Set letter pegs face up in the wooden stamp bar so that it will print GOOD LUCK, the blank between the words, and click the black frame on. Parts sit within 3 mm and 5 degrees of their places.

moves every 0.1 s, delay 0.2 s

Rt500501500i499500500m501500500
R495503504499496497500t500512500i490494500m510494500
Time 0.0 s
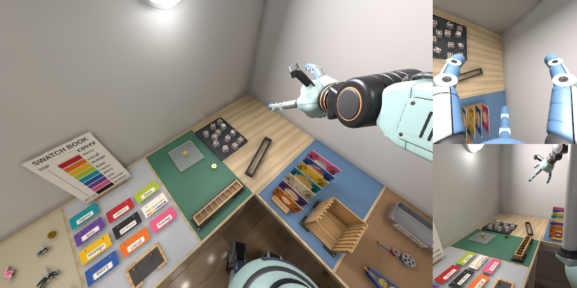C556 R562578343507563578593469517142t500418647i571541647m429541647e554504214

R487507511497490491500
R478511517494484486500t500511499i491495499m509495499
R471515521493479483500t500507499i491495499m509495499
R464519523493474480500t500506500i490495500m510495500
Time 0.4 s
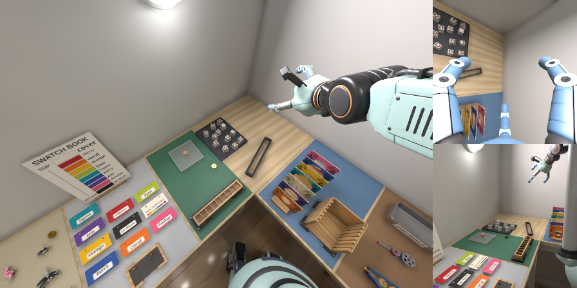C556 R557580347504566575585459532124t500430647i561535647m439535647e555504220

R458523524493470478500t500505500i490494500m510494500
R454525523493468477500t500506500i489494500m511494500
R451526521494467477500t500507500i490494500m510494500
R451526518495467478500t500508500i490494500m510494500
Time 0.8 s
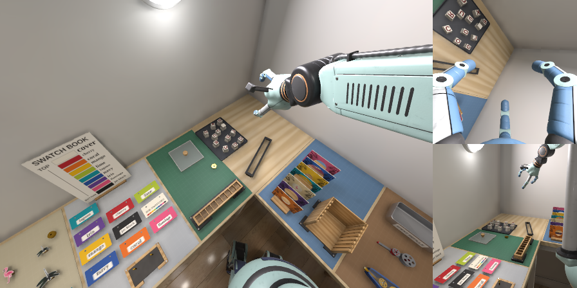C556 R536592358495575566539441570098t500439646i547528647m453528647e554506237

R451527515495467479500t500508500i490494500m510494500
R452527511496468480500t500508500i490494500m510494500
R453527508497469481500t500509500i490494500m510494500
R457525506498472484500t500510500i490494500m510494500
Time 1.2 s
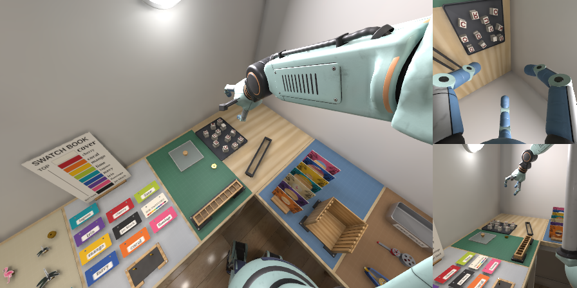C556 R517602363490581557488442581076t500447646i537522647m463522647e548511254

R462522504498475486500t500512500i490494500m510494500
R469518501498479488500t500512500i490494500m510494500
R474515500499483491500t500512500i495497500m504497500
R483510500500489495500t500512500i496498500m504498500
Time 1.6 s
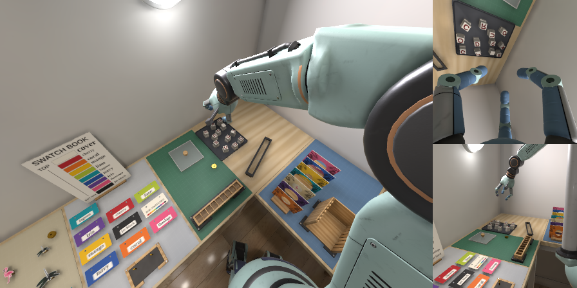C556 R499613364489586549444453569046t500463647i524514647m476514647e540517264

R492505500500495498500t500503500
Rt500512496i481489492m519489492
Rt500505500i499499500m501499500
Rt500517494i481489490m519489490
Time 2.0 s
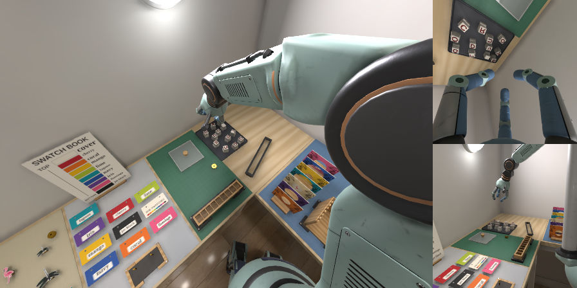C556 R496615365488587549438455564024t500474645i515509644m485509644e538518266

R501500500t500502500i501500500m500501500
R503500500500501500500t500497502i508505503m492505503 B500500501
R504500501 B500501503
R505500501500501500500m490505504 B500501504
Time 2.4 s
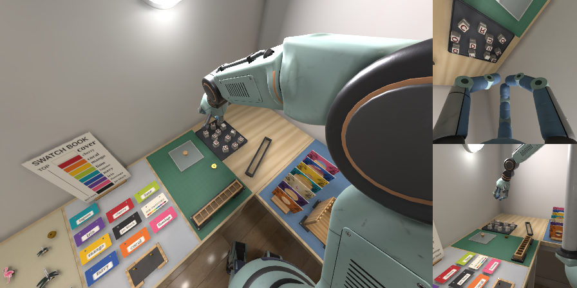C556 R497615365488587549438455565022t500478645i515509644m485509644e538518266

R506500502i504502501 B501501506
R508499502500501500500 B501501507
R510500502500502500500 B501501508
R511500502500502500500 B501502509
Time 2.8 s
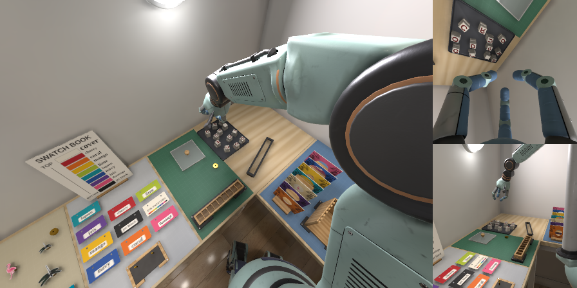C556 R499615365489587549439455565033t500475647i522512647m479512647e539518266

R512500502500502500500 B501502511
R514500503500503500500 B501502512
R515500503500503500500 B501503513
R517500502500503500500 B501503514
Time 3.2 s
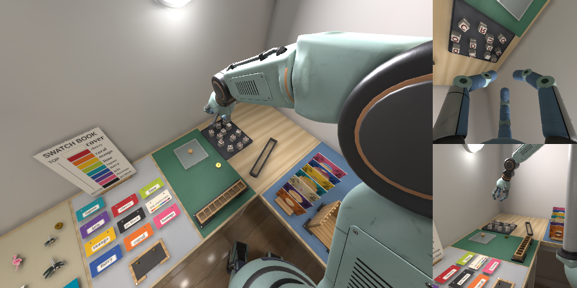C556 R505615367490586549442455568034t500475647i522512647m478512647e541518266

R518500502500503500500 B501503515
R519500502500504500500 B502503516
R521500503500504499500 B502503518
R521500503500504499500 B502503519
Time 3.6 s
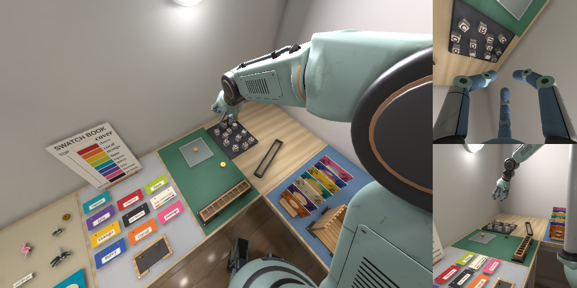C556 R513615367492586550445455570034t500475647i522512647m478512647e543517265

R523500502500504500500 B502504519
R524500501500504500500 B502504519
R525500502500504500500 B502504521
R525500501500504500500 B502504522
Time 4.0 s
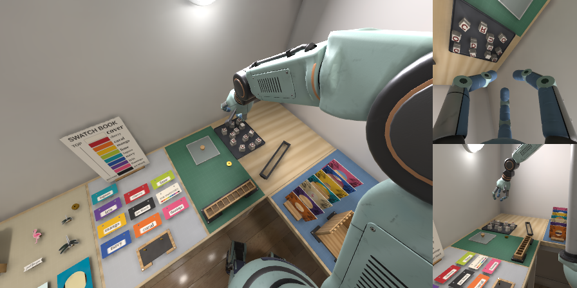C556 R523615368496587550449455574034t500475647i522512647m478512647e546516265

R526500501500505500500 B502504522
R527500500500505500500 B502504523
R528500500500505500500 B502504523
R528500499500505499500 B502505524
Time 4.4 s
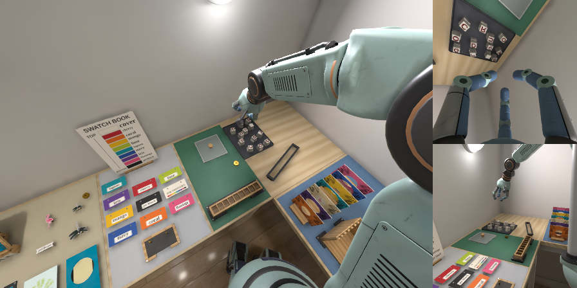C556 R536615369499586550455455577034t500475647i522512647m478512647e550516264

R529500499500505499500 B502505524
R529500498500505500500 B502505524
R529500497500505500500 B502504524
R529500497500505500500 B502504525
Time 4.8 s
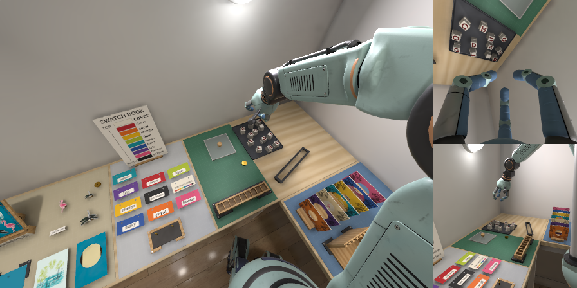C556 R547615368503586550460455580034t500475647i522512647m478512647e552515263

R529500496500506500500 B502505525
R529500496500506500500 B502505525
R529500496500505499500 B503505525
R528499495500505499500 B503505524
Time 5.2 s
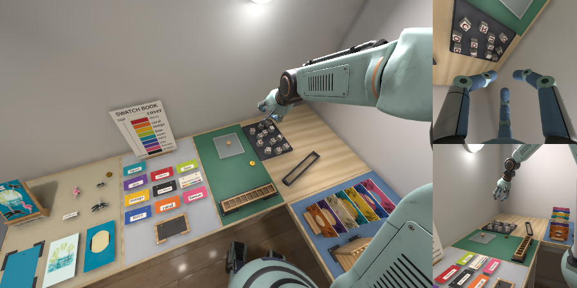C556 R560615366507586550467455583034t500475647i522512647m478512647e556515261

R528499494500505500500 B502505524
R527500494500505500500 B502504524
R526500493500505500500 B502504523
R527500493499505500500 B502504523
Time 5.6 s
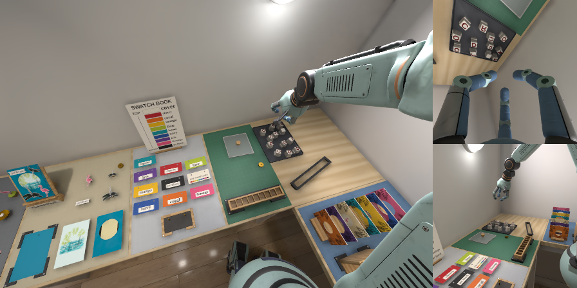C556 R572615364511586549473455585034t500475647i522512647m478512647e558514260

R526501493499504500500 B502504522
R524500493500504500500 B502504521
R523500492500505499500 B502504521
R522500492500505499500 B502504520
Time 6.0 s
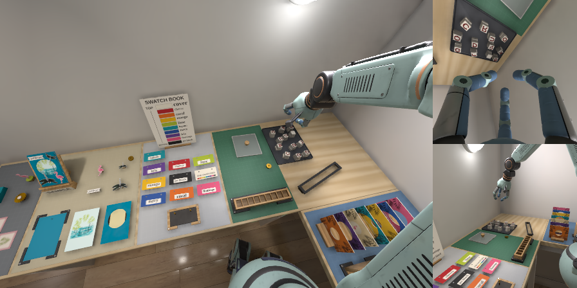C556 R583615361513587548479455587034t500475647i522512647m478512647e561514258

R522500493500504500500 B502504520
R521500493500503500500 B502504519
R520500492500504500500 B501503518
R518500492500504500500 B501503516
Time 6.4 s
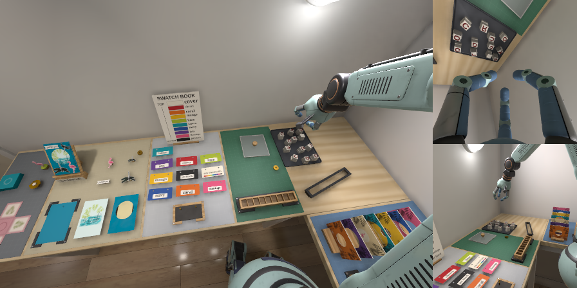C556 R593615358517587547484455588034t500475647i522512647m478512647e563513257

R517499492500503500500 B502503516
R516500494500503500500 B502503515
R514501495500503500500 B501502513
R513500494500503499500 B501502512
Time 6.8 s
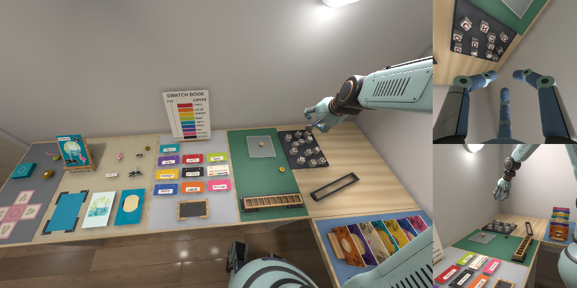C556 R601615354519587546490455589034t500475647i522512647m478512647e565513256

R512499493500502499500 B501502511
R510500495500502500500 B501502510
R509500496 B501502509
R508500496500501500500 B501502507
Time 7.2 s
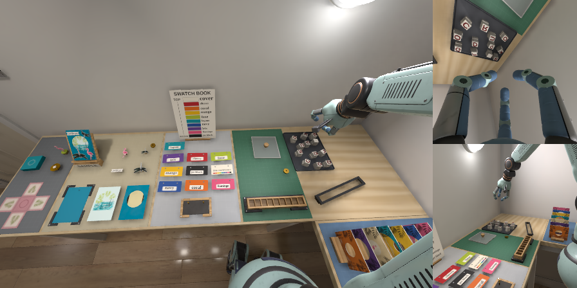C556 R606615352521586546492455589034t500475647i522512647m478512647e565513255

R506500497500501500500 B500501506
R504500498 B500500504
R504500498500501500500 B500500503
hold
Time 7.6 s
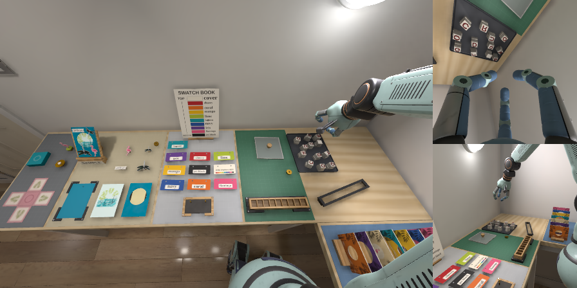C556 R608615351521586545493455589034t500475647i522512647m478512647e566513255

hold
R500500500
hold
hold
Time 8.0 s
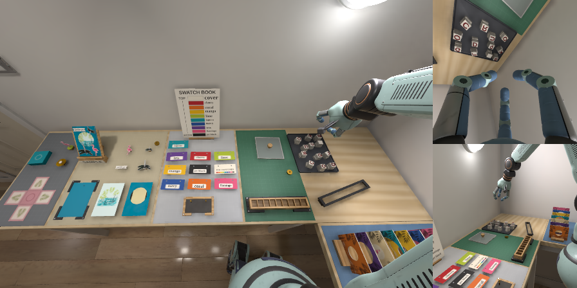C556 R609615350522586545494455589034t500475647i522512647m478512647e566513255

hold
R500501500
R500507499e500506500
R500514499e499515499
R499520498e499523498
R499522499500500500500e499525499
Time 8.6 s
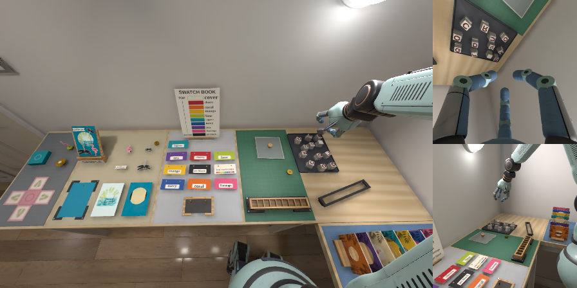C556 R609616349522587545494455589034t500475647i522512647m478512647e566512255

R500524501e500524501
R501523502e500522501
R500521501e500521500
R500517500e499519499
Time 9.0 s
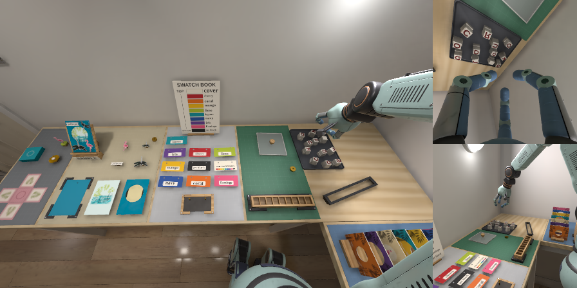C556 R609617349522587545494455589034t500475647i522512647m478512647e566514255

R500518500e500519499
R501519500e500520500
R500520501e500520500
R500519501e500519500
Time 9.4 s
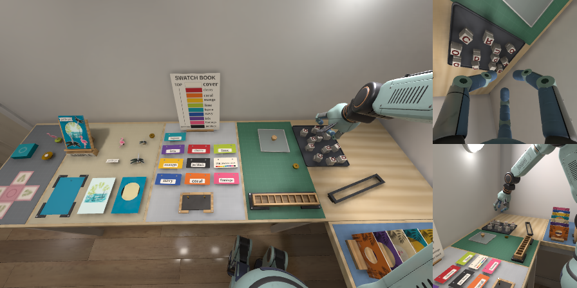C556 R609617349522587545494455589034t500475647i522512647m478512647e566514254

R500517500e499518499
R500511500e498516497
hold
R500500500
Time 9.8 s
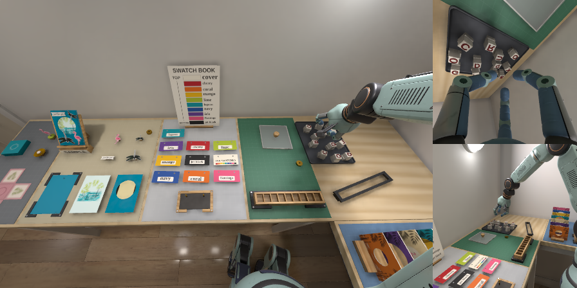C556 R608615348522587545494455589034t500475647i522512647m478512647e565514253

hold
R500502500500500500500
hold
R500499500
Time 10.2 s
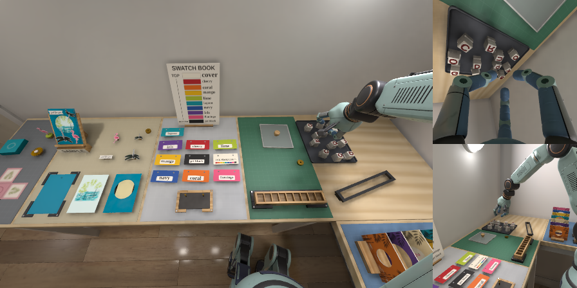C556 R608615348522587545494455589034t500475647i522512647m478512647e565514252

R501493501499500500500
R503486503499500501500
R507481510501500501500
R512480518503499500500
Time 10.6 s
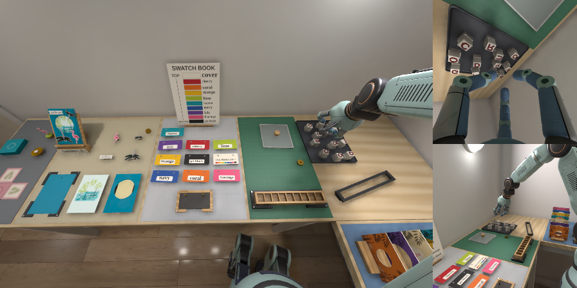C556 R609612349521587544494456589034t500475647i522512647m478512647e565514252

R520488529503499499500
R525500536502500498500
R525516537499500499500
R522526533494500501500
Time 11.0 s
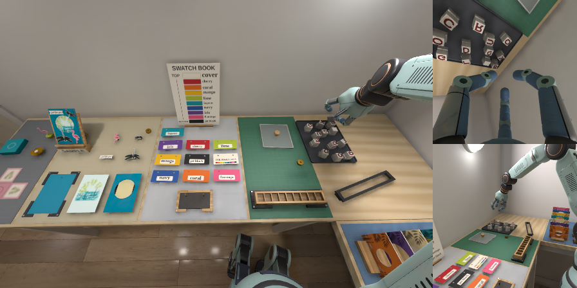C556 R617607360522585547493453588034t500475647i522512647m478512647e569518259

R516526523487500504500
R510523515482500506500
R506521510480500507500
R505523508479501508500
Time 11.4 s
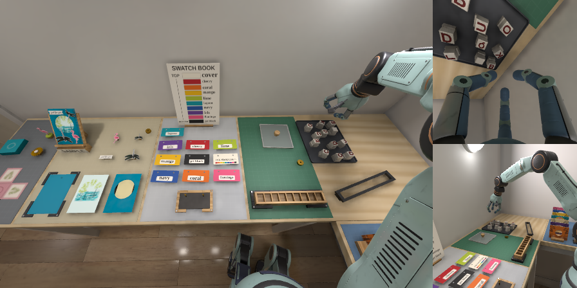C556 R624618371515595527495473596034t500475647i522512647m478512647e578534276

R504526507482501507500
R503527505487500504500
R501523502493500502500
R500517501
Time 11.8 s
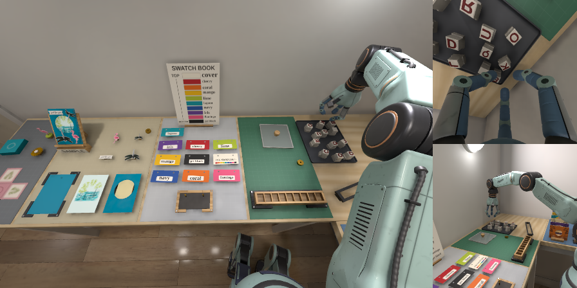C556 R625630373507600503497497600034t500475647i522512647m478512647e585559291

R500509500
hold
hold
R500506501
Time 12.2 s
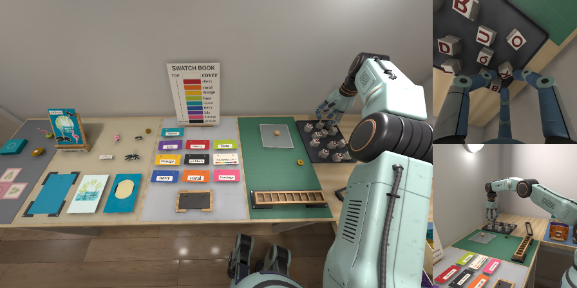C556 R626633373507600503497497600034t500475647i522512647m478512647e585563292

R500512501
R500514501
R500512501
R500510500
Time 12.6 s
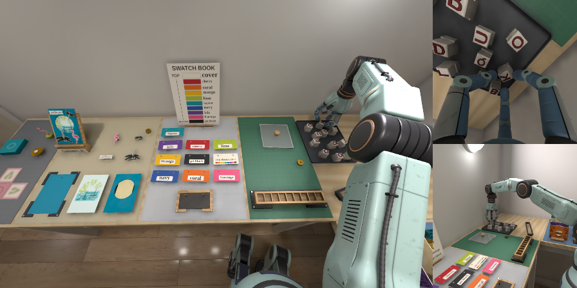C556 R626638373507600503497497600034t500475647i522512647m478512647e586564293

R500507500t500505500i496498500m505498500
hold
R500501500t500505500i496498500m505497500
Rt500506500i496498500m505497500
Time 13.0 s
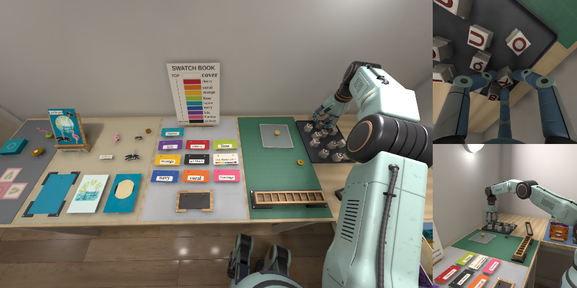C556 R626640373507600503497497600028t500479647i519511647m481511647e586565293

Rt500501500i496498500m500499500
Ri496498500
Rt500504498i499499499m503497498
Rt500508497i496497497m509495496
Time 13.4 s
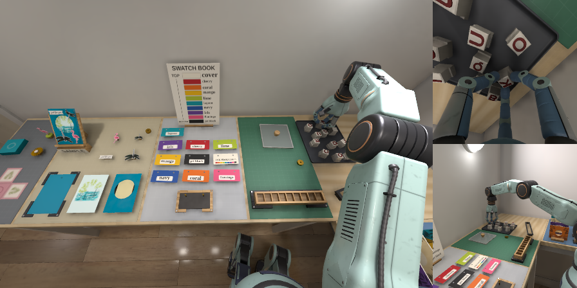C556 R626640373507600503497497600024t500480648i516509647m482511648e586565293

Rt500511496i492495495m513493494
Ri491495495
Ri491495496m511491495
hold
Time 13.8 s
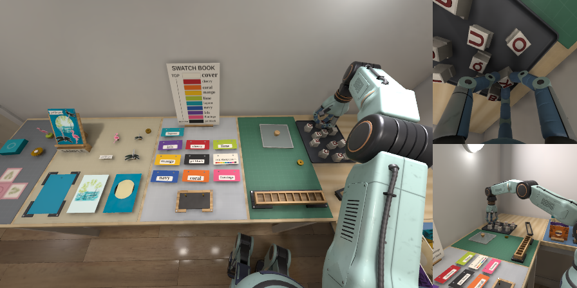C556 R626640373507600503497497600021t500482647i516509646m484511647e586565293

hold
R500491500
R500482499
R496475495500503500500
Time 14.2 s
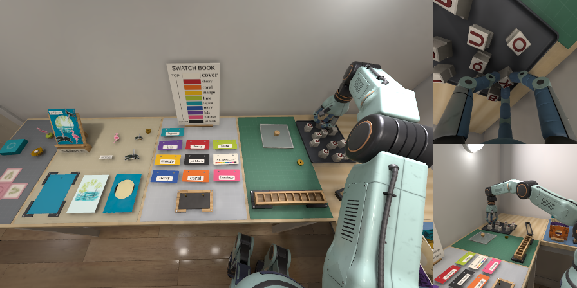C556 R625639373507600503497497600021t500482647i515509646m484511647e586565293

R489474489499506500500
R477480478499510501500
R466487467500514501500t500510496i491495496m511490494
R460492461500515501500i490495495m512490493
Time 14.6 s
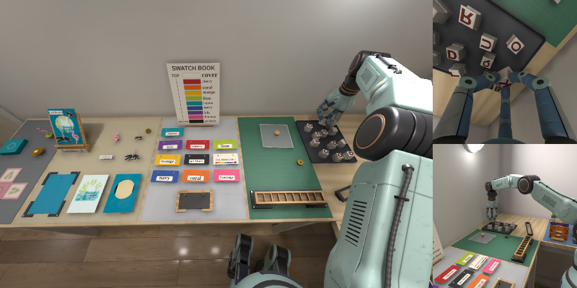C556 R620629368507600502506498600021t500482647i515509646m484511647e582552288

R459495459499515501500
R459497458499515501500
R459497458499514500500
R459498459498513501500
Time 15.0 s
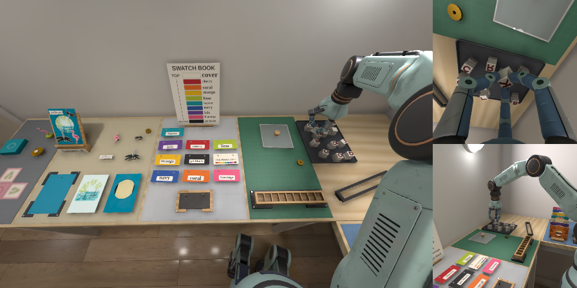C556 R603626350507600501529497596021t500482647i515509646m484510647e571530274

R458499458498514501500
R458499459499514501500
R458499459499513501500
R459499459499513501500
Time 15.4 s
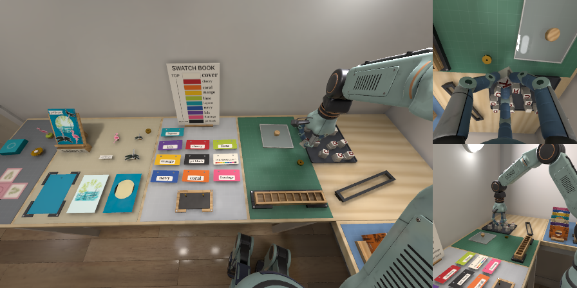C556 R582625330507600499550498586021t500482647i515509646m484510647e563518260

R459500459498514500500
R459500459498514500500
R460500461499513501500
R464500464499512501500
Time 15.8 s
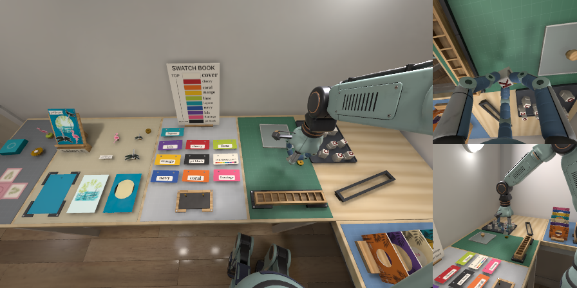C556 R567625314507600497565498576021t500482647i515509646m484510647e557510246

R469501469499511500500
R474501475499509500500
R478501479499508501500
R480501481499507501500
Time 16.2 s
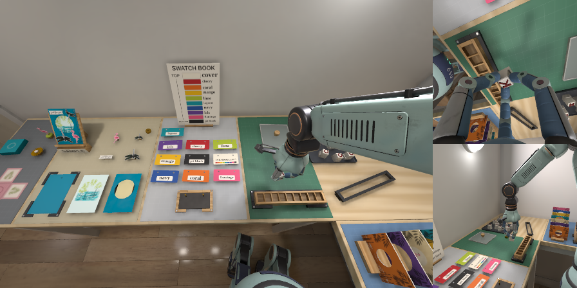C556 R553625300507600495577498564021t500482647i515509646m484510647e555507236

R480501481499507500500
R481501481499508500500t500511495i491495496m511489493
R482502482499509500500
R485504485499508500500
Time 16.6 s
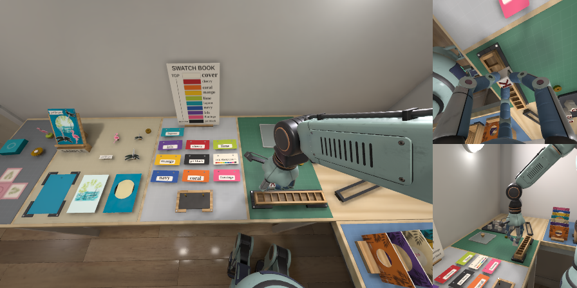C556 R543626290507600494585498553021t500482647i515509646m484510647e555506231

R489505491500505501500
R495503496500503501500
R499501499
hold
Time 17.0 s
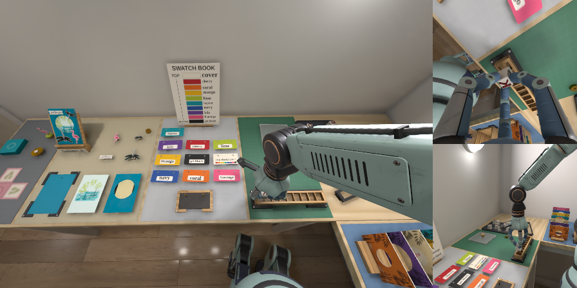C556 R539627287506600493588498547021t500482647i515509646m483510647e555505230

R500500500
R499500500500499500500
R497504499500497500500
R496508499500495500500
R497509500500496500500
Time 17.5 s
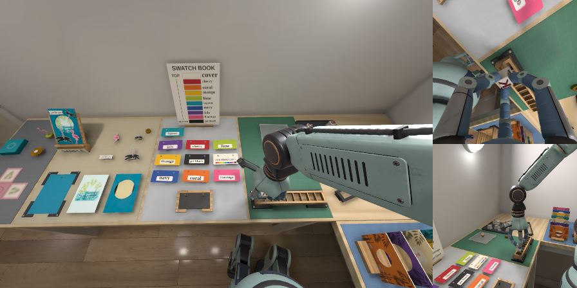C556 R539628286506600493587498549021t500482647i515509646m483510647e555505231

R498509500
R499508500
R500507500
R500507500
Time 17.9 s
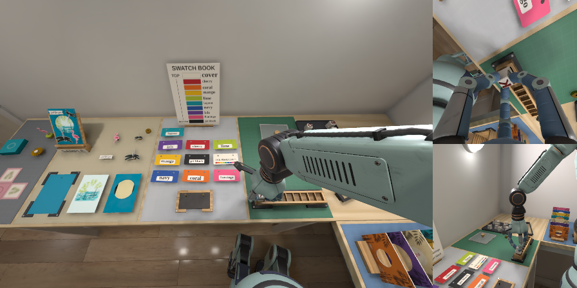C556 R538632286506600493585498552020t500482647i515509646m483510647e554506234

R500507500i492495496
R500509499
R500511499
Rt499510496i496497498
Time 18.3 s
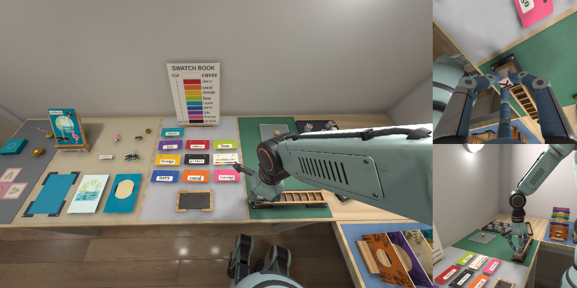C556 R538634287506600493585498552019t500483646i514509645m483510647e553507236

hold
Rt499510496i499499500
hold
R500504500
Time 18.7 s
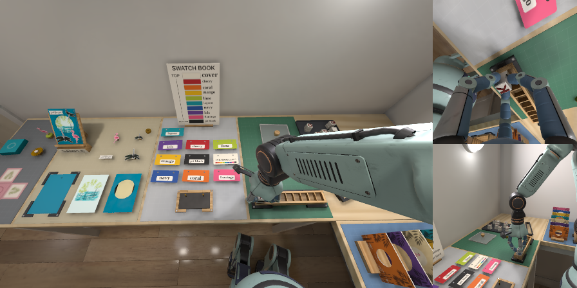C556 R538635286506600493585498552017t500483646i512507644m484511647e553507237

R500505500
R500506499
hold
R501506499i494496497m512491494
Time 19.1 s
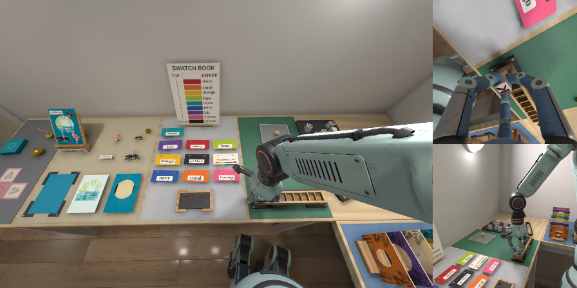C556 R538636287506600494585498552017t500483646i511507643m484511646e553507237

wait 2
Rt500507497i496498499m509493496
Rt500502499i499499500m503498499
Rt500499500i501501500m499500500
Rt500497500i503502501m497501500
R500504499t500495500i506503502m495502500
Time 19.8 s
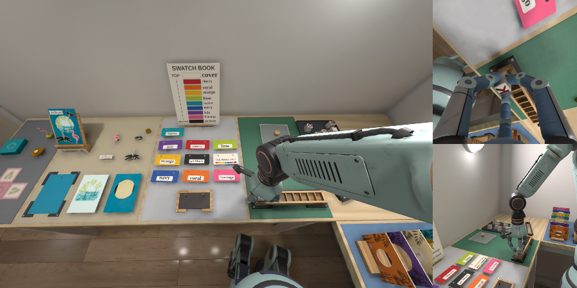C556 R538636287506600494585498552018t500482647i510506643m483512647e553507237

Rt500493500i509505503m495501500
Rt500495500
Rt500498500m499499500
R500499500i503502501
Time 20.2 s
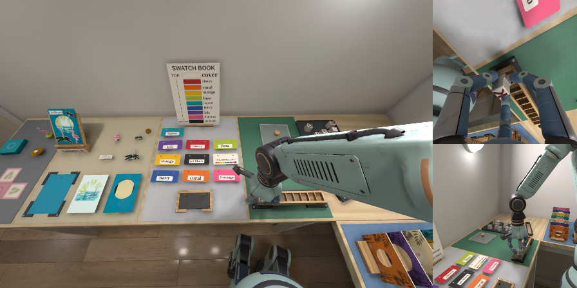C556 R538637286506600493585498552032t500475647i518511645m478513647e553507238

R500492500
R502484501500499500500
R510480505503497501500
R520480511508494503500
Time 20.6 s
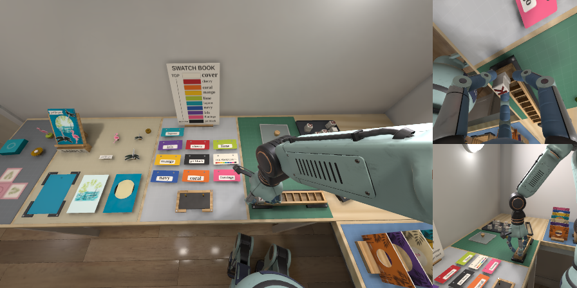C556 R538633286506600493585498552033t500475647i521512646m479513647e554506235

R529484515514492503500
R533490518518492502500
R537492521519492499500i501500500
R539494522518492495500
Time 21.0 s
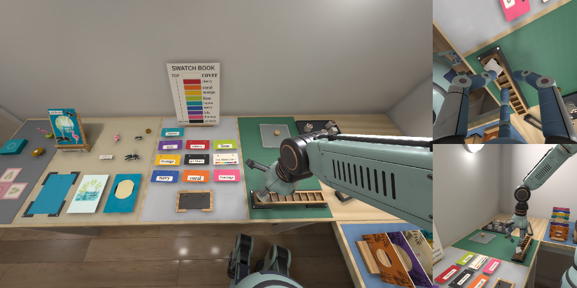C556 R549627293501599513579491560034t500475647i521512646m479513647e555504223

R542496524517492492500
R544497526514493491500
R548498529509492490500
R551500531504492489500
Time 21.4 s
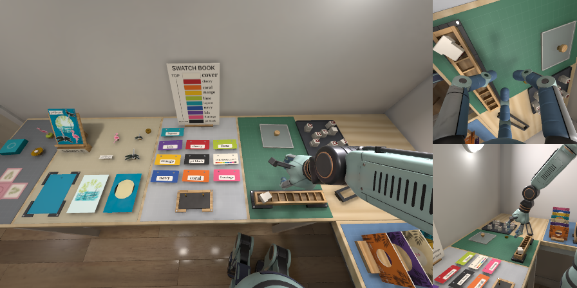C556 R567624305506593537570470564034t500475647i522512646m479512647e554504221

R552501531501492490500
R552502531499492490500
R551504531496492492500
R548506530491492495500
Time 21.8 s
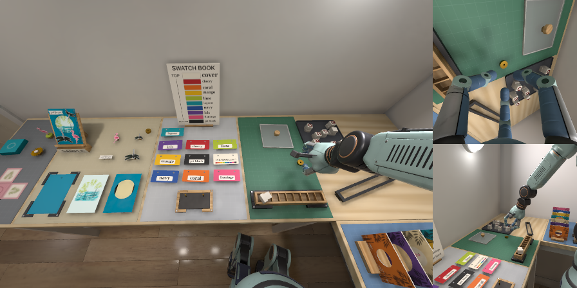C556 R592624320515590540555459573034t500475647i522512646m479512647e557506235

R542506527485493500500
R534506522480494504500
R526508518478495507500
R522510515480495508500
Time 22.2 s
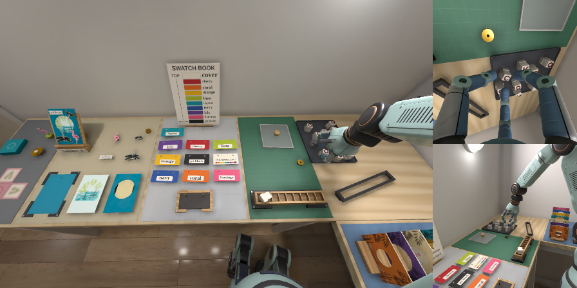C556 R607627329511597522547475585034t500475647i522512646m479512647e567514253

R516512511486496507500
R509512506493497504500
R503508502
hold
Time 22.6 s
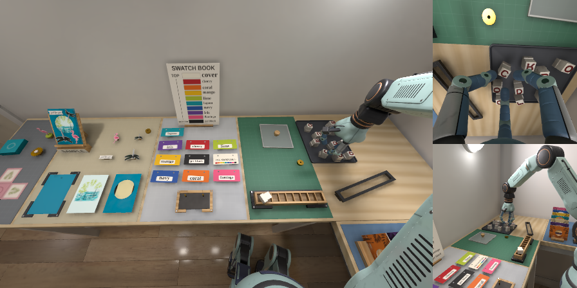C556 R614632333500600500543500590034t500475647i522512646m479512647e576526267

hold
R500500500
R500501500
R500506500
R499511500
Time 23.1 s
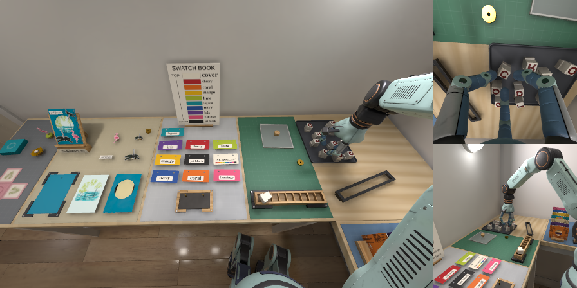C556 R614633333500600501543499590034t500475647i522512646m479512647e577526267

R499513500
R500513500
R500510500
R500507500t500505500i496498500m505497500
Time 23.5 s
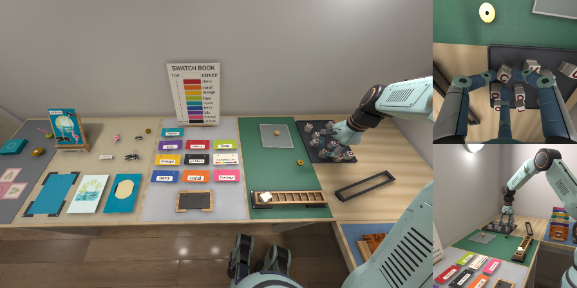C556 R614637333500600500543500590034t500475647i522512646m479512647e578528269

hold
Rt500505500m505497500
Rt500505500i496498500m505497500
Rt500505500i500500501m501500500
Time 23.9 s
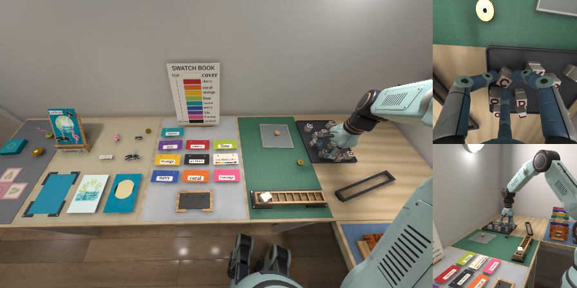C556 R614640333500600501543499590026t500479647i519511646m482510647e578529270

Rt500503500
Rt500503498i495497497m506497497
Rt500505497i490494495m511493495
Rt500507496i487493493m514492493
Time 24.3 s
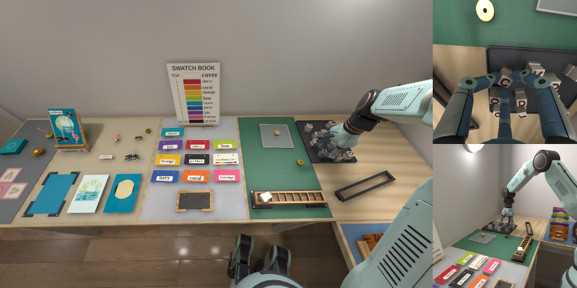C556 R614640333500600501543499590023t500483647i519511647m483510647e578529270

hold
Ri488495495m512495494
Ri488496495
hold
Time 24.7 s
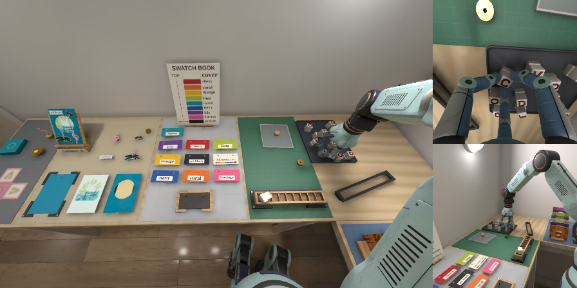C556 R614640333500600501543499590020t500484646i518509646m484508647e578529270

R500499500
R500492500
R500484499
R497476497501496499500
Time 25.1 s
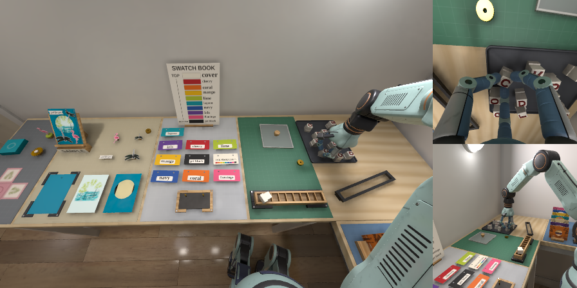C556 R614639333500600501543499590020t500484646i517509646m484508647e578528269

R493473495504491498500
R487479491510486494500
R481487486516482489500
R475493482518479486500
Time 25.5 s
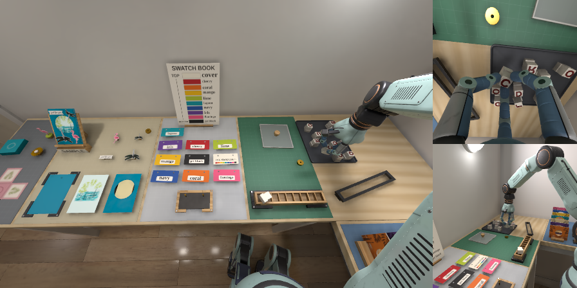C556 R612629332502600506534494594020t500484646i517510646m484508647e572520261

R471495480517478486500
R465495475512473486500
R458495471506469486500i488496495m513496494
R456496470500469488500
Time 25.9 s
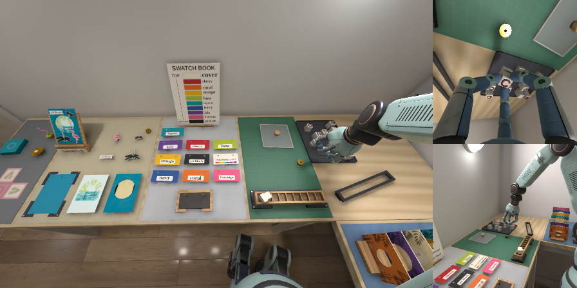C556 R598626323516592536491465593020t500484646i517510646m484508647e561509242

R455497470496469490500
R455498470494469491500
R456499471493470493500
R458499473491471495500
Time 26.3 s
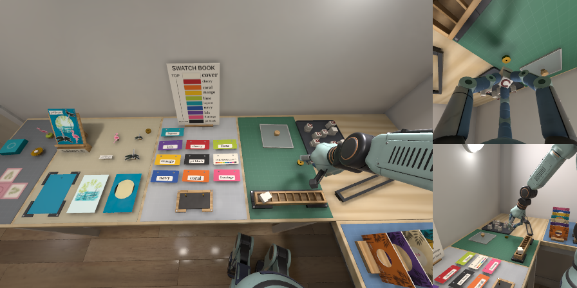C556 R582624311514590541449471581020t500484646i518510646m485509647e554505226

R463500477488473496500
R467500480486476497500
R470500482486478499500t500505498i487497495
R472501483486478500500
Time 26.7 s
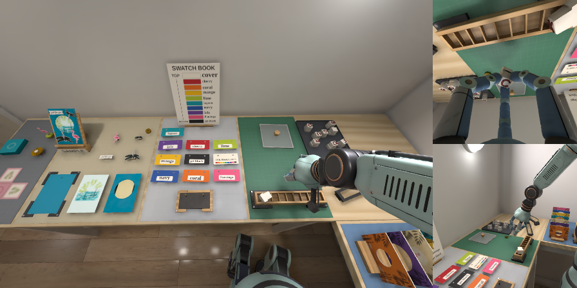C556 R563624299505595530415488552020t500484646i518510646m485509647e553504217

R473501484485478500500
R474501485486477501500
R476502486488477501500
R481504489493481501500
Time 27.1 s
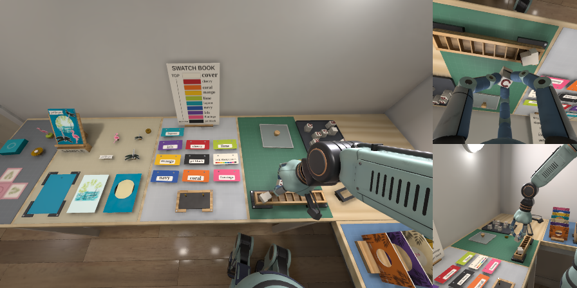C556 R551624290499599511402496522020t500484646i517510646m484509647e555504218

R488506493497487501500
R494504497498493501500
R499501500
hold
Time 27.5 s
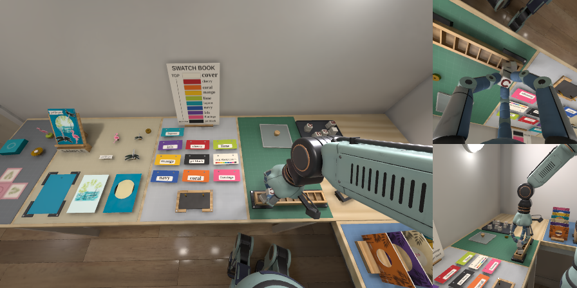C556 R545626287496600503400496500020t500484646i517510646m484509647e556504221

hold
R501506500
R501512500
R501513500
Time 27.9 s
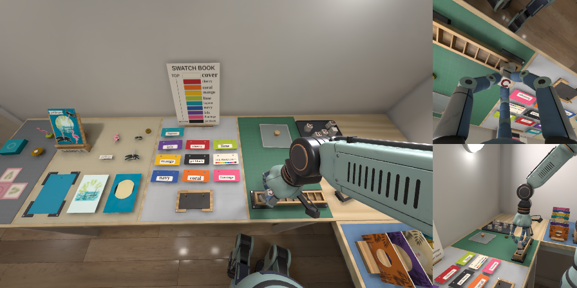C556 R545626287496600503400496500020t500484646i517510646m484509647e556504222

R501512499t500504498i490494495m512495494
R500511499m512496495
R500513499
R500516499i491497498
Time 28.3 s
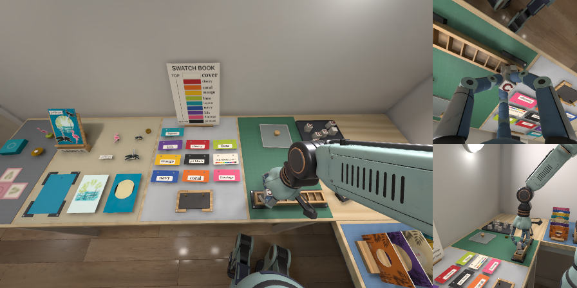C556 R545630287496600504400496501016t500486645i516507643m484505644e555505225

R500519499
R500521499m511499498
R500523499
R500523499
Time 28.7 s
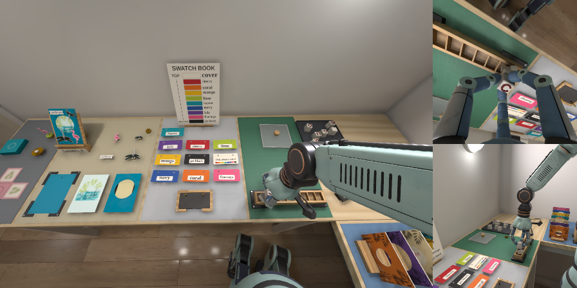C556 R545630288495600504400495500016t500484645i517505641m484502642e555505226

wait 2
R500519499
R501515499
R501511499
R500507499
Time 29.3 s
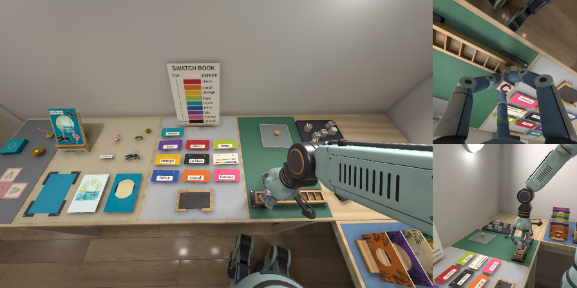C556 R545630287495600504400495500017t500484645i517505641m484502642e555505226

R500504499
R500501499
hold
R500504499
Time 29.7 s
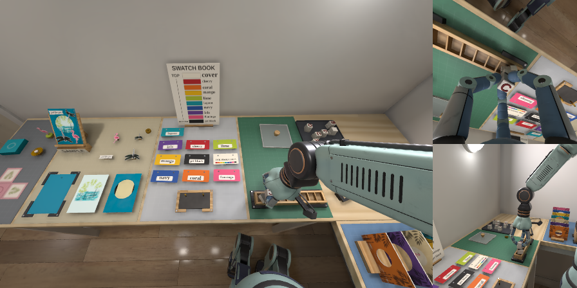C556 R545630287496600503400496501017t500485645i517506643m484503644e555504225

hold
hold
R502509499500495500500
R505514499500490499500m512499496
R505517499500493499500
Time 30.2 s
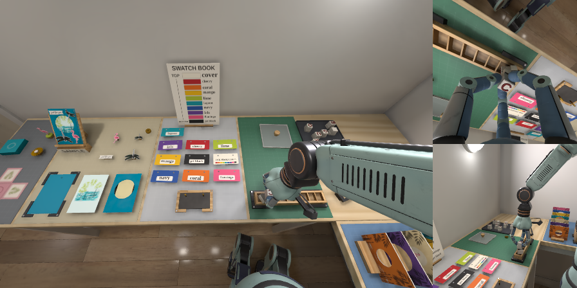C556 R545630287495600504400495497017t500485645i516506644m484503644e555504225

R503520499499497499500
R502522499
R501524500
R501527500m511502500
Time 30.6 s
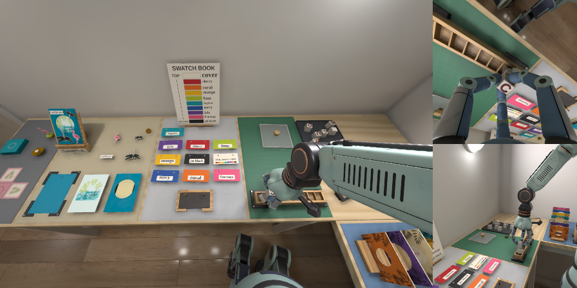C556 R547631287495600504401495491016t500484645i516506640m484500641e555505226

R500529500
R498529501
R495524499
R492518499
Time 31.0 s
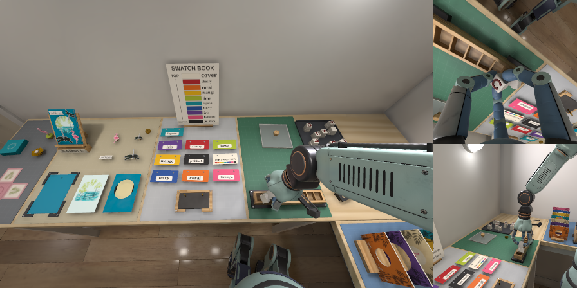C556 R548635287496600503401496491027t500474649i517491637m485489638e554505230

hold
hold
hold
hold
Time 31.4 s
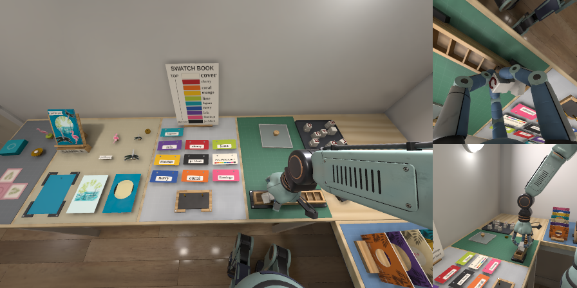C556 R548637287497600503400497491029t500473649i518488638m485487638e554506232

R490512499
R490514499
hold
hold
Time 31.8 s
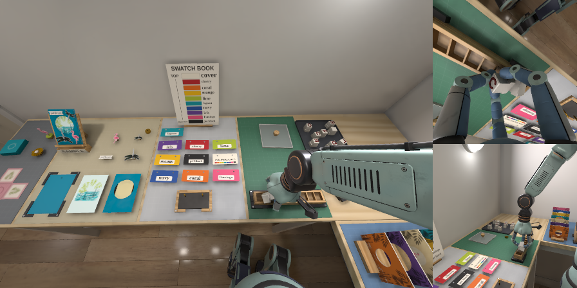C556 R549638287497600504400498491028t500474648i518489638m485487638e554506233

R489515499
R489517499
hold
hold
R497500501500500500500
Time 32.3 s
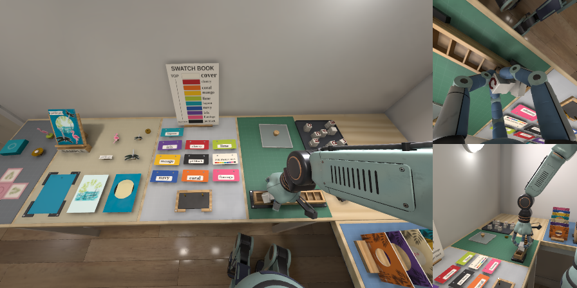C556 R549638288498600504400498491028t500474648i518489638m485487638e554506233

hold
hold
hold
R494506500
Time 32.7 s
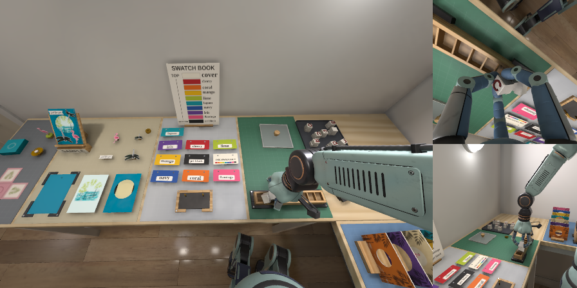C556 R550636288498600504400499491019t500481647i516492640m487491639e554506231

hold
R494503500
R494499500
R494496499
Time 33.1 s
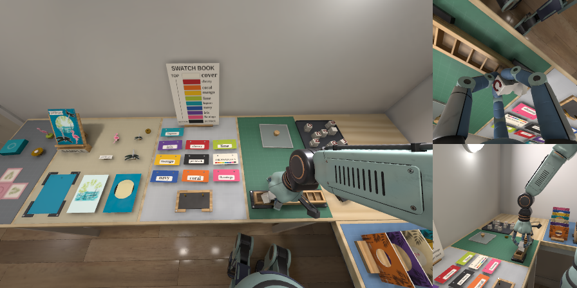C556 R550637288498600504400498491019t500481646i516492640m487491640e554506231

R495495499
R496497500
Rt500502499m509507500
R498503500i491507499m509506499
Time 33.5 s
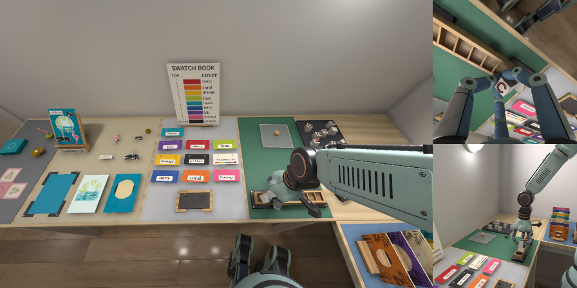C556 R549633287498600504400499491014t500487644i517496642m486495642e555505228

hold
hold
Rm510505498
Rt500501500
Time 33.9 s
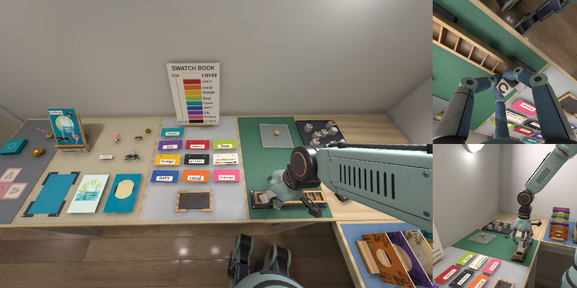C556 R549633288498600504400499491014t500487644i517496642m486496642e555505228

R498502500
R498501500
R499499500
R500498500i490506499
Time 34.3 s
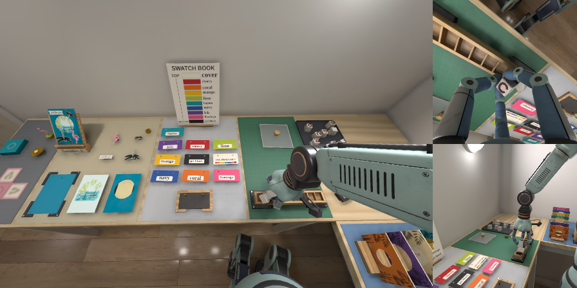C556 R550633288498600504400498491014t500487645i517497642m486496642e555505228

R501497500
R501497501
R501497501i490501496m511500495
R501498500
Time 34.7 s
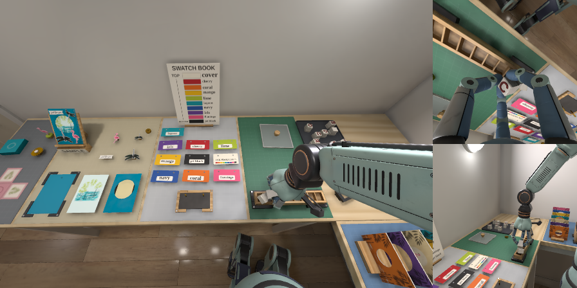C556 R550632288498600504400498491014t500487645i518503645m485501644e555505227

Ri489498495
Rm512499495
hold
R501499500i488498495
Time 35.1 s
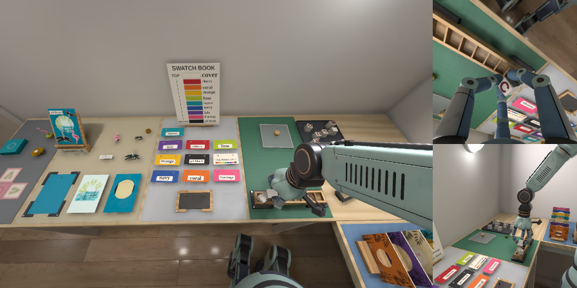C556 R550631288498600504400498491014t500488645i518503645m485501644e555505226

R502496500
R503493501
R505492503
R506493505499500498500i488497495
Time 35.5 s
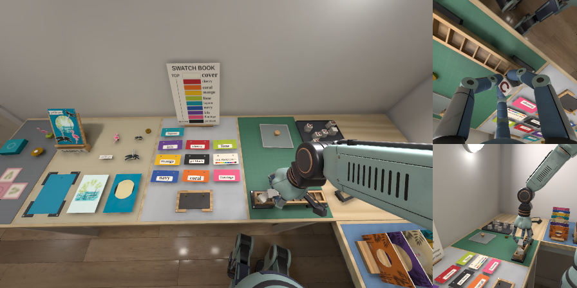C556 R551630288498600504400498491014t500488645i518503644m485501644e555504225

R507497508499502494500
R508500512498503491500m512498495
R510500515498504489500
R511501516498505487500
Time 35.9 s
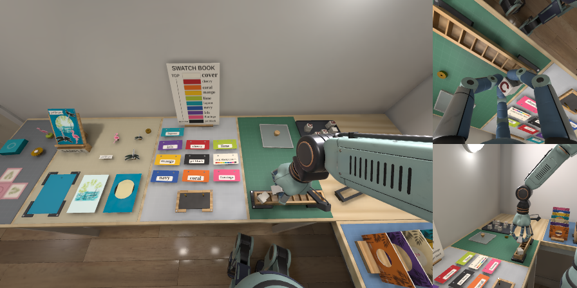C556 R554628291506600502400506493014t500488645i518502644m485501644e555505228

R512501517498505485500
R513502519497505484500
R514506520497505483500
R514510520498505483500
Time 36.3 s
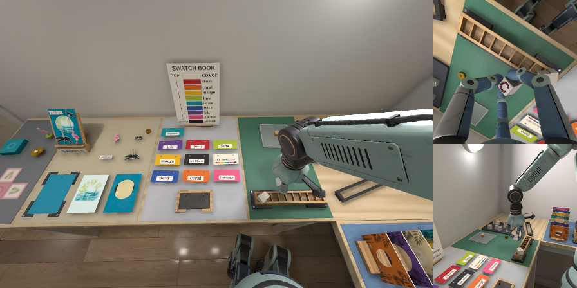C556 R561628299527596497404527500014t500488645i518502644m485501644e554507239

R513513519498506483500
R512515518498506483500
R511517517498505483500
R511517515497505484500
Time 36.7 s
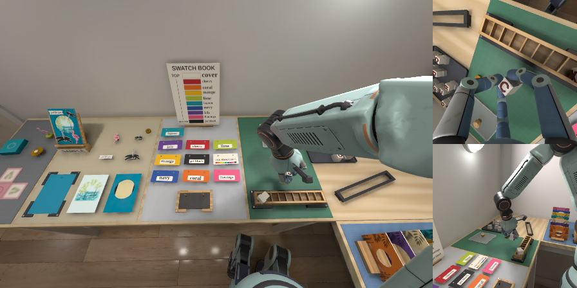C556 R568634308552584489416553507014t500488645i518502644m485501644e550515256

R509516512498505486500
R507514509498504487500
R504509506498503489500
R502505504499502493500
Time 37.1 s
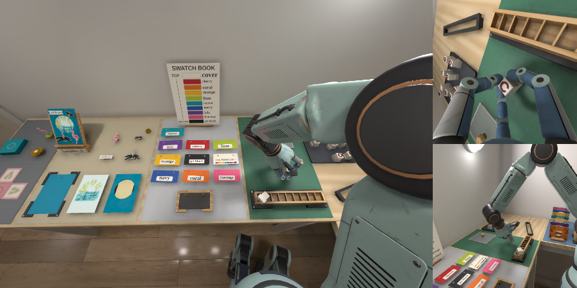C556 R572640312567573483428569510014t500488645i518502644m485501644e546525272

hold
R500501500500500499500
hold
R500500500
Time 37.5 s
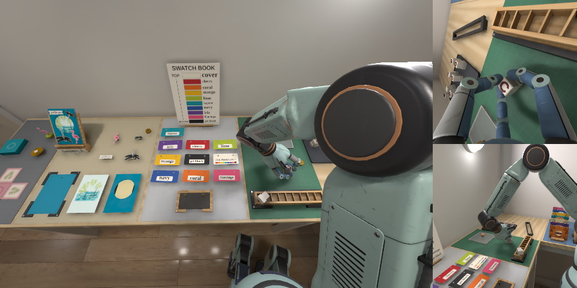C556 R572641313571568481433573510014t500488645i518502644m485501644e544529276

R500501500i489498496m511499496
R500505499i490499496m510499496
R500507500t500499500
R500506500m509500496
R500504500t500500499i495500498m505500498
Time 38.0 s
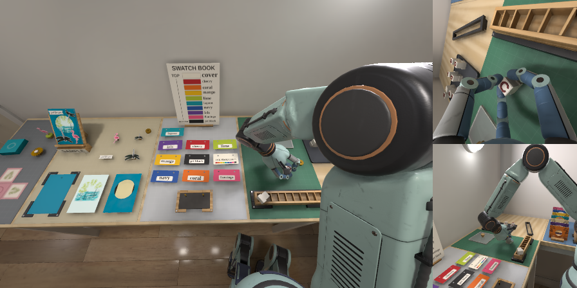C556 R572643313571568481433573510015t500487645i518502645m485501644e544529277

Rt500501500i499500500m501500500
Rt500499500i502501500m498502500
Rt500496500i503503500m496503500
Rt500487501i508508501m491509501
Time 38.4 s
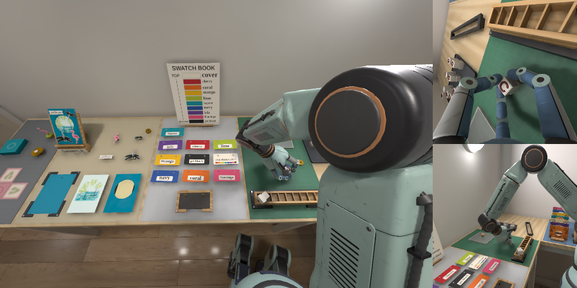C556 R572643313571568481433573510017t500486645i520502645m484500644e544530277

Rt500487501i510510501m489511502
Rt500490502i506510502m493511503
Ri500505501m497507501
Ri497502501m500503501
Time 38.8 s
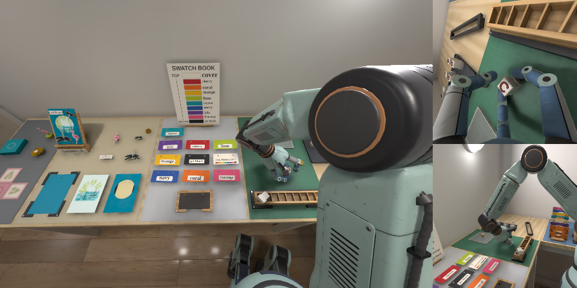C556 R572644313571568481433573510040t500474646i528511646m475510646e544530278

Ri497501500m501502500
Rm501502501
Rm501503501
hold
R500496500t500496500i503502500m497505500
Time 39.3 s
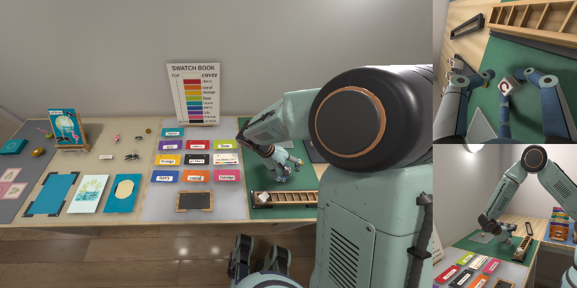C556 R572644313571568481433573510040t500472647i525514646m475513647e544530277

R500488500m496506500
R500478499500500501500m497503500
R500470499499499502500m499500500
R494465494497496508500
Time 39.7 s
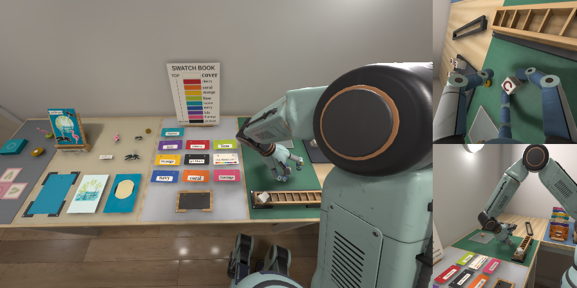C556 R572638313571568481432573510048t500468647i528516646m472518647e545527274

R485463486493490517500
R478468478492485524500m500499500
R473477474492483527500
R471485472493481527500
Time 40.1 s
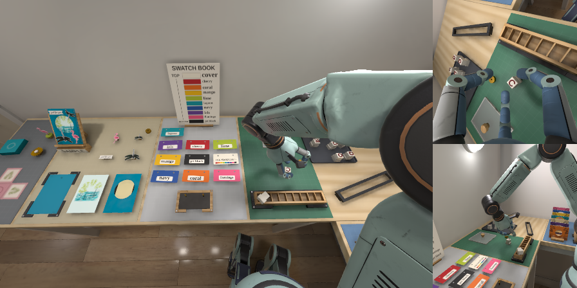C556 R566624308556581484417556495048t500468647i528516646m472517647e549514256

R469492471495480527500
R470497471497479527500
R471502472498479527500
R474508475500480525500
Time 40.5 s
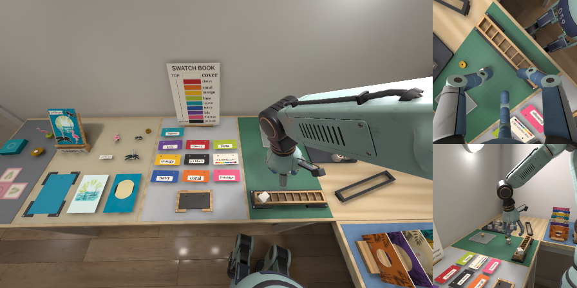C556 R552620296524596489408519465048t500468647i528516646m472516647e554506236

R479513480502483522500
R486515487502487516500
R494514494501493509500
R498510498500497504500
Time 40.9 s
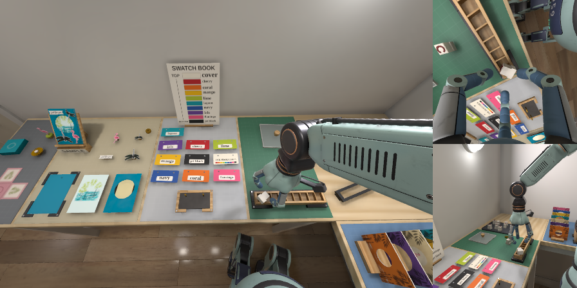C556 R542625287495600493419492442048t500468647i528516646m472516647e555505227

R499505499
hold
hold
hold
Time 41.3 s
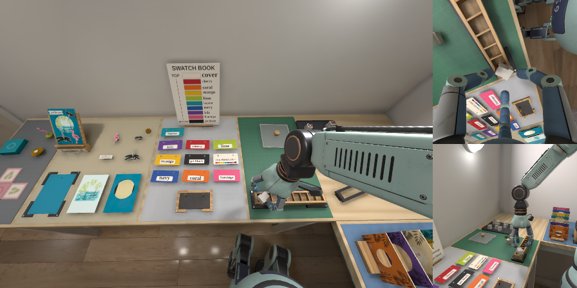C556 R541628286492599493421489440048t500468647i528516646m472516647e555505228

R501504500
R500509499
R500512499
R500513500
R500512500
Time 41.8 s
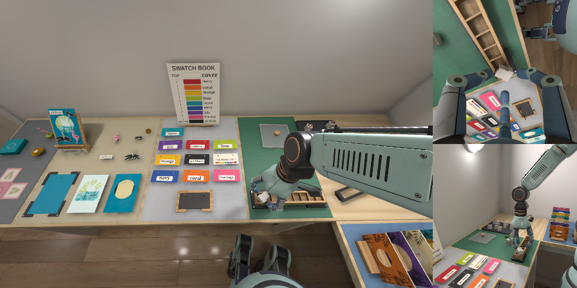C556 R542631286492599493421489440048t500468647i528516646m472516647e555505231

R500511500
R500508500
R500506500t500506500i495497500m505497500
Rt500502500i499499500m502499500
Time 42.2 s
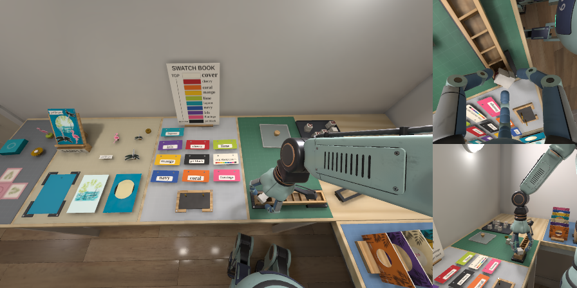C556 R542635286492599493421489440048t500468647i528516646m472516647e555506235

Rt500505499i494497499m506496498
R500500500t500505500i496498500m505497500
Rm504498500
Rt500504501i497498501m503498501
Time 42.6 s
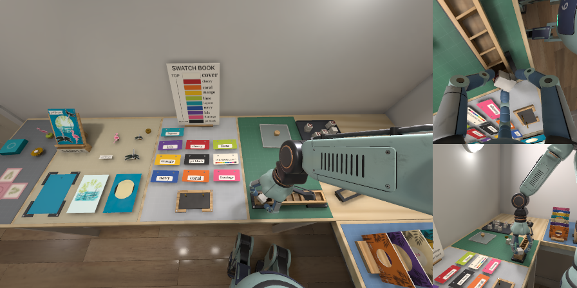C556 R542636286492599493421489440039t500472646i524514646m477514646e555507235

Rt500504500i497498500m503498500
Rt500501500i498499500m501499500
Rt500503498i496498498m505498498
Rt500506497i492495496m509495496
hold
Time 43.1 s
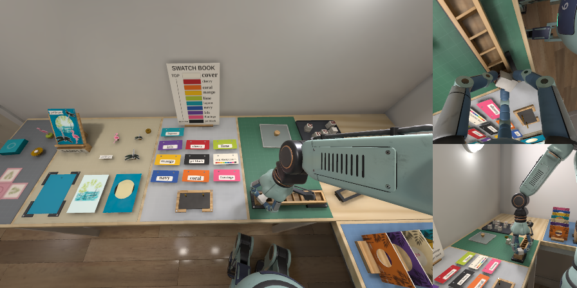C556 R542636286492599493421489440031t500477647i521512647m480512647e555507235

Rt500506498i492496497
hold
hold
R502492501500502501500m509496497
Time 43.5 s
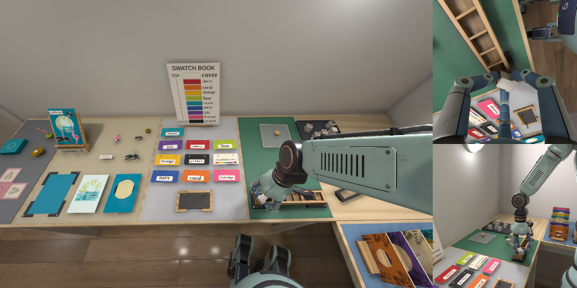C556 R542636286492599493421489440028t500480646i520511646m480511646e555507235

R503484503499504502500i492498497
R502477502
R501475501500501500500
R500481501502505497500
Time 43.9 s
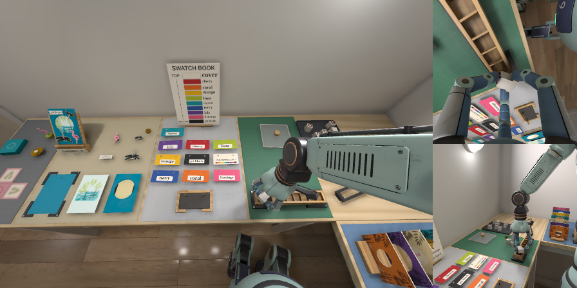C556 R542632287490599493419488443028t500480646i520511646m481511646e555505231

R501490503504509493500
R501496505506512490500
R501500506507514489500
R501502507506515487500i491498497m510497496
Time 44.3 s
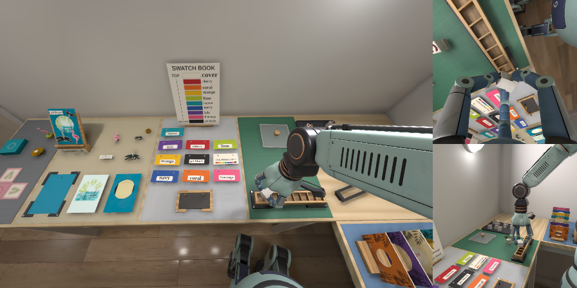C556 R543625288499600499412499453028t500480646i520511646m480511647e556504224

R501503507506516485500
R501503509506518483500
R501504509505519483500
R501504511504520482500
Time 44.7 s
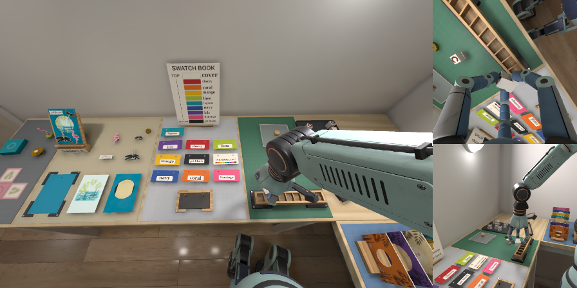C556 R544626291518598506406519472027t500480646i520511646m481511646e555505229

R502505512503521481500
R502506512501521480500
R502506512499521480500t500503499i491499497
R501507513498521480500
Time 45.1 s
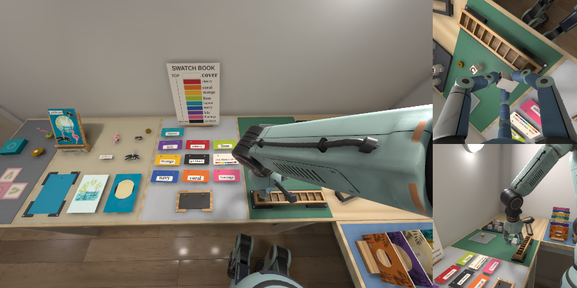C556 R546627296546589501411546502027t500480646i520511646m481511646e547510246

R502507513497520480500
R503508512495519482500
R503508512494519483500
R503508512493519484500t500502499
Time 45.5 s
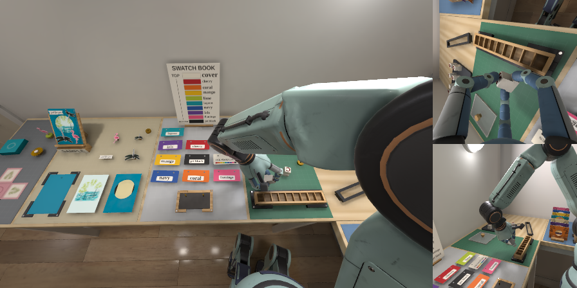C556 R547629301568571480433571524028t500480646i520512646m481511647e536522267

R504509512492517485500
R504509511492515487500
R504509510492514488500
R504509508493512490500
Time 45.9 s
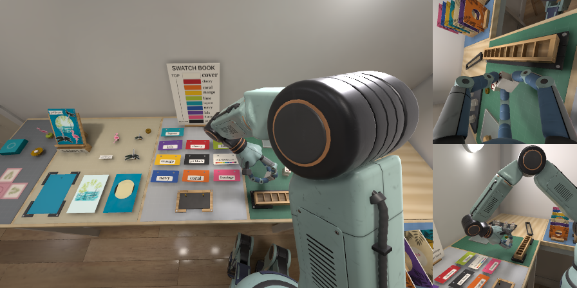C556 R549632305573550453460587530028t500480646i520512646m480511647e531539284

R503510507494510492500
R502513504496506496500
R501517501m511497495
R500516500
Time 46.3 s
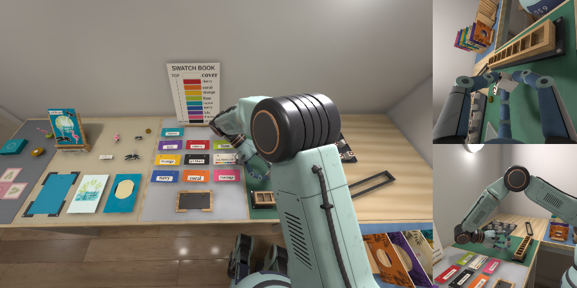C556 R550636308569534437477594526028t500480646i520512646m480511647e531553293

R500513500
R500510500t500502500
R500506500
hold
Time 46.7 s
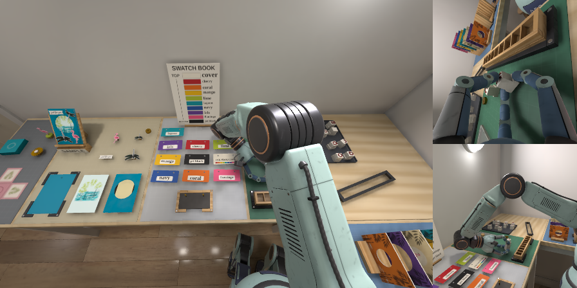C556 R550642308569534436477594525028t500480646i520512646m481511646e530557295

Rm510498496
R500502500
hold
Rt500502499i494500498m508499497
Rt500501499i498500499m503500499
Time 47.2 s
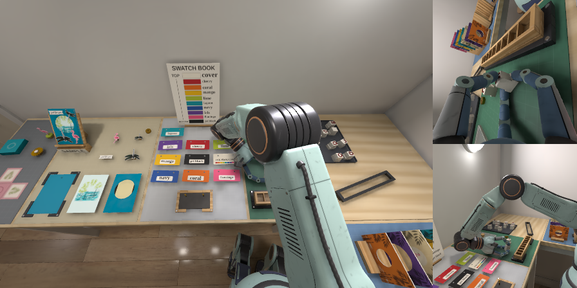C556 R550643309569534436477594525029t500477646i521509646m480510646e530557295

Rt500499500i501501500m499501500
Rt500497500i503502500m497502500
Rt500495500i504504500m496503500
R500501499t500485500i513510501m488509501
Rt500488500i515513501m490507501
Rt500492500i516515502m490508501
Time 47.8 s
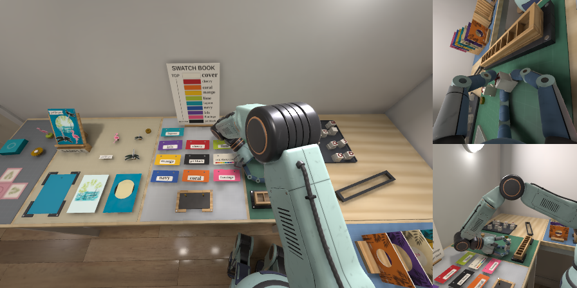C556 R550643308569534436477594526043t500467647i525510645m474513646e530557295

Rt500499500i514514501m493507500
Ri513514501m494507500
Ri512515501m495507500
R499503500500500499500m496507500
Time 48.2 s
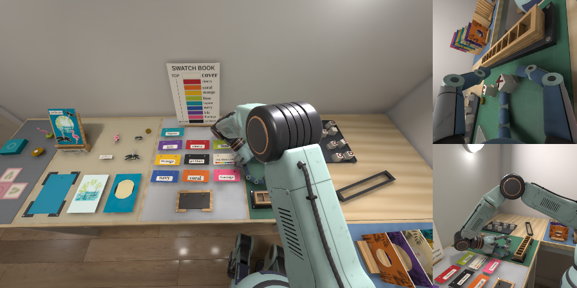C556 R550643309569534436477594526056t500463647i533512645m468516646e530557295

Ri510515501m496507501
R497499503i509515501m497507501
R494493505i508516501m498507501
R491486508i505514501m499505500
R490482509502500501500i500511500m502498500
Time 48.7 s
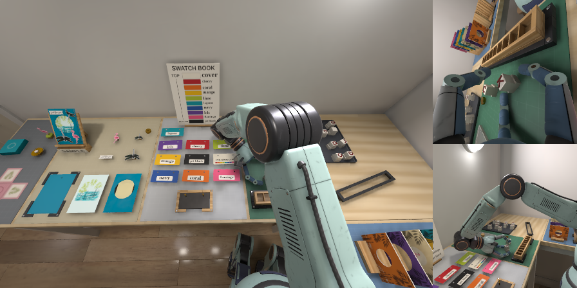C556 R549641309569534436477594525066t500464647i541521647m465522647e530557295

R495483504508500508500i492497500m503496500
R501488498514500515500i490490500m503495500
R504490496517500518500i491489500m503497500
R504490496518500519500
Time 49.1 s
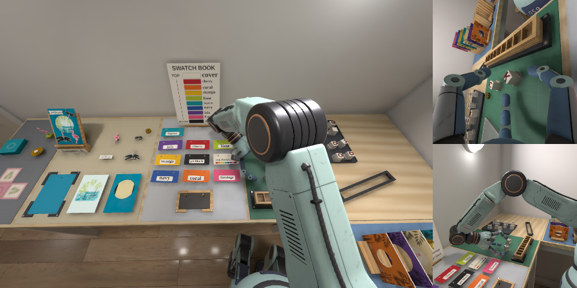C556 R547635311564549441466587536064t500464647i537526647m467520647e532546289

R504490496519500520500
R505491496519500520500t500506500i495496500m505497500
R505493496518500520500t500504499i497498499m502498499
R505497496518500520500t500505499i494496498m506496498
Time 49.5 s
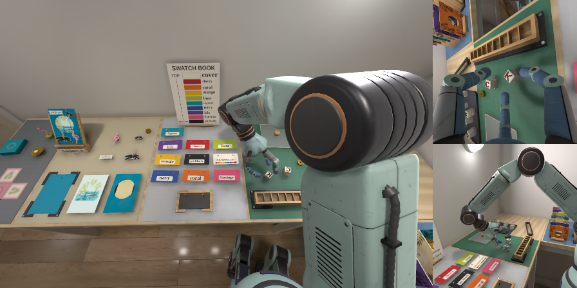C556 R548632310548576457446564555057t500464647i532519647m469518647e542526273

R505498496518500520500t500505500i496497500m504497500
R505499495518500520500
R505499495518500520500t500504501i497498501m503499501
R505499496517500519500t500503500i496498500m504498500
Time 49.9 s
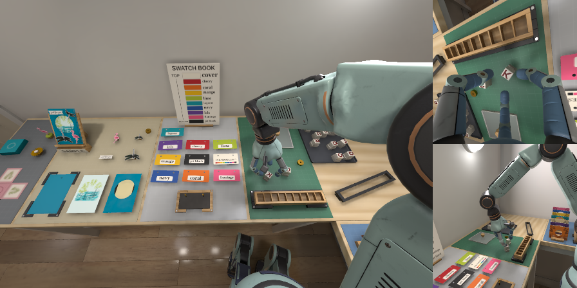C556 R549632309522596480432529567044t500471646i526515646m474515646e551514255

R503499498511500512500t500503499i496498499m504498499
Rt500507498i492495497m508495497
Rt500502499i498499499m502499499
R500500501t500504499i495497498m505497498
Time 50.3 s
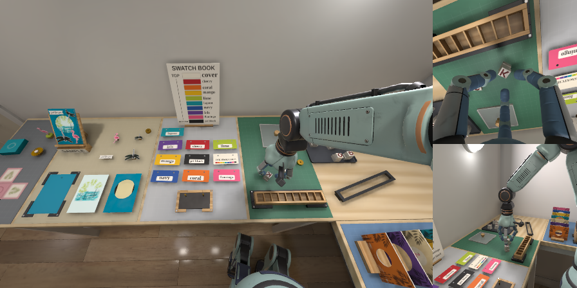C556 R550632308500600500429500570035t500475646i522513646m478513646e555509245

Rt500497501i503502502m497502502
R501503500
R500505500500499500500i503502502m497502502
hold
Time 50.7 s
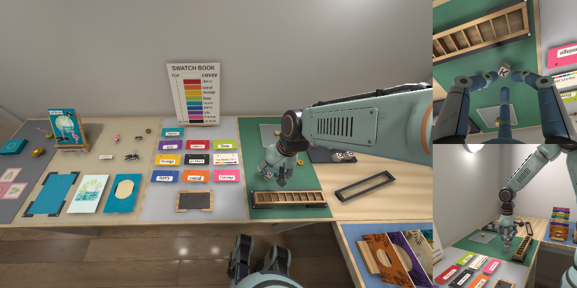C556 R550632308500600500429500570029t500477646i520511646m481511645e555510245

R500501500
hold
hold
R501506500
R501512500
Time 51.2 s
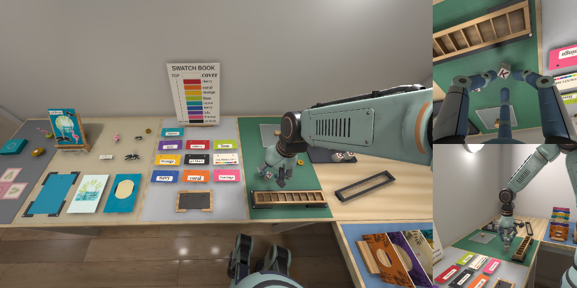C556 R550633308500600500428500570034t500475646i522513647m479512647e555510246

R500514500500499500500
R500513500
R500510499
R500507500t500504500i495497500m505497500
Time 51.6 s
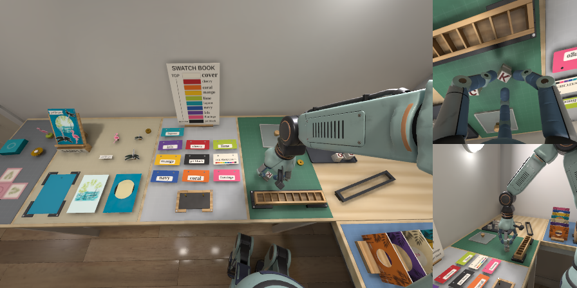C556 R550638308500600500428500569034t500475646i522513647m479512647e555511250

hold
Rt500504500i495497500
Rt500504501i495497500m505497500
Rt500504500i499500499m501500499
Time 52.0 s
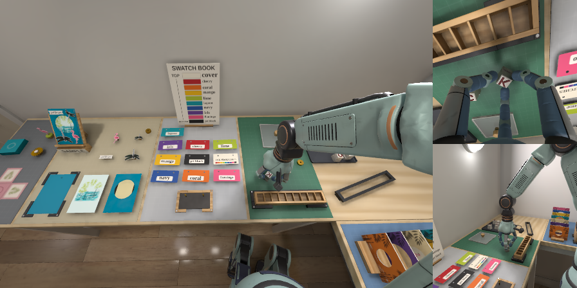C556 R550640308500600500428500569026t500479646i518510647m482510647e555512251

Rt500501500i497499499m502499499
Rt500503498i493496497m507497497
Rt500506497i489493495m511494495
Rt500508496i487493494m513493494
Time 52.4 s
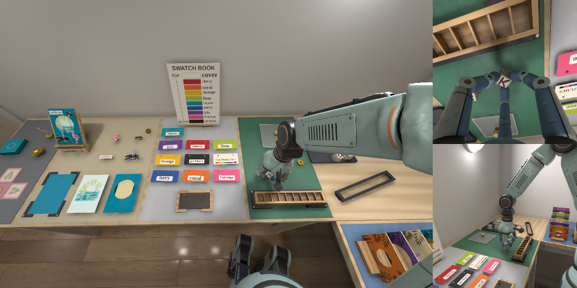C556 R550640308500600500428500569024t500480647i518510647m482510647e555512251

hold
hold
R500492500
R500483500
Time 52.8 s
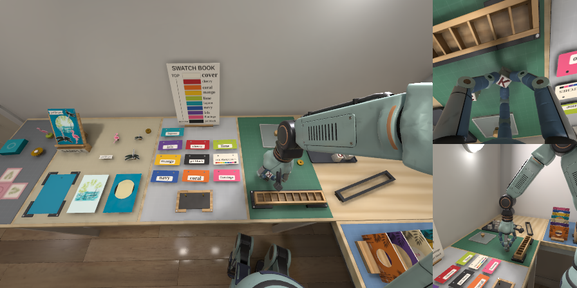C556 R550640308500600500428500569021t500481646i517509647m483509647e555512251

R499474498500497500500
R497470494500493500500
R492474485500484500500
R488481477499476499500
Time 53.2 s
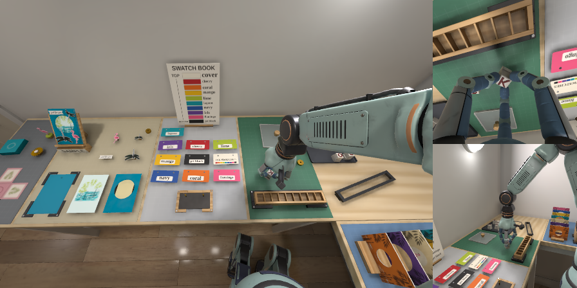C556 R550630307500600500424500566021t500481646i517509647m483509647e555509243

R488489476499476499500
R489495480500480500500
R490498481500482500500
R490499482499483500500
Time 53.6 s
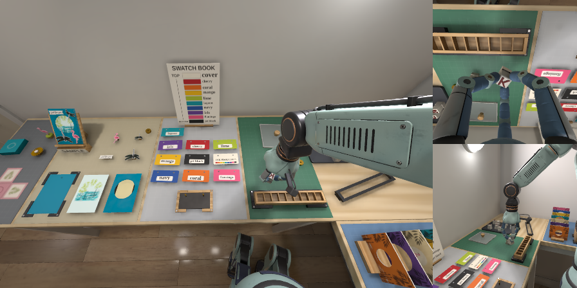C556 R546625298501600500408501540021t500481646i517509647m483509647e555506231

R490499482499482500500
R490501483499482500500
R492504485499484500500
R495507490499487500500
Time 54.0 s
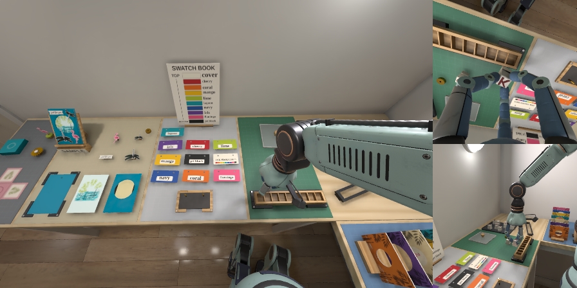C556 R541624290501600500401501510021t500481646i517509647m483509647e556505226

R497505495500493501500i487495494m512495494
R499502498500498501500
hold
hold
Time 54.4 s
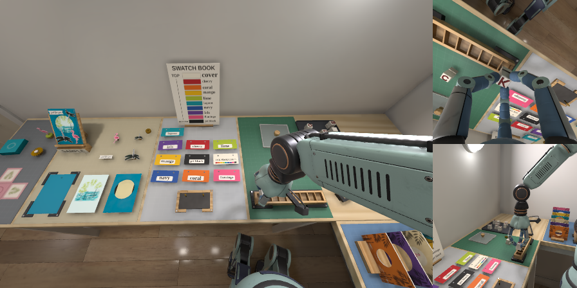C556 R539626287500600499400500498021t500482646i517509647m483509647e556505225

R501504500
R501508500
R500510500
R500510500
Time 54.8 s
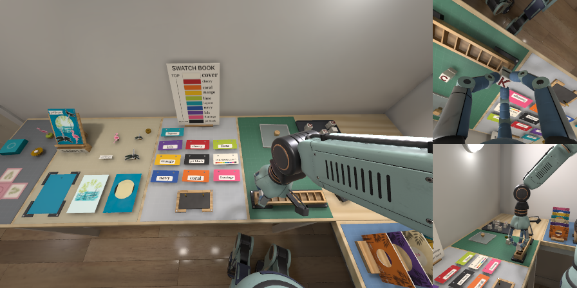C556 R539627286500600499400500498021t500482646i516509647m483509646e556505226

R500509500
R500507500
R500507500500499500500
R500508500
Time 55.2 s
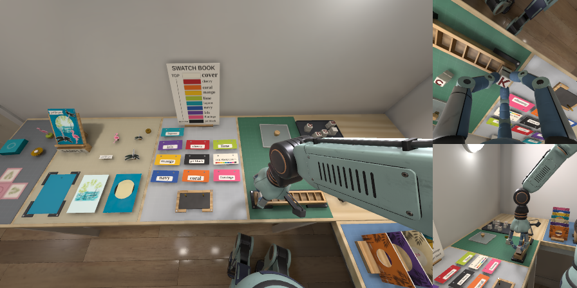C556 R539632287500600499400500498021t500482646i516509647m483509646e555505230

R500508500
R500507500
R500504500
hold
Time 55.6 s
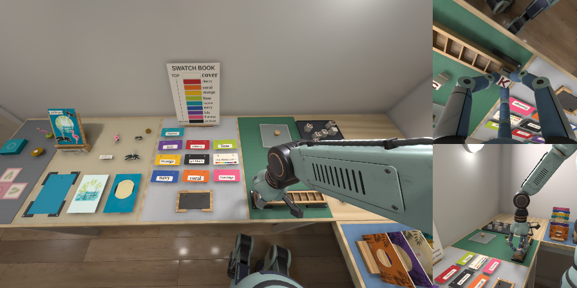C556 R539635286500600499400500497021t500482646i516509647m483509646e555506233

hold
R500501500
R500503500
hold
hold
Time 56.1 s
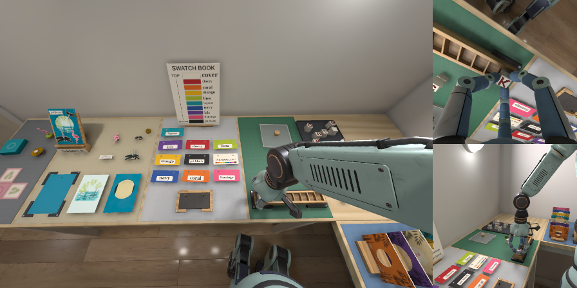C556 R539636287500600499400500497021t500482646i516509647m483509646e554506234

Rt500505498i490497496m510497496
Rt500502499i497499499m503499499
Rt500499500i501500500m499500500
Rt500497500i503501500m497501500
Rt500495500i504502500m496502500
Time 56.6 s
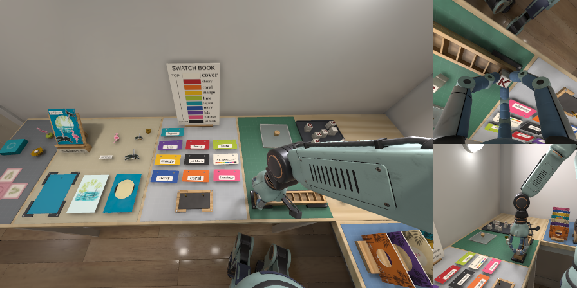C556 R539636286500600499400500497023t500481646i517509647m482510647e554506234

hold
Rt500498500i503502500m498502500
Rt500499501
R500498500
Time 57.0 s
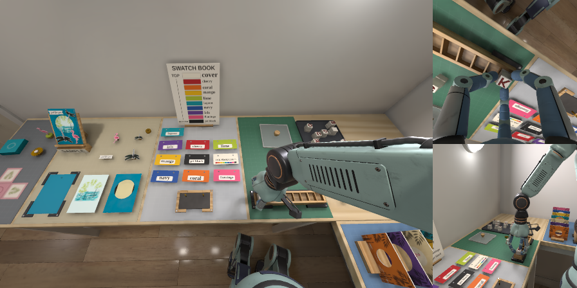C556 R539636286500600499400500497032t500476646i521511647m479512647e554506234

R500491500t500499501i500501500
R501484501501501500500t500499500
R507479505505502500500
R514478511510504501500
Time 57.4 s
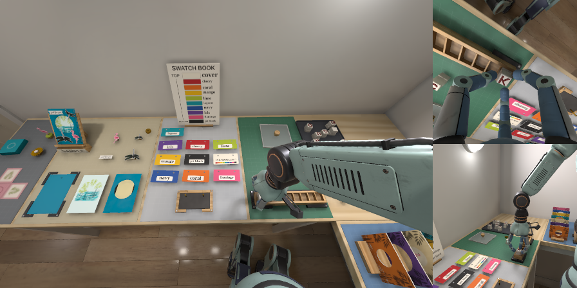C556 R540632287500600500400500498033t500476647i522512647m479512647e555505230

R521483516514506501500
R526489520517506500500
R529494524515506499500
R531497526513507499500
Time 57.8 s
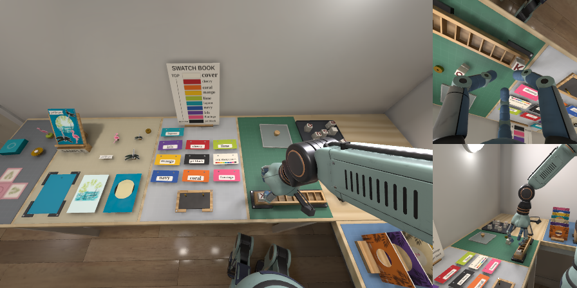C556 R549625295500598522400499506034t500475647i522512647m479512647e556504219

R531501527512507498500
R529503525510507498500
R525506522498506499500
R522508520485505502500
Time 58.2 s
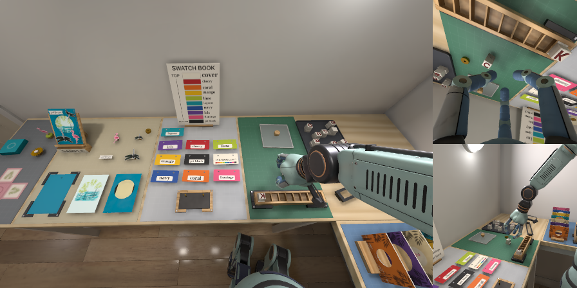C556 R561625306504593536401498515034t500475647i522512647m479512647e554504222

R517509518479504503500
R513510514478504504500
R508513508483503503500
R505515505490502501500
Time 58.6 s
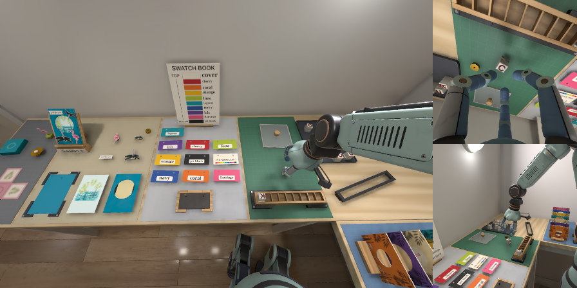C556 R569629313501600506403499523034t500475647i522512647m479512647e557509242

R502510502
hold
hold
hold
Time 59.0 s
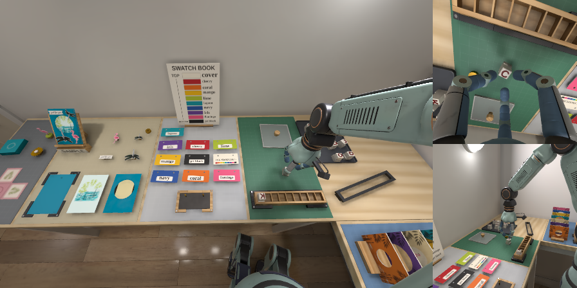C556 R570633313500600500403501524034t500475647i522512647m479512647e559512250

R499506500
R499512500
R500514500
R500513500
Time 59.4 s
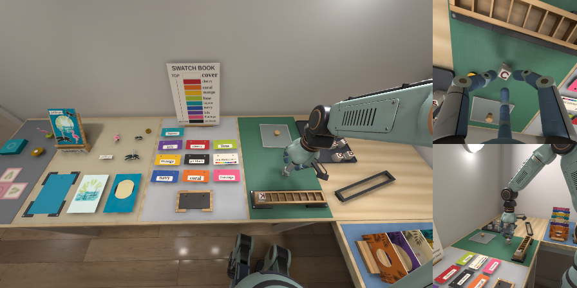C556 R570635313501600500403501524034t500475647i522512647m479512647e559512251

R500510499
R500507500t500505500i495497500m505498500
R500504500
Rt500505500i495497500m505498500
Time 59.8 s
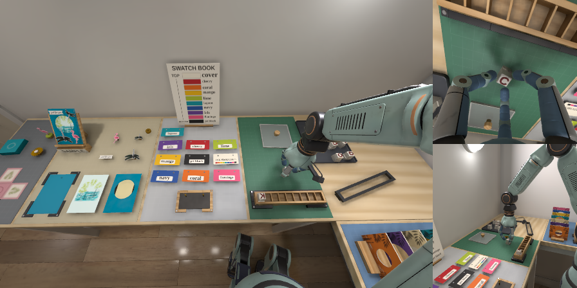C556 R570640313501600500403501524032t500476647i521512647m479512647e560514254

Rt500505500i495497500m505497500
Rt500505500i499500500m500499500
Rt500502499i496498498m504498498
Rt500505497i491495495m508495495
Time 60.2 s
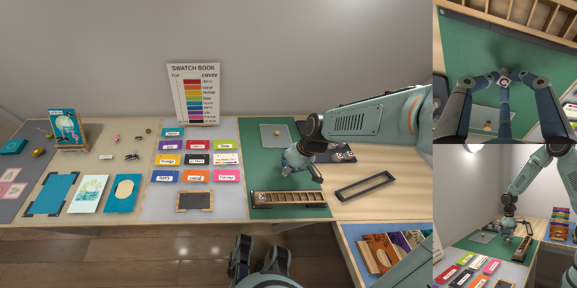C556 R570640313501600500403501524024t500482647i518510648m482510648e560514254

Rt500507496i487493493m513493493
hold
Rm512495495
hold
Rm512496495
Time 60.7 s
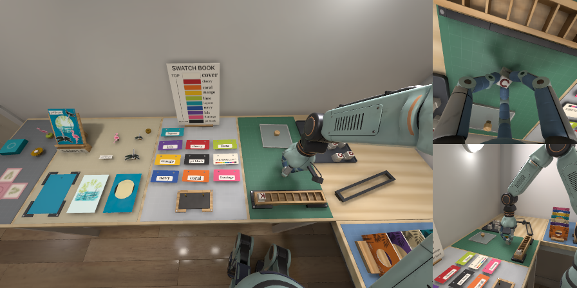C556 R570640313501600500403501524021t500483646i516509646m483509646e560514254

hold
R500498500
R500491500
R499483499
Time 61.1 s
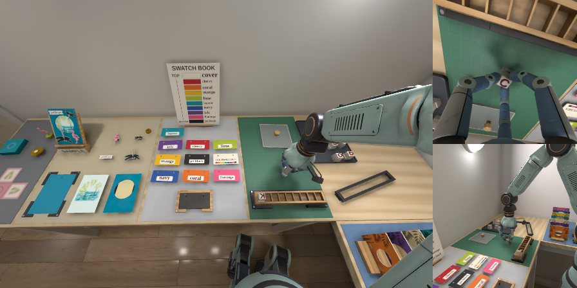C556 R570640313501600500403501524021t500483646i517509646m483509646e560514254

R498475497503499500500
R497471496507498499500
R494479492514497497500
R491488488520497496500i487496495m512496495
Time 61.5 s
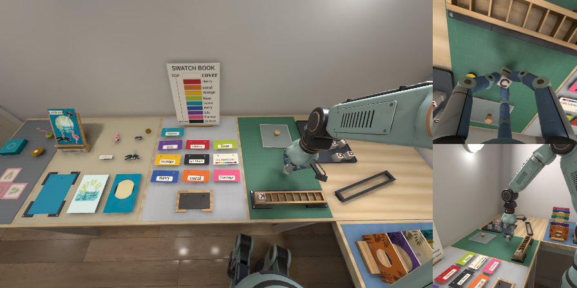C556 R569632313501600504403500523021t500483646i517509646m483509646e558510245

R487492483521496497500
R483493480517495497500
R481494478506495499500
R480495478496494501500
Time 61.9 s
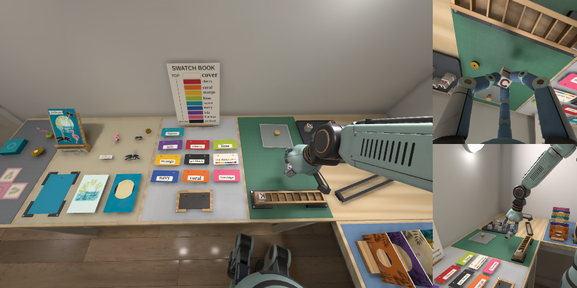C556 R565626308505595531402499517021t500483646i516509647m483509646e554504225

R481496480492494501500
R483498481491495501500
R484499482491496501500i487495494m513496495
R484500484490496501500
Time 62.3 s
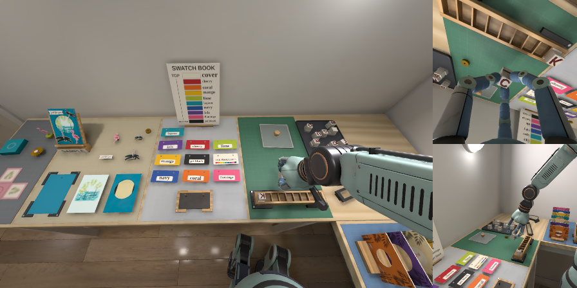C556 R555624297502596526400500508021t500483646i516509647m483509646e555504217

R484501485487495501500
R485502485485495500500
R488504488487496499500
R491506492491497499500
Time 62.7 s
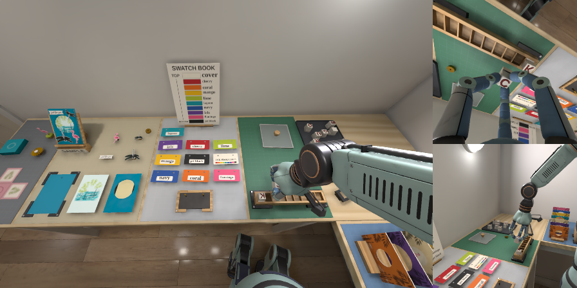C556 R549624290500599511400500502021t500483646i516509647m483509647e556504219

R496505495495498500500t500505498m514496494
hold
R500500500
hold
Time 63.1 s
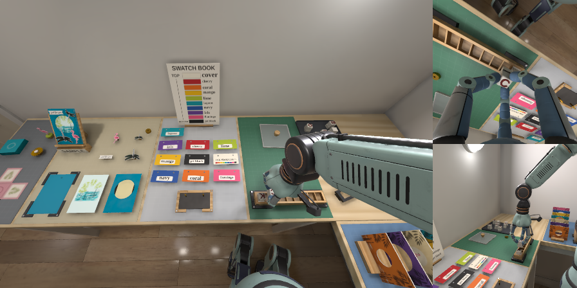C556 R546626287501600500400501498021t500483646i517509647m484510647e556504223

hold
hold
R500506500
R499512500500501500500
R499512500
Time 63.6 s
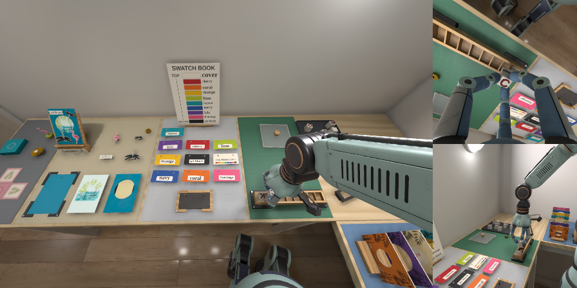C556 R546626287501600500400501498021t500483646i517509647m484510647e556504224

R499510500
R500509500
R500508500
R500507500
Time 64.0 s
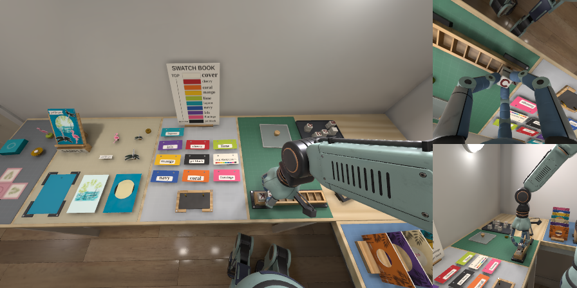C556 R546631287501600500400501499021t500483646i517509647m484510647e555505229

R500507500t500504498i486496494m513497494
R500508500
R500507500
R500504500
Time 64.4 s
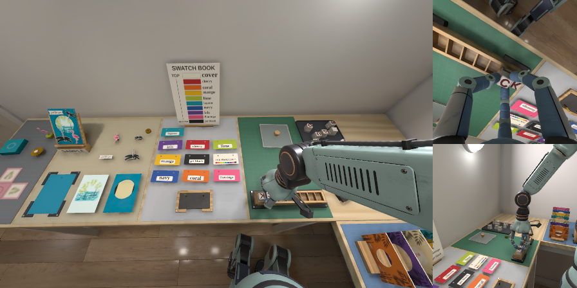C556 R546635287501600500400501499021t500483646i517509647m484510647e555506232

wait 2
Rt500502499i493498497m507498497
Rt500500501i499500500m501500500
Rt500498500i502501500m498501500
Rt500496500i503502500m497502500
Rt500495500i504503500m496503500
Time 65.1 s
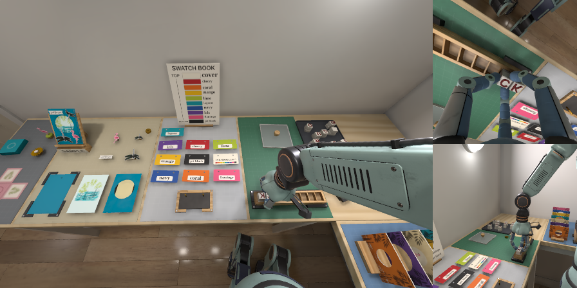C556 R546636287501600500400501499022t500482646i517509647m483510647e555506232

Rt500497500i503502500m497502500
Rt500498500
Rt500498500i501501500
R500496500
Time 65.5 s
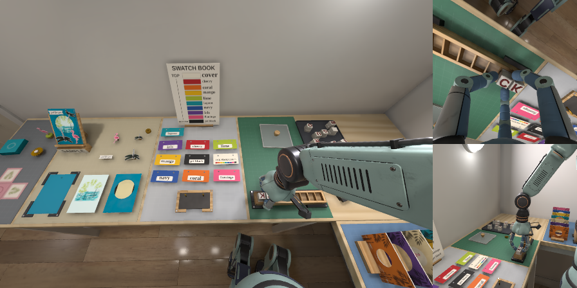C556 R546636287501600500400501499032t500477646i521512647m479512647e555506233

R500488500
R504483504501508500500
R512481512503521501500
R520483519508532502500
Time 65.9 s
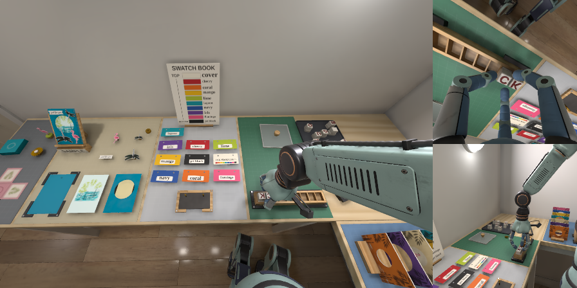C556 R547632288501600501400501504033t500476646i522512647m479512647e555505229

R526487524515537503500
R528491526519536503500
R527494526521534504500
R530496529520535505500
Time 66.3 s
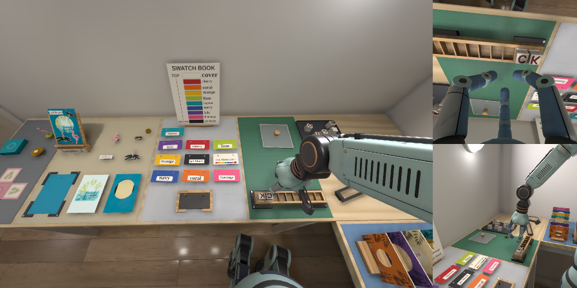C556 R557626298501598519415491552033t500476646i522513647m479512647e555504223

R535496534516538508500
R538497538512541511500
R541499541510543513500
R542500542508543514500
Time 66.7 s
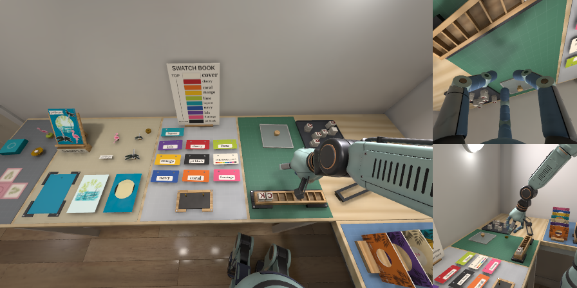C556 R571624313508592539459467585033t500476646i522513647m479512647e555505228

R542500541508542515500
R541501541509542516500
R541503541510542517500
R539505540506541517500
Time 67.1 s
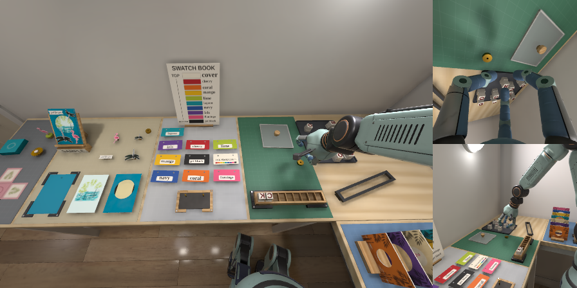C556 R590624331514589543526455585033t500476646i522513647m479512647e560509243

R537505538499540518500
R533506534492537518500
R527506529487532517500
R522506524483528515500
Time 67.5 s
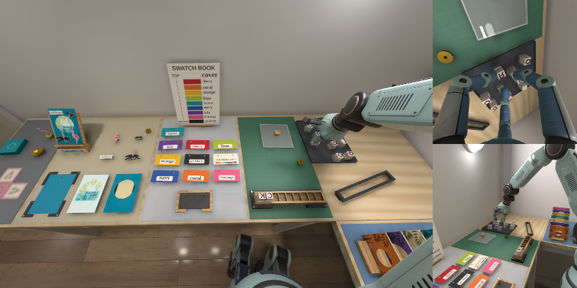C556 R606626347514594533579470553033t500476646i522513647m479512647e568519260

R518507520481526513500
R514510516484523510500
R510513511490517506500
R505510505496510502500
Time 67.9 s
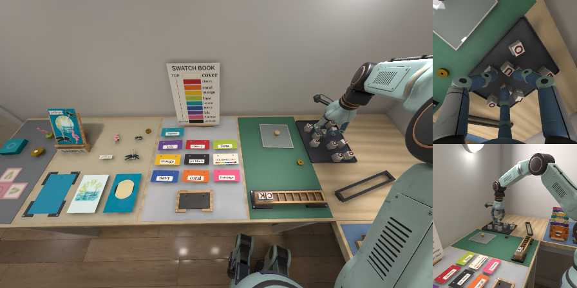C556 R614630355502600503598498521033t500476646i522513647m479512647e578537279

hold
hold
R500500500
hold
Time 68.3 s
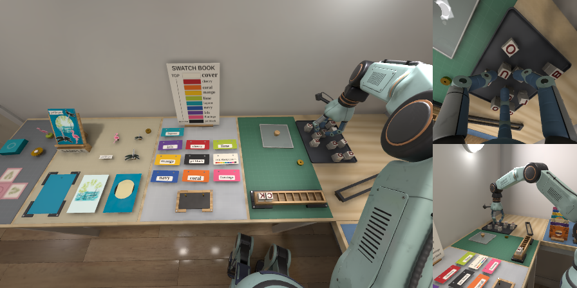C556 R615632357500600500599500512033t500476646i522513647m479512647e580542282

R500503500
R500509500
R500514500
R500515500
R500511500
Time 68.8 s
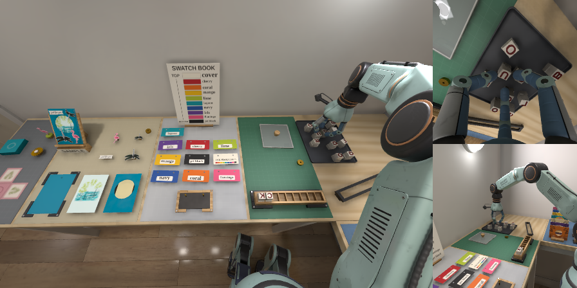C556 R615636357500600500599500512033t500476646i522513647m479512647e580543283

R500508500
R500505500t500504501i495497500m504497500
hold
Rt500505500i495497499m504498500
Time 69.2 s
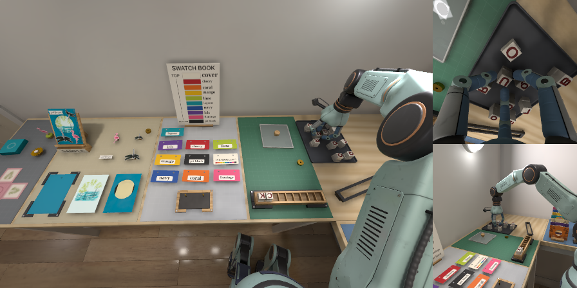C556 R615640357500600500599500512033t500476646i522513647m479512647e581544283

Rt500506500i494497500m505498500
Rt500506500i499499500m501500500
Rt500501499i498499499m502499499
Rt500503498i493496496m507496497
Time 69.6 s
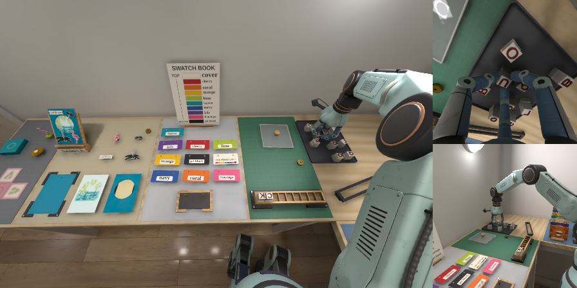C556 R615640357500600500599500512023t500481647i517510648m482510647e581544283

Rt500505496i488494494m512493494
Rt500508497i487494494m513493494
Rt500507497m512495494
hold
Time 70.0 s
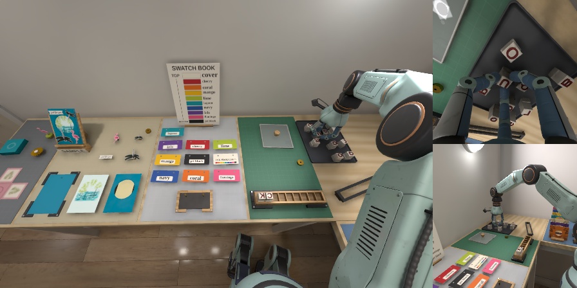C556 R615640357500600500599500512020t500483646i516508646m483509647e581544283

hold
R500491500
R500482500500499500500
R498476497502493499500
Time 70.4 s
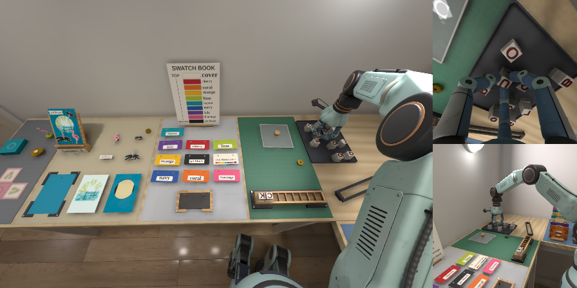C556 R615639357500600500599500512020t500483646i516508646m483509646e581544283

R494474493505487497500
R488480487511480493500
R484488481517474489500
R480494476519471485500
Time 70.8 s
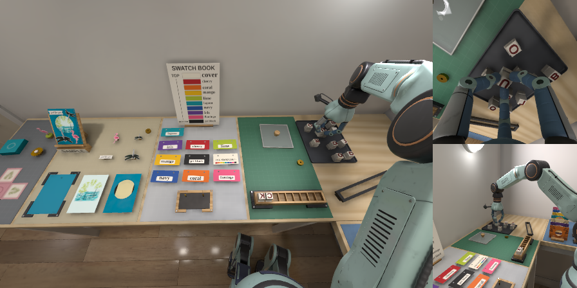C556 R613629355503600506596495526020t500483646i516508646m483509646e576532275

R477495473518470483500i488496494m512496494
R471496467512465481500
R467496462504460480500
R464497459497458481500
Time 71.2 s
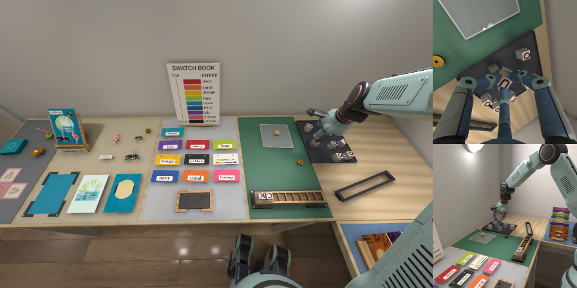C556 R603626343517590539565460564020t500484646i516509646m483509646e566515255

R462498457492456482500
R462499458490457483500
R462499458489458484500
R462499458490457484500
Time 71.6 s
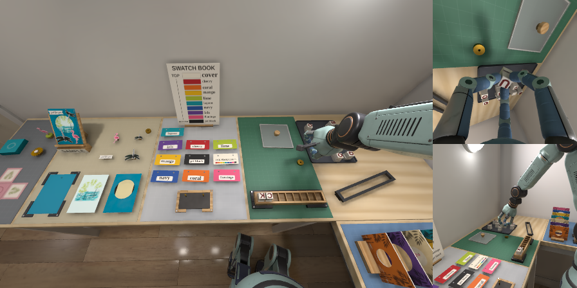C556 R589624327515589544509455589020t500484646i516509646m483509646e558508238

R462499458491456485500i487497494
R466500463489460488500
R470501468487464491500
R476501474485469494500
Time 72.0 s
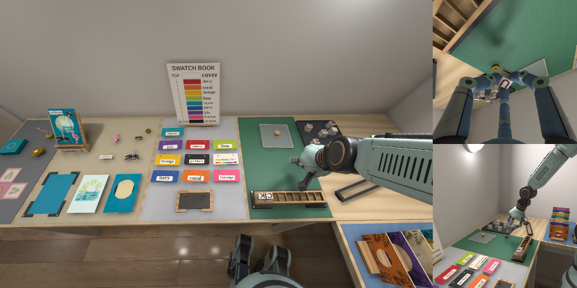C556 R570624307509592538438475574020t500484646i516509646m483509646e554504223

R479500479484473497500
R482500483484476499500
R483501483484476500500
R483501483486474501500
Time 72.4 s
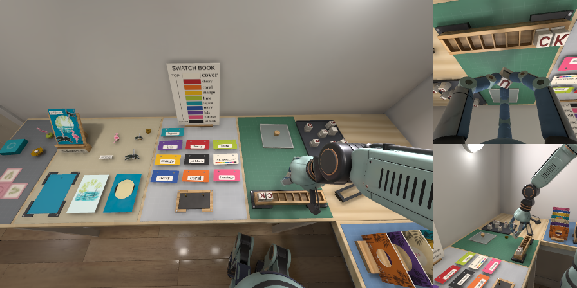C556 R562624297503597523413491548020t500484646i516509646m483509646e554504219

R484502483489473501500
R487504486493475501500
R491506490496481501500t500505498i488496495m513496495
R495504495498489501500
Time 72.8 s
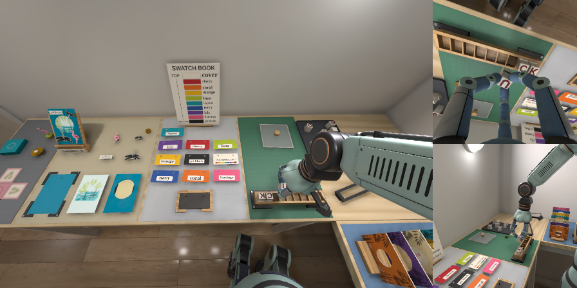C556 R554625288497600503400497507020t500484646i516509646m483509646e555504221

hold
Ri487496494m514496494
hold
R500501500
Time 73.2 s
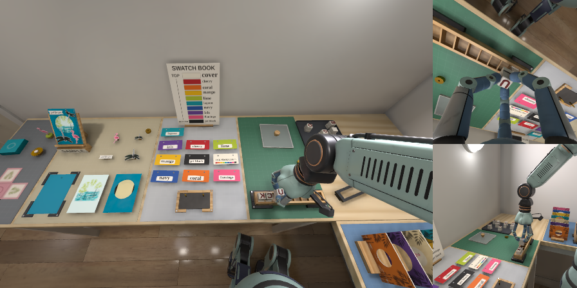C556 R553626287496600501400496498020t500484646i516510646m483510646e555504222

R501506500
R502511500
R501512500
R501511500
R500509500
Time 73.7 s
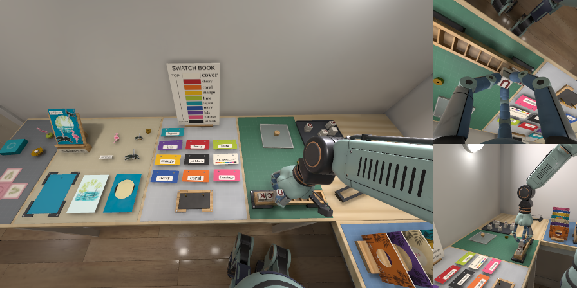C556 R553629287496600501400496498020t500484646i516510646m483510646e555505226

R500507500
R500507500
R500508500
R500508500
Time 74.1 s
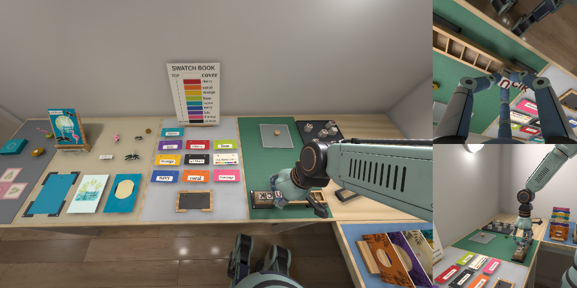C556 R553633287496600501400496498020t500484646i516510646m483510646e555505229

R500507500
hold
hold
hold
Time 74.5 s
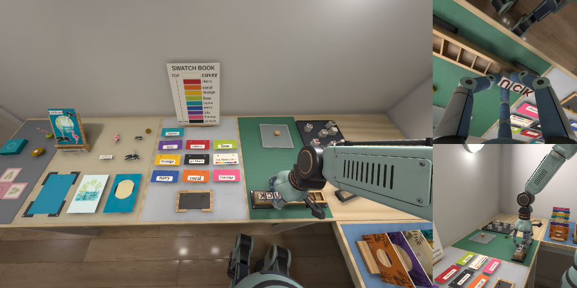C556 R553636287496600501400496498020t500484646i516509646m483510646e555506231

Rt500503499i490497496m510497496
Rt500501500i497499499m504499499
Rt500499500i501501500m499501500
Rt500497500i503502500m497502500
R500501500t500495500i504503500m496503500
Rt500493500i505503500m495503500
Ri503502500m498501500
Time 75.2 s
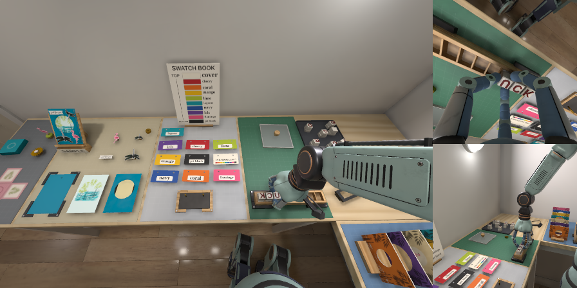C556 R553636287496600501400496498026t500481646i519511646m480511647e555506232

hold
R500498500
R500492500t500499501
R502485501500499500500
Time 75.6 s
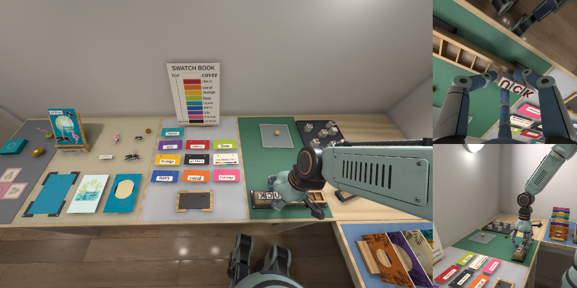C556 R553636287496600501400496498034t500476646i522513647m478513647e555506231

R510481506502498499500
R520481513505496497500
R528485519511495495500
R533490522516495493500
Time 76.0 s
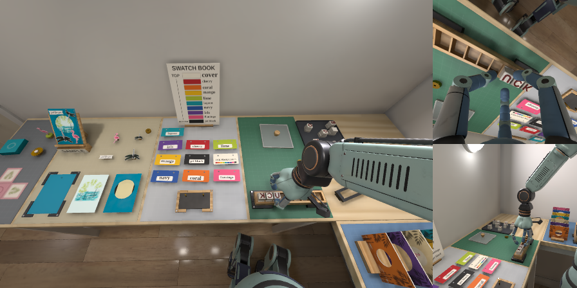C556 R556630289497600503400497496034t500475647i522513647m478513647e555504225

R535493523518496491500
R537495524519496490500
R540496527514496490500
R546497531509495490500
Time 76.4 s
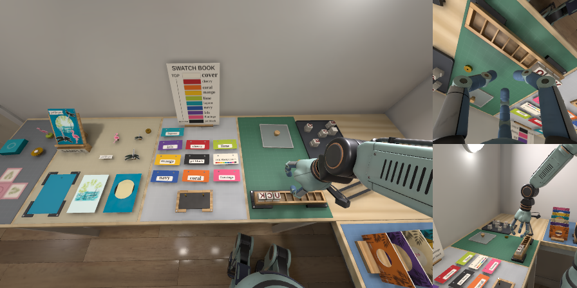C556 R573625301507595530401511489034t500475647i522513647m478513647e553504222

R549498533505495491500
R551499534503496492500
R552500535502496492500
R551501535501495492500
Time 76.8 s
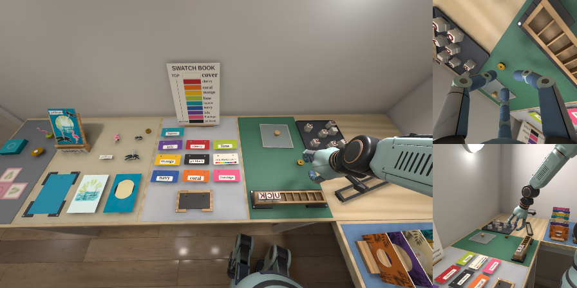C556 R593624315516591539405524483034t500475647i522513647m478513647e557506234

R550502534501495492500
R551503534500496493500
R549505533495496497500
R546506532489495501500
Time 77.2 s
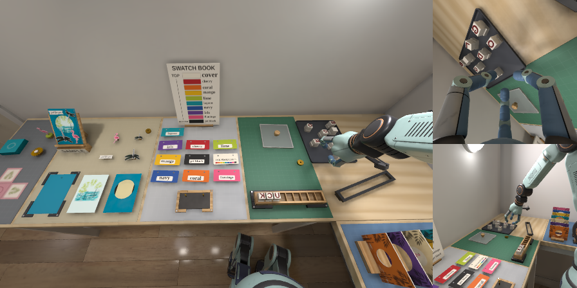C556 R615624330523589540409534476034t500475647i522513647m478513647e566512248

R538506528484496506500
R530506523481497509500
R525507519480496511500
R521508516481496511500
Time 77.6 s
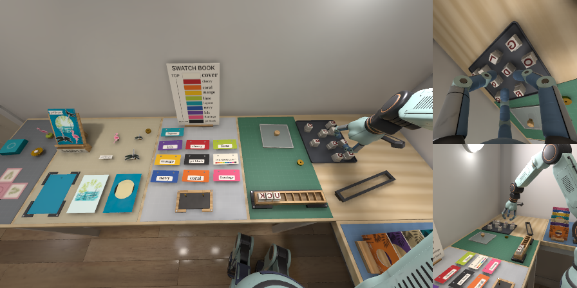C556 R630627341515596524409523466034t500475647i522513647m478513647e580526265

R515510511487497507500
R509512506493499504500
R503507503
hold
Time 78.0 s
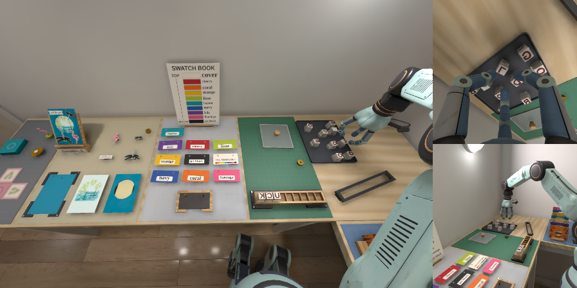C556 R638632346500600500409500458034t500475647i522513647m478513647e590543278

hold
hold
R500500500
R500501500500499500500
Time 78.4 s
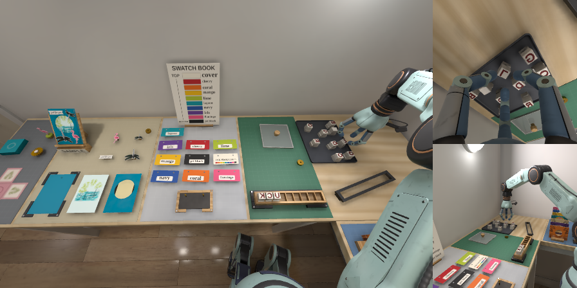C556 R639632346500600500409500458034t500475647i522513647m478513647e591544278

R500506500
R500512500500499500500
R500515500500499500500
R500513500
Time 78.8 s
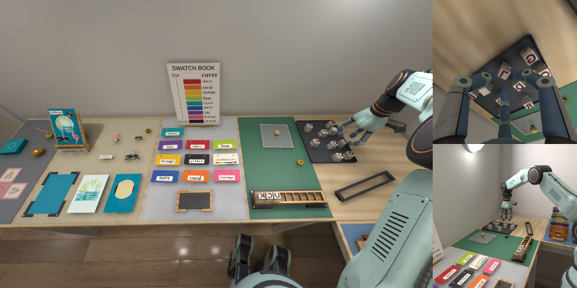C556 R639635346500600500410500457034t500475647i522513647m478513647e591545279

R500510500
R500507500t500506500i496497500m504498500
hold
Rt500506500i496497500m504497500
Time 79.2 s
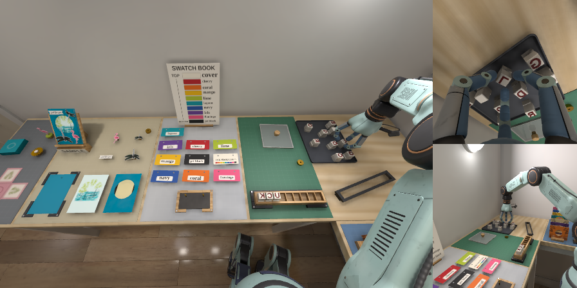C556 R639640346500600500410500457030t500478647i520512647m479512647e592547279

Rt500506500i496497500m505497500
Rt500506500i496497500
Rt500502499i498499499m502499499
Rt500504497i493497496m506497496
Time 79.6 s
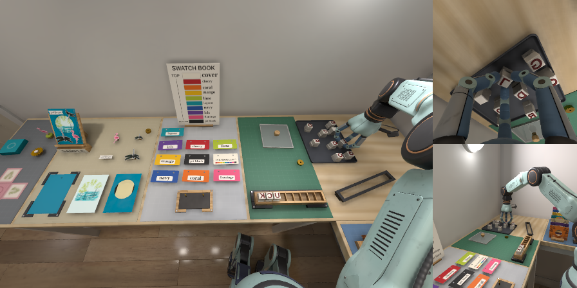C556 R639640346500600500410500457022t500483648i518510647m482510647e592547280

R500501500t500507496i489495494m511494494
Rt500508496i488494494m512494494
Ri489495495
hold
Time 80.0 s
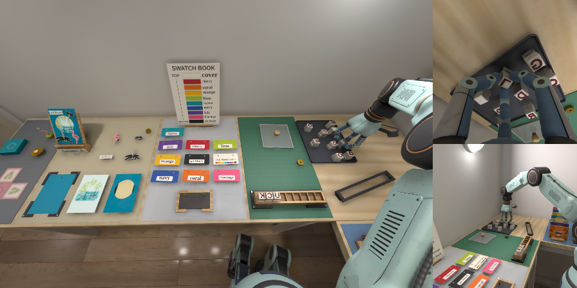C556 R639640346500600500410500457020t500484646i517509646m483509646e592547280

hold
R500491500
R500482500
R496475497502501499500
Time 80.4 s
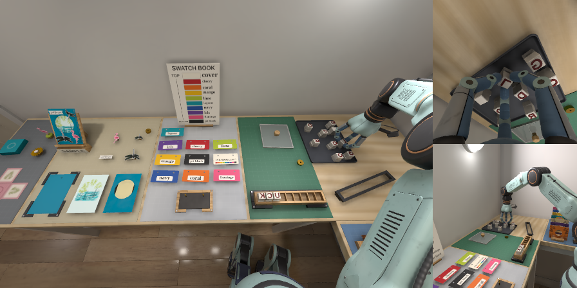C556 R639637346500600500410500457020t500485646i516509646m483509646e591546279

R492473494505502497500
R486480489511502493500
R480489485517503489500
R475493480520504489500
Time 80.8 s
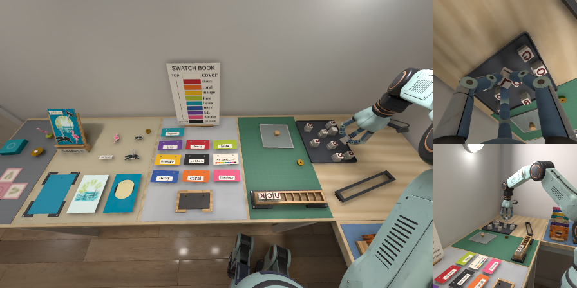C556 R635629344506599509409509459020t500485646i516509646m483509646e585534272

R471495477521504490500
R465496472518505493500t500506497i488496495m512495495
R458496467513505497500
R455497465507505501500
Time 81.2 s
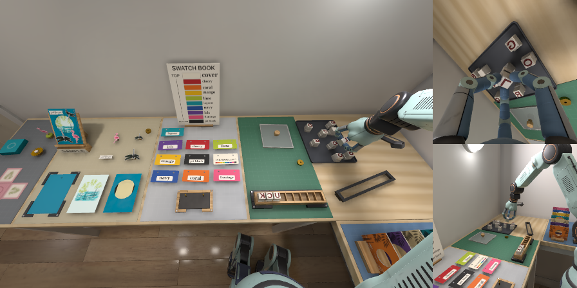C556 R621625333523590538410534473019t500485646i516509646m483509646e571516254

R455498466501505505500
R455499467499505507500
R454499466499505507500
R454499465499505507500
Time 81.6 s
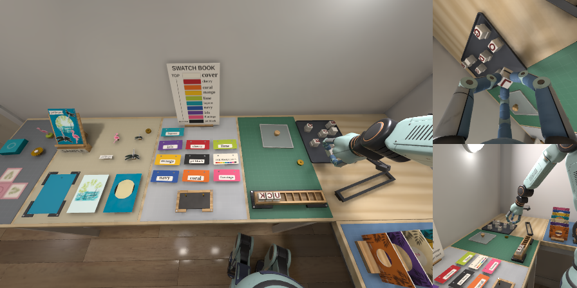C556 R604624320521589541407531481019t500485646i516510646m483509646e560508239

R454500466499505508500
R457500469497504508500m513496495
R462500473494504508500
R468500478490504508500
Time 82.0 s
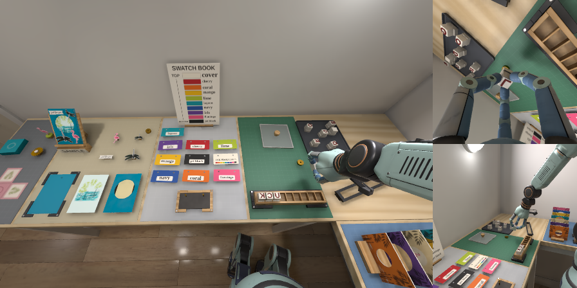C556 R584624305515591539403521488019t500485646i516510646m483510646e553504224

R472501481486503509500
R474501483483503508500
R474501483482504507500
R475501484483504506500
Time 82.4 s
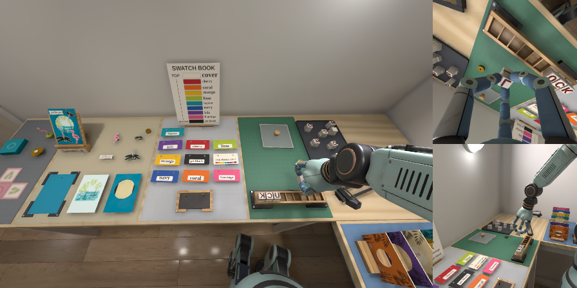C556 R571624295506598521401508491019t500485646i516510646m483510646e553504220

R477502484485504505500
R483504488490503503500
R488506491495502501500
R494504496498501501500t500505498i487496494m513495493
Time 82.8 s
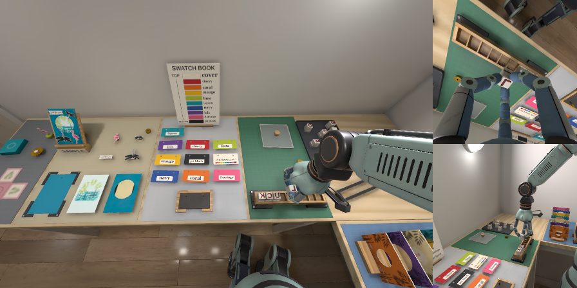C556 R561625288501600501400501496019t500485646i516510646m483510646e554504223

R498501499499501501500
hold
hold
R500506500
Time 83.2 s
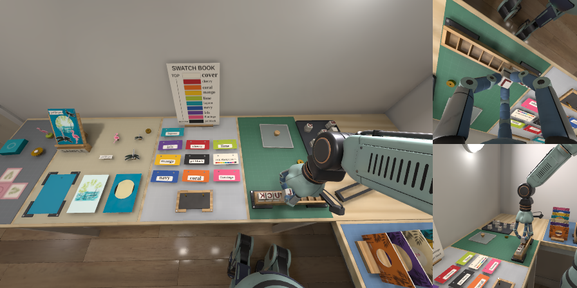C556 R559626287500600499400500498019t500485646i516510646m484510646e554504223

R500512500
R500512501
R500510501
R500509500
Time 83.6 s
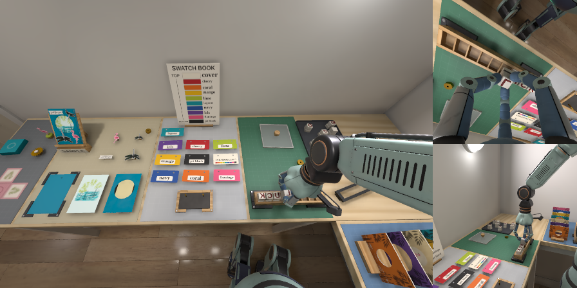C556 R559630287500600499400500498019t500485646i516510646m484510646e555505227

R500508500
R500507500
R500507500t500504498i487497494m512496494
R500509500
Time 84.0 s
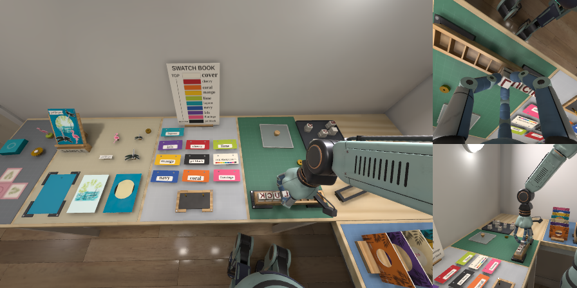C556 R559634287500600499400500498019t500485646i516509646m484510646e555505230

R500507500
R500504500
hold
hold
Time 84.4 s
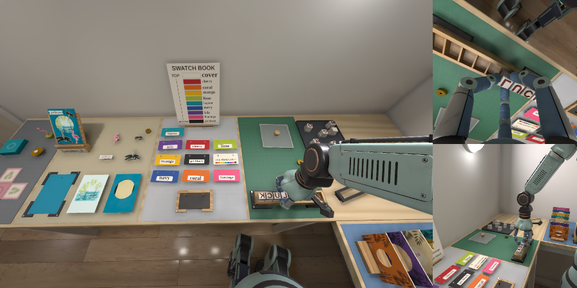C556 R559636287500600499400500498020t500485646i516510646m483510646e555506233

Rt500503499i490498496m510497496
Rt500501500i497499499m503499499
Rt500499500i501501500m499501500
Rt500497500i503502500m497502500
Rt500495500i504503500m496503500
Ri503502500m497502500
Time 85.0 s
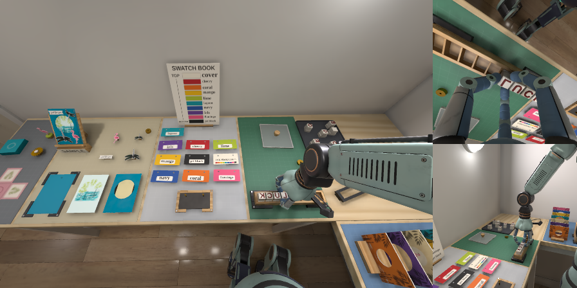C556 R559636287500600499400500498024t500483646i519511646m481511646e555506232

Rt500495500i501501500m499501500
Rt500496500i501500500
R500499500
R500492500m500500501
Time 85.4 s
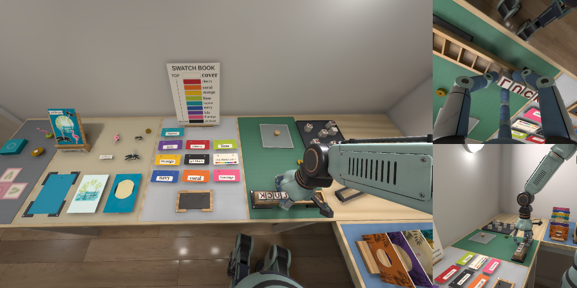C556 R559636287500600499400500498031t500477646i521512646m479512646e555506233

R502484502500502500500t500499501i501501501m499500501
R510480509503509499500
R520481518506516499500
R530485529508521499500
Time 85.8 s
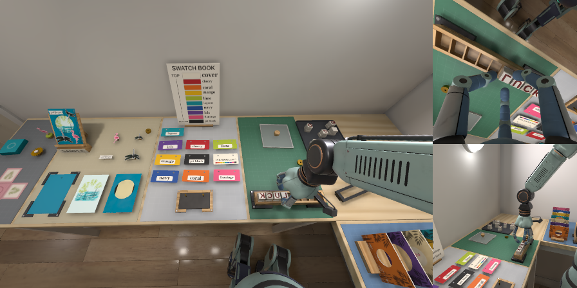C556 R561630289500600501400500504034t500475647i522513647m478512647e555505228

R537490536510524499500
R541493541508525500500
R544495543505525500500
R545497545504525501500
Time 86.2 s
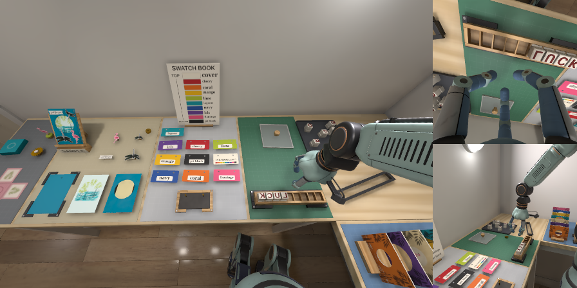C556 R576625304503599513407498537034t500475647i522513647m478512647e556506233

R545498545503525502500
R545499545502525502500
R544500544502524502500
R545501545503524502500
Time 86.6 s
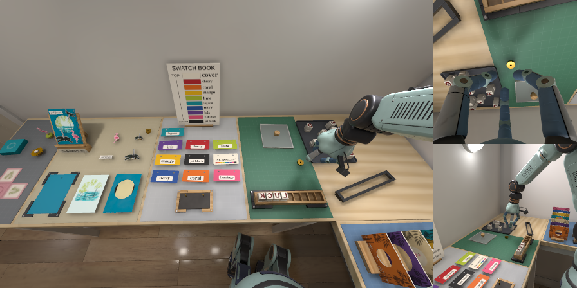C556 R596624324506599514428494569034t500475647i522513647m478512647e563512249

R545502545503524502500
R545503545502525502500
R544505544501525503500
R540506540498523504500
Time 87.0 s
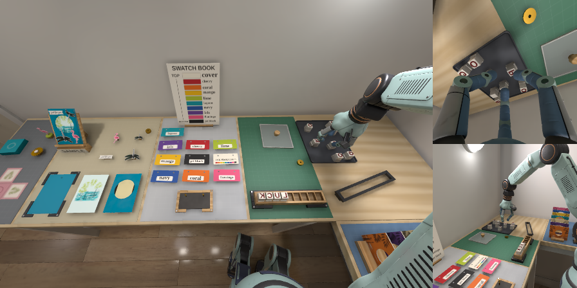C556 R616625343507599514458490590034t500475647i522513647m478512647e574524265

R536507537495522505500
R531509532493520506500
R525511526493517505500
R516513516495513503500
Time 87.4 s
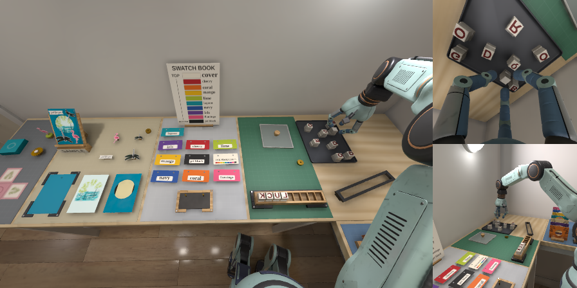C556 R631628359503600505491495599034t500475647i522513647m478512647e587547282

R508514508498508501500
R503508504500504500500
R501502501500501500500
R500501500
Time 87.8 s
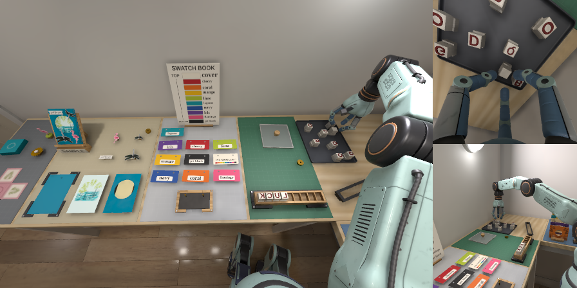C556 R636632364500600500505500600034t500475647i522513647m478512647e593563289

hold
R499501500
R499506501500499500500
R500512501
R500515500
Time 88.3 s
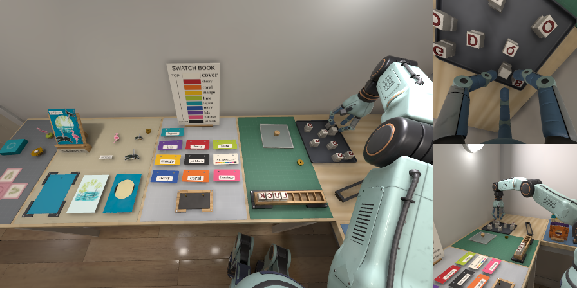C556 R636633364500600500505500600034t500475647i522513647m478512647e593563289

R500513500
R500510500
R500507500t500506500i495497500m505497500
hold
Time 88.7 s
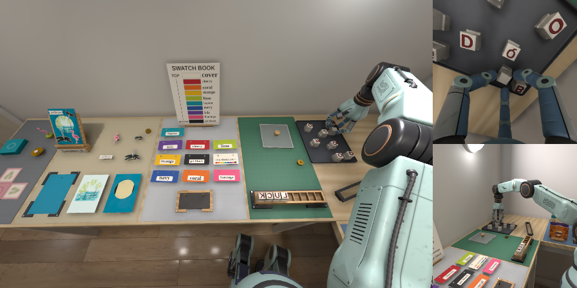C556 R636639364500600500504500600034t500475647i522513647m478512647e593565289

R500501500t500506500i495497500m505497500
Rt500506500i495497500m505497500
Rt500502499i497498499m503499499
Rt500505497i493496496m507496496
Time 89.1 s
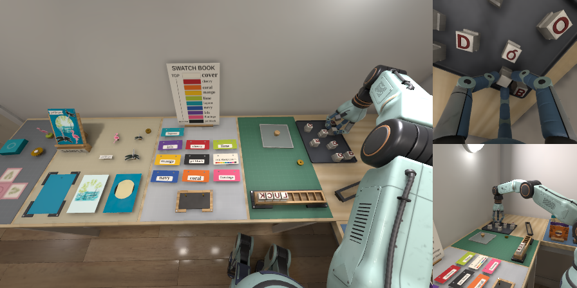C556 R636640364500600500504500600024t500481647i518511647m482510647e593565289

Rt500508496i489494494m511494494
Rt500509496i488493494m512494494
hold
Ri489494494
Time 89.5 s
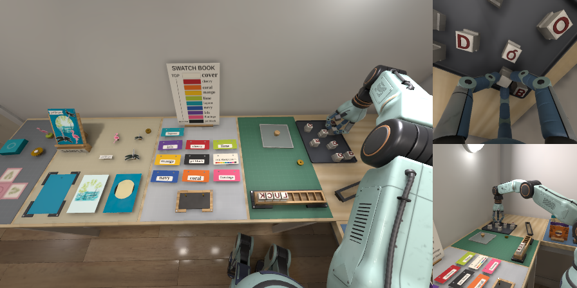C556 R636640364500600500504500600021t500483646i517510647m483509647e593565289

hold
hold
R500492500
R499483500500499500500i489496495m512494494
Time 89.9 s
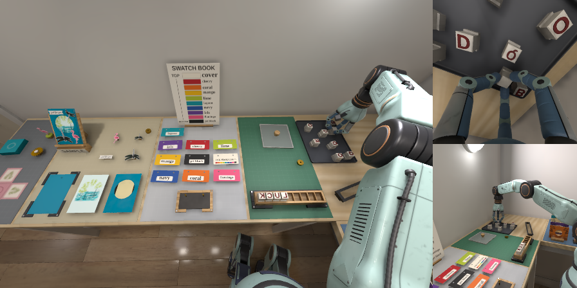C556 R636640364500600500504500600020t500483646i517509646m483509647e593565289

R496475496500496500500
R492472491500492500500
R481478480500485500500
R470486468500478500500
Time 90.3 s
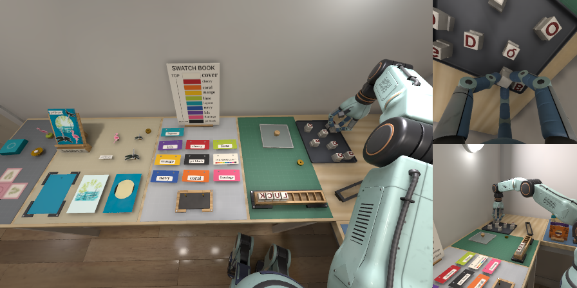C556 R635632363500600500500500600020t500483646i517509646m483509646e591558287

R463490460500475500500
R461493458499475500500
R462496458499477500500
R462497457499477501500
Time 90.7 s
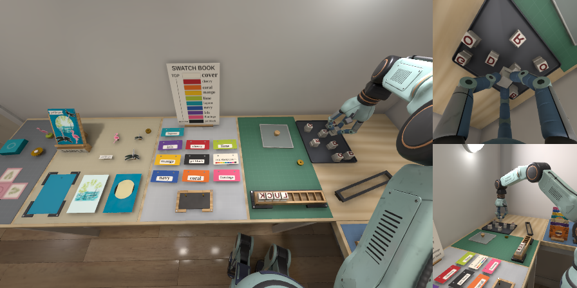C556 R622626349501600501468499595020t500483646i517509646m483509646e580533274

R461498457499477501500i488497495
R462499459499478500500
R461499458499478500500
R461499459499478501500
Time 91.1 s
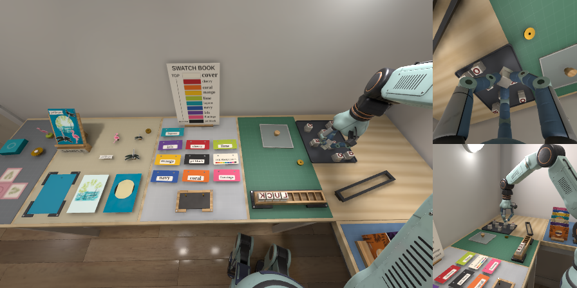C556 R603624328501600501434500575020t500484646i516510646m483509646e569518259

R462499459499478501500
R463499460499479501500
R467500464499481500500
R472500469499483500500
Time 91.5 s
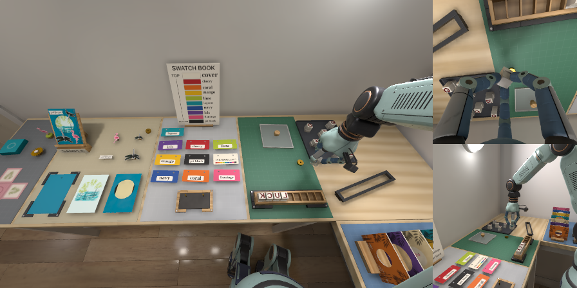C556 R588624312500600501415499552020t500484646i516510646m483509647e560510244

R476500474499485501500
R480501479499487501500
R483501482500488500500
R483501482500489500500
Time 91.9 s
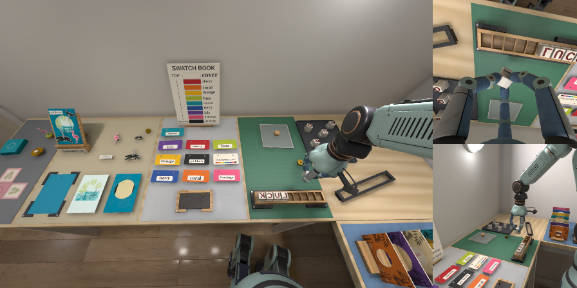C556 R576624299500600501404499530020t500484646i516510646m483509647e556506233

R483501481500488501500
R484501482500487501500
R487503486500489500500
R491505491499491500500t500506497m513495494
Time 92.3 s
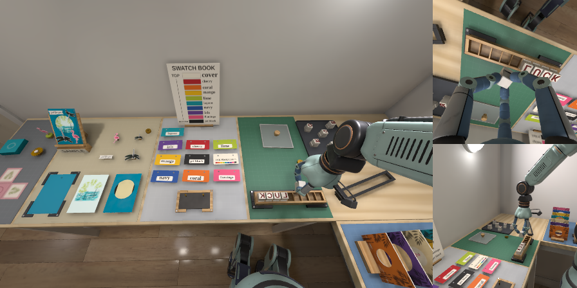C556 R568625290499600501400499509020t500484646i516510646m483509647e554504225

R495504496
hold
hold
hold
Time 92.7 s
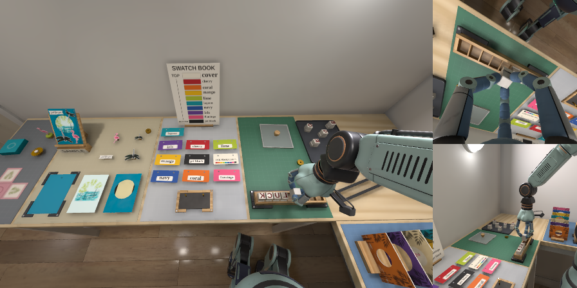C556 R565626287499600500400499501020t500484646i516510646m483509647e554504224

R500506500500498500500
R500512500500496500500
R501513500
R501511500
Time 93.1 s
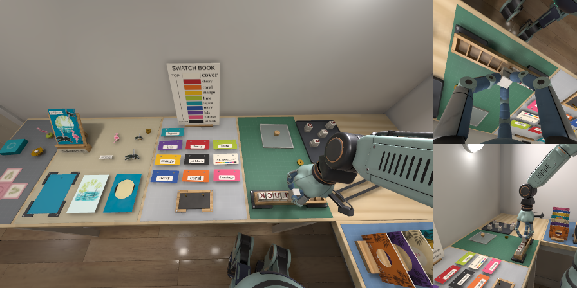C556 R565629287499600500400499498020t500484646i516510646m483509647e554505226

R500508500
R500507500
R500507500
R500508500
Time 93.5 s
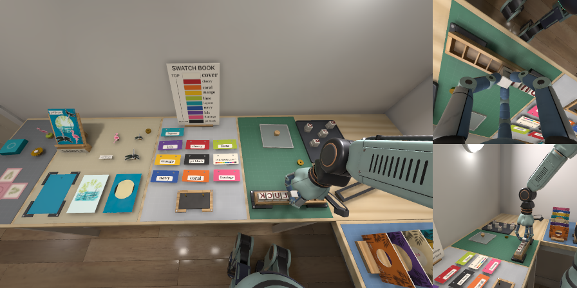C556 R566633287499600500400499497020t500484646i516510646m483509647e555505230

R500508500
R500507500
R500504500
hold
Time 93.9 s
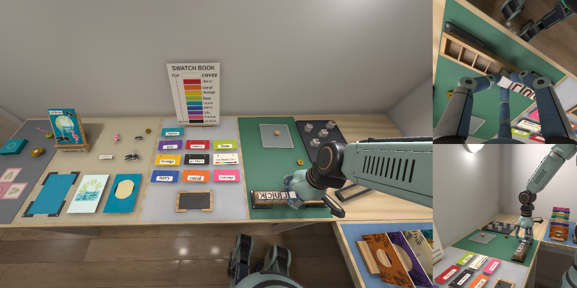C556 R566636287499600500400499497020t500484646i516510646m483509647e556506233

hold
Rt500503499i494498498m507498497
Rt500499500i499500500m501500500
Rt500498500i502501500m498501500
Rt500496500i503502500m497502500
Rt500494500i505503500m496503500
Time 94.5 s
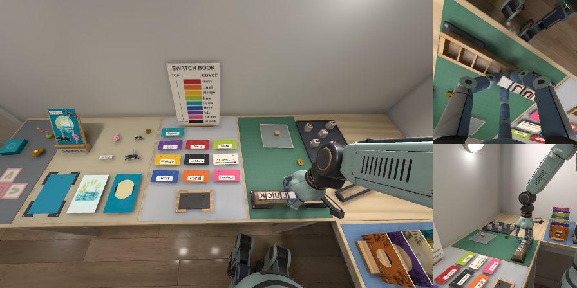C556 R566636287499600500400499497024t500482646i518510647m482510647e556506233

Rt500494500i505503500m496503500
Ri502501500m498501500
hold
R500496500
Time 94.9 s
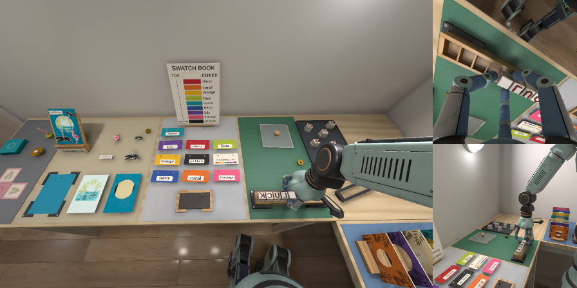C556 R566636287499600500400499497034t500476646i522513646m478513647e556506233

R500488500t500499501
R504482504502503499500
R512479511505511499500
R520482517510516498500
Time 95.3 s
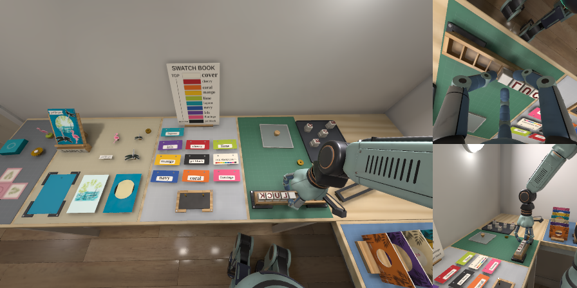C556 R566632288500600502400500499034t500475647i522513646m478512647e555505229

R523488520517517496500
R524493521521517496500
R527494523522518496500
R531495527518519497500
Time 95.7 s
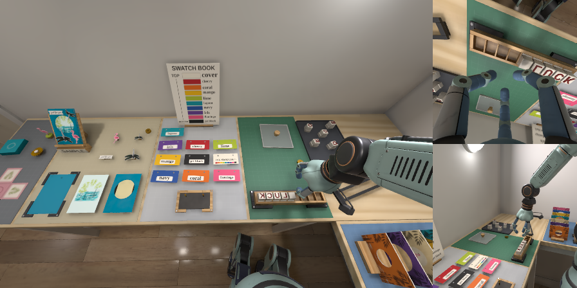C556 R576626297507597524403501524034t500475647i522513646m478512647e553504223

R537496534512521501500
R542498539508523504500
R544499540507524506500
R543500539507524506500
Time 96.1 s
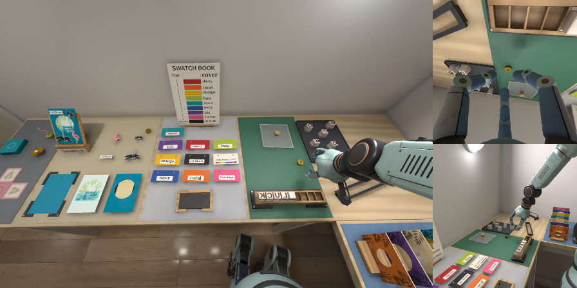C556 R594624314517591538418491557034t500475647i522513646m478512647e556506231

R543502539508523506500
R542504539505523507500
R540505537499522510500
R534506533493519512500
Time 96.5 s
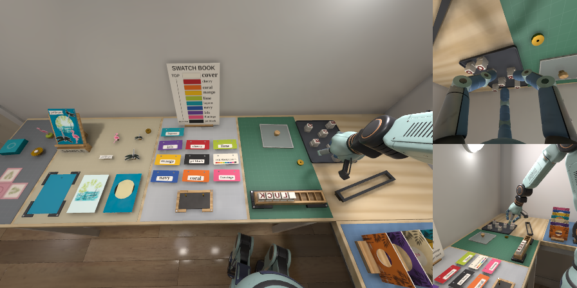C556 R613625331520590538445479580034t500475647i522513646m478512647e565511247

R527506527487516513500
R522506521483514513500
R519507518481514513500
R514510514484511511500
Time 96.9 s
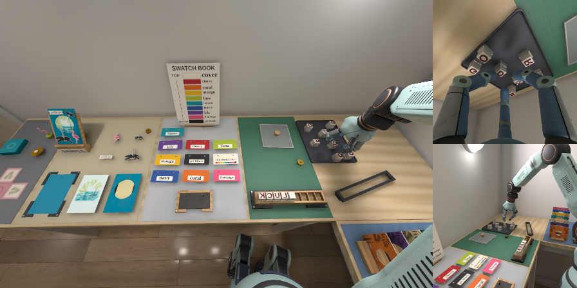C556 R623627340510598518467487593034t500475647i522513646m478512647e577524264

R509513509490508507500
R505511504496505503500
hold
hold
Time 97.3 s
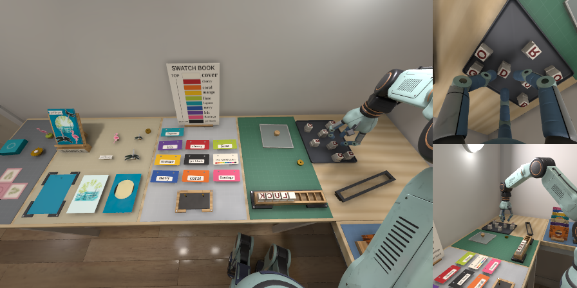C556 R627632344500600500481500598034t500475647i522513646m478512647e584537275

hold
R500507501
R500513501500499500500
R499515500
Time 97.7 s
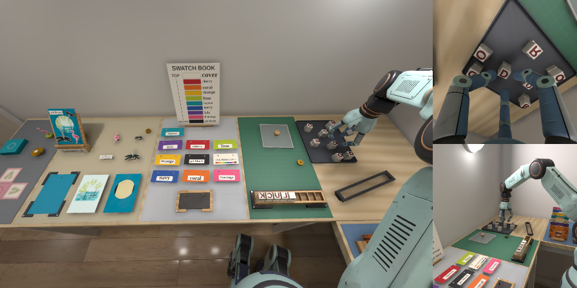C556 R627634344500600500481500598034t500475647i522513646m478512647e585538276

R499513500
R500510500
R500507500t500506500i496498500m505498500
R500504500
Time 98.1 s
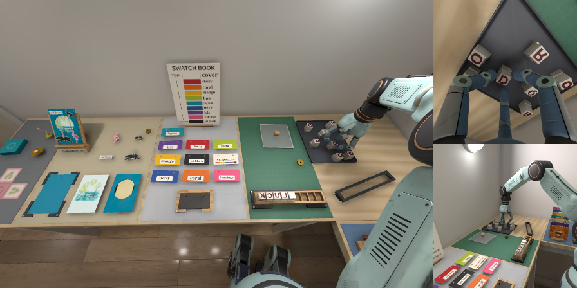C556 R627639344500600500480500598034t500475647i522513646m478512647e586540277

Rt500506500i496498500m505498500
Rt500506500i496497500m505497500
Rt500504500i496497500m502498500
Rt500503498i496498498m504497498
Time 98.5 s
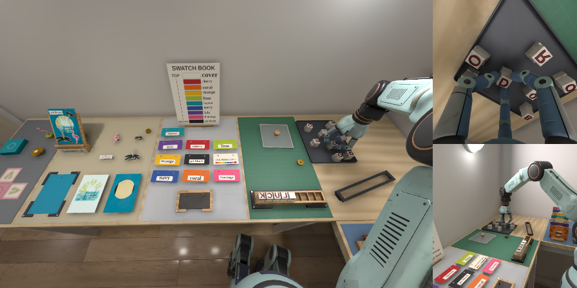C556 R627640344500600500480500598024t500481648i518511647m483510647e586540277

Rt500506496i492496495m508495495
Rt500509495i489494493m512494493
Rt500508496i489494495
Rm511495495
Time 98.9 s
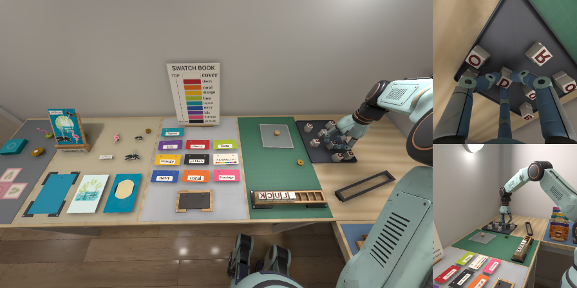C556 R627640344500600500480500598021t500483646i517510646m483509646e586540277

Rt500507497i490495496
hold
hold
R500491500
R499482499
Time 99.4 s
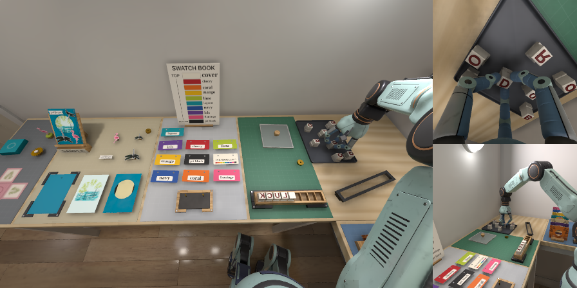C556 R627640344500600500480500598021t500483646i517509646m484509646e586540277

R497475497502497498500
R494474494505493496500i489496495m511495495
R489481488511490492500
R485489483517488488500
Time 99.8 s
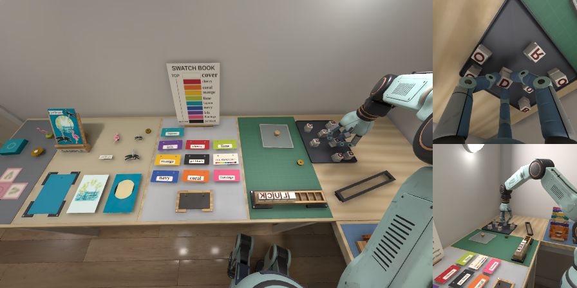C556 R626631343503600504475497597021t500483646i517509646m484509646e582533273

R481493479519487486500
R477495476518485485500
R471496470511482487500
R466496463504480489500
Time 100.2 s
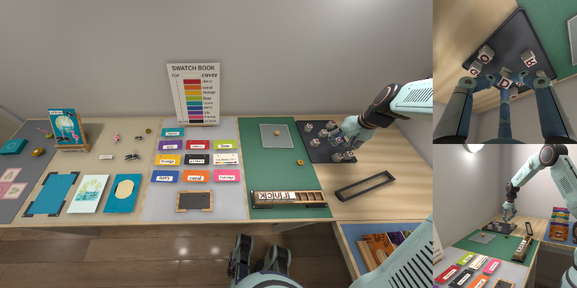C556 R618627335519593533454479586021t500483646i517510646m484509646e570516255

R462496460499478490500
R461497460494478492500
R461499460492477494500
R463499461492478495500
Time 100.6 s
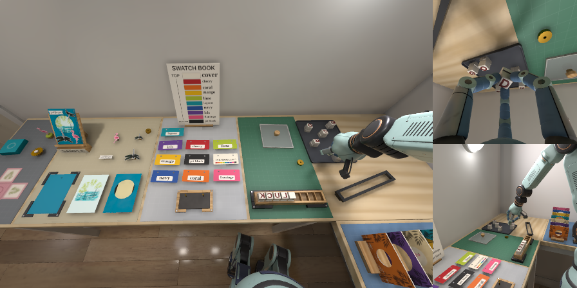C556 R602625319521589540426488566021t500483646i517510646m484509646e560508239

R466499465494480495500
R470500469495482496500i488496495m512496495
R475501475491485499500
R479500480486487502500
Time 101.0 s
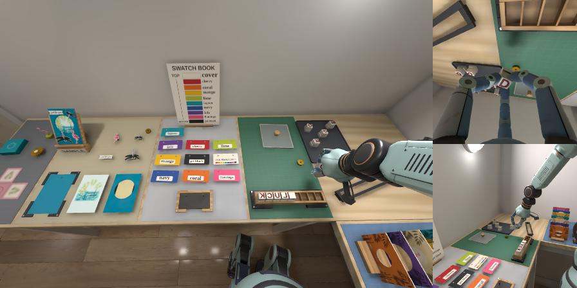C556 R589624305517591538410498544021t500483646i517510646m484509646e553504224

R482500483483487504500
R483501483482487505500
R483501484482487506500
R483502484483487506500
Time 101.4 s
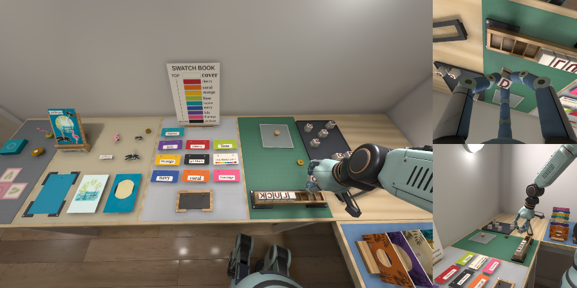C556 R580625295508597522403502524021t500484646i517510646m484510646e552504222

R487504487488488504500t500505498
R491506491494490502500
R495504495497495501500
R498501499499498501500
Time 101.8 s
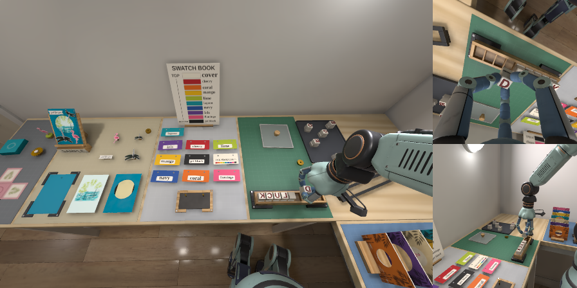C556 R573626288499600502400499503021t500483646i517510646m484510646e554504225

hold
hold
R500506500
R500512501
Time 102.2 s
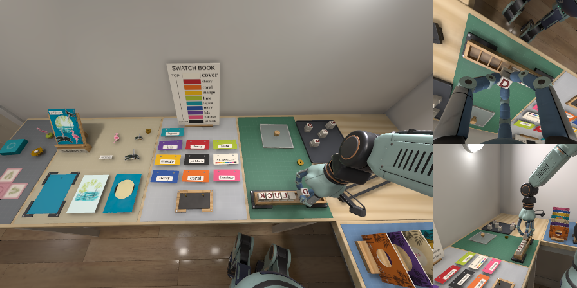C556 R572626287498600501400498501021t500483646i517510646m484510646e554505226

R500513501
R500510501i487497494m513495494
R500509500
R500508500
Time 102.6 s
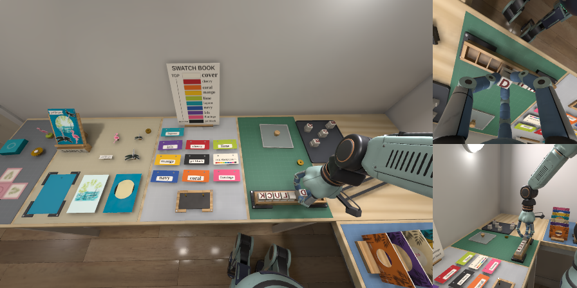C556 R572631288498600501400498501021t500483646i517510646m484510646e555505230

R501507500
R500507500
R500509500
R500508501
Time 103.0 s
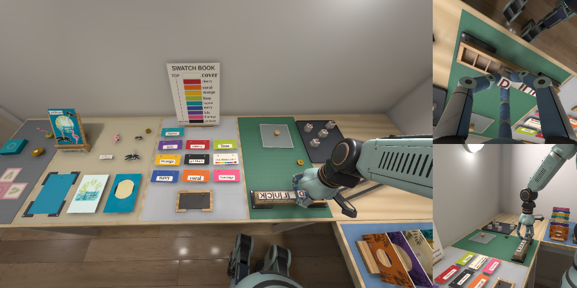C556 R572634288498600501400498501021t500484646i517510646m484510646e556506233

R500504500
hold
hold
Rt500503499i491497496m509497496
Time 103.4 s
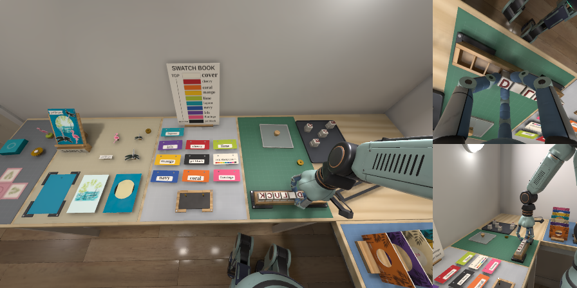C556 R572637287498600501400498501021t500484646i517510646m484510646e556506235

Rt500501500i497499499m503499499
Rt500499500i501501500m499501500
R500501501t500497500i502502500m497502500
Rt500495500i503502500m496502500
Rt500496500
Ri502502500m498501500
Rt500498500i501501500
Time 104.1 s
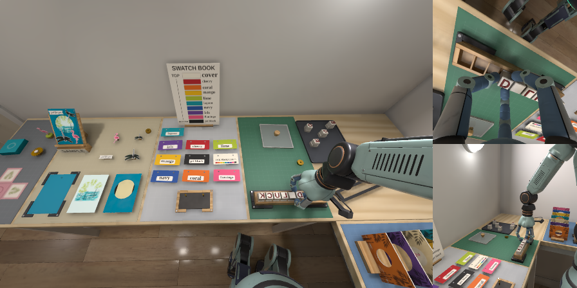C556 R572637288498600501400498501029t500479646i520512646m480512646e557506235

R500498500t500498500
R500492500t500498500
R501484500501500499500t500498500m499500500
R508479505504499498500
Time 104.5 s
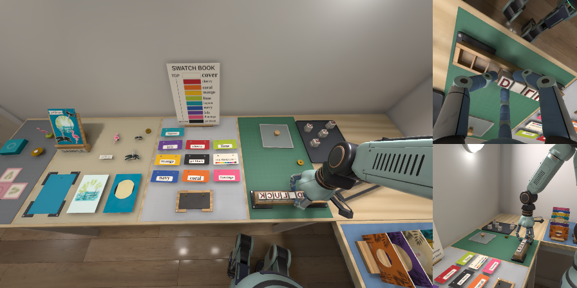C556 R572634288498600501400498501032t500476646i521513646m479512646e556506233

R515479511508499496500
R521484515514500493500
R523490517519500491500
R525494518520500490500
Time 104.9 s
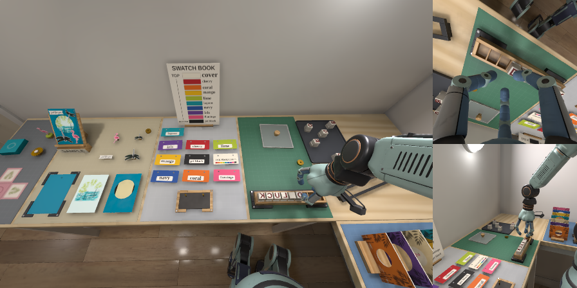C556 R578627292504599514400504501033t500475646i521513646m478512646e553504225

R529495520518500490500
R537496527511501492500
R543497532504501494500
R546499535501500495500
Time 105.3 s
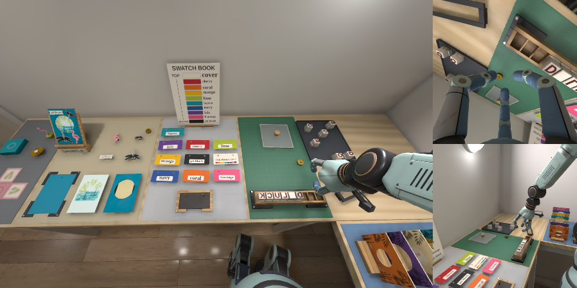C556 R594624305518591537402518504034t500475646i521513646m478512646e553505226

R547501535501500496500
R545504533498501498500
R541506531494500501500
R533506527488500506500
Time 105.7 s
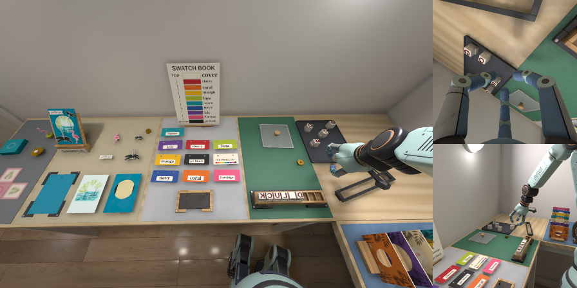C556 R613625319521591535402521504034t500475646i521513646m478512646e562509241

R526506521483500510500
R520507516481500511500
R517509513481500511500
R511512509487500508500
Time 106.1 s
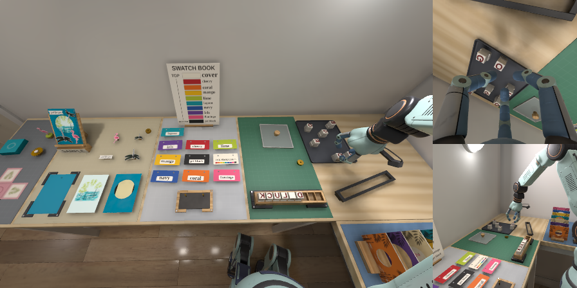C556 R623628327509599514400509500034t500475646i521513646m478512646e575519258

R506513505493500504500
R503508502497500502500
R501503501
hold
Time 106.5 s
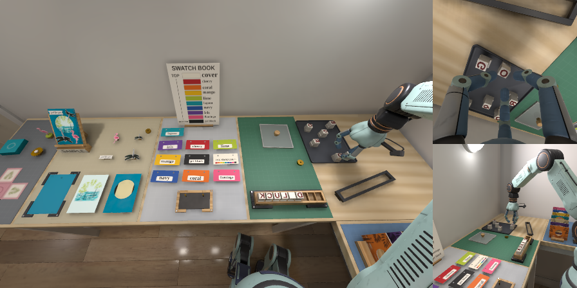C556 R626632329500600500400500499034t500475646i521513646m478512646e582528267

hold
R499500500
hold
hold
hold
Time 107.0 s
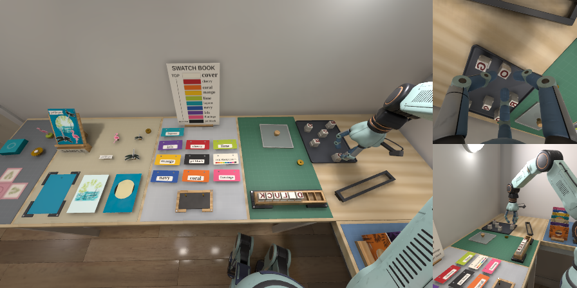C556 R626632329500600500400500499034t500475646i521513646m478512646e582528267

R500506499
R500512499
R500514500
R500514500
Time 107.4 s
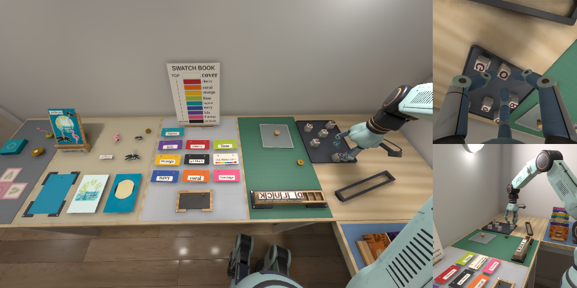C556 R626635329500600500400500499034t500475646i521513646m478512646e582529268

R500510500
R500506500t500504500i497498500m504498500
R500503500
R500502500
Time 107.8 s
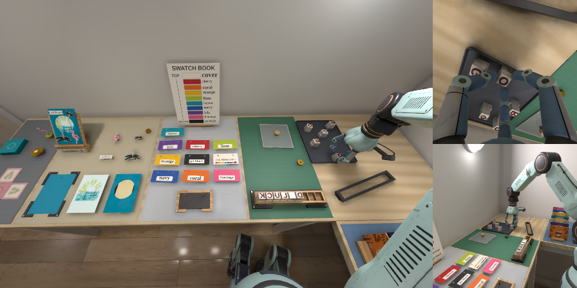C556 R626640329500600500400500499030t500477646i520512646m480511646e583530269

Rt500504500i497498500m504498500
Rt500504500m504498500
Rt500502500i497498500m504498500
Rt500501499i497498499m503498498
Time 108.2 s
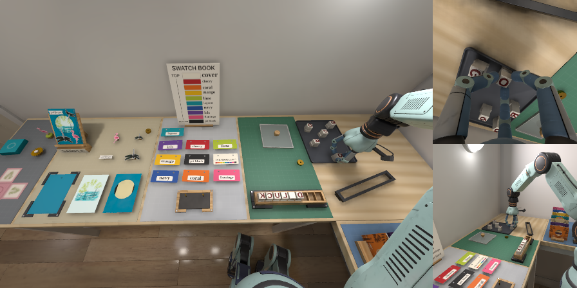C556 R626640329500600500400500499024t500480646i518511646m483510647e583530269

Rt500504498i493496497m507496496
Rt500508496i490494494m511494494
Rm510495495
Ri490495495
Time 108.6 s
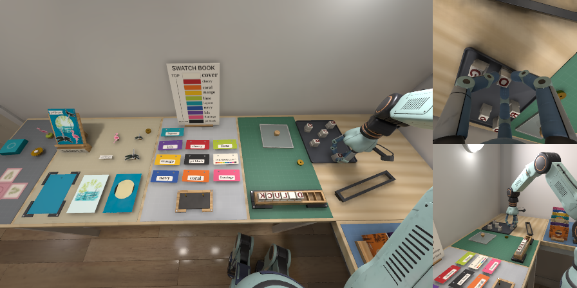C556 R626640329500600500400500499022t500481646i517510646m484509646e583530269

hold
hold
R500491500
R499482499
R497475497502500498500
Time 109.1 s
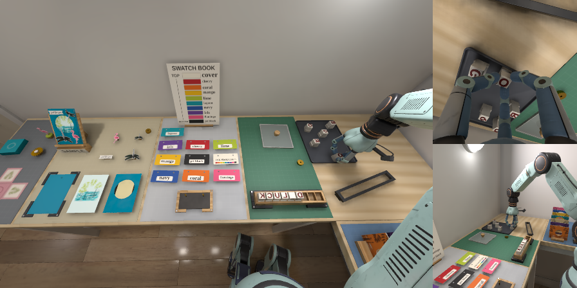C556 R626640329500600500400500499022t500481646i517510645m484509646e583530269

R495473496505500496500
R490480492511500493500
R485489487517500490500
R482494483520500488500
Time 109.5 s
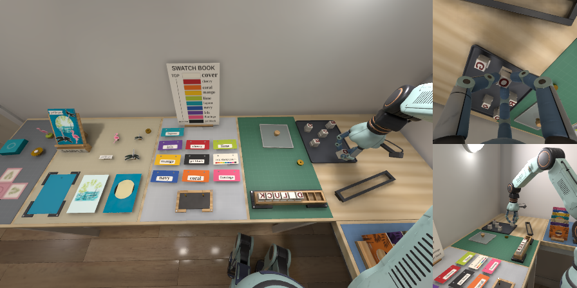C556 R625629328505600506400505499022t500481646i517510645m484509646e576521260

R478494480520501488500
R471494474514501493500
R463495468508501497500
R460496466503500501500
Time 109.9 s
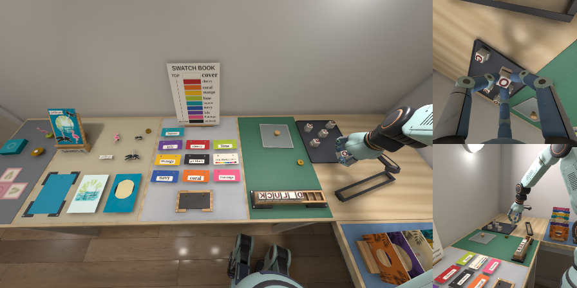C556 R616626320521592533402521504022t500481646i517510645m484509646e564510244

R460497466500500503500
R464499470499501504500
R469500474498500504500
R474500478495500504500
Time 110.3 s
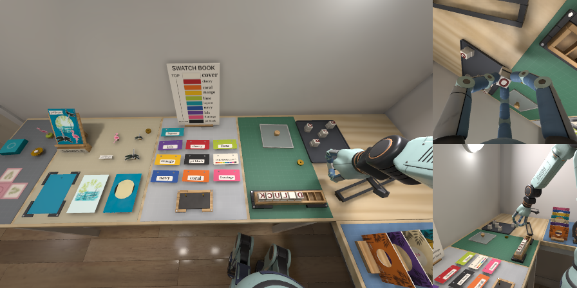C556 R599624306520590538402520506022t500481646i517510645m484509646e554505228

R478499482493500505500
R480500485488500507500
R481501486484501508500
R482501486481501508500
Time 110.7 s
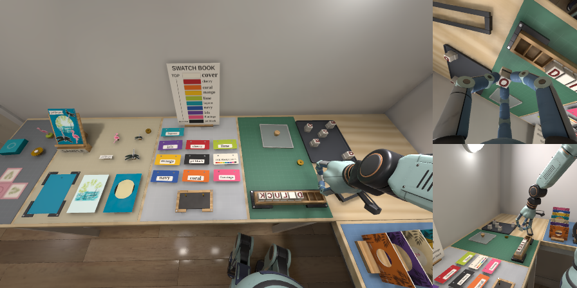C556 R587624295513595528401512504022t500481646i517510645m484509646e551504222

R483501487481501508500
R486504490486501506500
R490506493491500503500
R495504496m510497496
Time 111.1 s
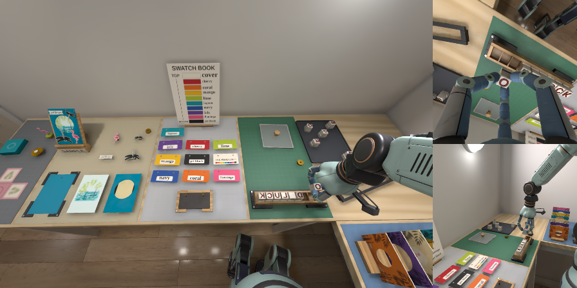C556 R580625289504600505400504504022t500481646i517510645m484509646e554505226

hold
hold
hold
R500507500
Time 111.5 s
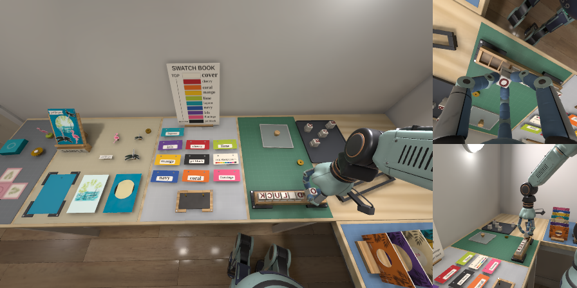C556 R578626288503600499400503504022t500481645i517510645m484509646e554505228

R500513500500501500500
R500513500
R500511499
R500509499
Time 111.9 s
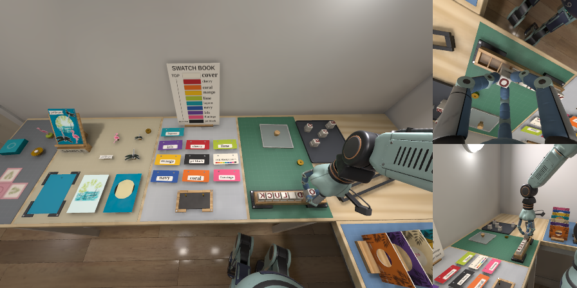C556 R578630288503600499400503505022t500481645i517510645m484509646e555505231

R500507500
R500507501
R500508500
R500508500
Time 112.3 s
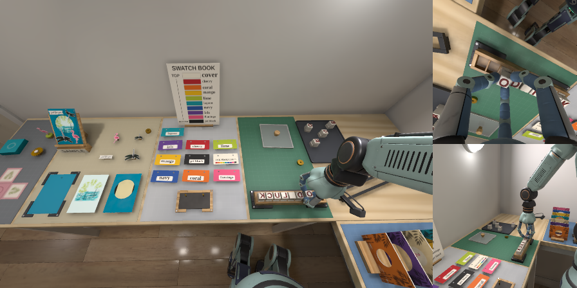C556 R578633288503600499400503505022t500481645i517510645m484509646e556506234

R500507500
hold
hold
Rt500504498i492497497m507497497
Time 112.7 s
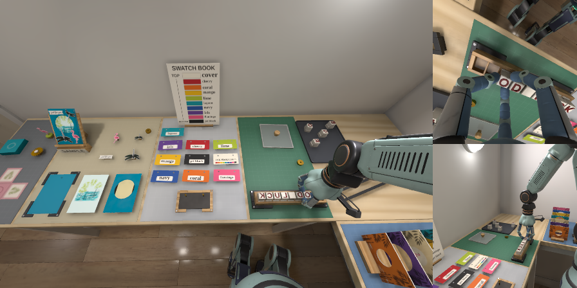C556 R578636288503600499400503505022t500482645i517510645m484509646e557507236

Rt500502499i497499499m502499499
Rt500499500i501500500m499501500
Rt500497500i503502500m497502500
hold
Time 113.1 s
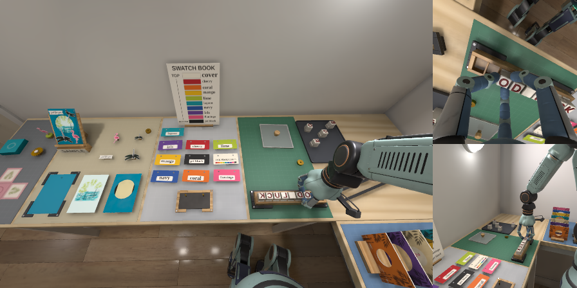C556 R578636288503600499400503505023t500481645i518510646m484509646e557507236

hold
R500499500t500498500m498501500
R500492500t500498501i501501501m498501501
R501484502501500500500t500498501m498501501
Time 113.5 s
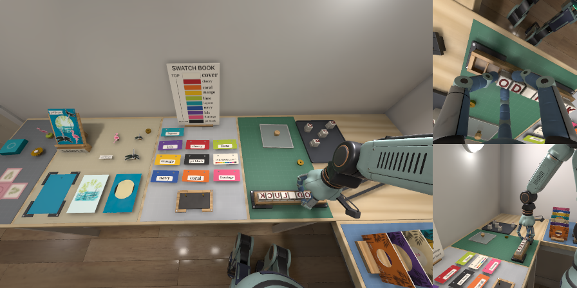C556 R578636288503600499400503505029t500478645i520512646m481511646e557507236

R504480510505501499500t500498501
R507480520510501497500m499501500
R509485525516501495500
R511491528521502494500
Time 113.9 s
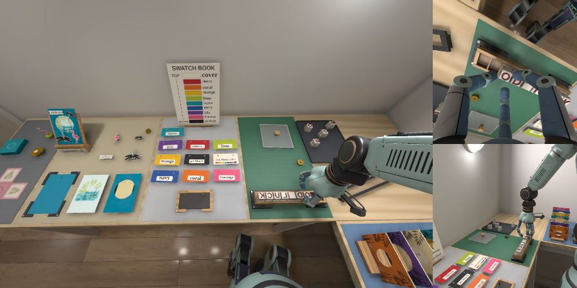C556 R580629292505600507400504506033t500476647i521512646m479512647e555505230

R514493534521502494500
R516494541518502495500
R518495548513503497500
R521496554508503498500
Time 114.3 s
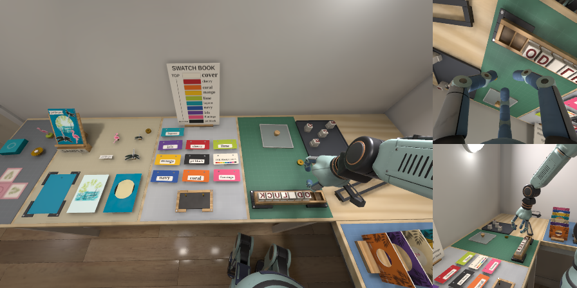C556 R585625306512594532401510510033t500475647i521512646m479512647e555505229

R522498557506503499500
R521500556506503499500
R521502556506503499500
R521503557504503500500
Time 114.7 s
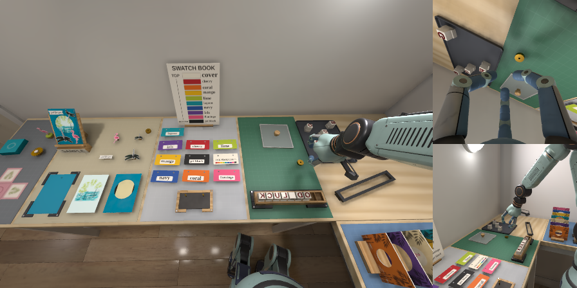C556 R594624329516589542402510516033t500475647i521512646m479512647e561510245

R521504554498503503500
R519505549492503505500
R516506541485502507500
R512506532480502508500
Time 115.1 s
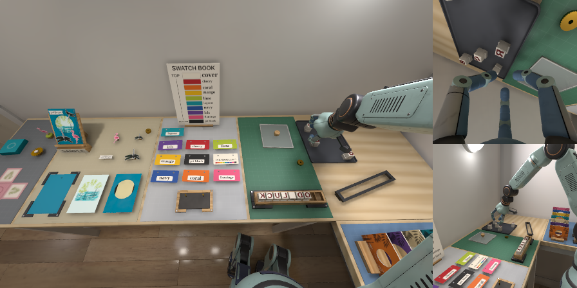C556 R603625353516590541402508520033t500475647i521512646m479512647e568520263

R510507526478502508500
R508508522479501508500
R506511515485501506500
R504513509492501504500
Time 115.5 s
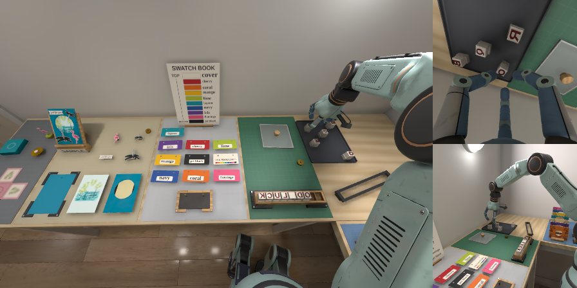C556 R608629367504600508402502521033t500475647i521512646m479512647e576542283

R501508504497500502500
R500502501499500500500
hold
hold
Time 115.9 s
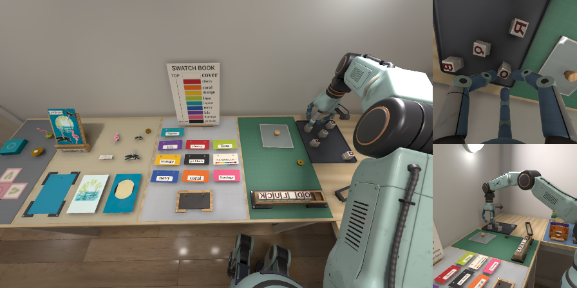C556 R609632369500600499402500522033t500475647i521512646m479512647e579552289

R501506500
R501512500
R500514500
R500512500
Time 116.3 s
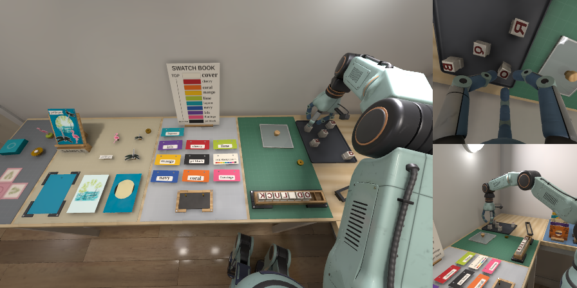C556 R609635369500600499403500522033t500475647i521512646m479512647e579553290

R500509500
R500507500t500505500i496498500m504497500
hold
R500501500t500505500i496498500m504497500
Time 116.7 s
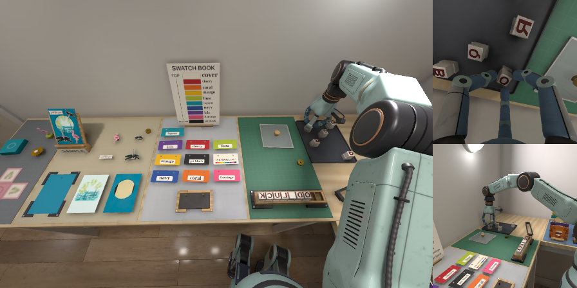C556 R609639369500600500403500522033t500475647i521512646m479512647e579554290

Rt500505500i496497500m504498500
Rt500505500i500499500m501500500
Rt500502499i497498499m504498499
Rt500504497i492496496m508496496
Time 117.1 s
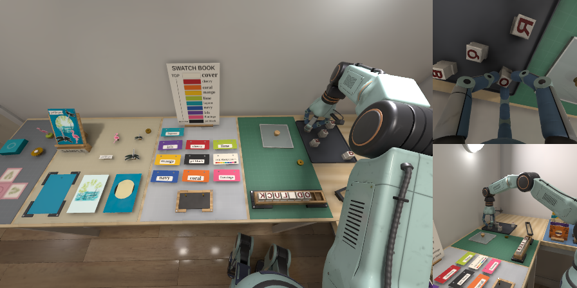C556 R609640369500600500403500522024t500481647i518510647m482510647e579554290

Rt500506496i488494494m512493494
Ri488495494
hold
Ri489496495
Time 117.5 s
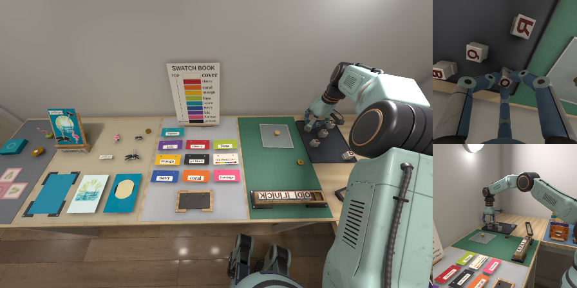C556 R609640369500600500402500522020t500483645i517509646m483509646e579554290

hold
Rm512496495
R500498500
R500492500
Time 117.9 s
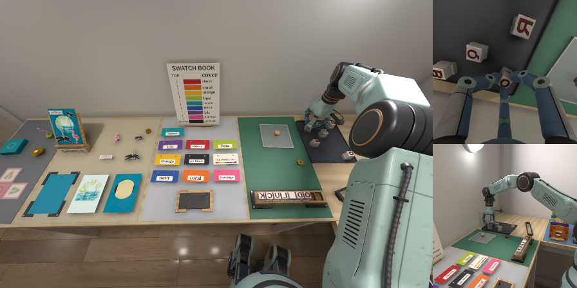C556 R609640369500600500403500522020t500483645i516509646m483508646e579554290

R500483500
R499476496503499499500
R497474491506498498500
R495481485512498495500
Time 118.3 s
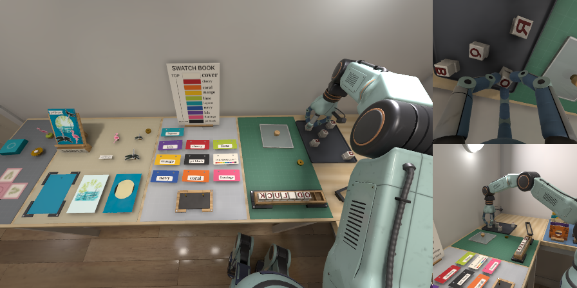C556 R609635369501600500402500522020t500483645i517509646m483509646e578549288

R494489480519498493500
R493494475522498491500
R492496470521498491500t500505498i489497495m512496494
R488497461518497492500
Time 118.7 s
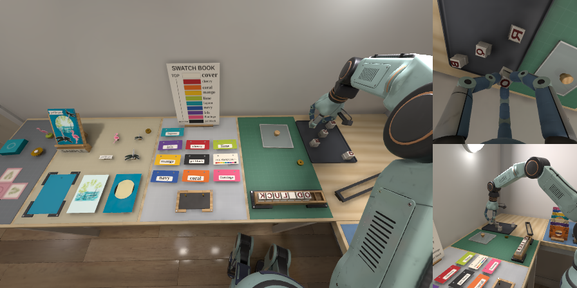C556 R607627362509597523402504519020t500483645i517509646m483509646e572528271

R485496452513497492500
R484496448505497495500
R484498447498497498500
R485500447494497500500
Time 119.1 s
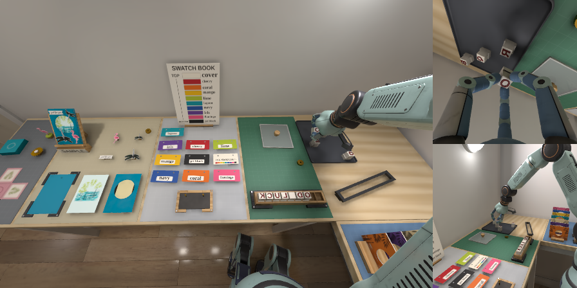C556 R602625345518587546402512517020t500483645i517509646m484509646e564513252

R484500447493496500500
R484500447494496500500
R485500449495497500500
R487500455494497500500
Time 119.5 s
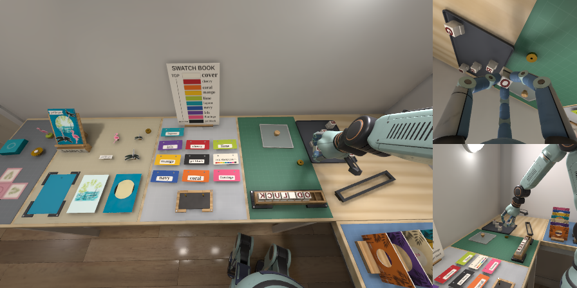C556 R594624319517590541402514510020t500483645i517509646m484509646e558507236

R489501462492497501500i488497495m513496494
R492501471490498504500
R494501478487498506500
R495501482485498507500
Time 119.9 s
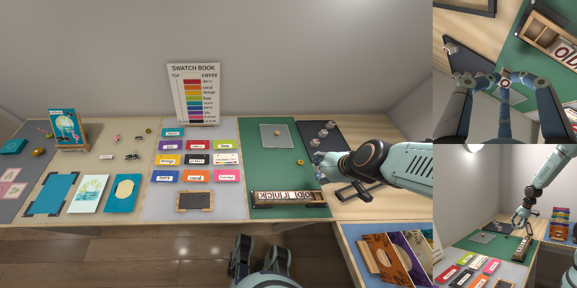C556 R589624301514594532401513505020t500484645i517509646m484509646e553504225

R495501483485498507500
R495501483486498507500
R496501483487498507500
R497503486490498506500
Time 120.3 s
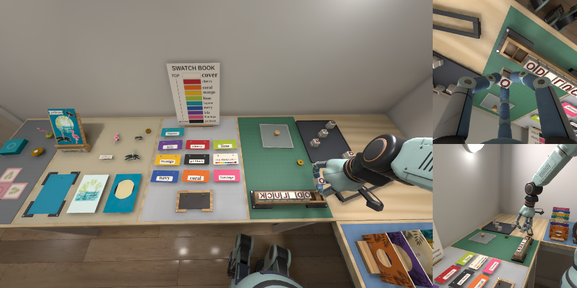C556 R586625293504599512400504500020t500484645i517509646m484509646e554505227

R497506489494499504500
R498504494t500504499i487498495
R499501498499500500500
hold
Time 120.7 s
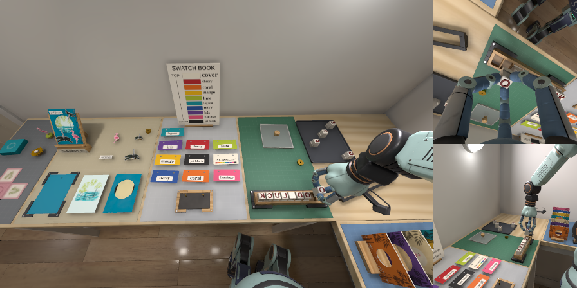C556 R585626288497600503400497498020t500484645i517509646m484509646e555505229

Ri488497495
R500501500
R500506500500499500500
R501511500
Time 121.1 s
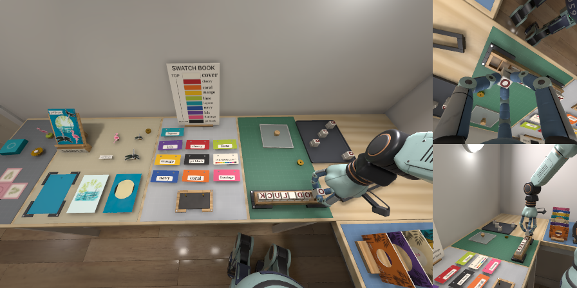C556 R585626287498600502400498498020t500484646i516510646m483509646e555505230

R501511500t500503498
R501510500
R500509500m513497494
R500508500
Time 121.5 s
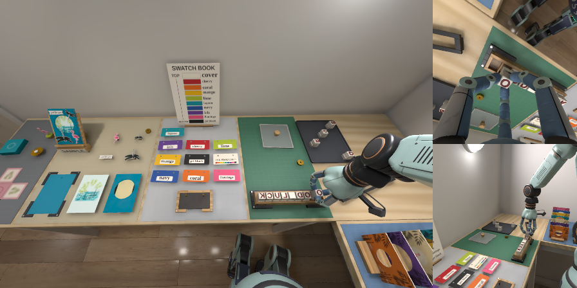C556 R585631287497600502400497497020t500484645i516510646m483509646e557506233

R500507500t500503499
R500507500
R500508500
R500507500
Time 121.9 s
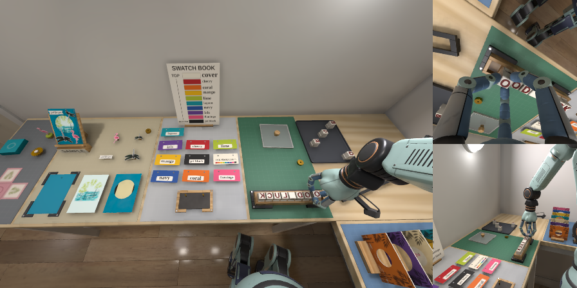C556 R585634287497600502400498497020t500483645i516510646m484509646e558507236

R500504500
hold
Ri487497495
R500501500
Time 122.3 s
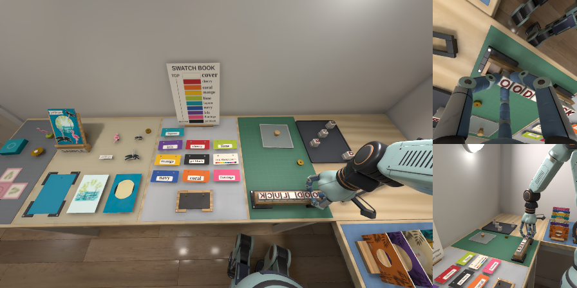C556 R585636287498600502400498497020t500484645i516510646m483509646e559507237

Rt500502499i490498496m510497496
Rt500501500i497499499m504499499
Rt500499500i501501500m499501500
Rt500497500i503502500m498502500
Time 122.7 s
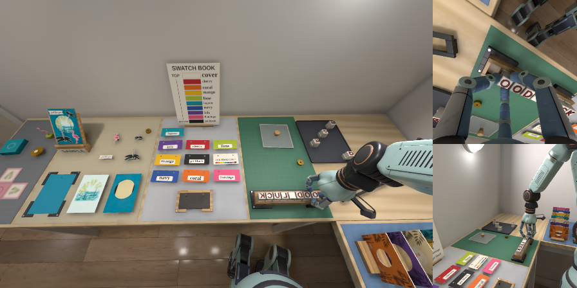C556 R585636288498600502400498497021t500483645i516510646m483509646e559507237

Rt500495500i504502500m497502500
Ri503502500
Rt500497500
Rt500497500m499501500
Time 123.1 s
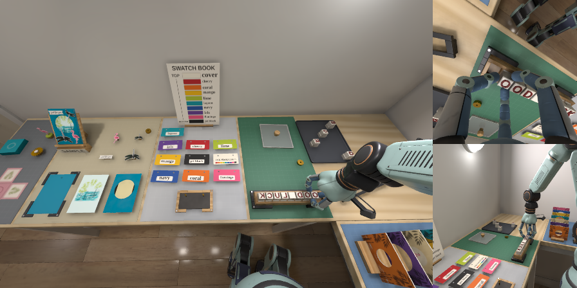C556 R585636287497600502400498497029t500479646i520512646m480511646e559507237

R500498500t500497501m499501500
R500491500i501500500
R501484501501501500500
R508480506505508497500
R515480511510517494500
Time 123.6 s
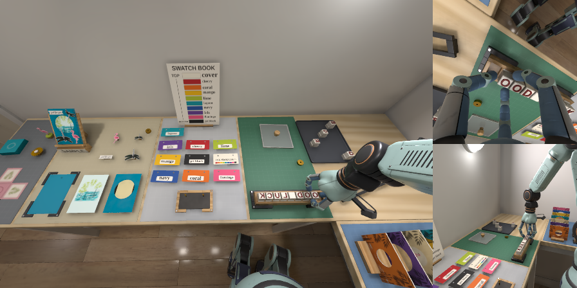C556 R585633288498600503400498498033t500475647i521512646m479512646e557506234

R518485514516519492500
R520491516520519491500
R526493521520522493500
R533494526518525497500
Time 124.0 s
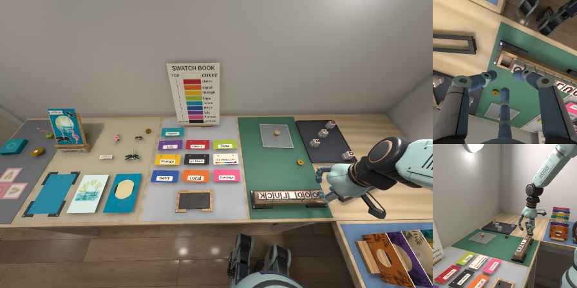C556 R592627293509598519402505521033t500475647i522512646m479512646e553505227

R540496532514528502500
R543497535512530506500
R545499536511531508500
R546502537510531509500
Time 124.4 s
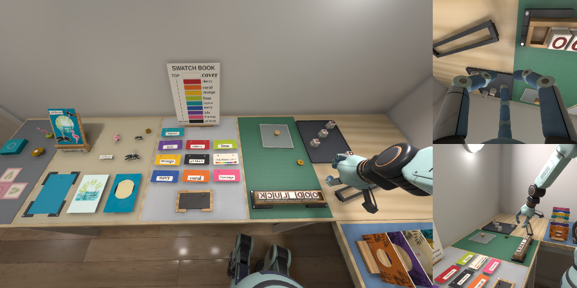C556 R607624306522591536418497557034t500475647i522512646m479512646e558507235

R543504535506529510500
R539505532502527512500
R530506526494522515500
R523506520487517517500
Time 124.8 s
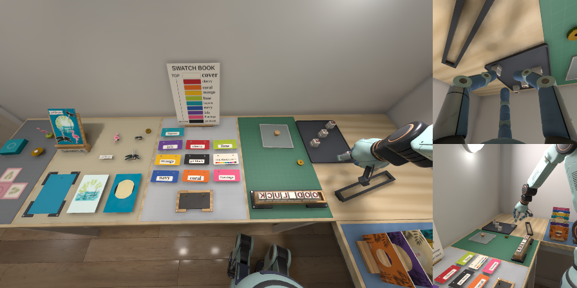C556 R627625321525591534454480586034t500475647i522512646m479512646e570514249

R520507516483515517500
R516508513483514515500
R511511510488512510500
R507513506493508506500
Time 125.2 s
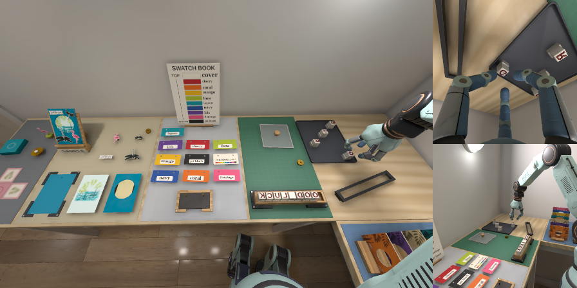C556 R636628329508599510483491598034t500475647i522512646m479512646e584528265

R503509503497504503500
hold
hold
hold
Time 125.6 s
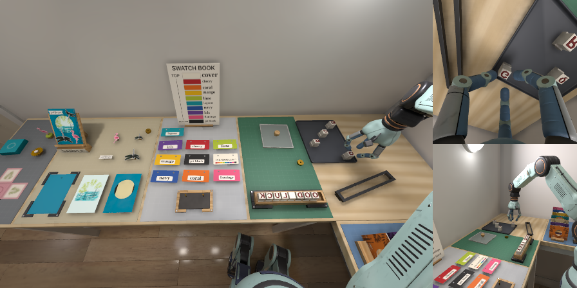C556 R639633331500600500494500600034t500475647i522512646m479512646e588534270

R500506500
R500512500500499500500
R500515501
R500514501
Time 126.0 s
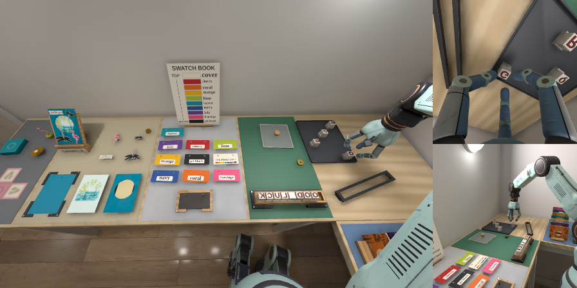C556 R639635331500600500493500600034t500475647i522512646m479512646e589535270

R500510500
R500506499t500505500i497498500m504498500
R500503500
Rt500505500i497498500m504498500
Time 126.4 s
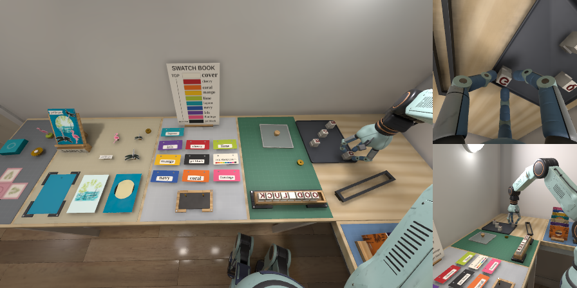C556 R639639331500600500493500600032t500476647i521512646m479512646e590536271

Rt500505500i496498500m504497500
Rt500505500m504497500
Rt500503500i500501500m500499500
Rt500503498i496498498m505498497
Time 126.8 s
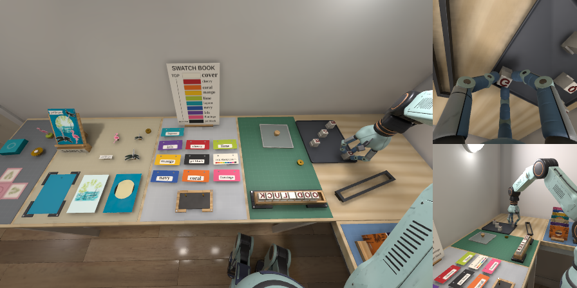C556 R639640331500600500493500600024t500482647i518510647m483510647e590536272

R500501500t500506497i492495496m509496495
Rt500507496i488493494m512494494
hold
Ri489495495
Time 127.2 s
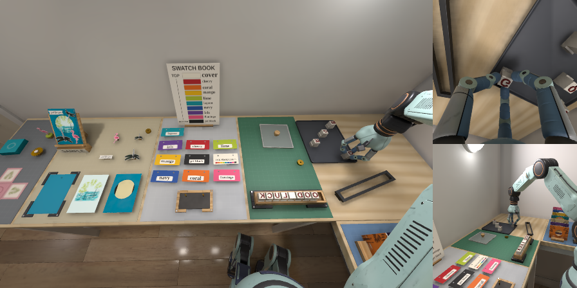C556 R639640331500600500493500600021t500484646i518510646m484509646e590536272

hold
Rm511495495
R500498500
R500491500
R500483499500499499500
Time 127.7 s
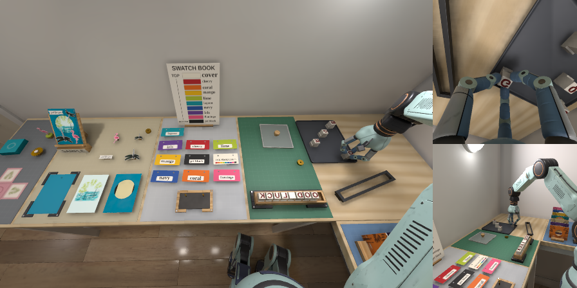C556 R639640331500600500493500600020t500484646i517509646m484509646e590536272

R497475497502496498500
R494473494505493496500
R490480490511489490500
R486489487516487486500
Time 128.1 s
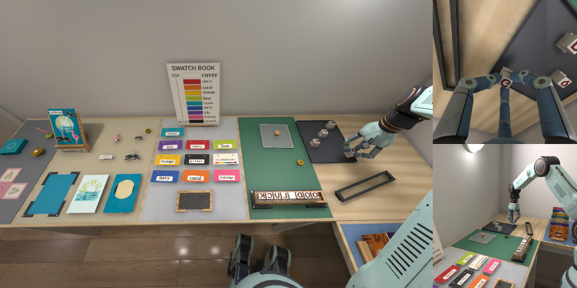C556 R638632331502600503488498599020t500484646i517509646m484509646e586530267

R482493483517485483500
R479495480516483482500i489496496m512496495
R471495473509478484500
R464495465500474486500
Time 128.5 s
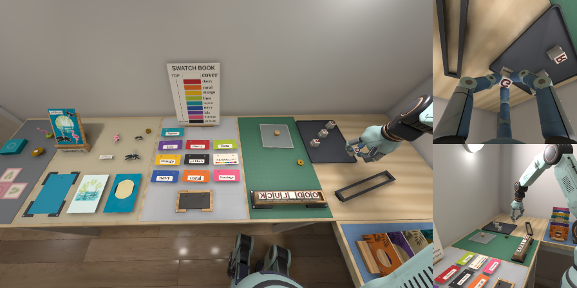C556 R632627325520594527466481592020t500484646i517509646m484509646e572515252

R460496462494471488500
R460497463491472490500
R464498467491474492500i488497495
R470500472491478494500
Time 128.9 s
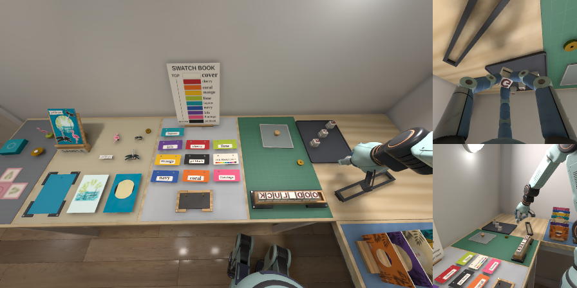C556 R616624310526589537429491570020t500484645i517509646m484510646e560507236

R475501477492481496500
R478500481491483498500
R480500483488484502500
R482501484483485506500
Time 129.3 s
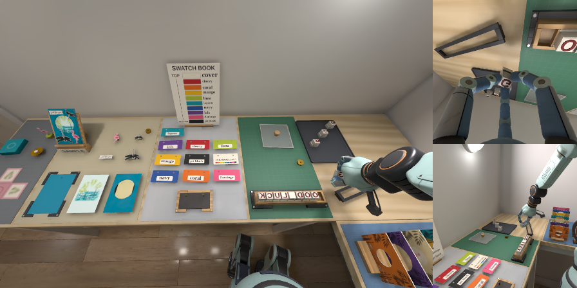C556 R602624298521592533409506541020t500485645i517510646m484510646e553505227

R484501486480485509500
R486501487479485510500
R488504489483485509500
R491506493489488506500
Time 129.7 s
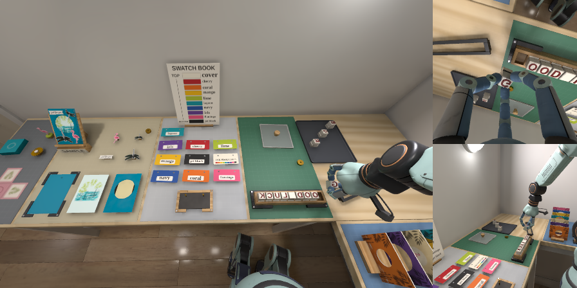C556 R595624291507599514402504520020t500485645i517510646m484510646e554505229

R495504496495493503500
R499501499498498501500t500504498i488496494m513496494
hold
hold
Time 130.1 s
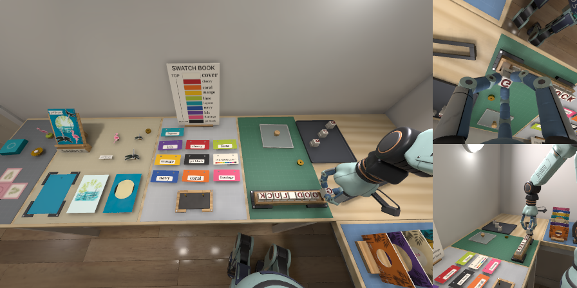C556 R592626288499600500400499505020t500485645i517510646m484510646e557506232

R503505499
R505510498500499500500
R505510499
R503509500
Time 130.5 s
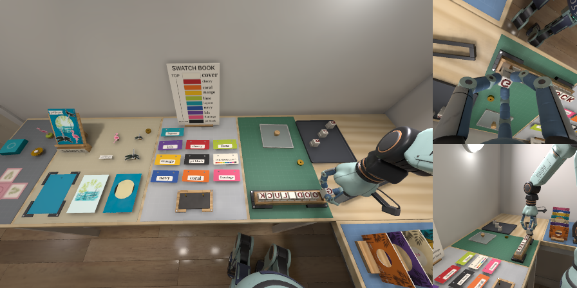C556 R593627287499600500400499505020t500484645i517510646m484510646e558506234

R501508500
R500507500
R500507500
R500507500
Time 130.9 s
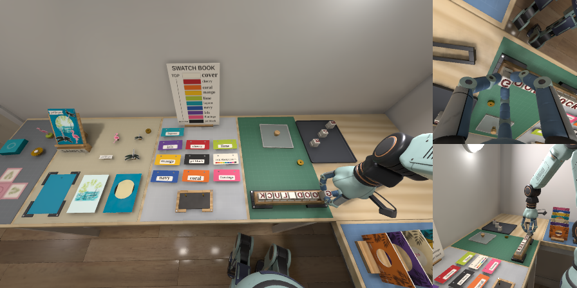C556 R594632287499600500400499505020t500484645i517510646m484510646e559507237

R500507500
R500509500
Rt500502500i488498496m512497495
Ri488499496
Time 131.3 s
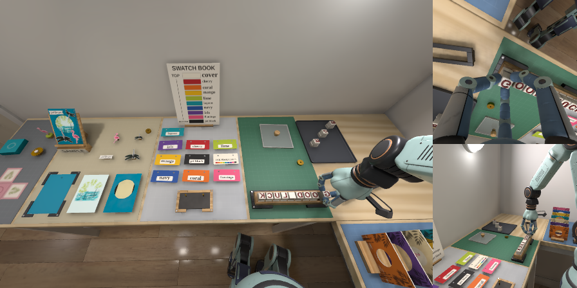C556 R594634287499600500400499505018t500486644i517508645m484509646e561508239

hold
Rm513498495
hold
R500498500m513499495
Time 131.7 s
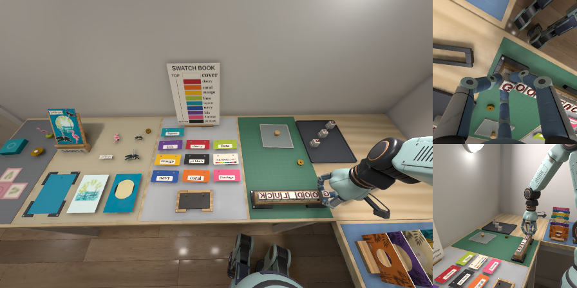C556 R594635287499600500400499505018t500486645i516509645m484508646e561508239

R500493500t500501500
R500490500i487498495m514499494
R500490500
R500495500t500500499
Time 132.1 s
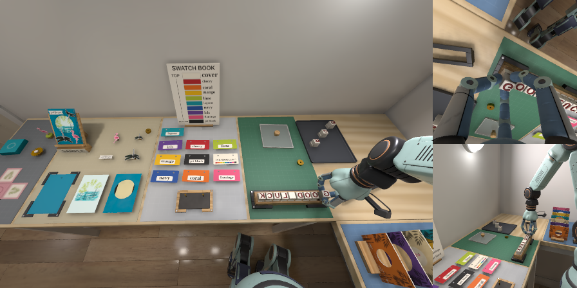C556 R593632287499600500400499505018t500486645i517509645m484509646e560507237

R500500500
Ri488499495
Rt500505498i491495496m510494495
hold
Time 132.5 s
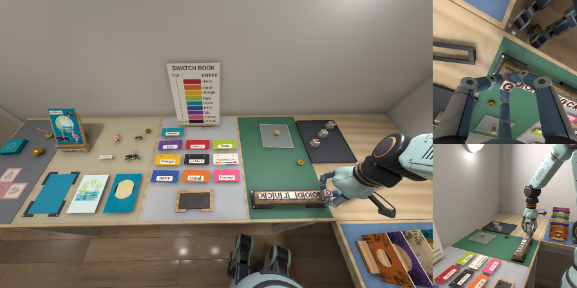C556 R594631287499600500400499505018t500486645i517509645m484509646e559507236

Rt500504498
R501500500501500501500i490496496m511496495
R505501499502497506500
R509502499502495511500i490497496
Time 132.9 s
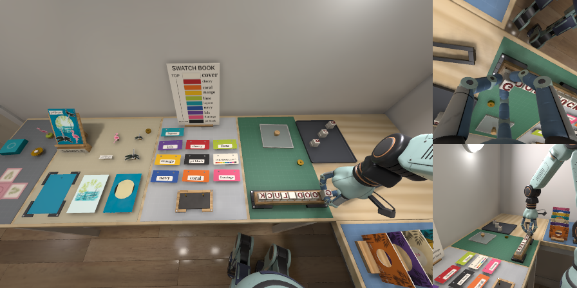C556 R594631287498600500400498505018t500487645i517508645m484507646e559507236

R507501501502496509500m511497495
hold
hold
hold
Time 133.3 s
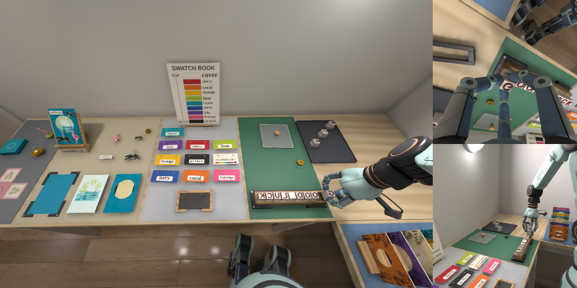C556 R596632287487599502401487499018t500487644i517508645m484508646e562508239

R498503500
R495506501500499500500
R496507501
R499507500i489497496
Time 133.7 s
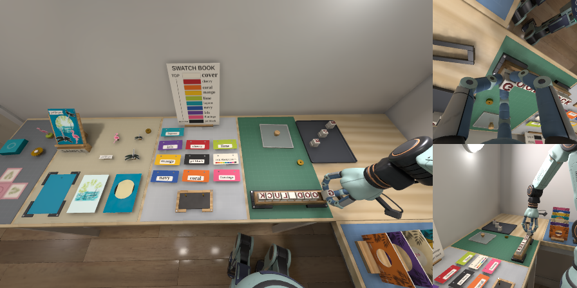C556 R595632287487599503401487499018t500487644i517508645m484508646e563509240

R500507500m511498496
R500507500
R500508500t500503499m512497495
R500510500
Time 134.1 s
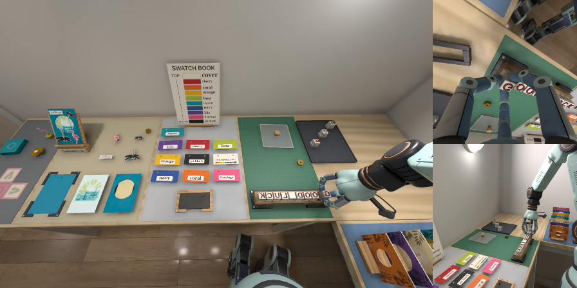C556 R594635288487599503401487498017t500487644i517509645m484508646e564509241

R501508500t500501500
Rt500501500i490495496m511495495
Ri490494496
Rm511494495
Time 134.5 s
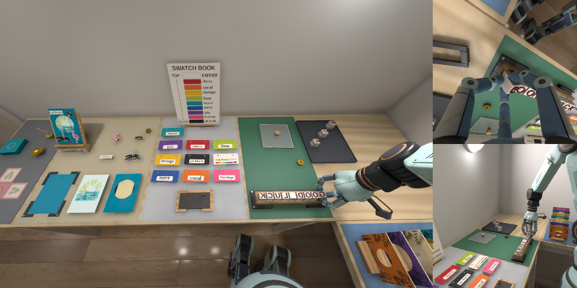C556 R594637288486599503401486498016t500490643i517510646m484509646e565510242

R501504500
R501502500
R501499500
R502496500
R502493500i490496496m511496496
R502491499
R502490500t500503498m510498496
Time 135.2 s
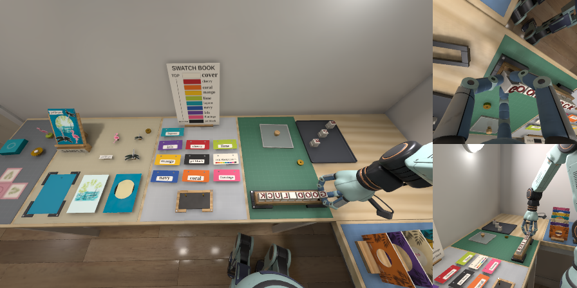C556 R594635288487599502401487498016t500488644i517508646m484507646e564509241

R502490500i490498496
R501491500
R500495500t500502499
hold
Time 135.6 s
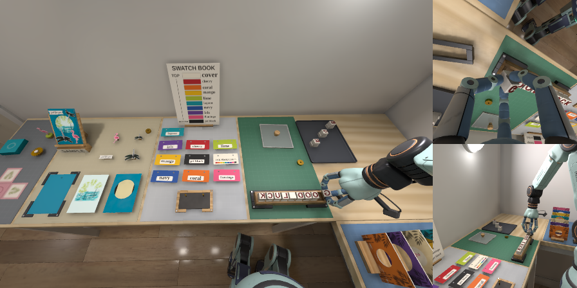C556 R595631288487599503401487498016t500489643i517508646m484507646e562508239

R500500500
hold
R500499500m511498495
R499493501
R497487504500500502500
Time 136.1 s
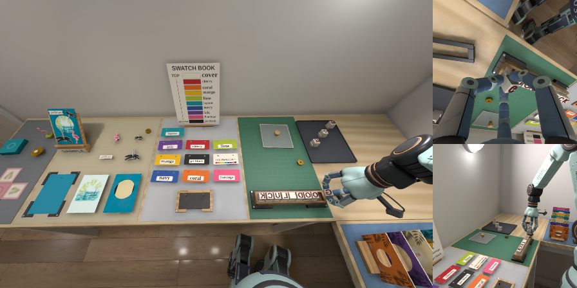C556 R595630288487599502401487498016t500489643i517508646m484507646e562508238

R493485512500500504500
R488486521499499506500
R483492528499499508500
R480498533500499509500i490498496
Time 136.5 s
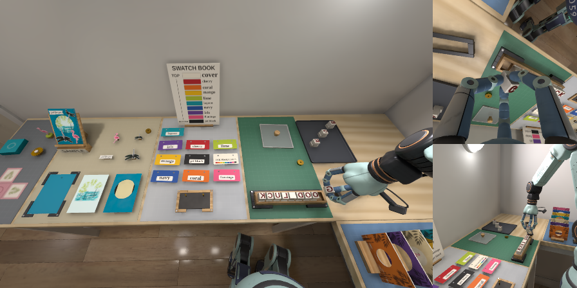C556 R593625291483599502401483498016t500489643i517508646m484507646e561508238

R480504533500499509500
R481510531500499509500
R483518527500500508500
R487525522500500507500
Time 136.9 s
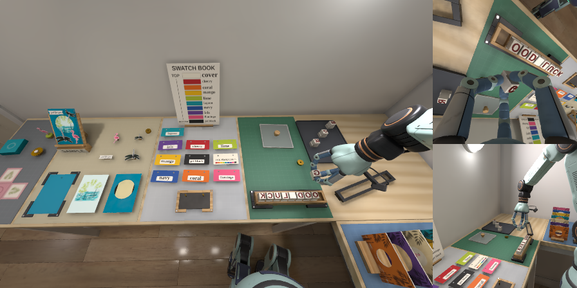C556 R583625307469595500405469497016t500489643i517508646m484507646e566512248

R493527513
R498525504
R500520500500500501500
R500515500
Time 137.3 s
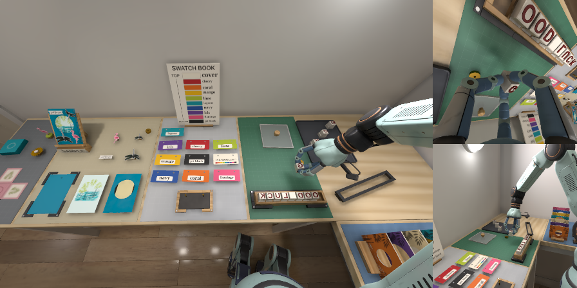C556 R579635313463593500407463497016t500489643i517508646m484507646e571518258

R501512500
R500509500i489499496
R500507499
R500505499
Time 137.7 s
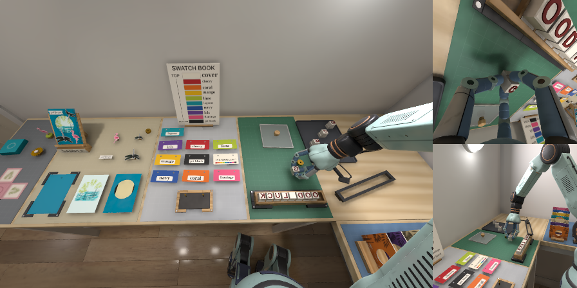C556 R579642313463593499407463497016t500489643i517508646m484507646e572520261

R500503500
hold
hold
hold
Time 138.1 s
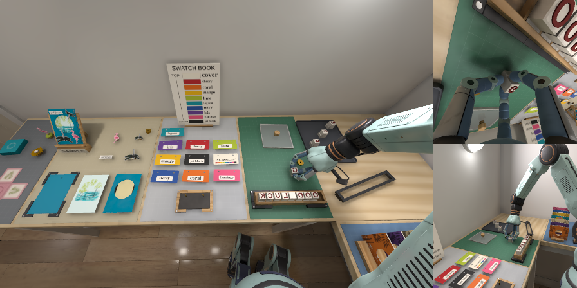C556 R579643313463593500407463497016t500489643i517509646m484507646e573521262

Rt500501500i495499498m506499498
Rt500499500i499500500m501500500
Rt500498500i502501500m498501500
Rt500496500i503502500m496502500
Rt500492501i505503500m495504500
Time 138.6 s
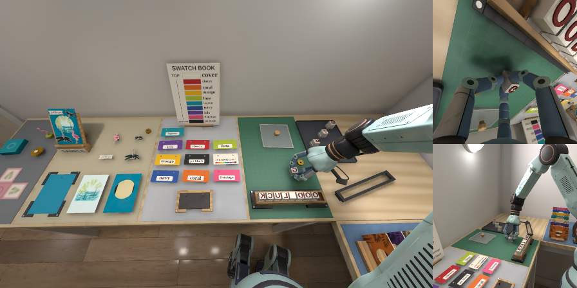C556 R579643313463593500407463497018t500488644i518509646m482508646e573521262

Rt500491502i504504500m496504500
Rt500492502i501502500m498503500
Rt500494502
R500498500500500499500
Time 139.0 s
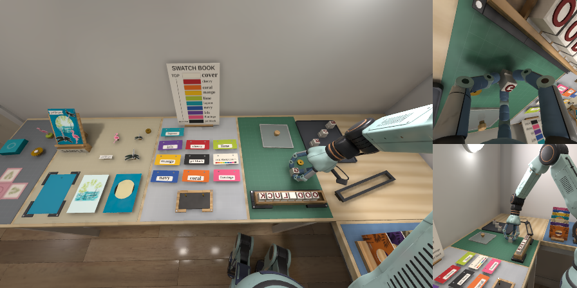C556 R579643313463593500407463497031t500479645i522512646m478512646e573521262

R500494500500500497500
R498489500500501493500
R496485500500502488500
R495483499500502485500
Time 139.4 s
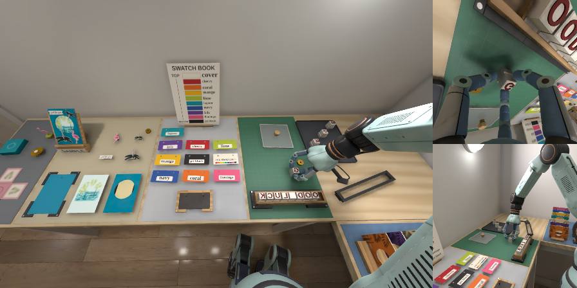C556 R579640313470595500405470498033t500476646i521512646m478512646e570519259

R495484499499501484500
R496486500499501484500
R496490500500502486500
R497494500500501490500
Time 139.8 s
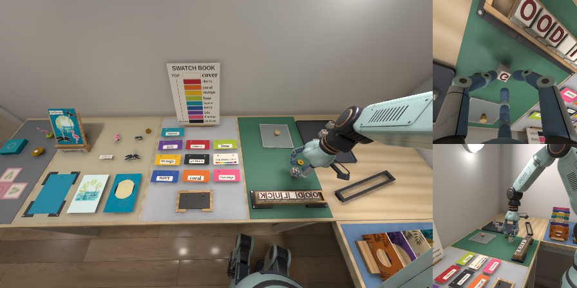C556 R578634312491600499400491499033t500476646i521512646m478512646e563513252

hold
R500500501500500499500
hold
R500500500
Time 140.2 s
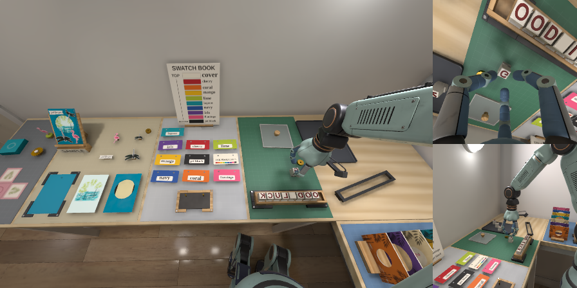C556 R577633312500600500400500500033t500476646i521512646m478512646e560512250

R500503500
R500510500
R500514500500499500500
R500514500
R500512500
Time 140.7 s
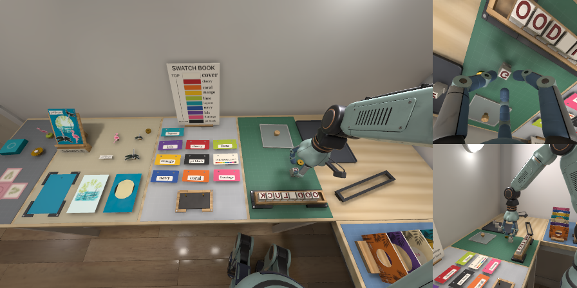C556 R577636312500600500400500500033t500476646i521512646m478512646e561513252

R500509500
R500505500t500505500i497498500m504498500
hold
Rt500505500
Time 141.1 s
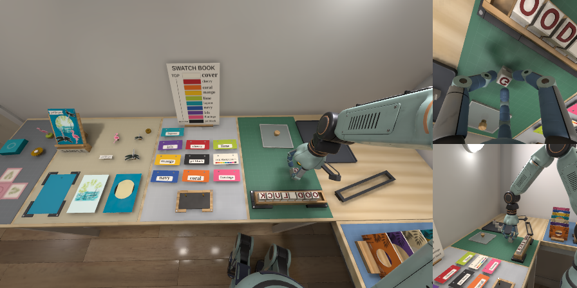C556 R577640312500600500400500500033t500476646i521512646m478512646e562514254

Rt500505500i497498500m504498500
Rt500505500i497498500m504498500
Rt500502500i496498500m504498500
Rt500502498i497499498m504498498
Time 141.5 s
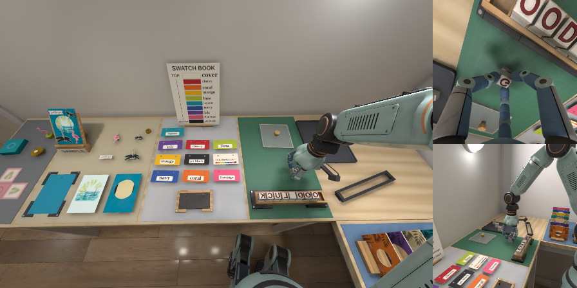C556 R577640312500600500400500500024t500482647i518510646m482510647e562514254

Rt500505497i493496496m508496496
Rt500508496i489494494m511494494
hold
Ri490495496m510495495
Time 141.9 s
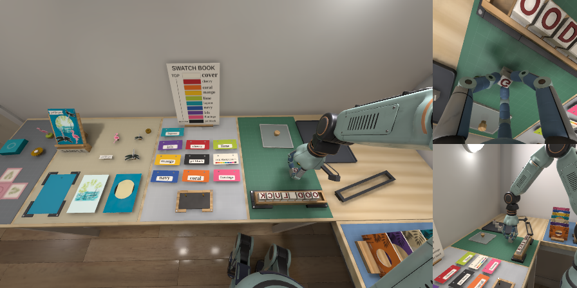C556 R577640312500600500400500500021t500483646i518509646m483509646e562514254

Rt500506497
Ri490496496
hold
hold
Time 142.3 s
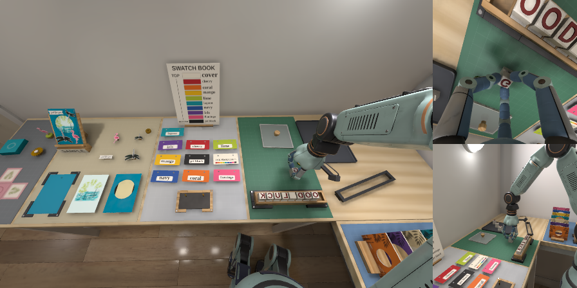C556 R577640312500600500400500500020t500484645i517509646m484509646e562514254

R500492500
R501482500
R502472497
R505468491
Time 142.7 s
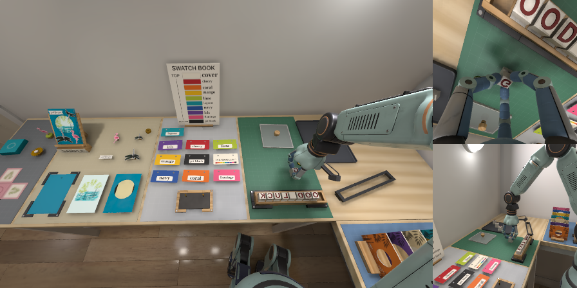C556 R578637312500600500400500500020t500484645i517509646m484509646e561513252

R511474480
R516482471
R517490472
R515495476
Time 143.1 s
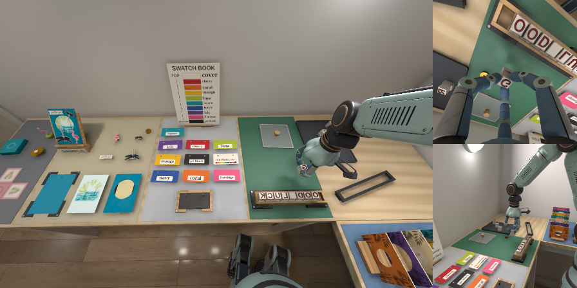C556 R581626306500600500400500500020t500484645i517509646m484509646e559508240

R512498479
R511499480
R511500481500500500500
R511502482t500505498m511496495
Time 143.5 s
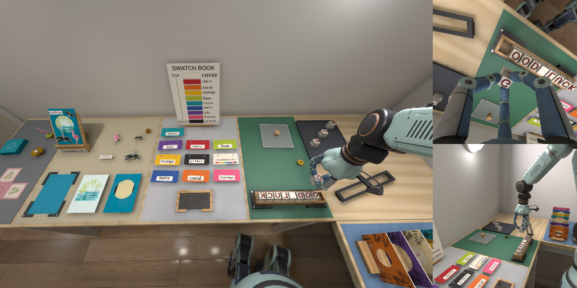C556 R587624296500600500400500500020t500484645i517509646m484509646e557506234

R509504485
R507506489
R504505495
R501502498
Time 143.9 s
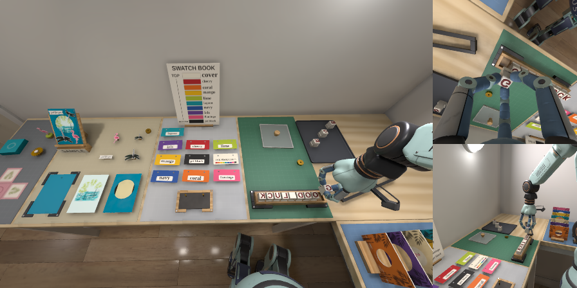C556 R591625289499600501400499500020t500484646i517509646m484509646e556506232

hold
hold
R499506500
R499511500
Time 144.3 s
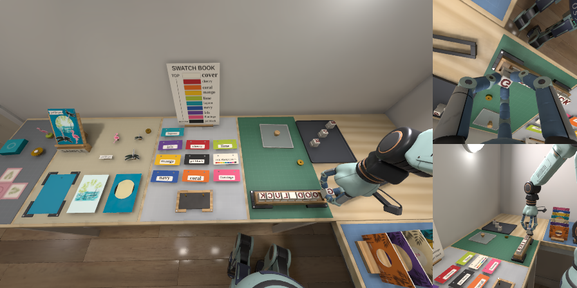C556 R592626288499600500400499500020t500484646i517509646m484509646e556506232

R500512501i489496495
R500511500
R500509500
R500508500
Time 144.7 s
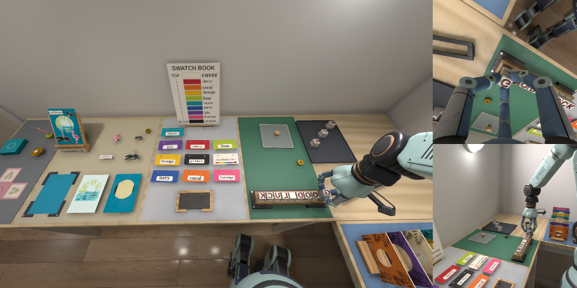C556 R592631288499600500400499500020t500484646i517509646m484509646e558507235

R500507500
R500507500
R500508500
R500507500
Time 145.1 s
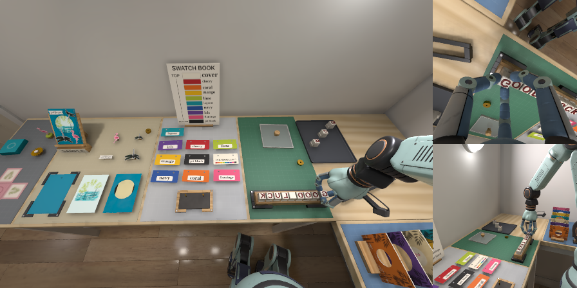C556 R592634288499600500400499500020t500484646i517509646m484509646e560507238

R500504500
hold
R500500500500501501500
hold
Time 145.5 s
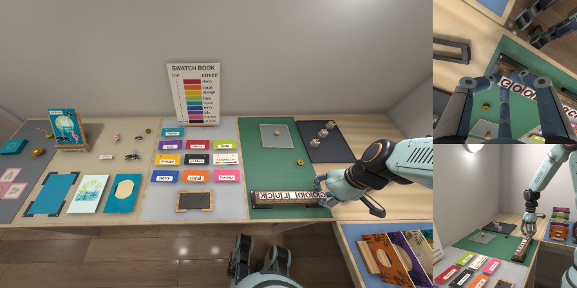C556 R592636288500600500400500500020t500484646i517509646m484509646e561508239

R500500500500500500500
Rt500504499i491498497m509497496
Rt500501500i497499499m503499499
Rt500499500i501500500m499501500
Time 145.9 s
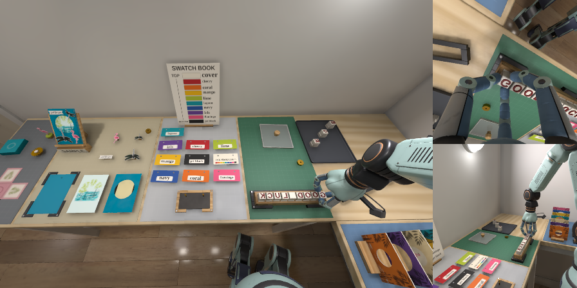C556 R592636288499600500400499500020t500484646i517509646m484509646e561508239

Rt500497500i503502500m497502500
Rt500495500i504502500m496502500
hold
Rt500496500i501501500
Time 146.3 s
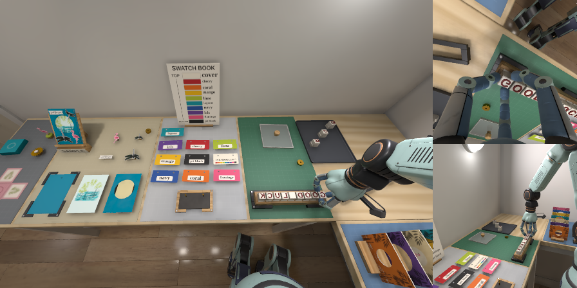C556 R592636288499600500400499500028t500480646i520511646m480511646e561508239

Rt500497500m499501500
R500499500t500493500i504503500m495503500
R500492500t500482500i515509500m485509500
R501484500501500499500t500478500i518511500m482511500
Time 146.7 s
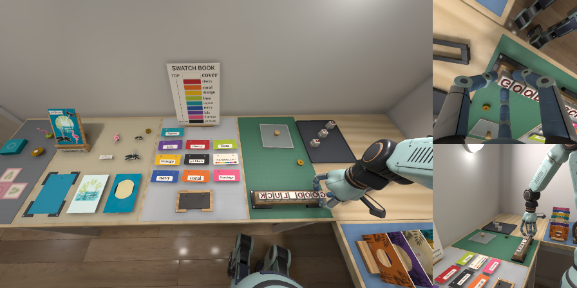C556 R592636288499600500400499500033t500476646i522512646m478512646e561508239

R508480501506501496500
R515480501511502493500t500492500i508505500
R519485502516503489500
R522492502518503487500
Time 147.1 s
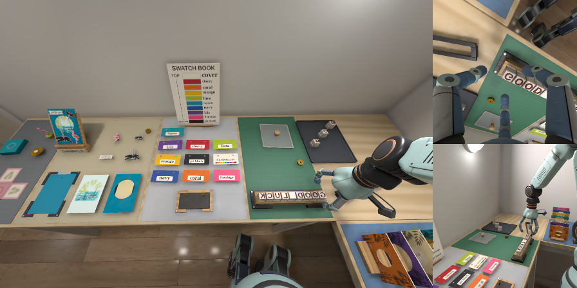C556 R596627289507599512400507503074t500454646i539523646m461523646e556506231

R530494504516503487500
R539495506511504489500
R549498508506505492500
R555502510502506496500
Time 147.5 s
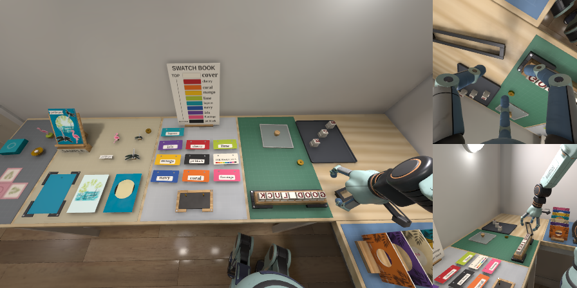C556 R612624292525592531403522511076t500454646i540523646m461523646e553505227

R555507510498506499500
R551510509495505503500
R540511509490504509500
R529511507485503514500
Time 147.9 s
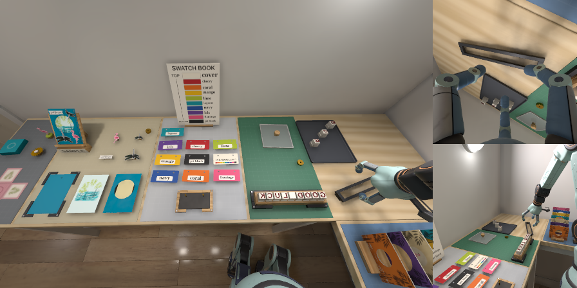C556 R632627295526593527404522517076t500454646i540523646m461523646e566509239

R522513505483503516500
R518516504485503516500
R512517502490502511500
R505516501
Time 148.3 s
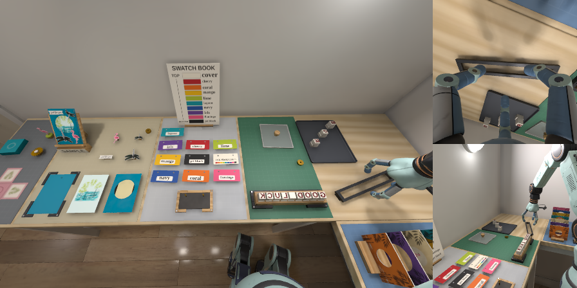C556 R643634297502600502402502519076t500454646i540523646m461523646e583519252

R501510500499500501500
hold
hold
R500500500
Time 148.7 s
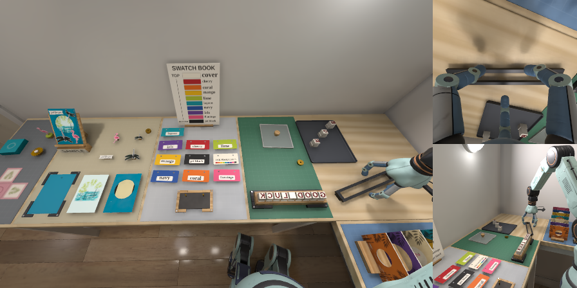C556 R644637297500600500402500519076t500454646i540523646m461523646e587523255

R500501500
R500507501
R499512501
R499515501
R500514501
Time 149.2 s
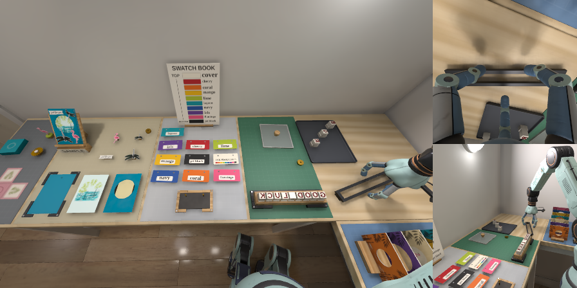C556 R643641297500600500402500519076t500454646i540523646m461523646e588524256

R500511501
R500508500t500506500i495497500m505497500
R500504500t500512500i490494500m510494500
Ri490494500m510494500
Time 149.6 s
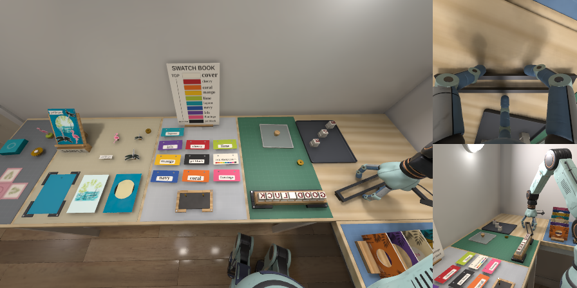C556 R643645297500600500402500519074t500455646i539523646m461523646e590526258

Rt500503499i495497499m505497499
Rt500505499i492496498m508495498
Rt500505499m508495498
Rt500507499m509495498
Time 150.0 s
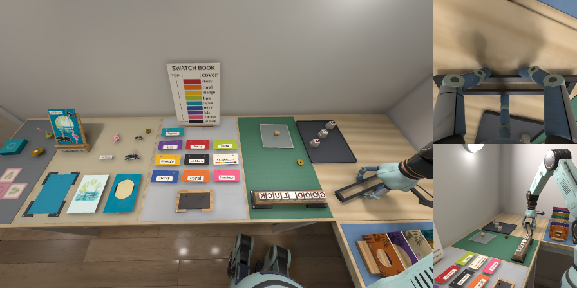C556 R643646297500600500402500519057t500464646i531517646m468518646e590526258

Ri494498499m510494498
hold
Ri494499499
Rm509494498
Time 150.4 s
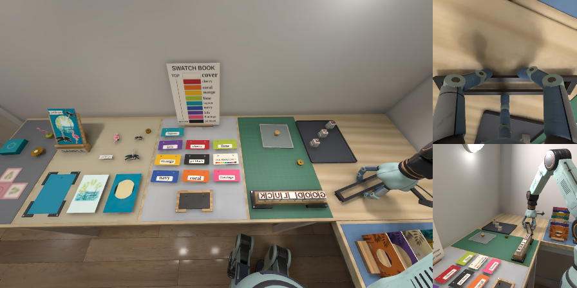C556 R643646297500600500402500519053t500466646i530516646m468518647e590526258

R500499500i494500499
R500492500
R500482500
R499472500
R497465499501500499500
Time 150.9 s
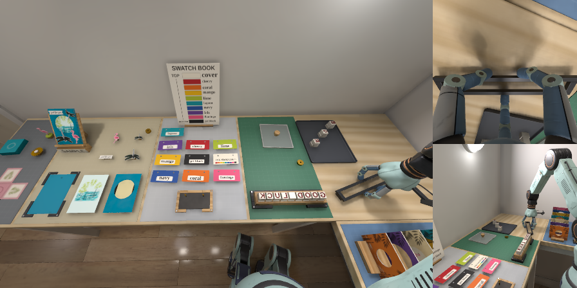C556 R643642297500600500402500519053t500466646i529516646m468518647e589524257

R490463497505501494500i494501499m509493497
R481465496510503489500
R475472495515503486500
R472480494517503485500i494497499m510495498
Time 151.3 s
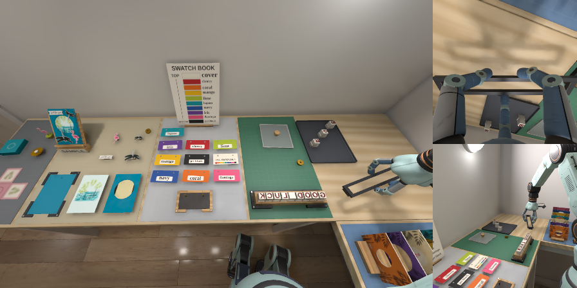C556 R639626297509599508403507521053t500466646i529516646m468518647e576515248

R465483493518504487500
R457484492517504490500
R449486490512505497500
R443490490506505505500
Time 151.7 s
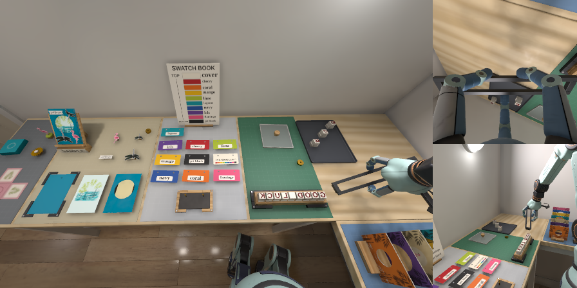C556 R622617294531589534407520532052t500467646i529514646m468518647e556505230

R441494491502504510500
R443497491499504512500
R446501492495504513500
R449504493491504513500i494500498m509494497
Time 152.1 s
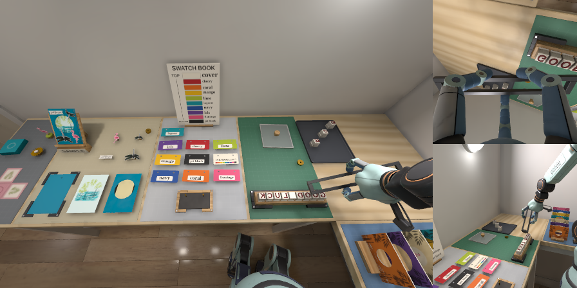C556 R597615290521592534408507539052t500467646i528514646m468518647e544504214

R454507495488505513500
R457510496485505513500
R460515496484505511500
R464519496484504508500
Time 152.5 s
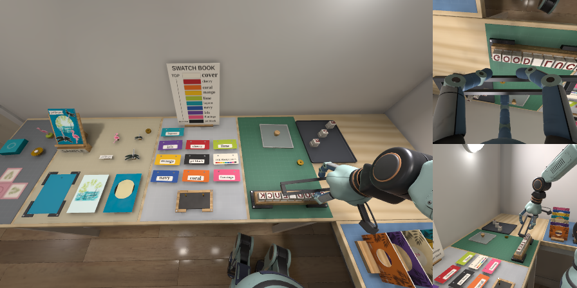C556 R576619287507599516411499546052t500467646i528514645m468518647e548504211

R473522497488503505500
R482525498493503503500i494501499m509493497
R491523499
R498518500
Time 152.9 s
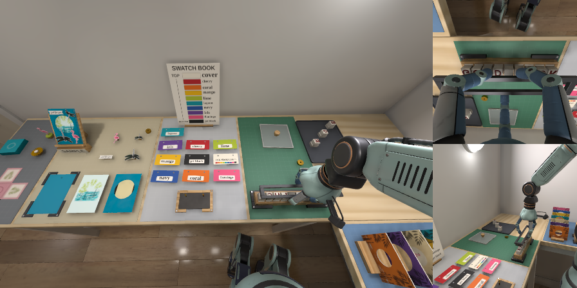C556 R566629285501600501413501550052t500467646i528515645m468518647e553504222

R500509500500500500500i495498499m510495497
hold
R500500500
hold
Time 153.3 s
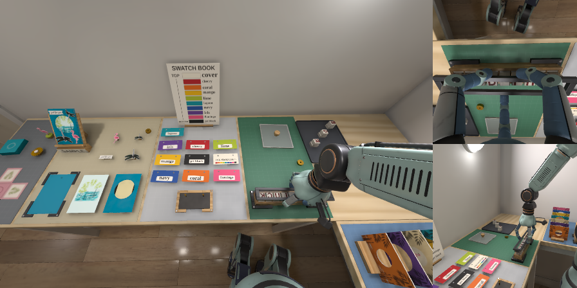C556 R565632285501600501413501550052t500467646i528514645m468518647e554505226

hold
R501502500500499500500
R501504500
R501505500500499500500
R500506500
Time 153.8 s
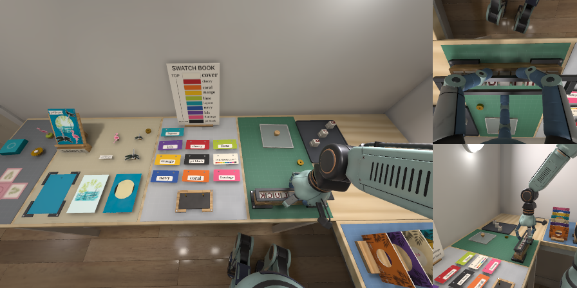C556 R566633285501600501413501549052t500467646i528514646m468518646e555505227

R500507499i494500499m509494498
R500507500
R500507500
R500507500
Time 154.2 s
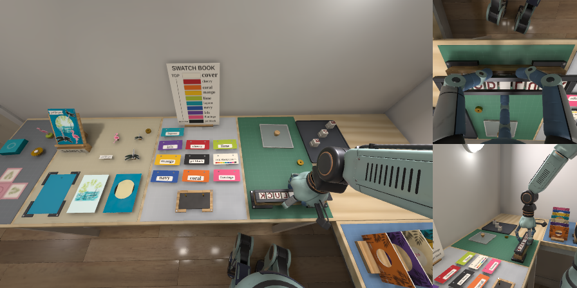C556 R566636285501600501413501549052t500467646i528514646m468518647e555505230

R500506500
R500506500
R500504500
hold
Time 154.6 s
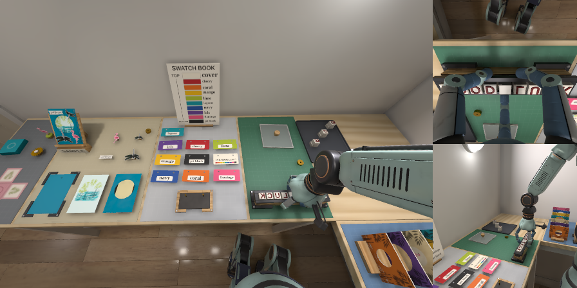C556 R566638285501600501413501549052t500467646i528514646m468518647e556506233

hold
Rt500502499i497500499m505497499
Rt500499500i500500501m501500500
Rt500498500i502501500m498501500
Rt500496500i504502500m496502500
Rt500493500i507506500m495503500
Rt500493501i507506501
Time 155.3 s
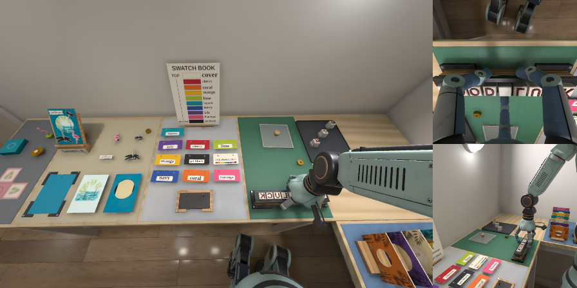C556 R566639285501600501413501549056t500465646i530514646m466519647e556506233

Rm499501500
hold
R500497500
R500491500i500501500m501500500
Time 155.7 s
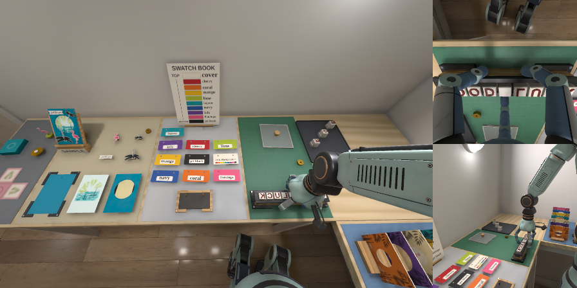C556 R566639285501600501413501549068t500458647i536520647m463521647e556506233

R500488501
R500490503
R500494505500499500500
R500497503
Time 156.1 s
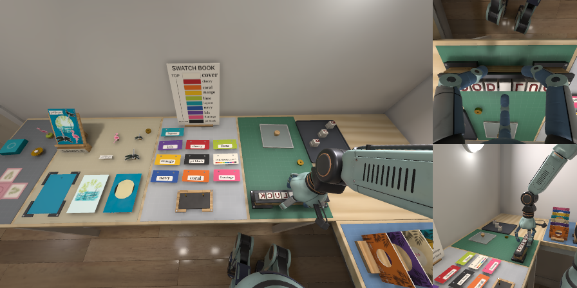C556 R566635285501600501413501549068t500458647i536521647m463521647e555505230

hold
hold
Rt500512500i490494500m510494500
hold
Rt500513500i489494500m511494500
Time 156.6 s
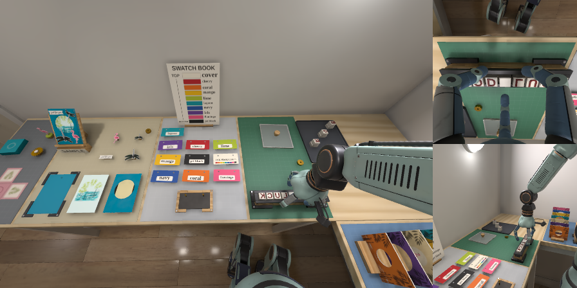C556 R566634286501600501412501548064t500460647i535520647m465520647e555505230

Rt500502499i498499499m502499499
Rt500505498i494496498m506496498
Rt500502500i499499500m501499500
Rt500505499i494497499m506497499
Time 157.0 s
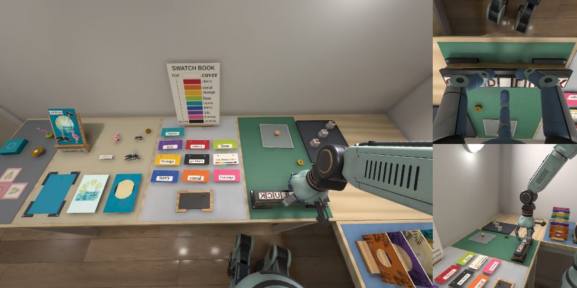C556 R566634286501600501412501548043t500471646i526515646m474515646e555505230

Ri496498499m504498499
Rt500500501i499500500m501500500
Rt500503500i497498499m503498499
Rt500499501i500500501m500500501
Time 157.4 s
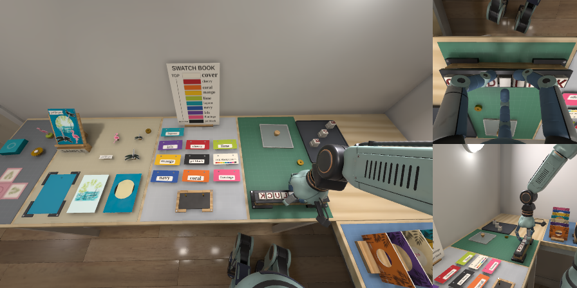C556 R566634286501600501412501548033t500475646i521512645m479513645e555505230

Rt500503499i496498499m504497499
R500502500t500499500i502501501m499501501
R500505500i502501501
R500507500t500498501i503502502
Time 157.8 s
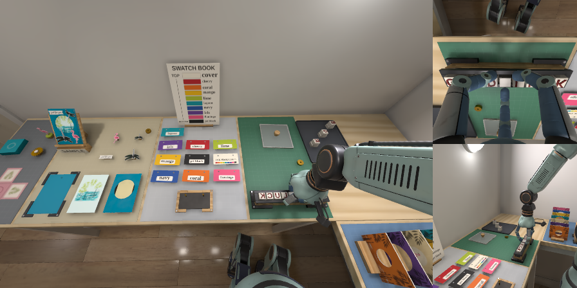C556 R566634286501600501412501548030t500476646i520511645m480511645e555505230

R500508500
R500509500
R500512500i502502502m499500501
R500514500
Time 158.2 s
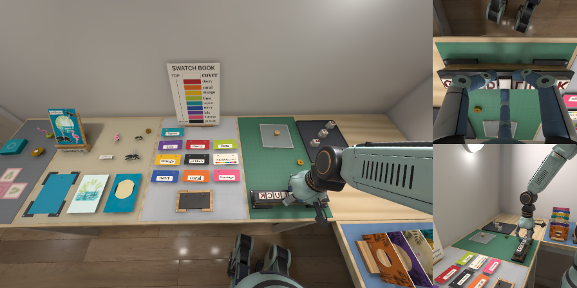C556 R566636286501600501412501548033t500475646i521512645m479513646e555506232

R500517500t500501500i499500501m502498500
R500518500t500503500i496498500m504497499
Rt500503500
hold
hold
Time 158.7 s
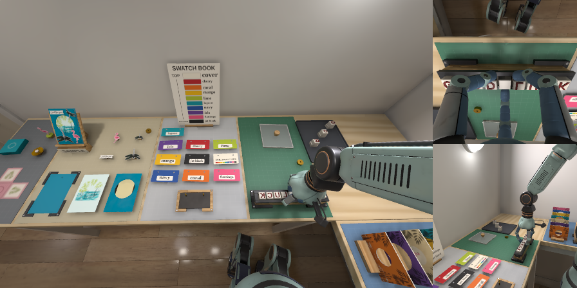C556 R566636286502600501412501548033t500475645i521512644m480512645e556506232

R500516500
R500509500
R500501500
R500497500t500500501i499500501m500499500
R500494500t500494501i505503501m495503501
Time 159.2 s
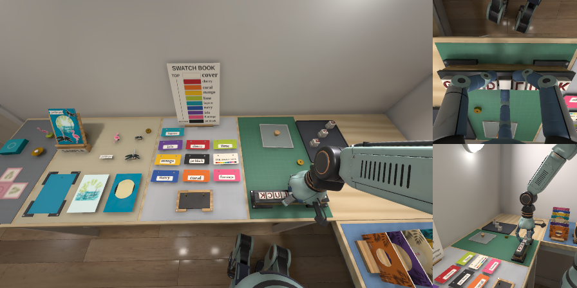C556 R566636286502600500412501548030t500476646i520511645m481512645e555506231

R500489500t500491501i508506501m491505501
R500486500i508505501
R500484500
R500485501
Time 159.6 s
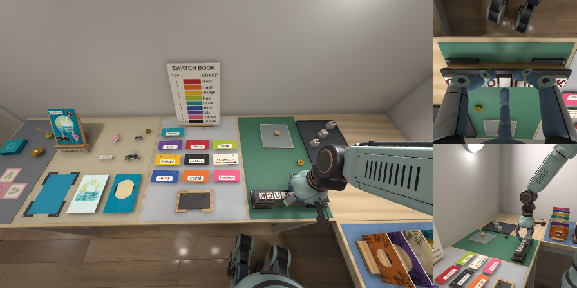C556 R566633286501600501412501548042t500470647i525514646m475514646e555505227

R500491500
hold
hold
hold
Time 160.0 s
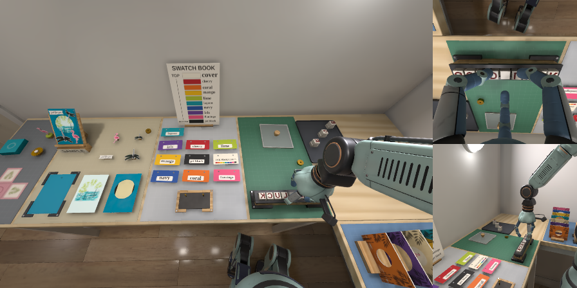C556 R566627286501600501412501548049t500467647i528516647m472516647e554504223

R500492500501500500500t500488500i510506500m490506500
R500483501504500499500t500476500i520512500m480512500
R500474502508500498500t500475500i522513500m478513500
R501468504512500497500
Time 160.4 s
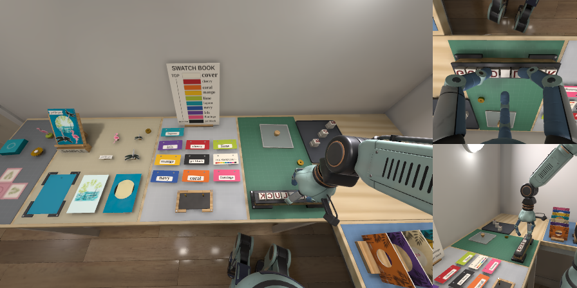C556 R566624286502600504412500548068t500457647i536521647m464521647e553504219

R502464507516500496500
R502464510519500496500
R502466512520500496500
R503470512519500496500
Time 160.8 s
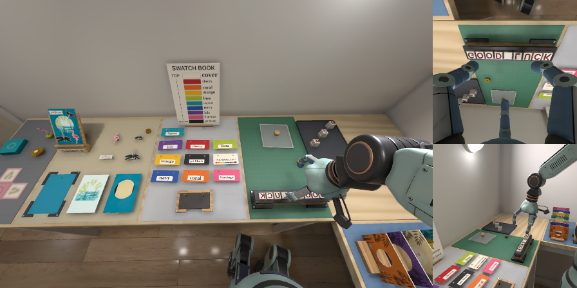C556 R567609290507596527412493547103t500441647i551530647m449530647e549504199

R503477511515500497500
R502485509511500498500
R501493505506500498500
R500498501502500499500
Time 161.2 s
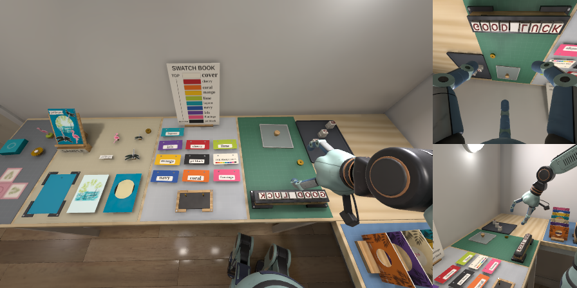C556 R568598295512587548412487545103t500440647i552530647m449530647e547507187

hold
hold
hold
hold
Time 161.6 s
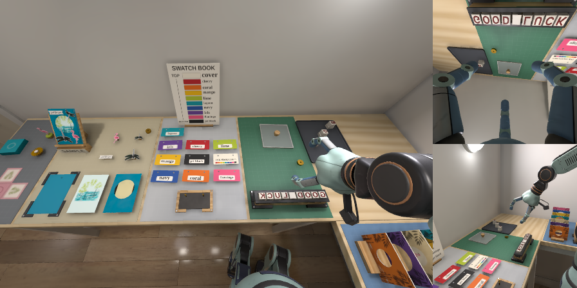C556 R568598296512586550412487545103t500440647i552530647m449530647e547507186

hold
hold
hold
hold
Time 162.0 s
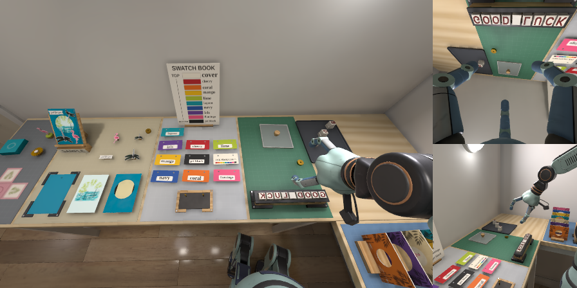C556 R568598296512586550412487545103t500440647i552530647m449530647e547507186

hold
hold
hold
hold
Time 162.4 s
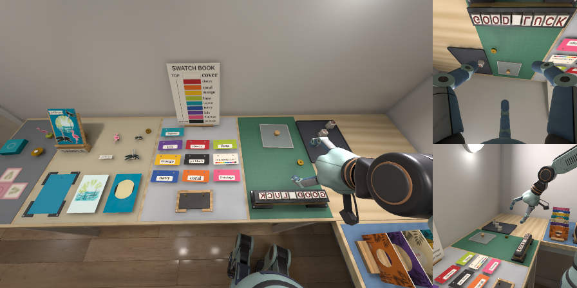C556 R568598296512586550412487545103t500440647i552530647m449530647e547507186

done
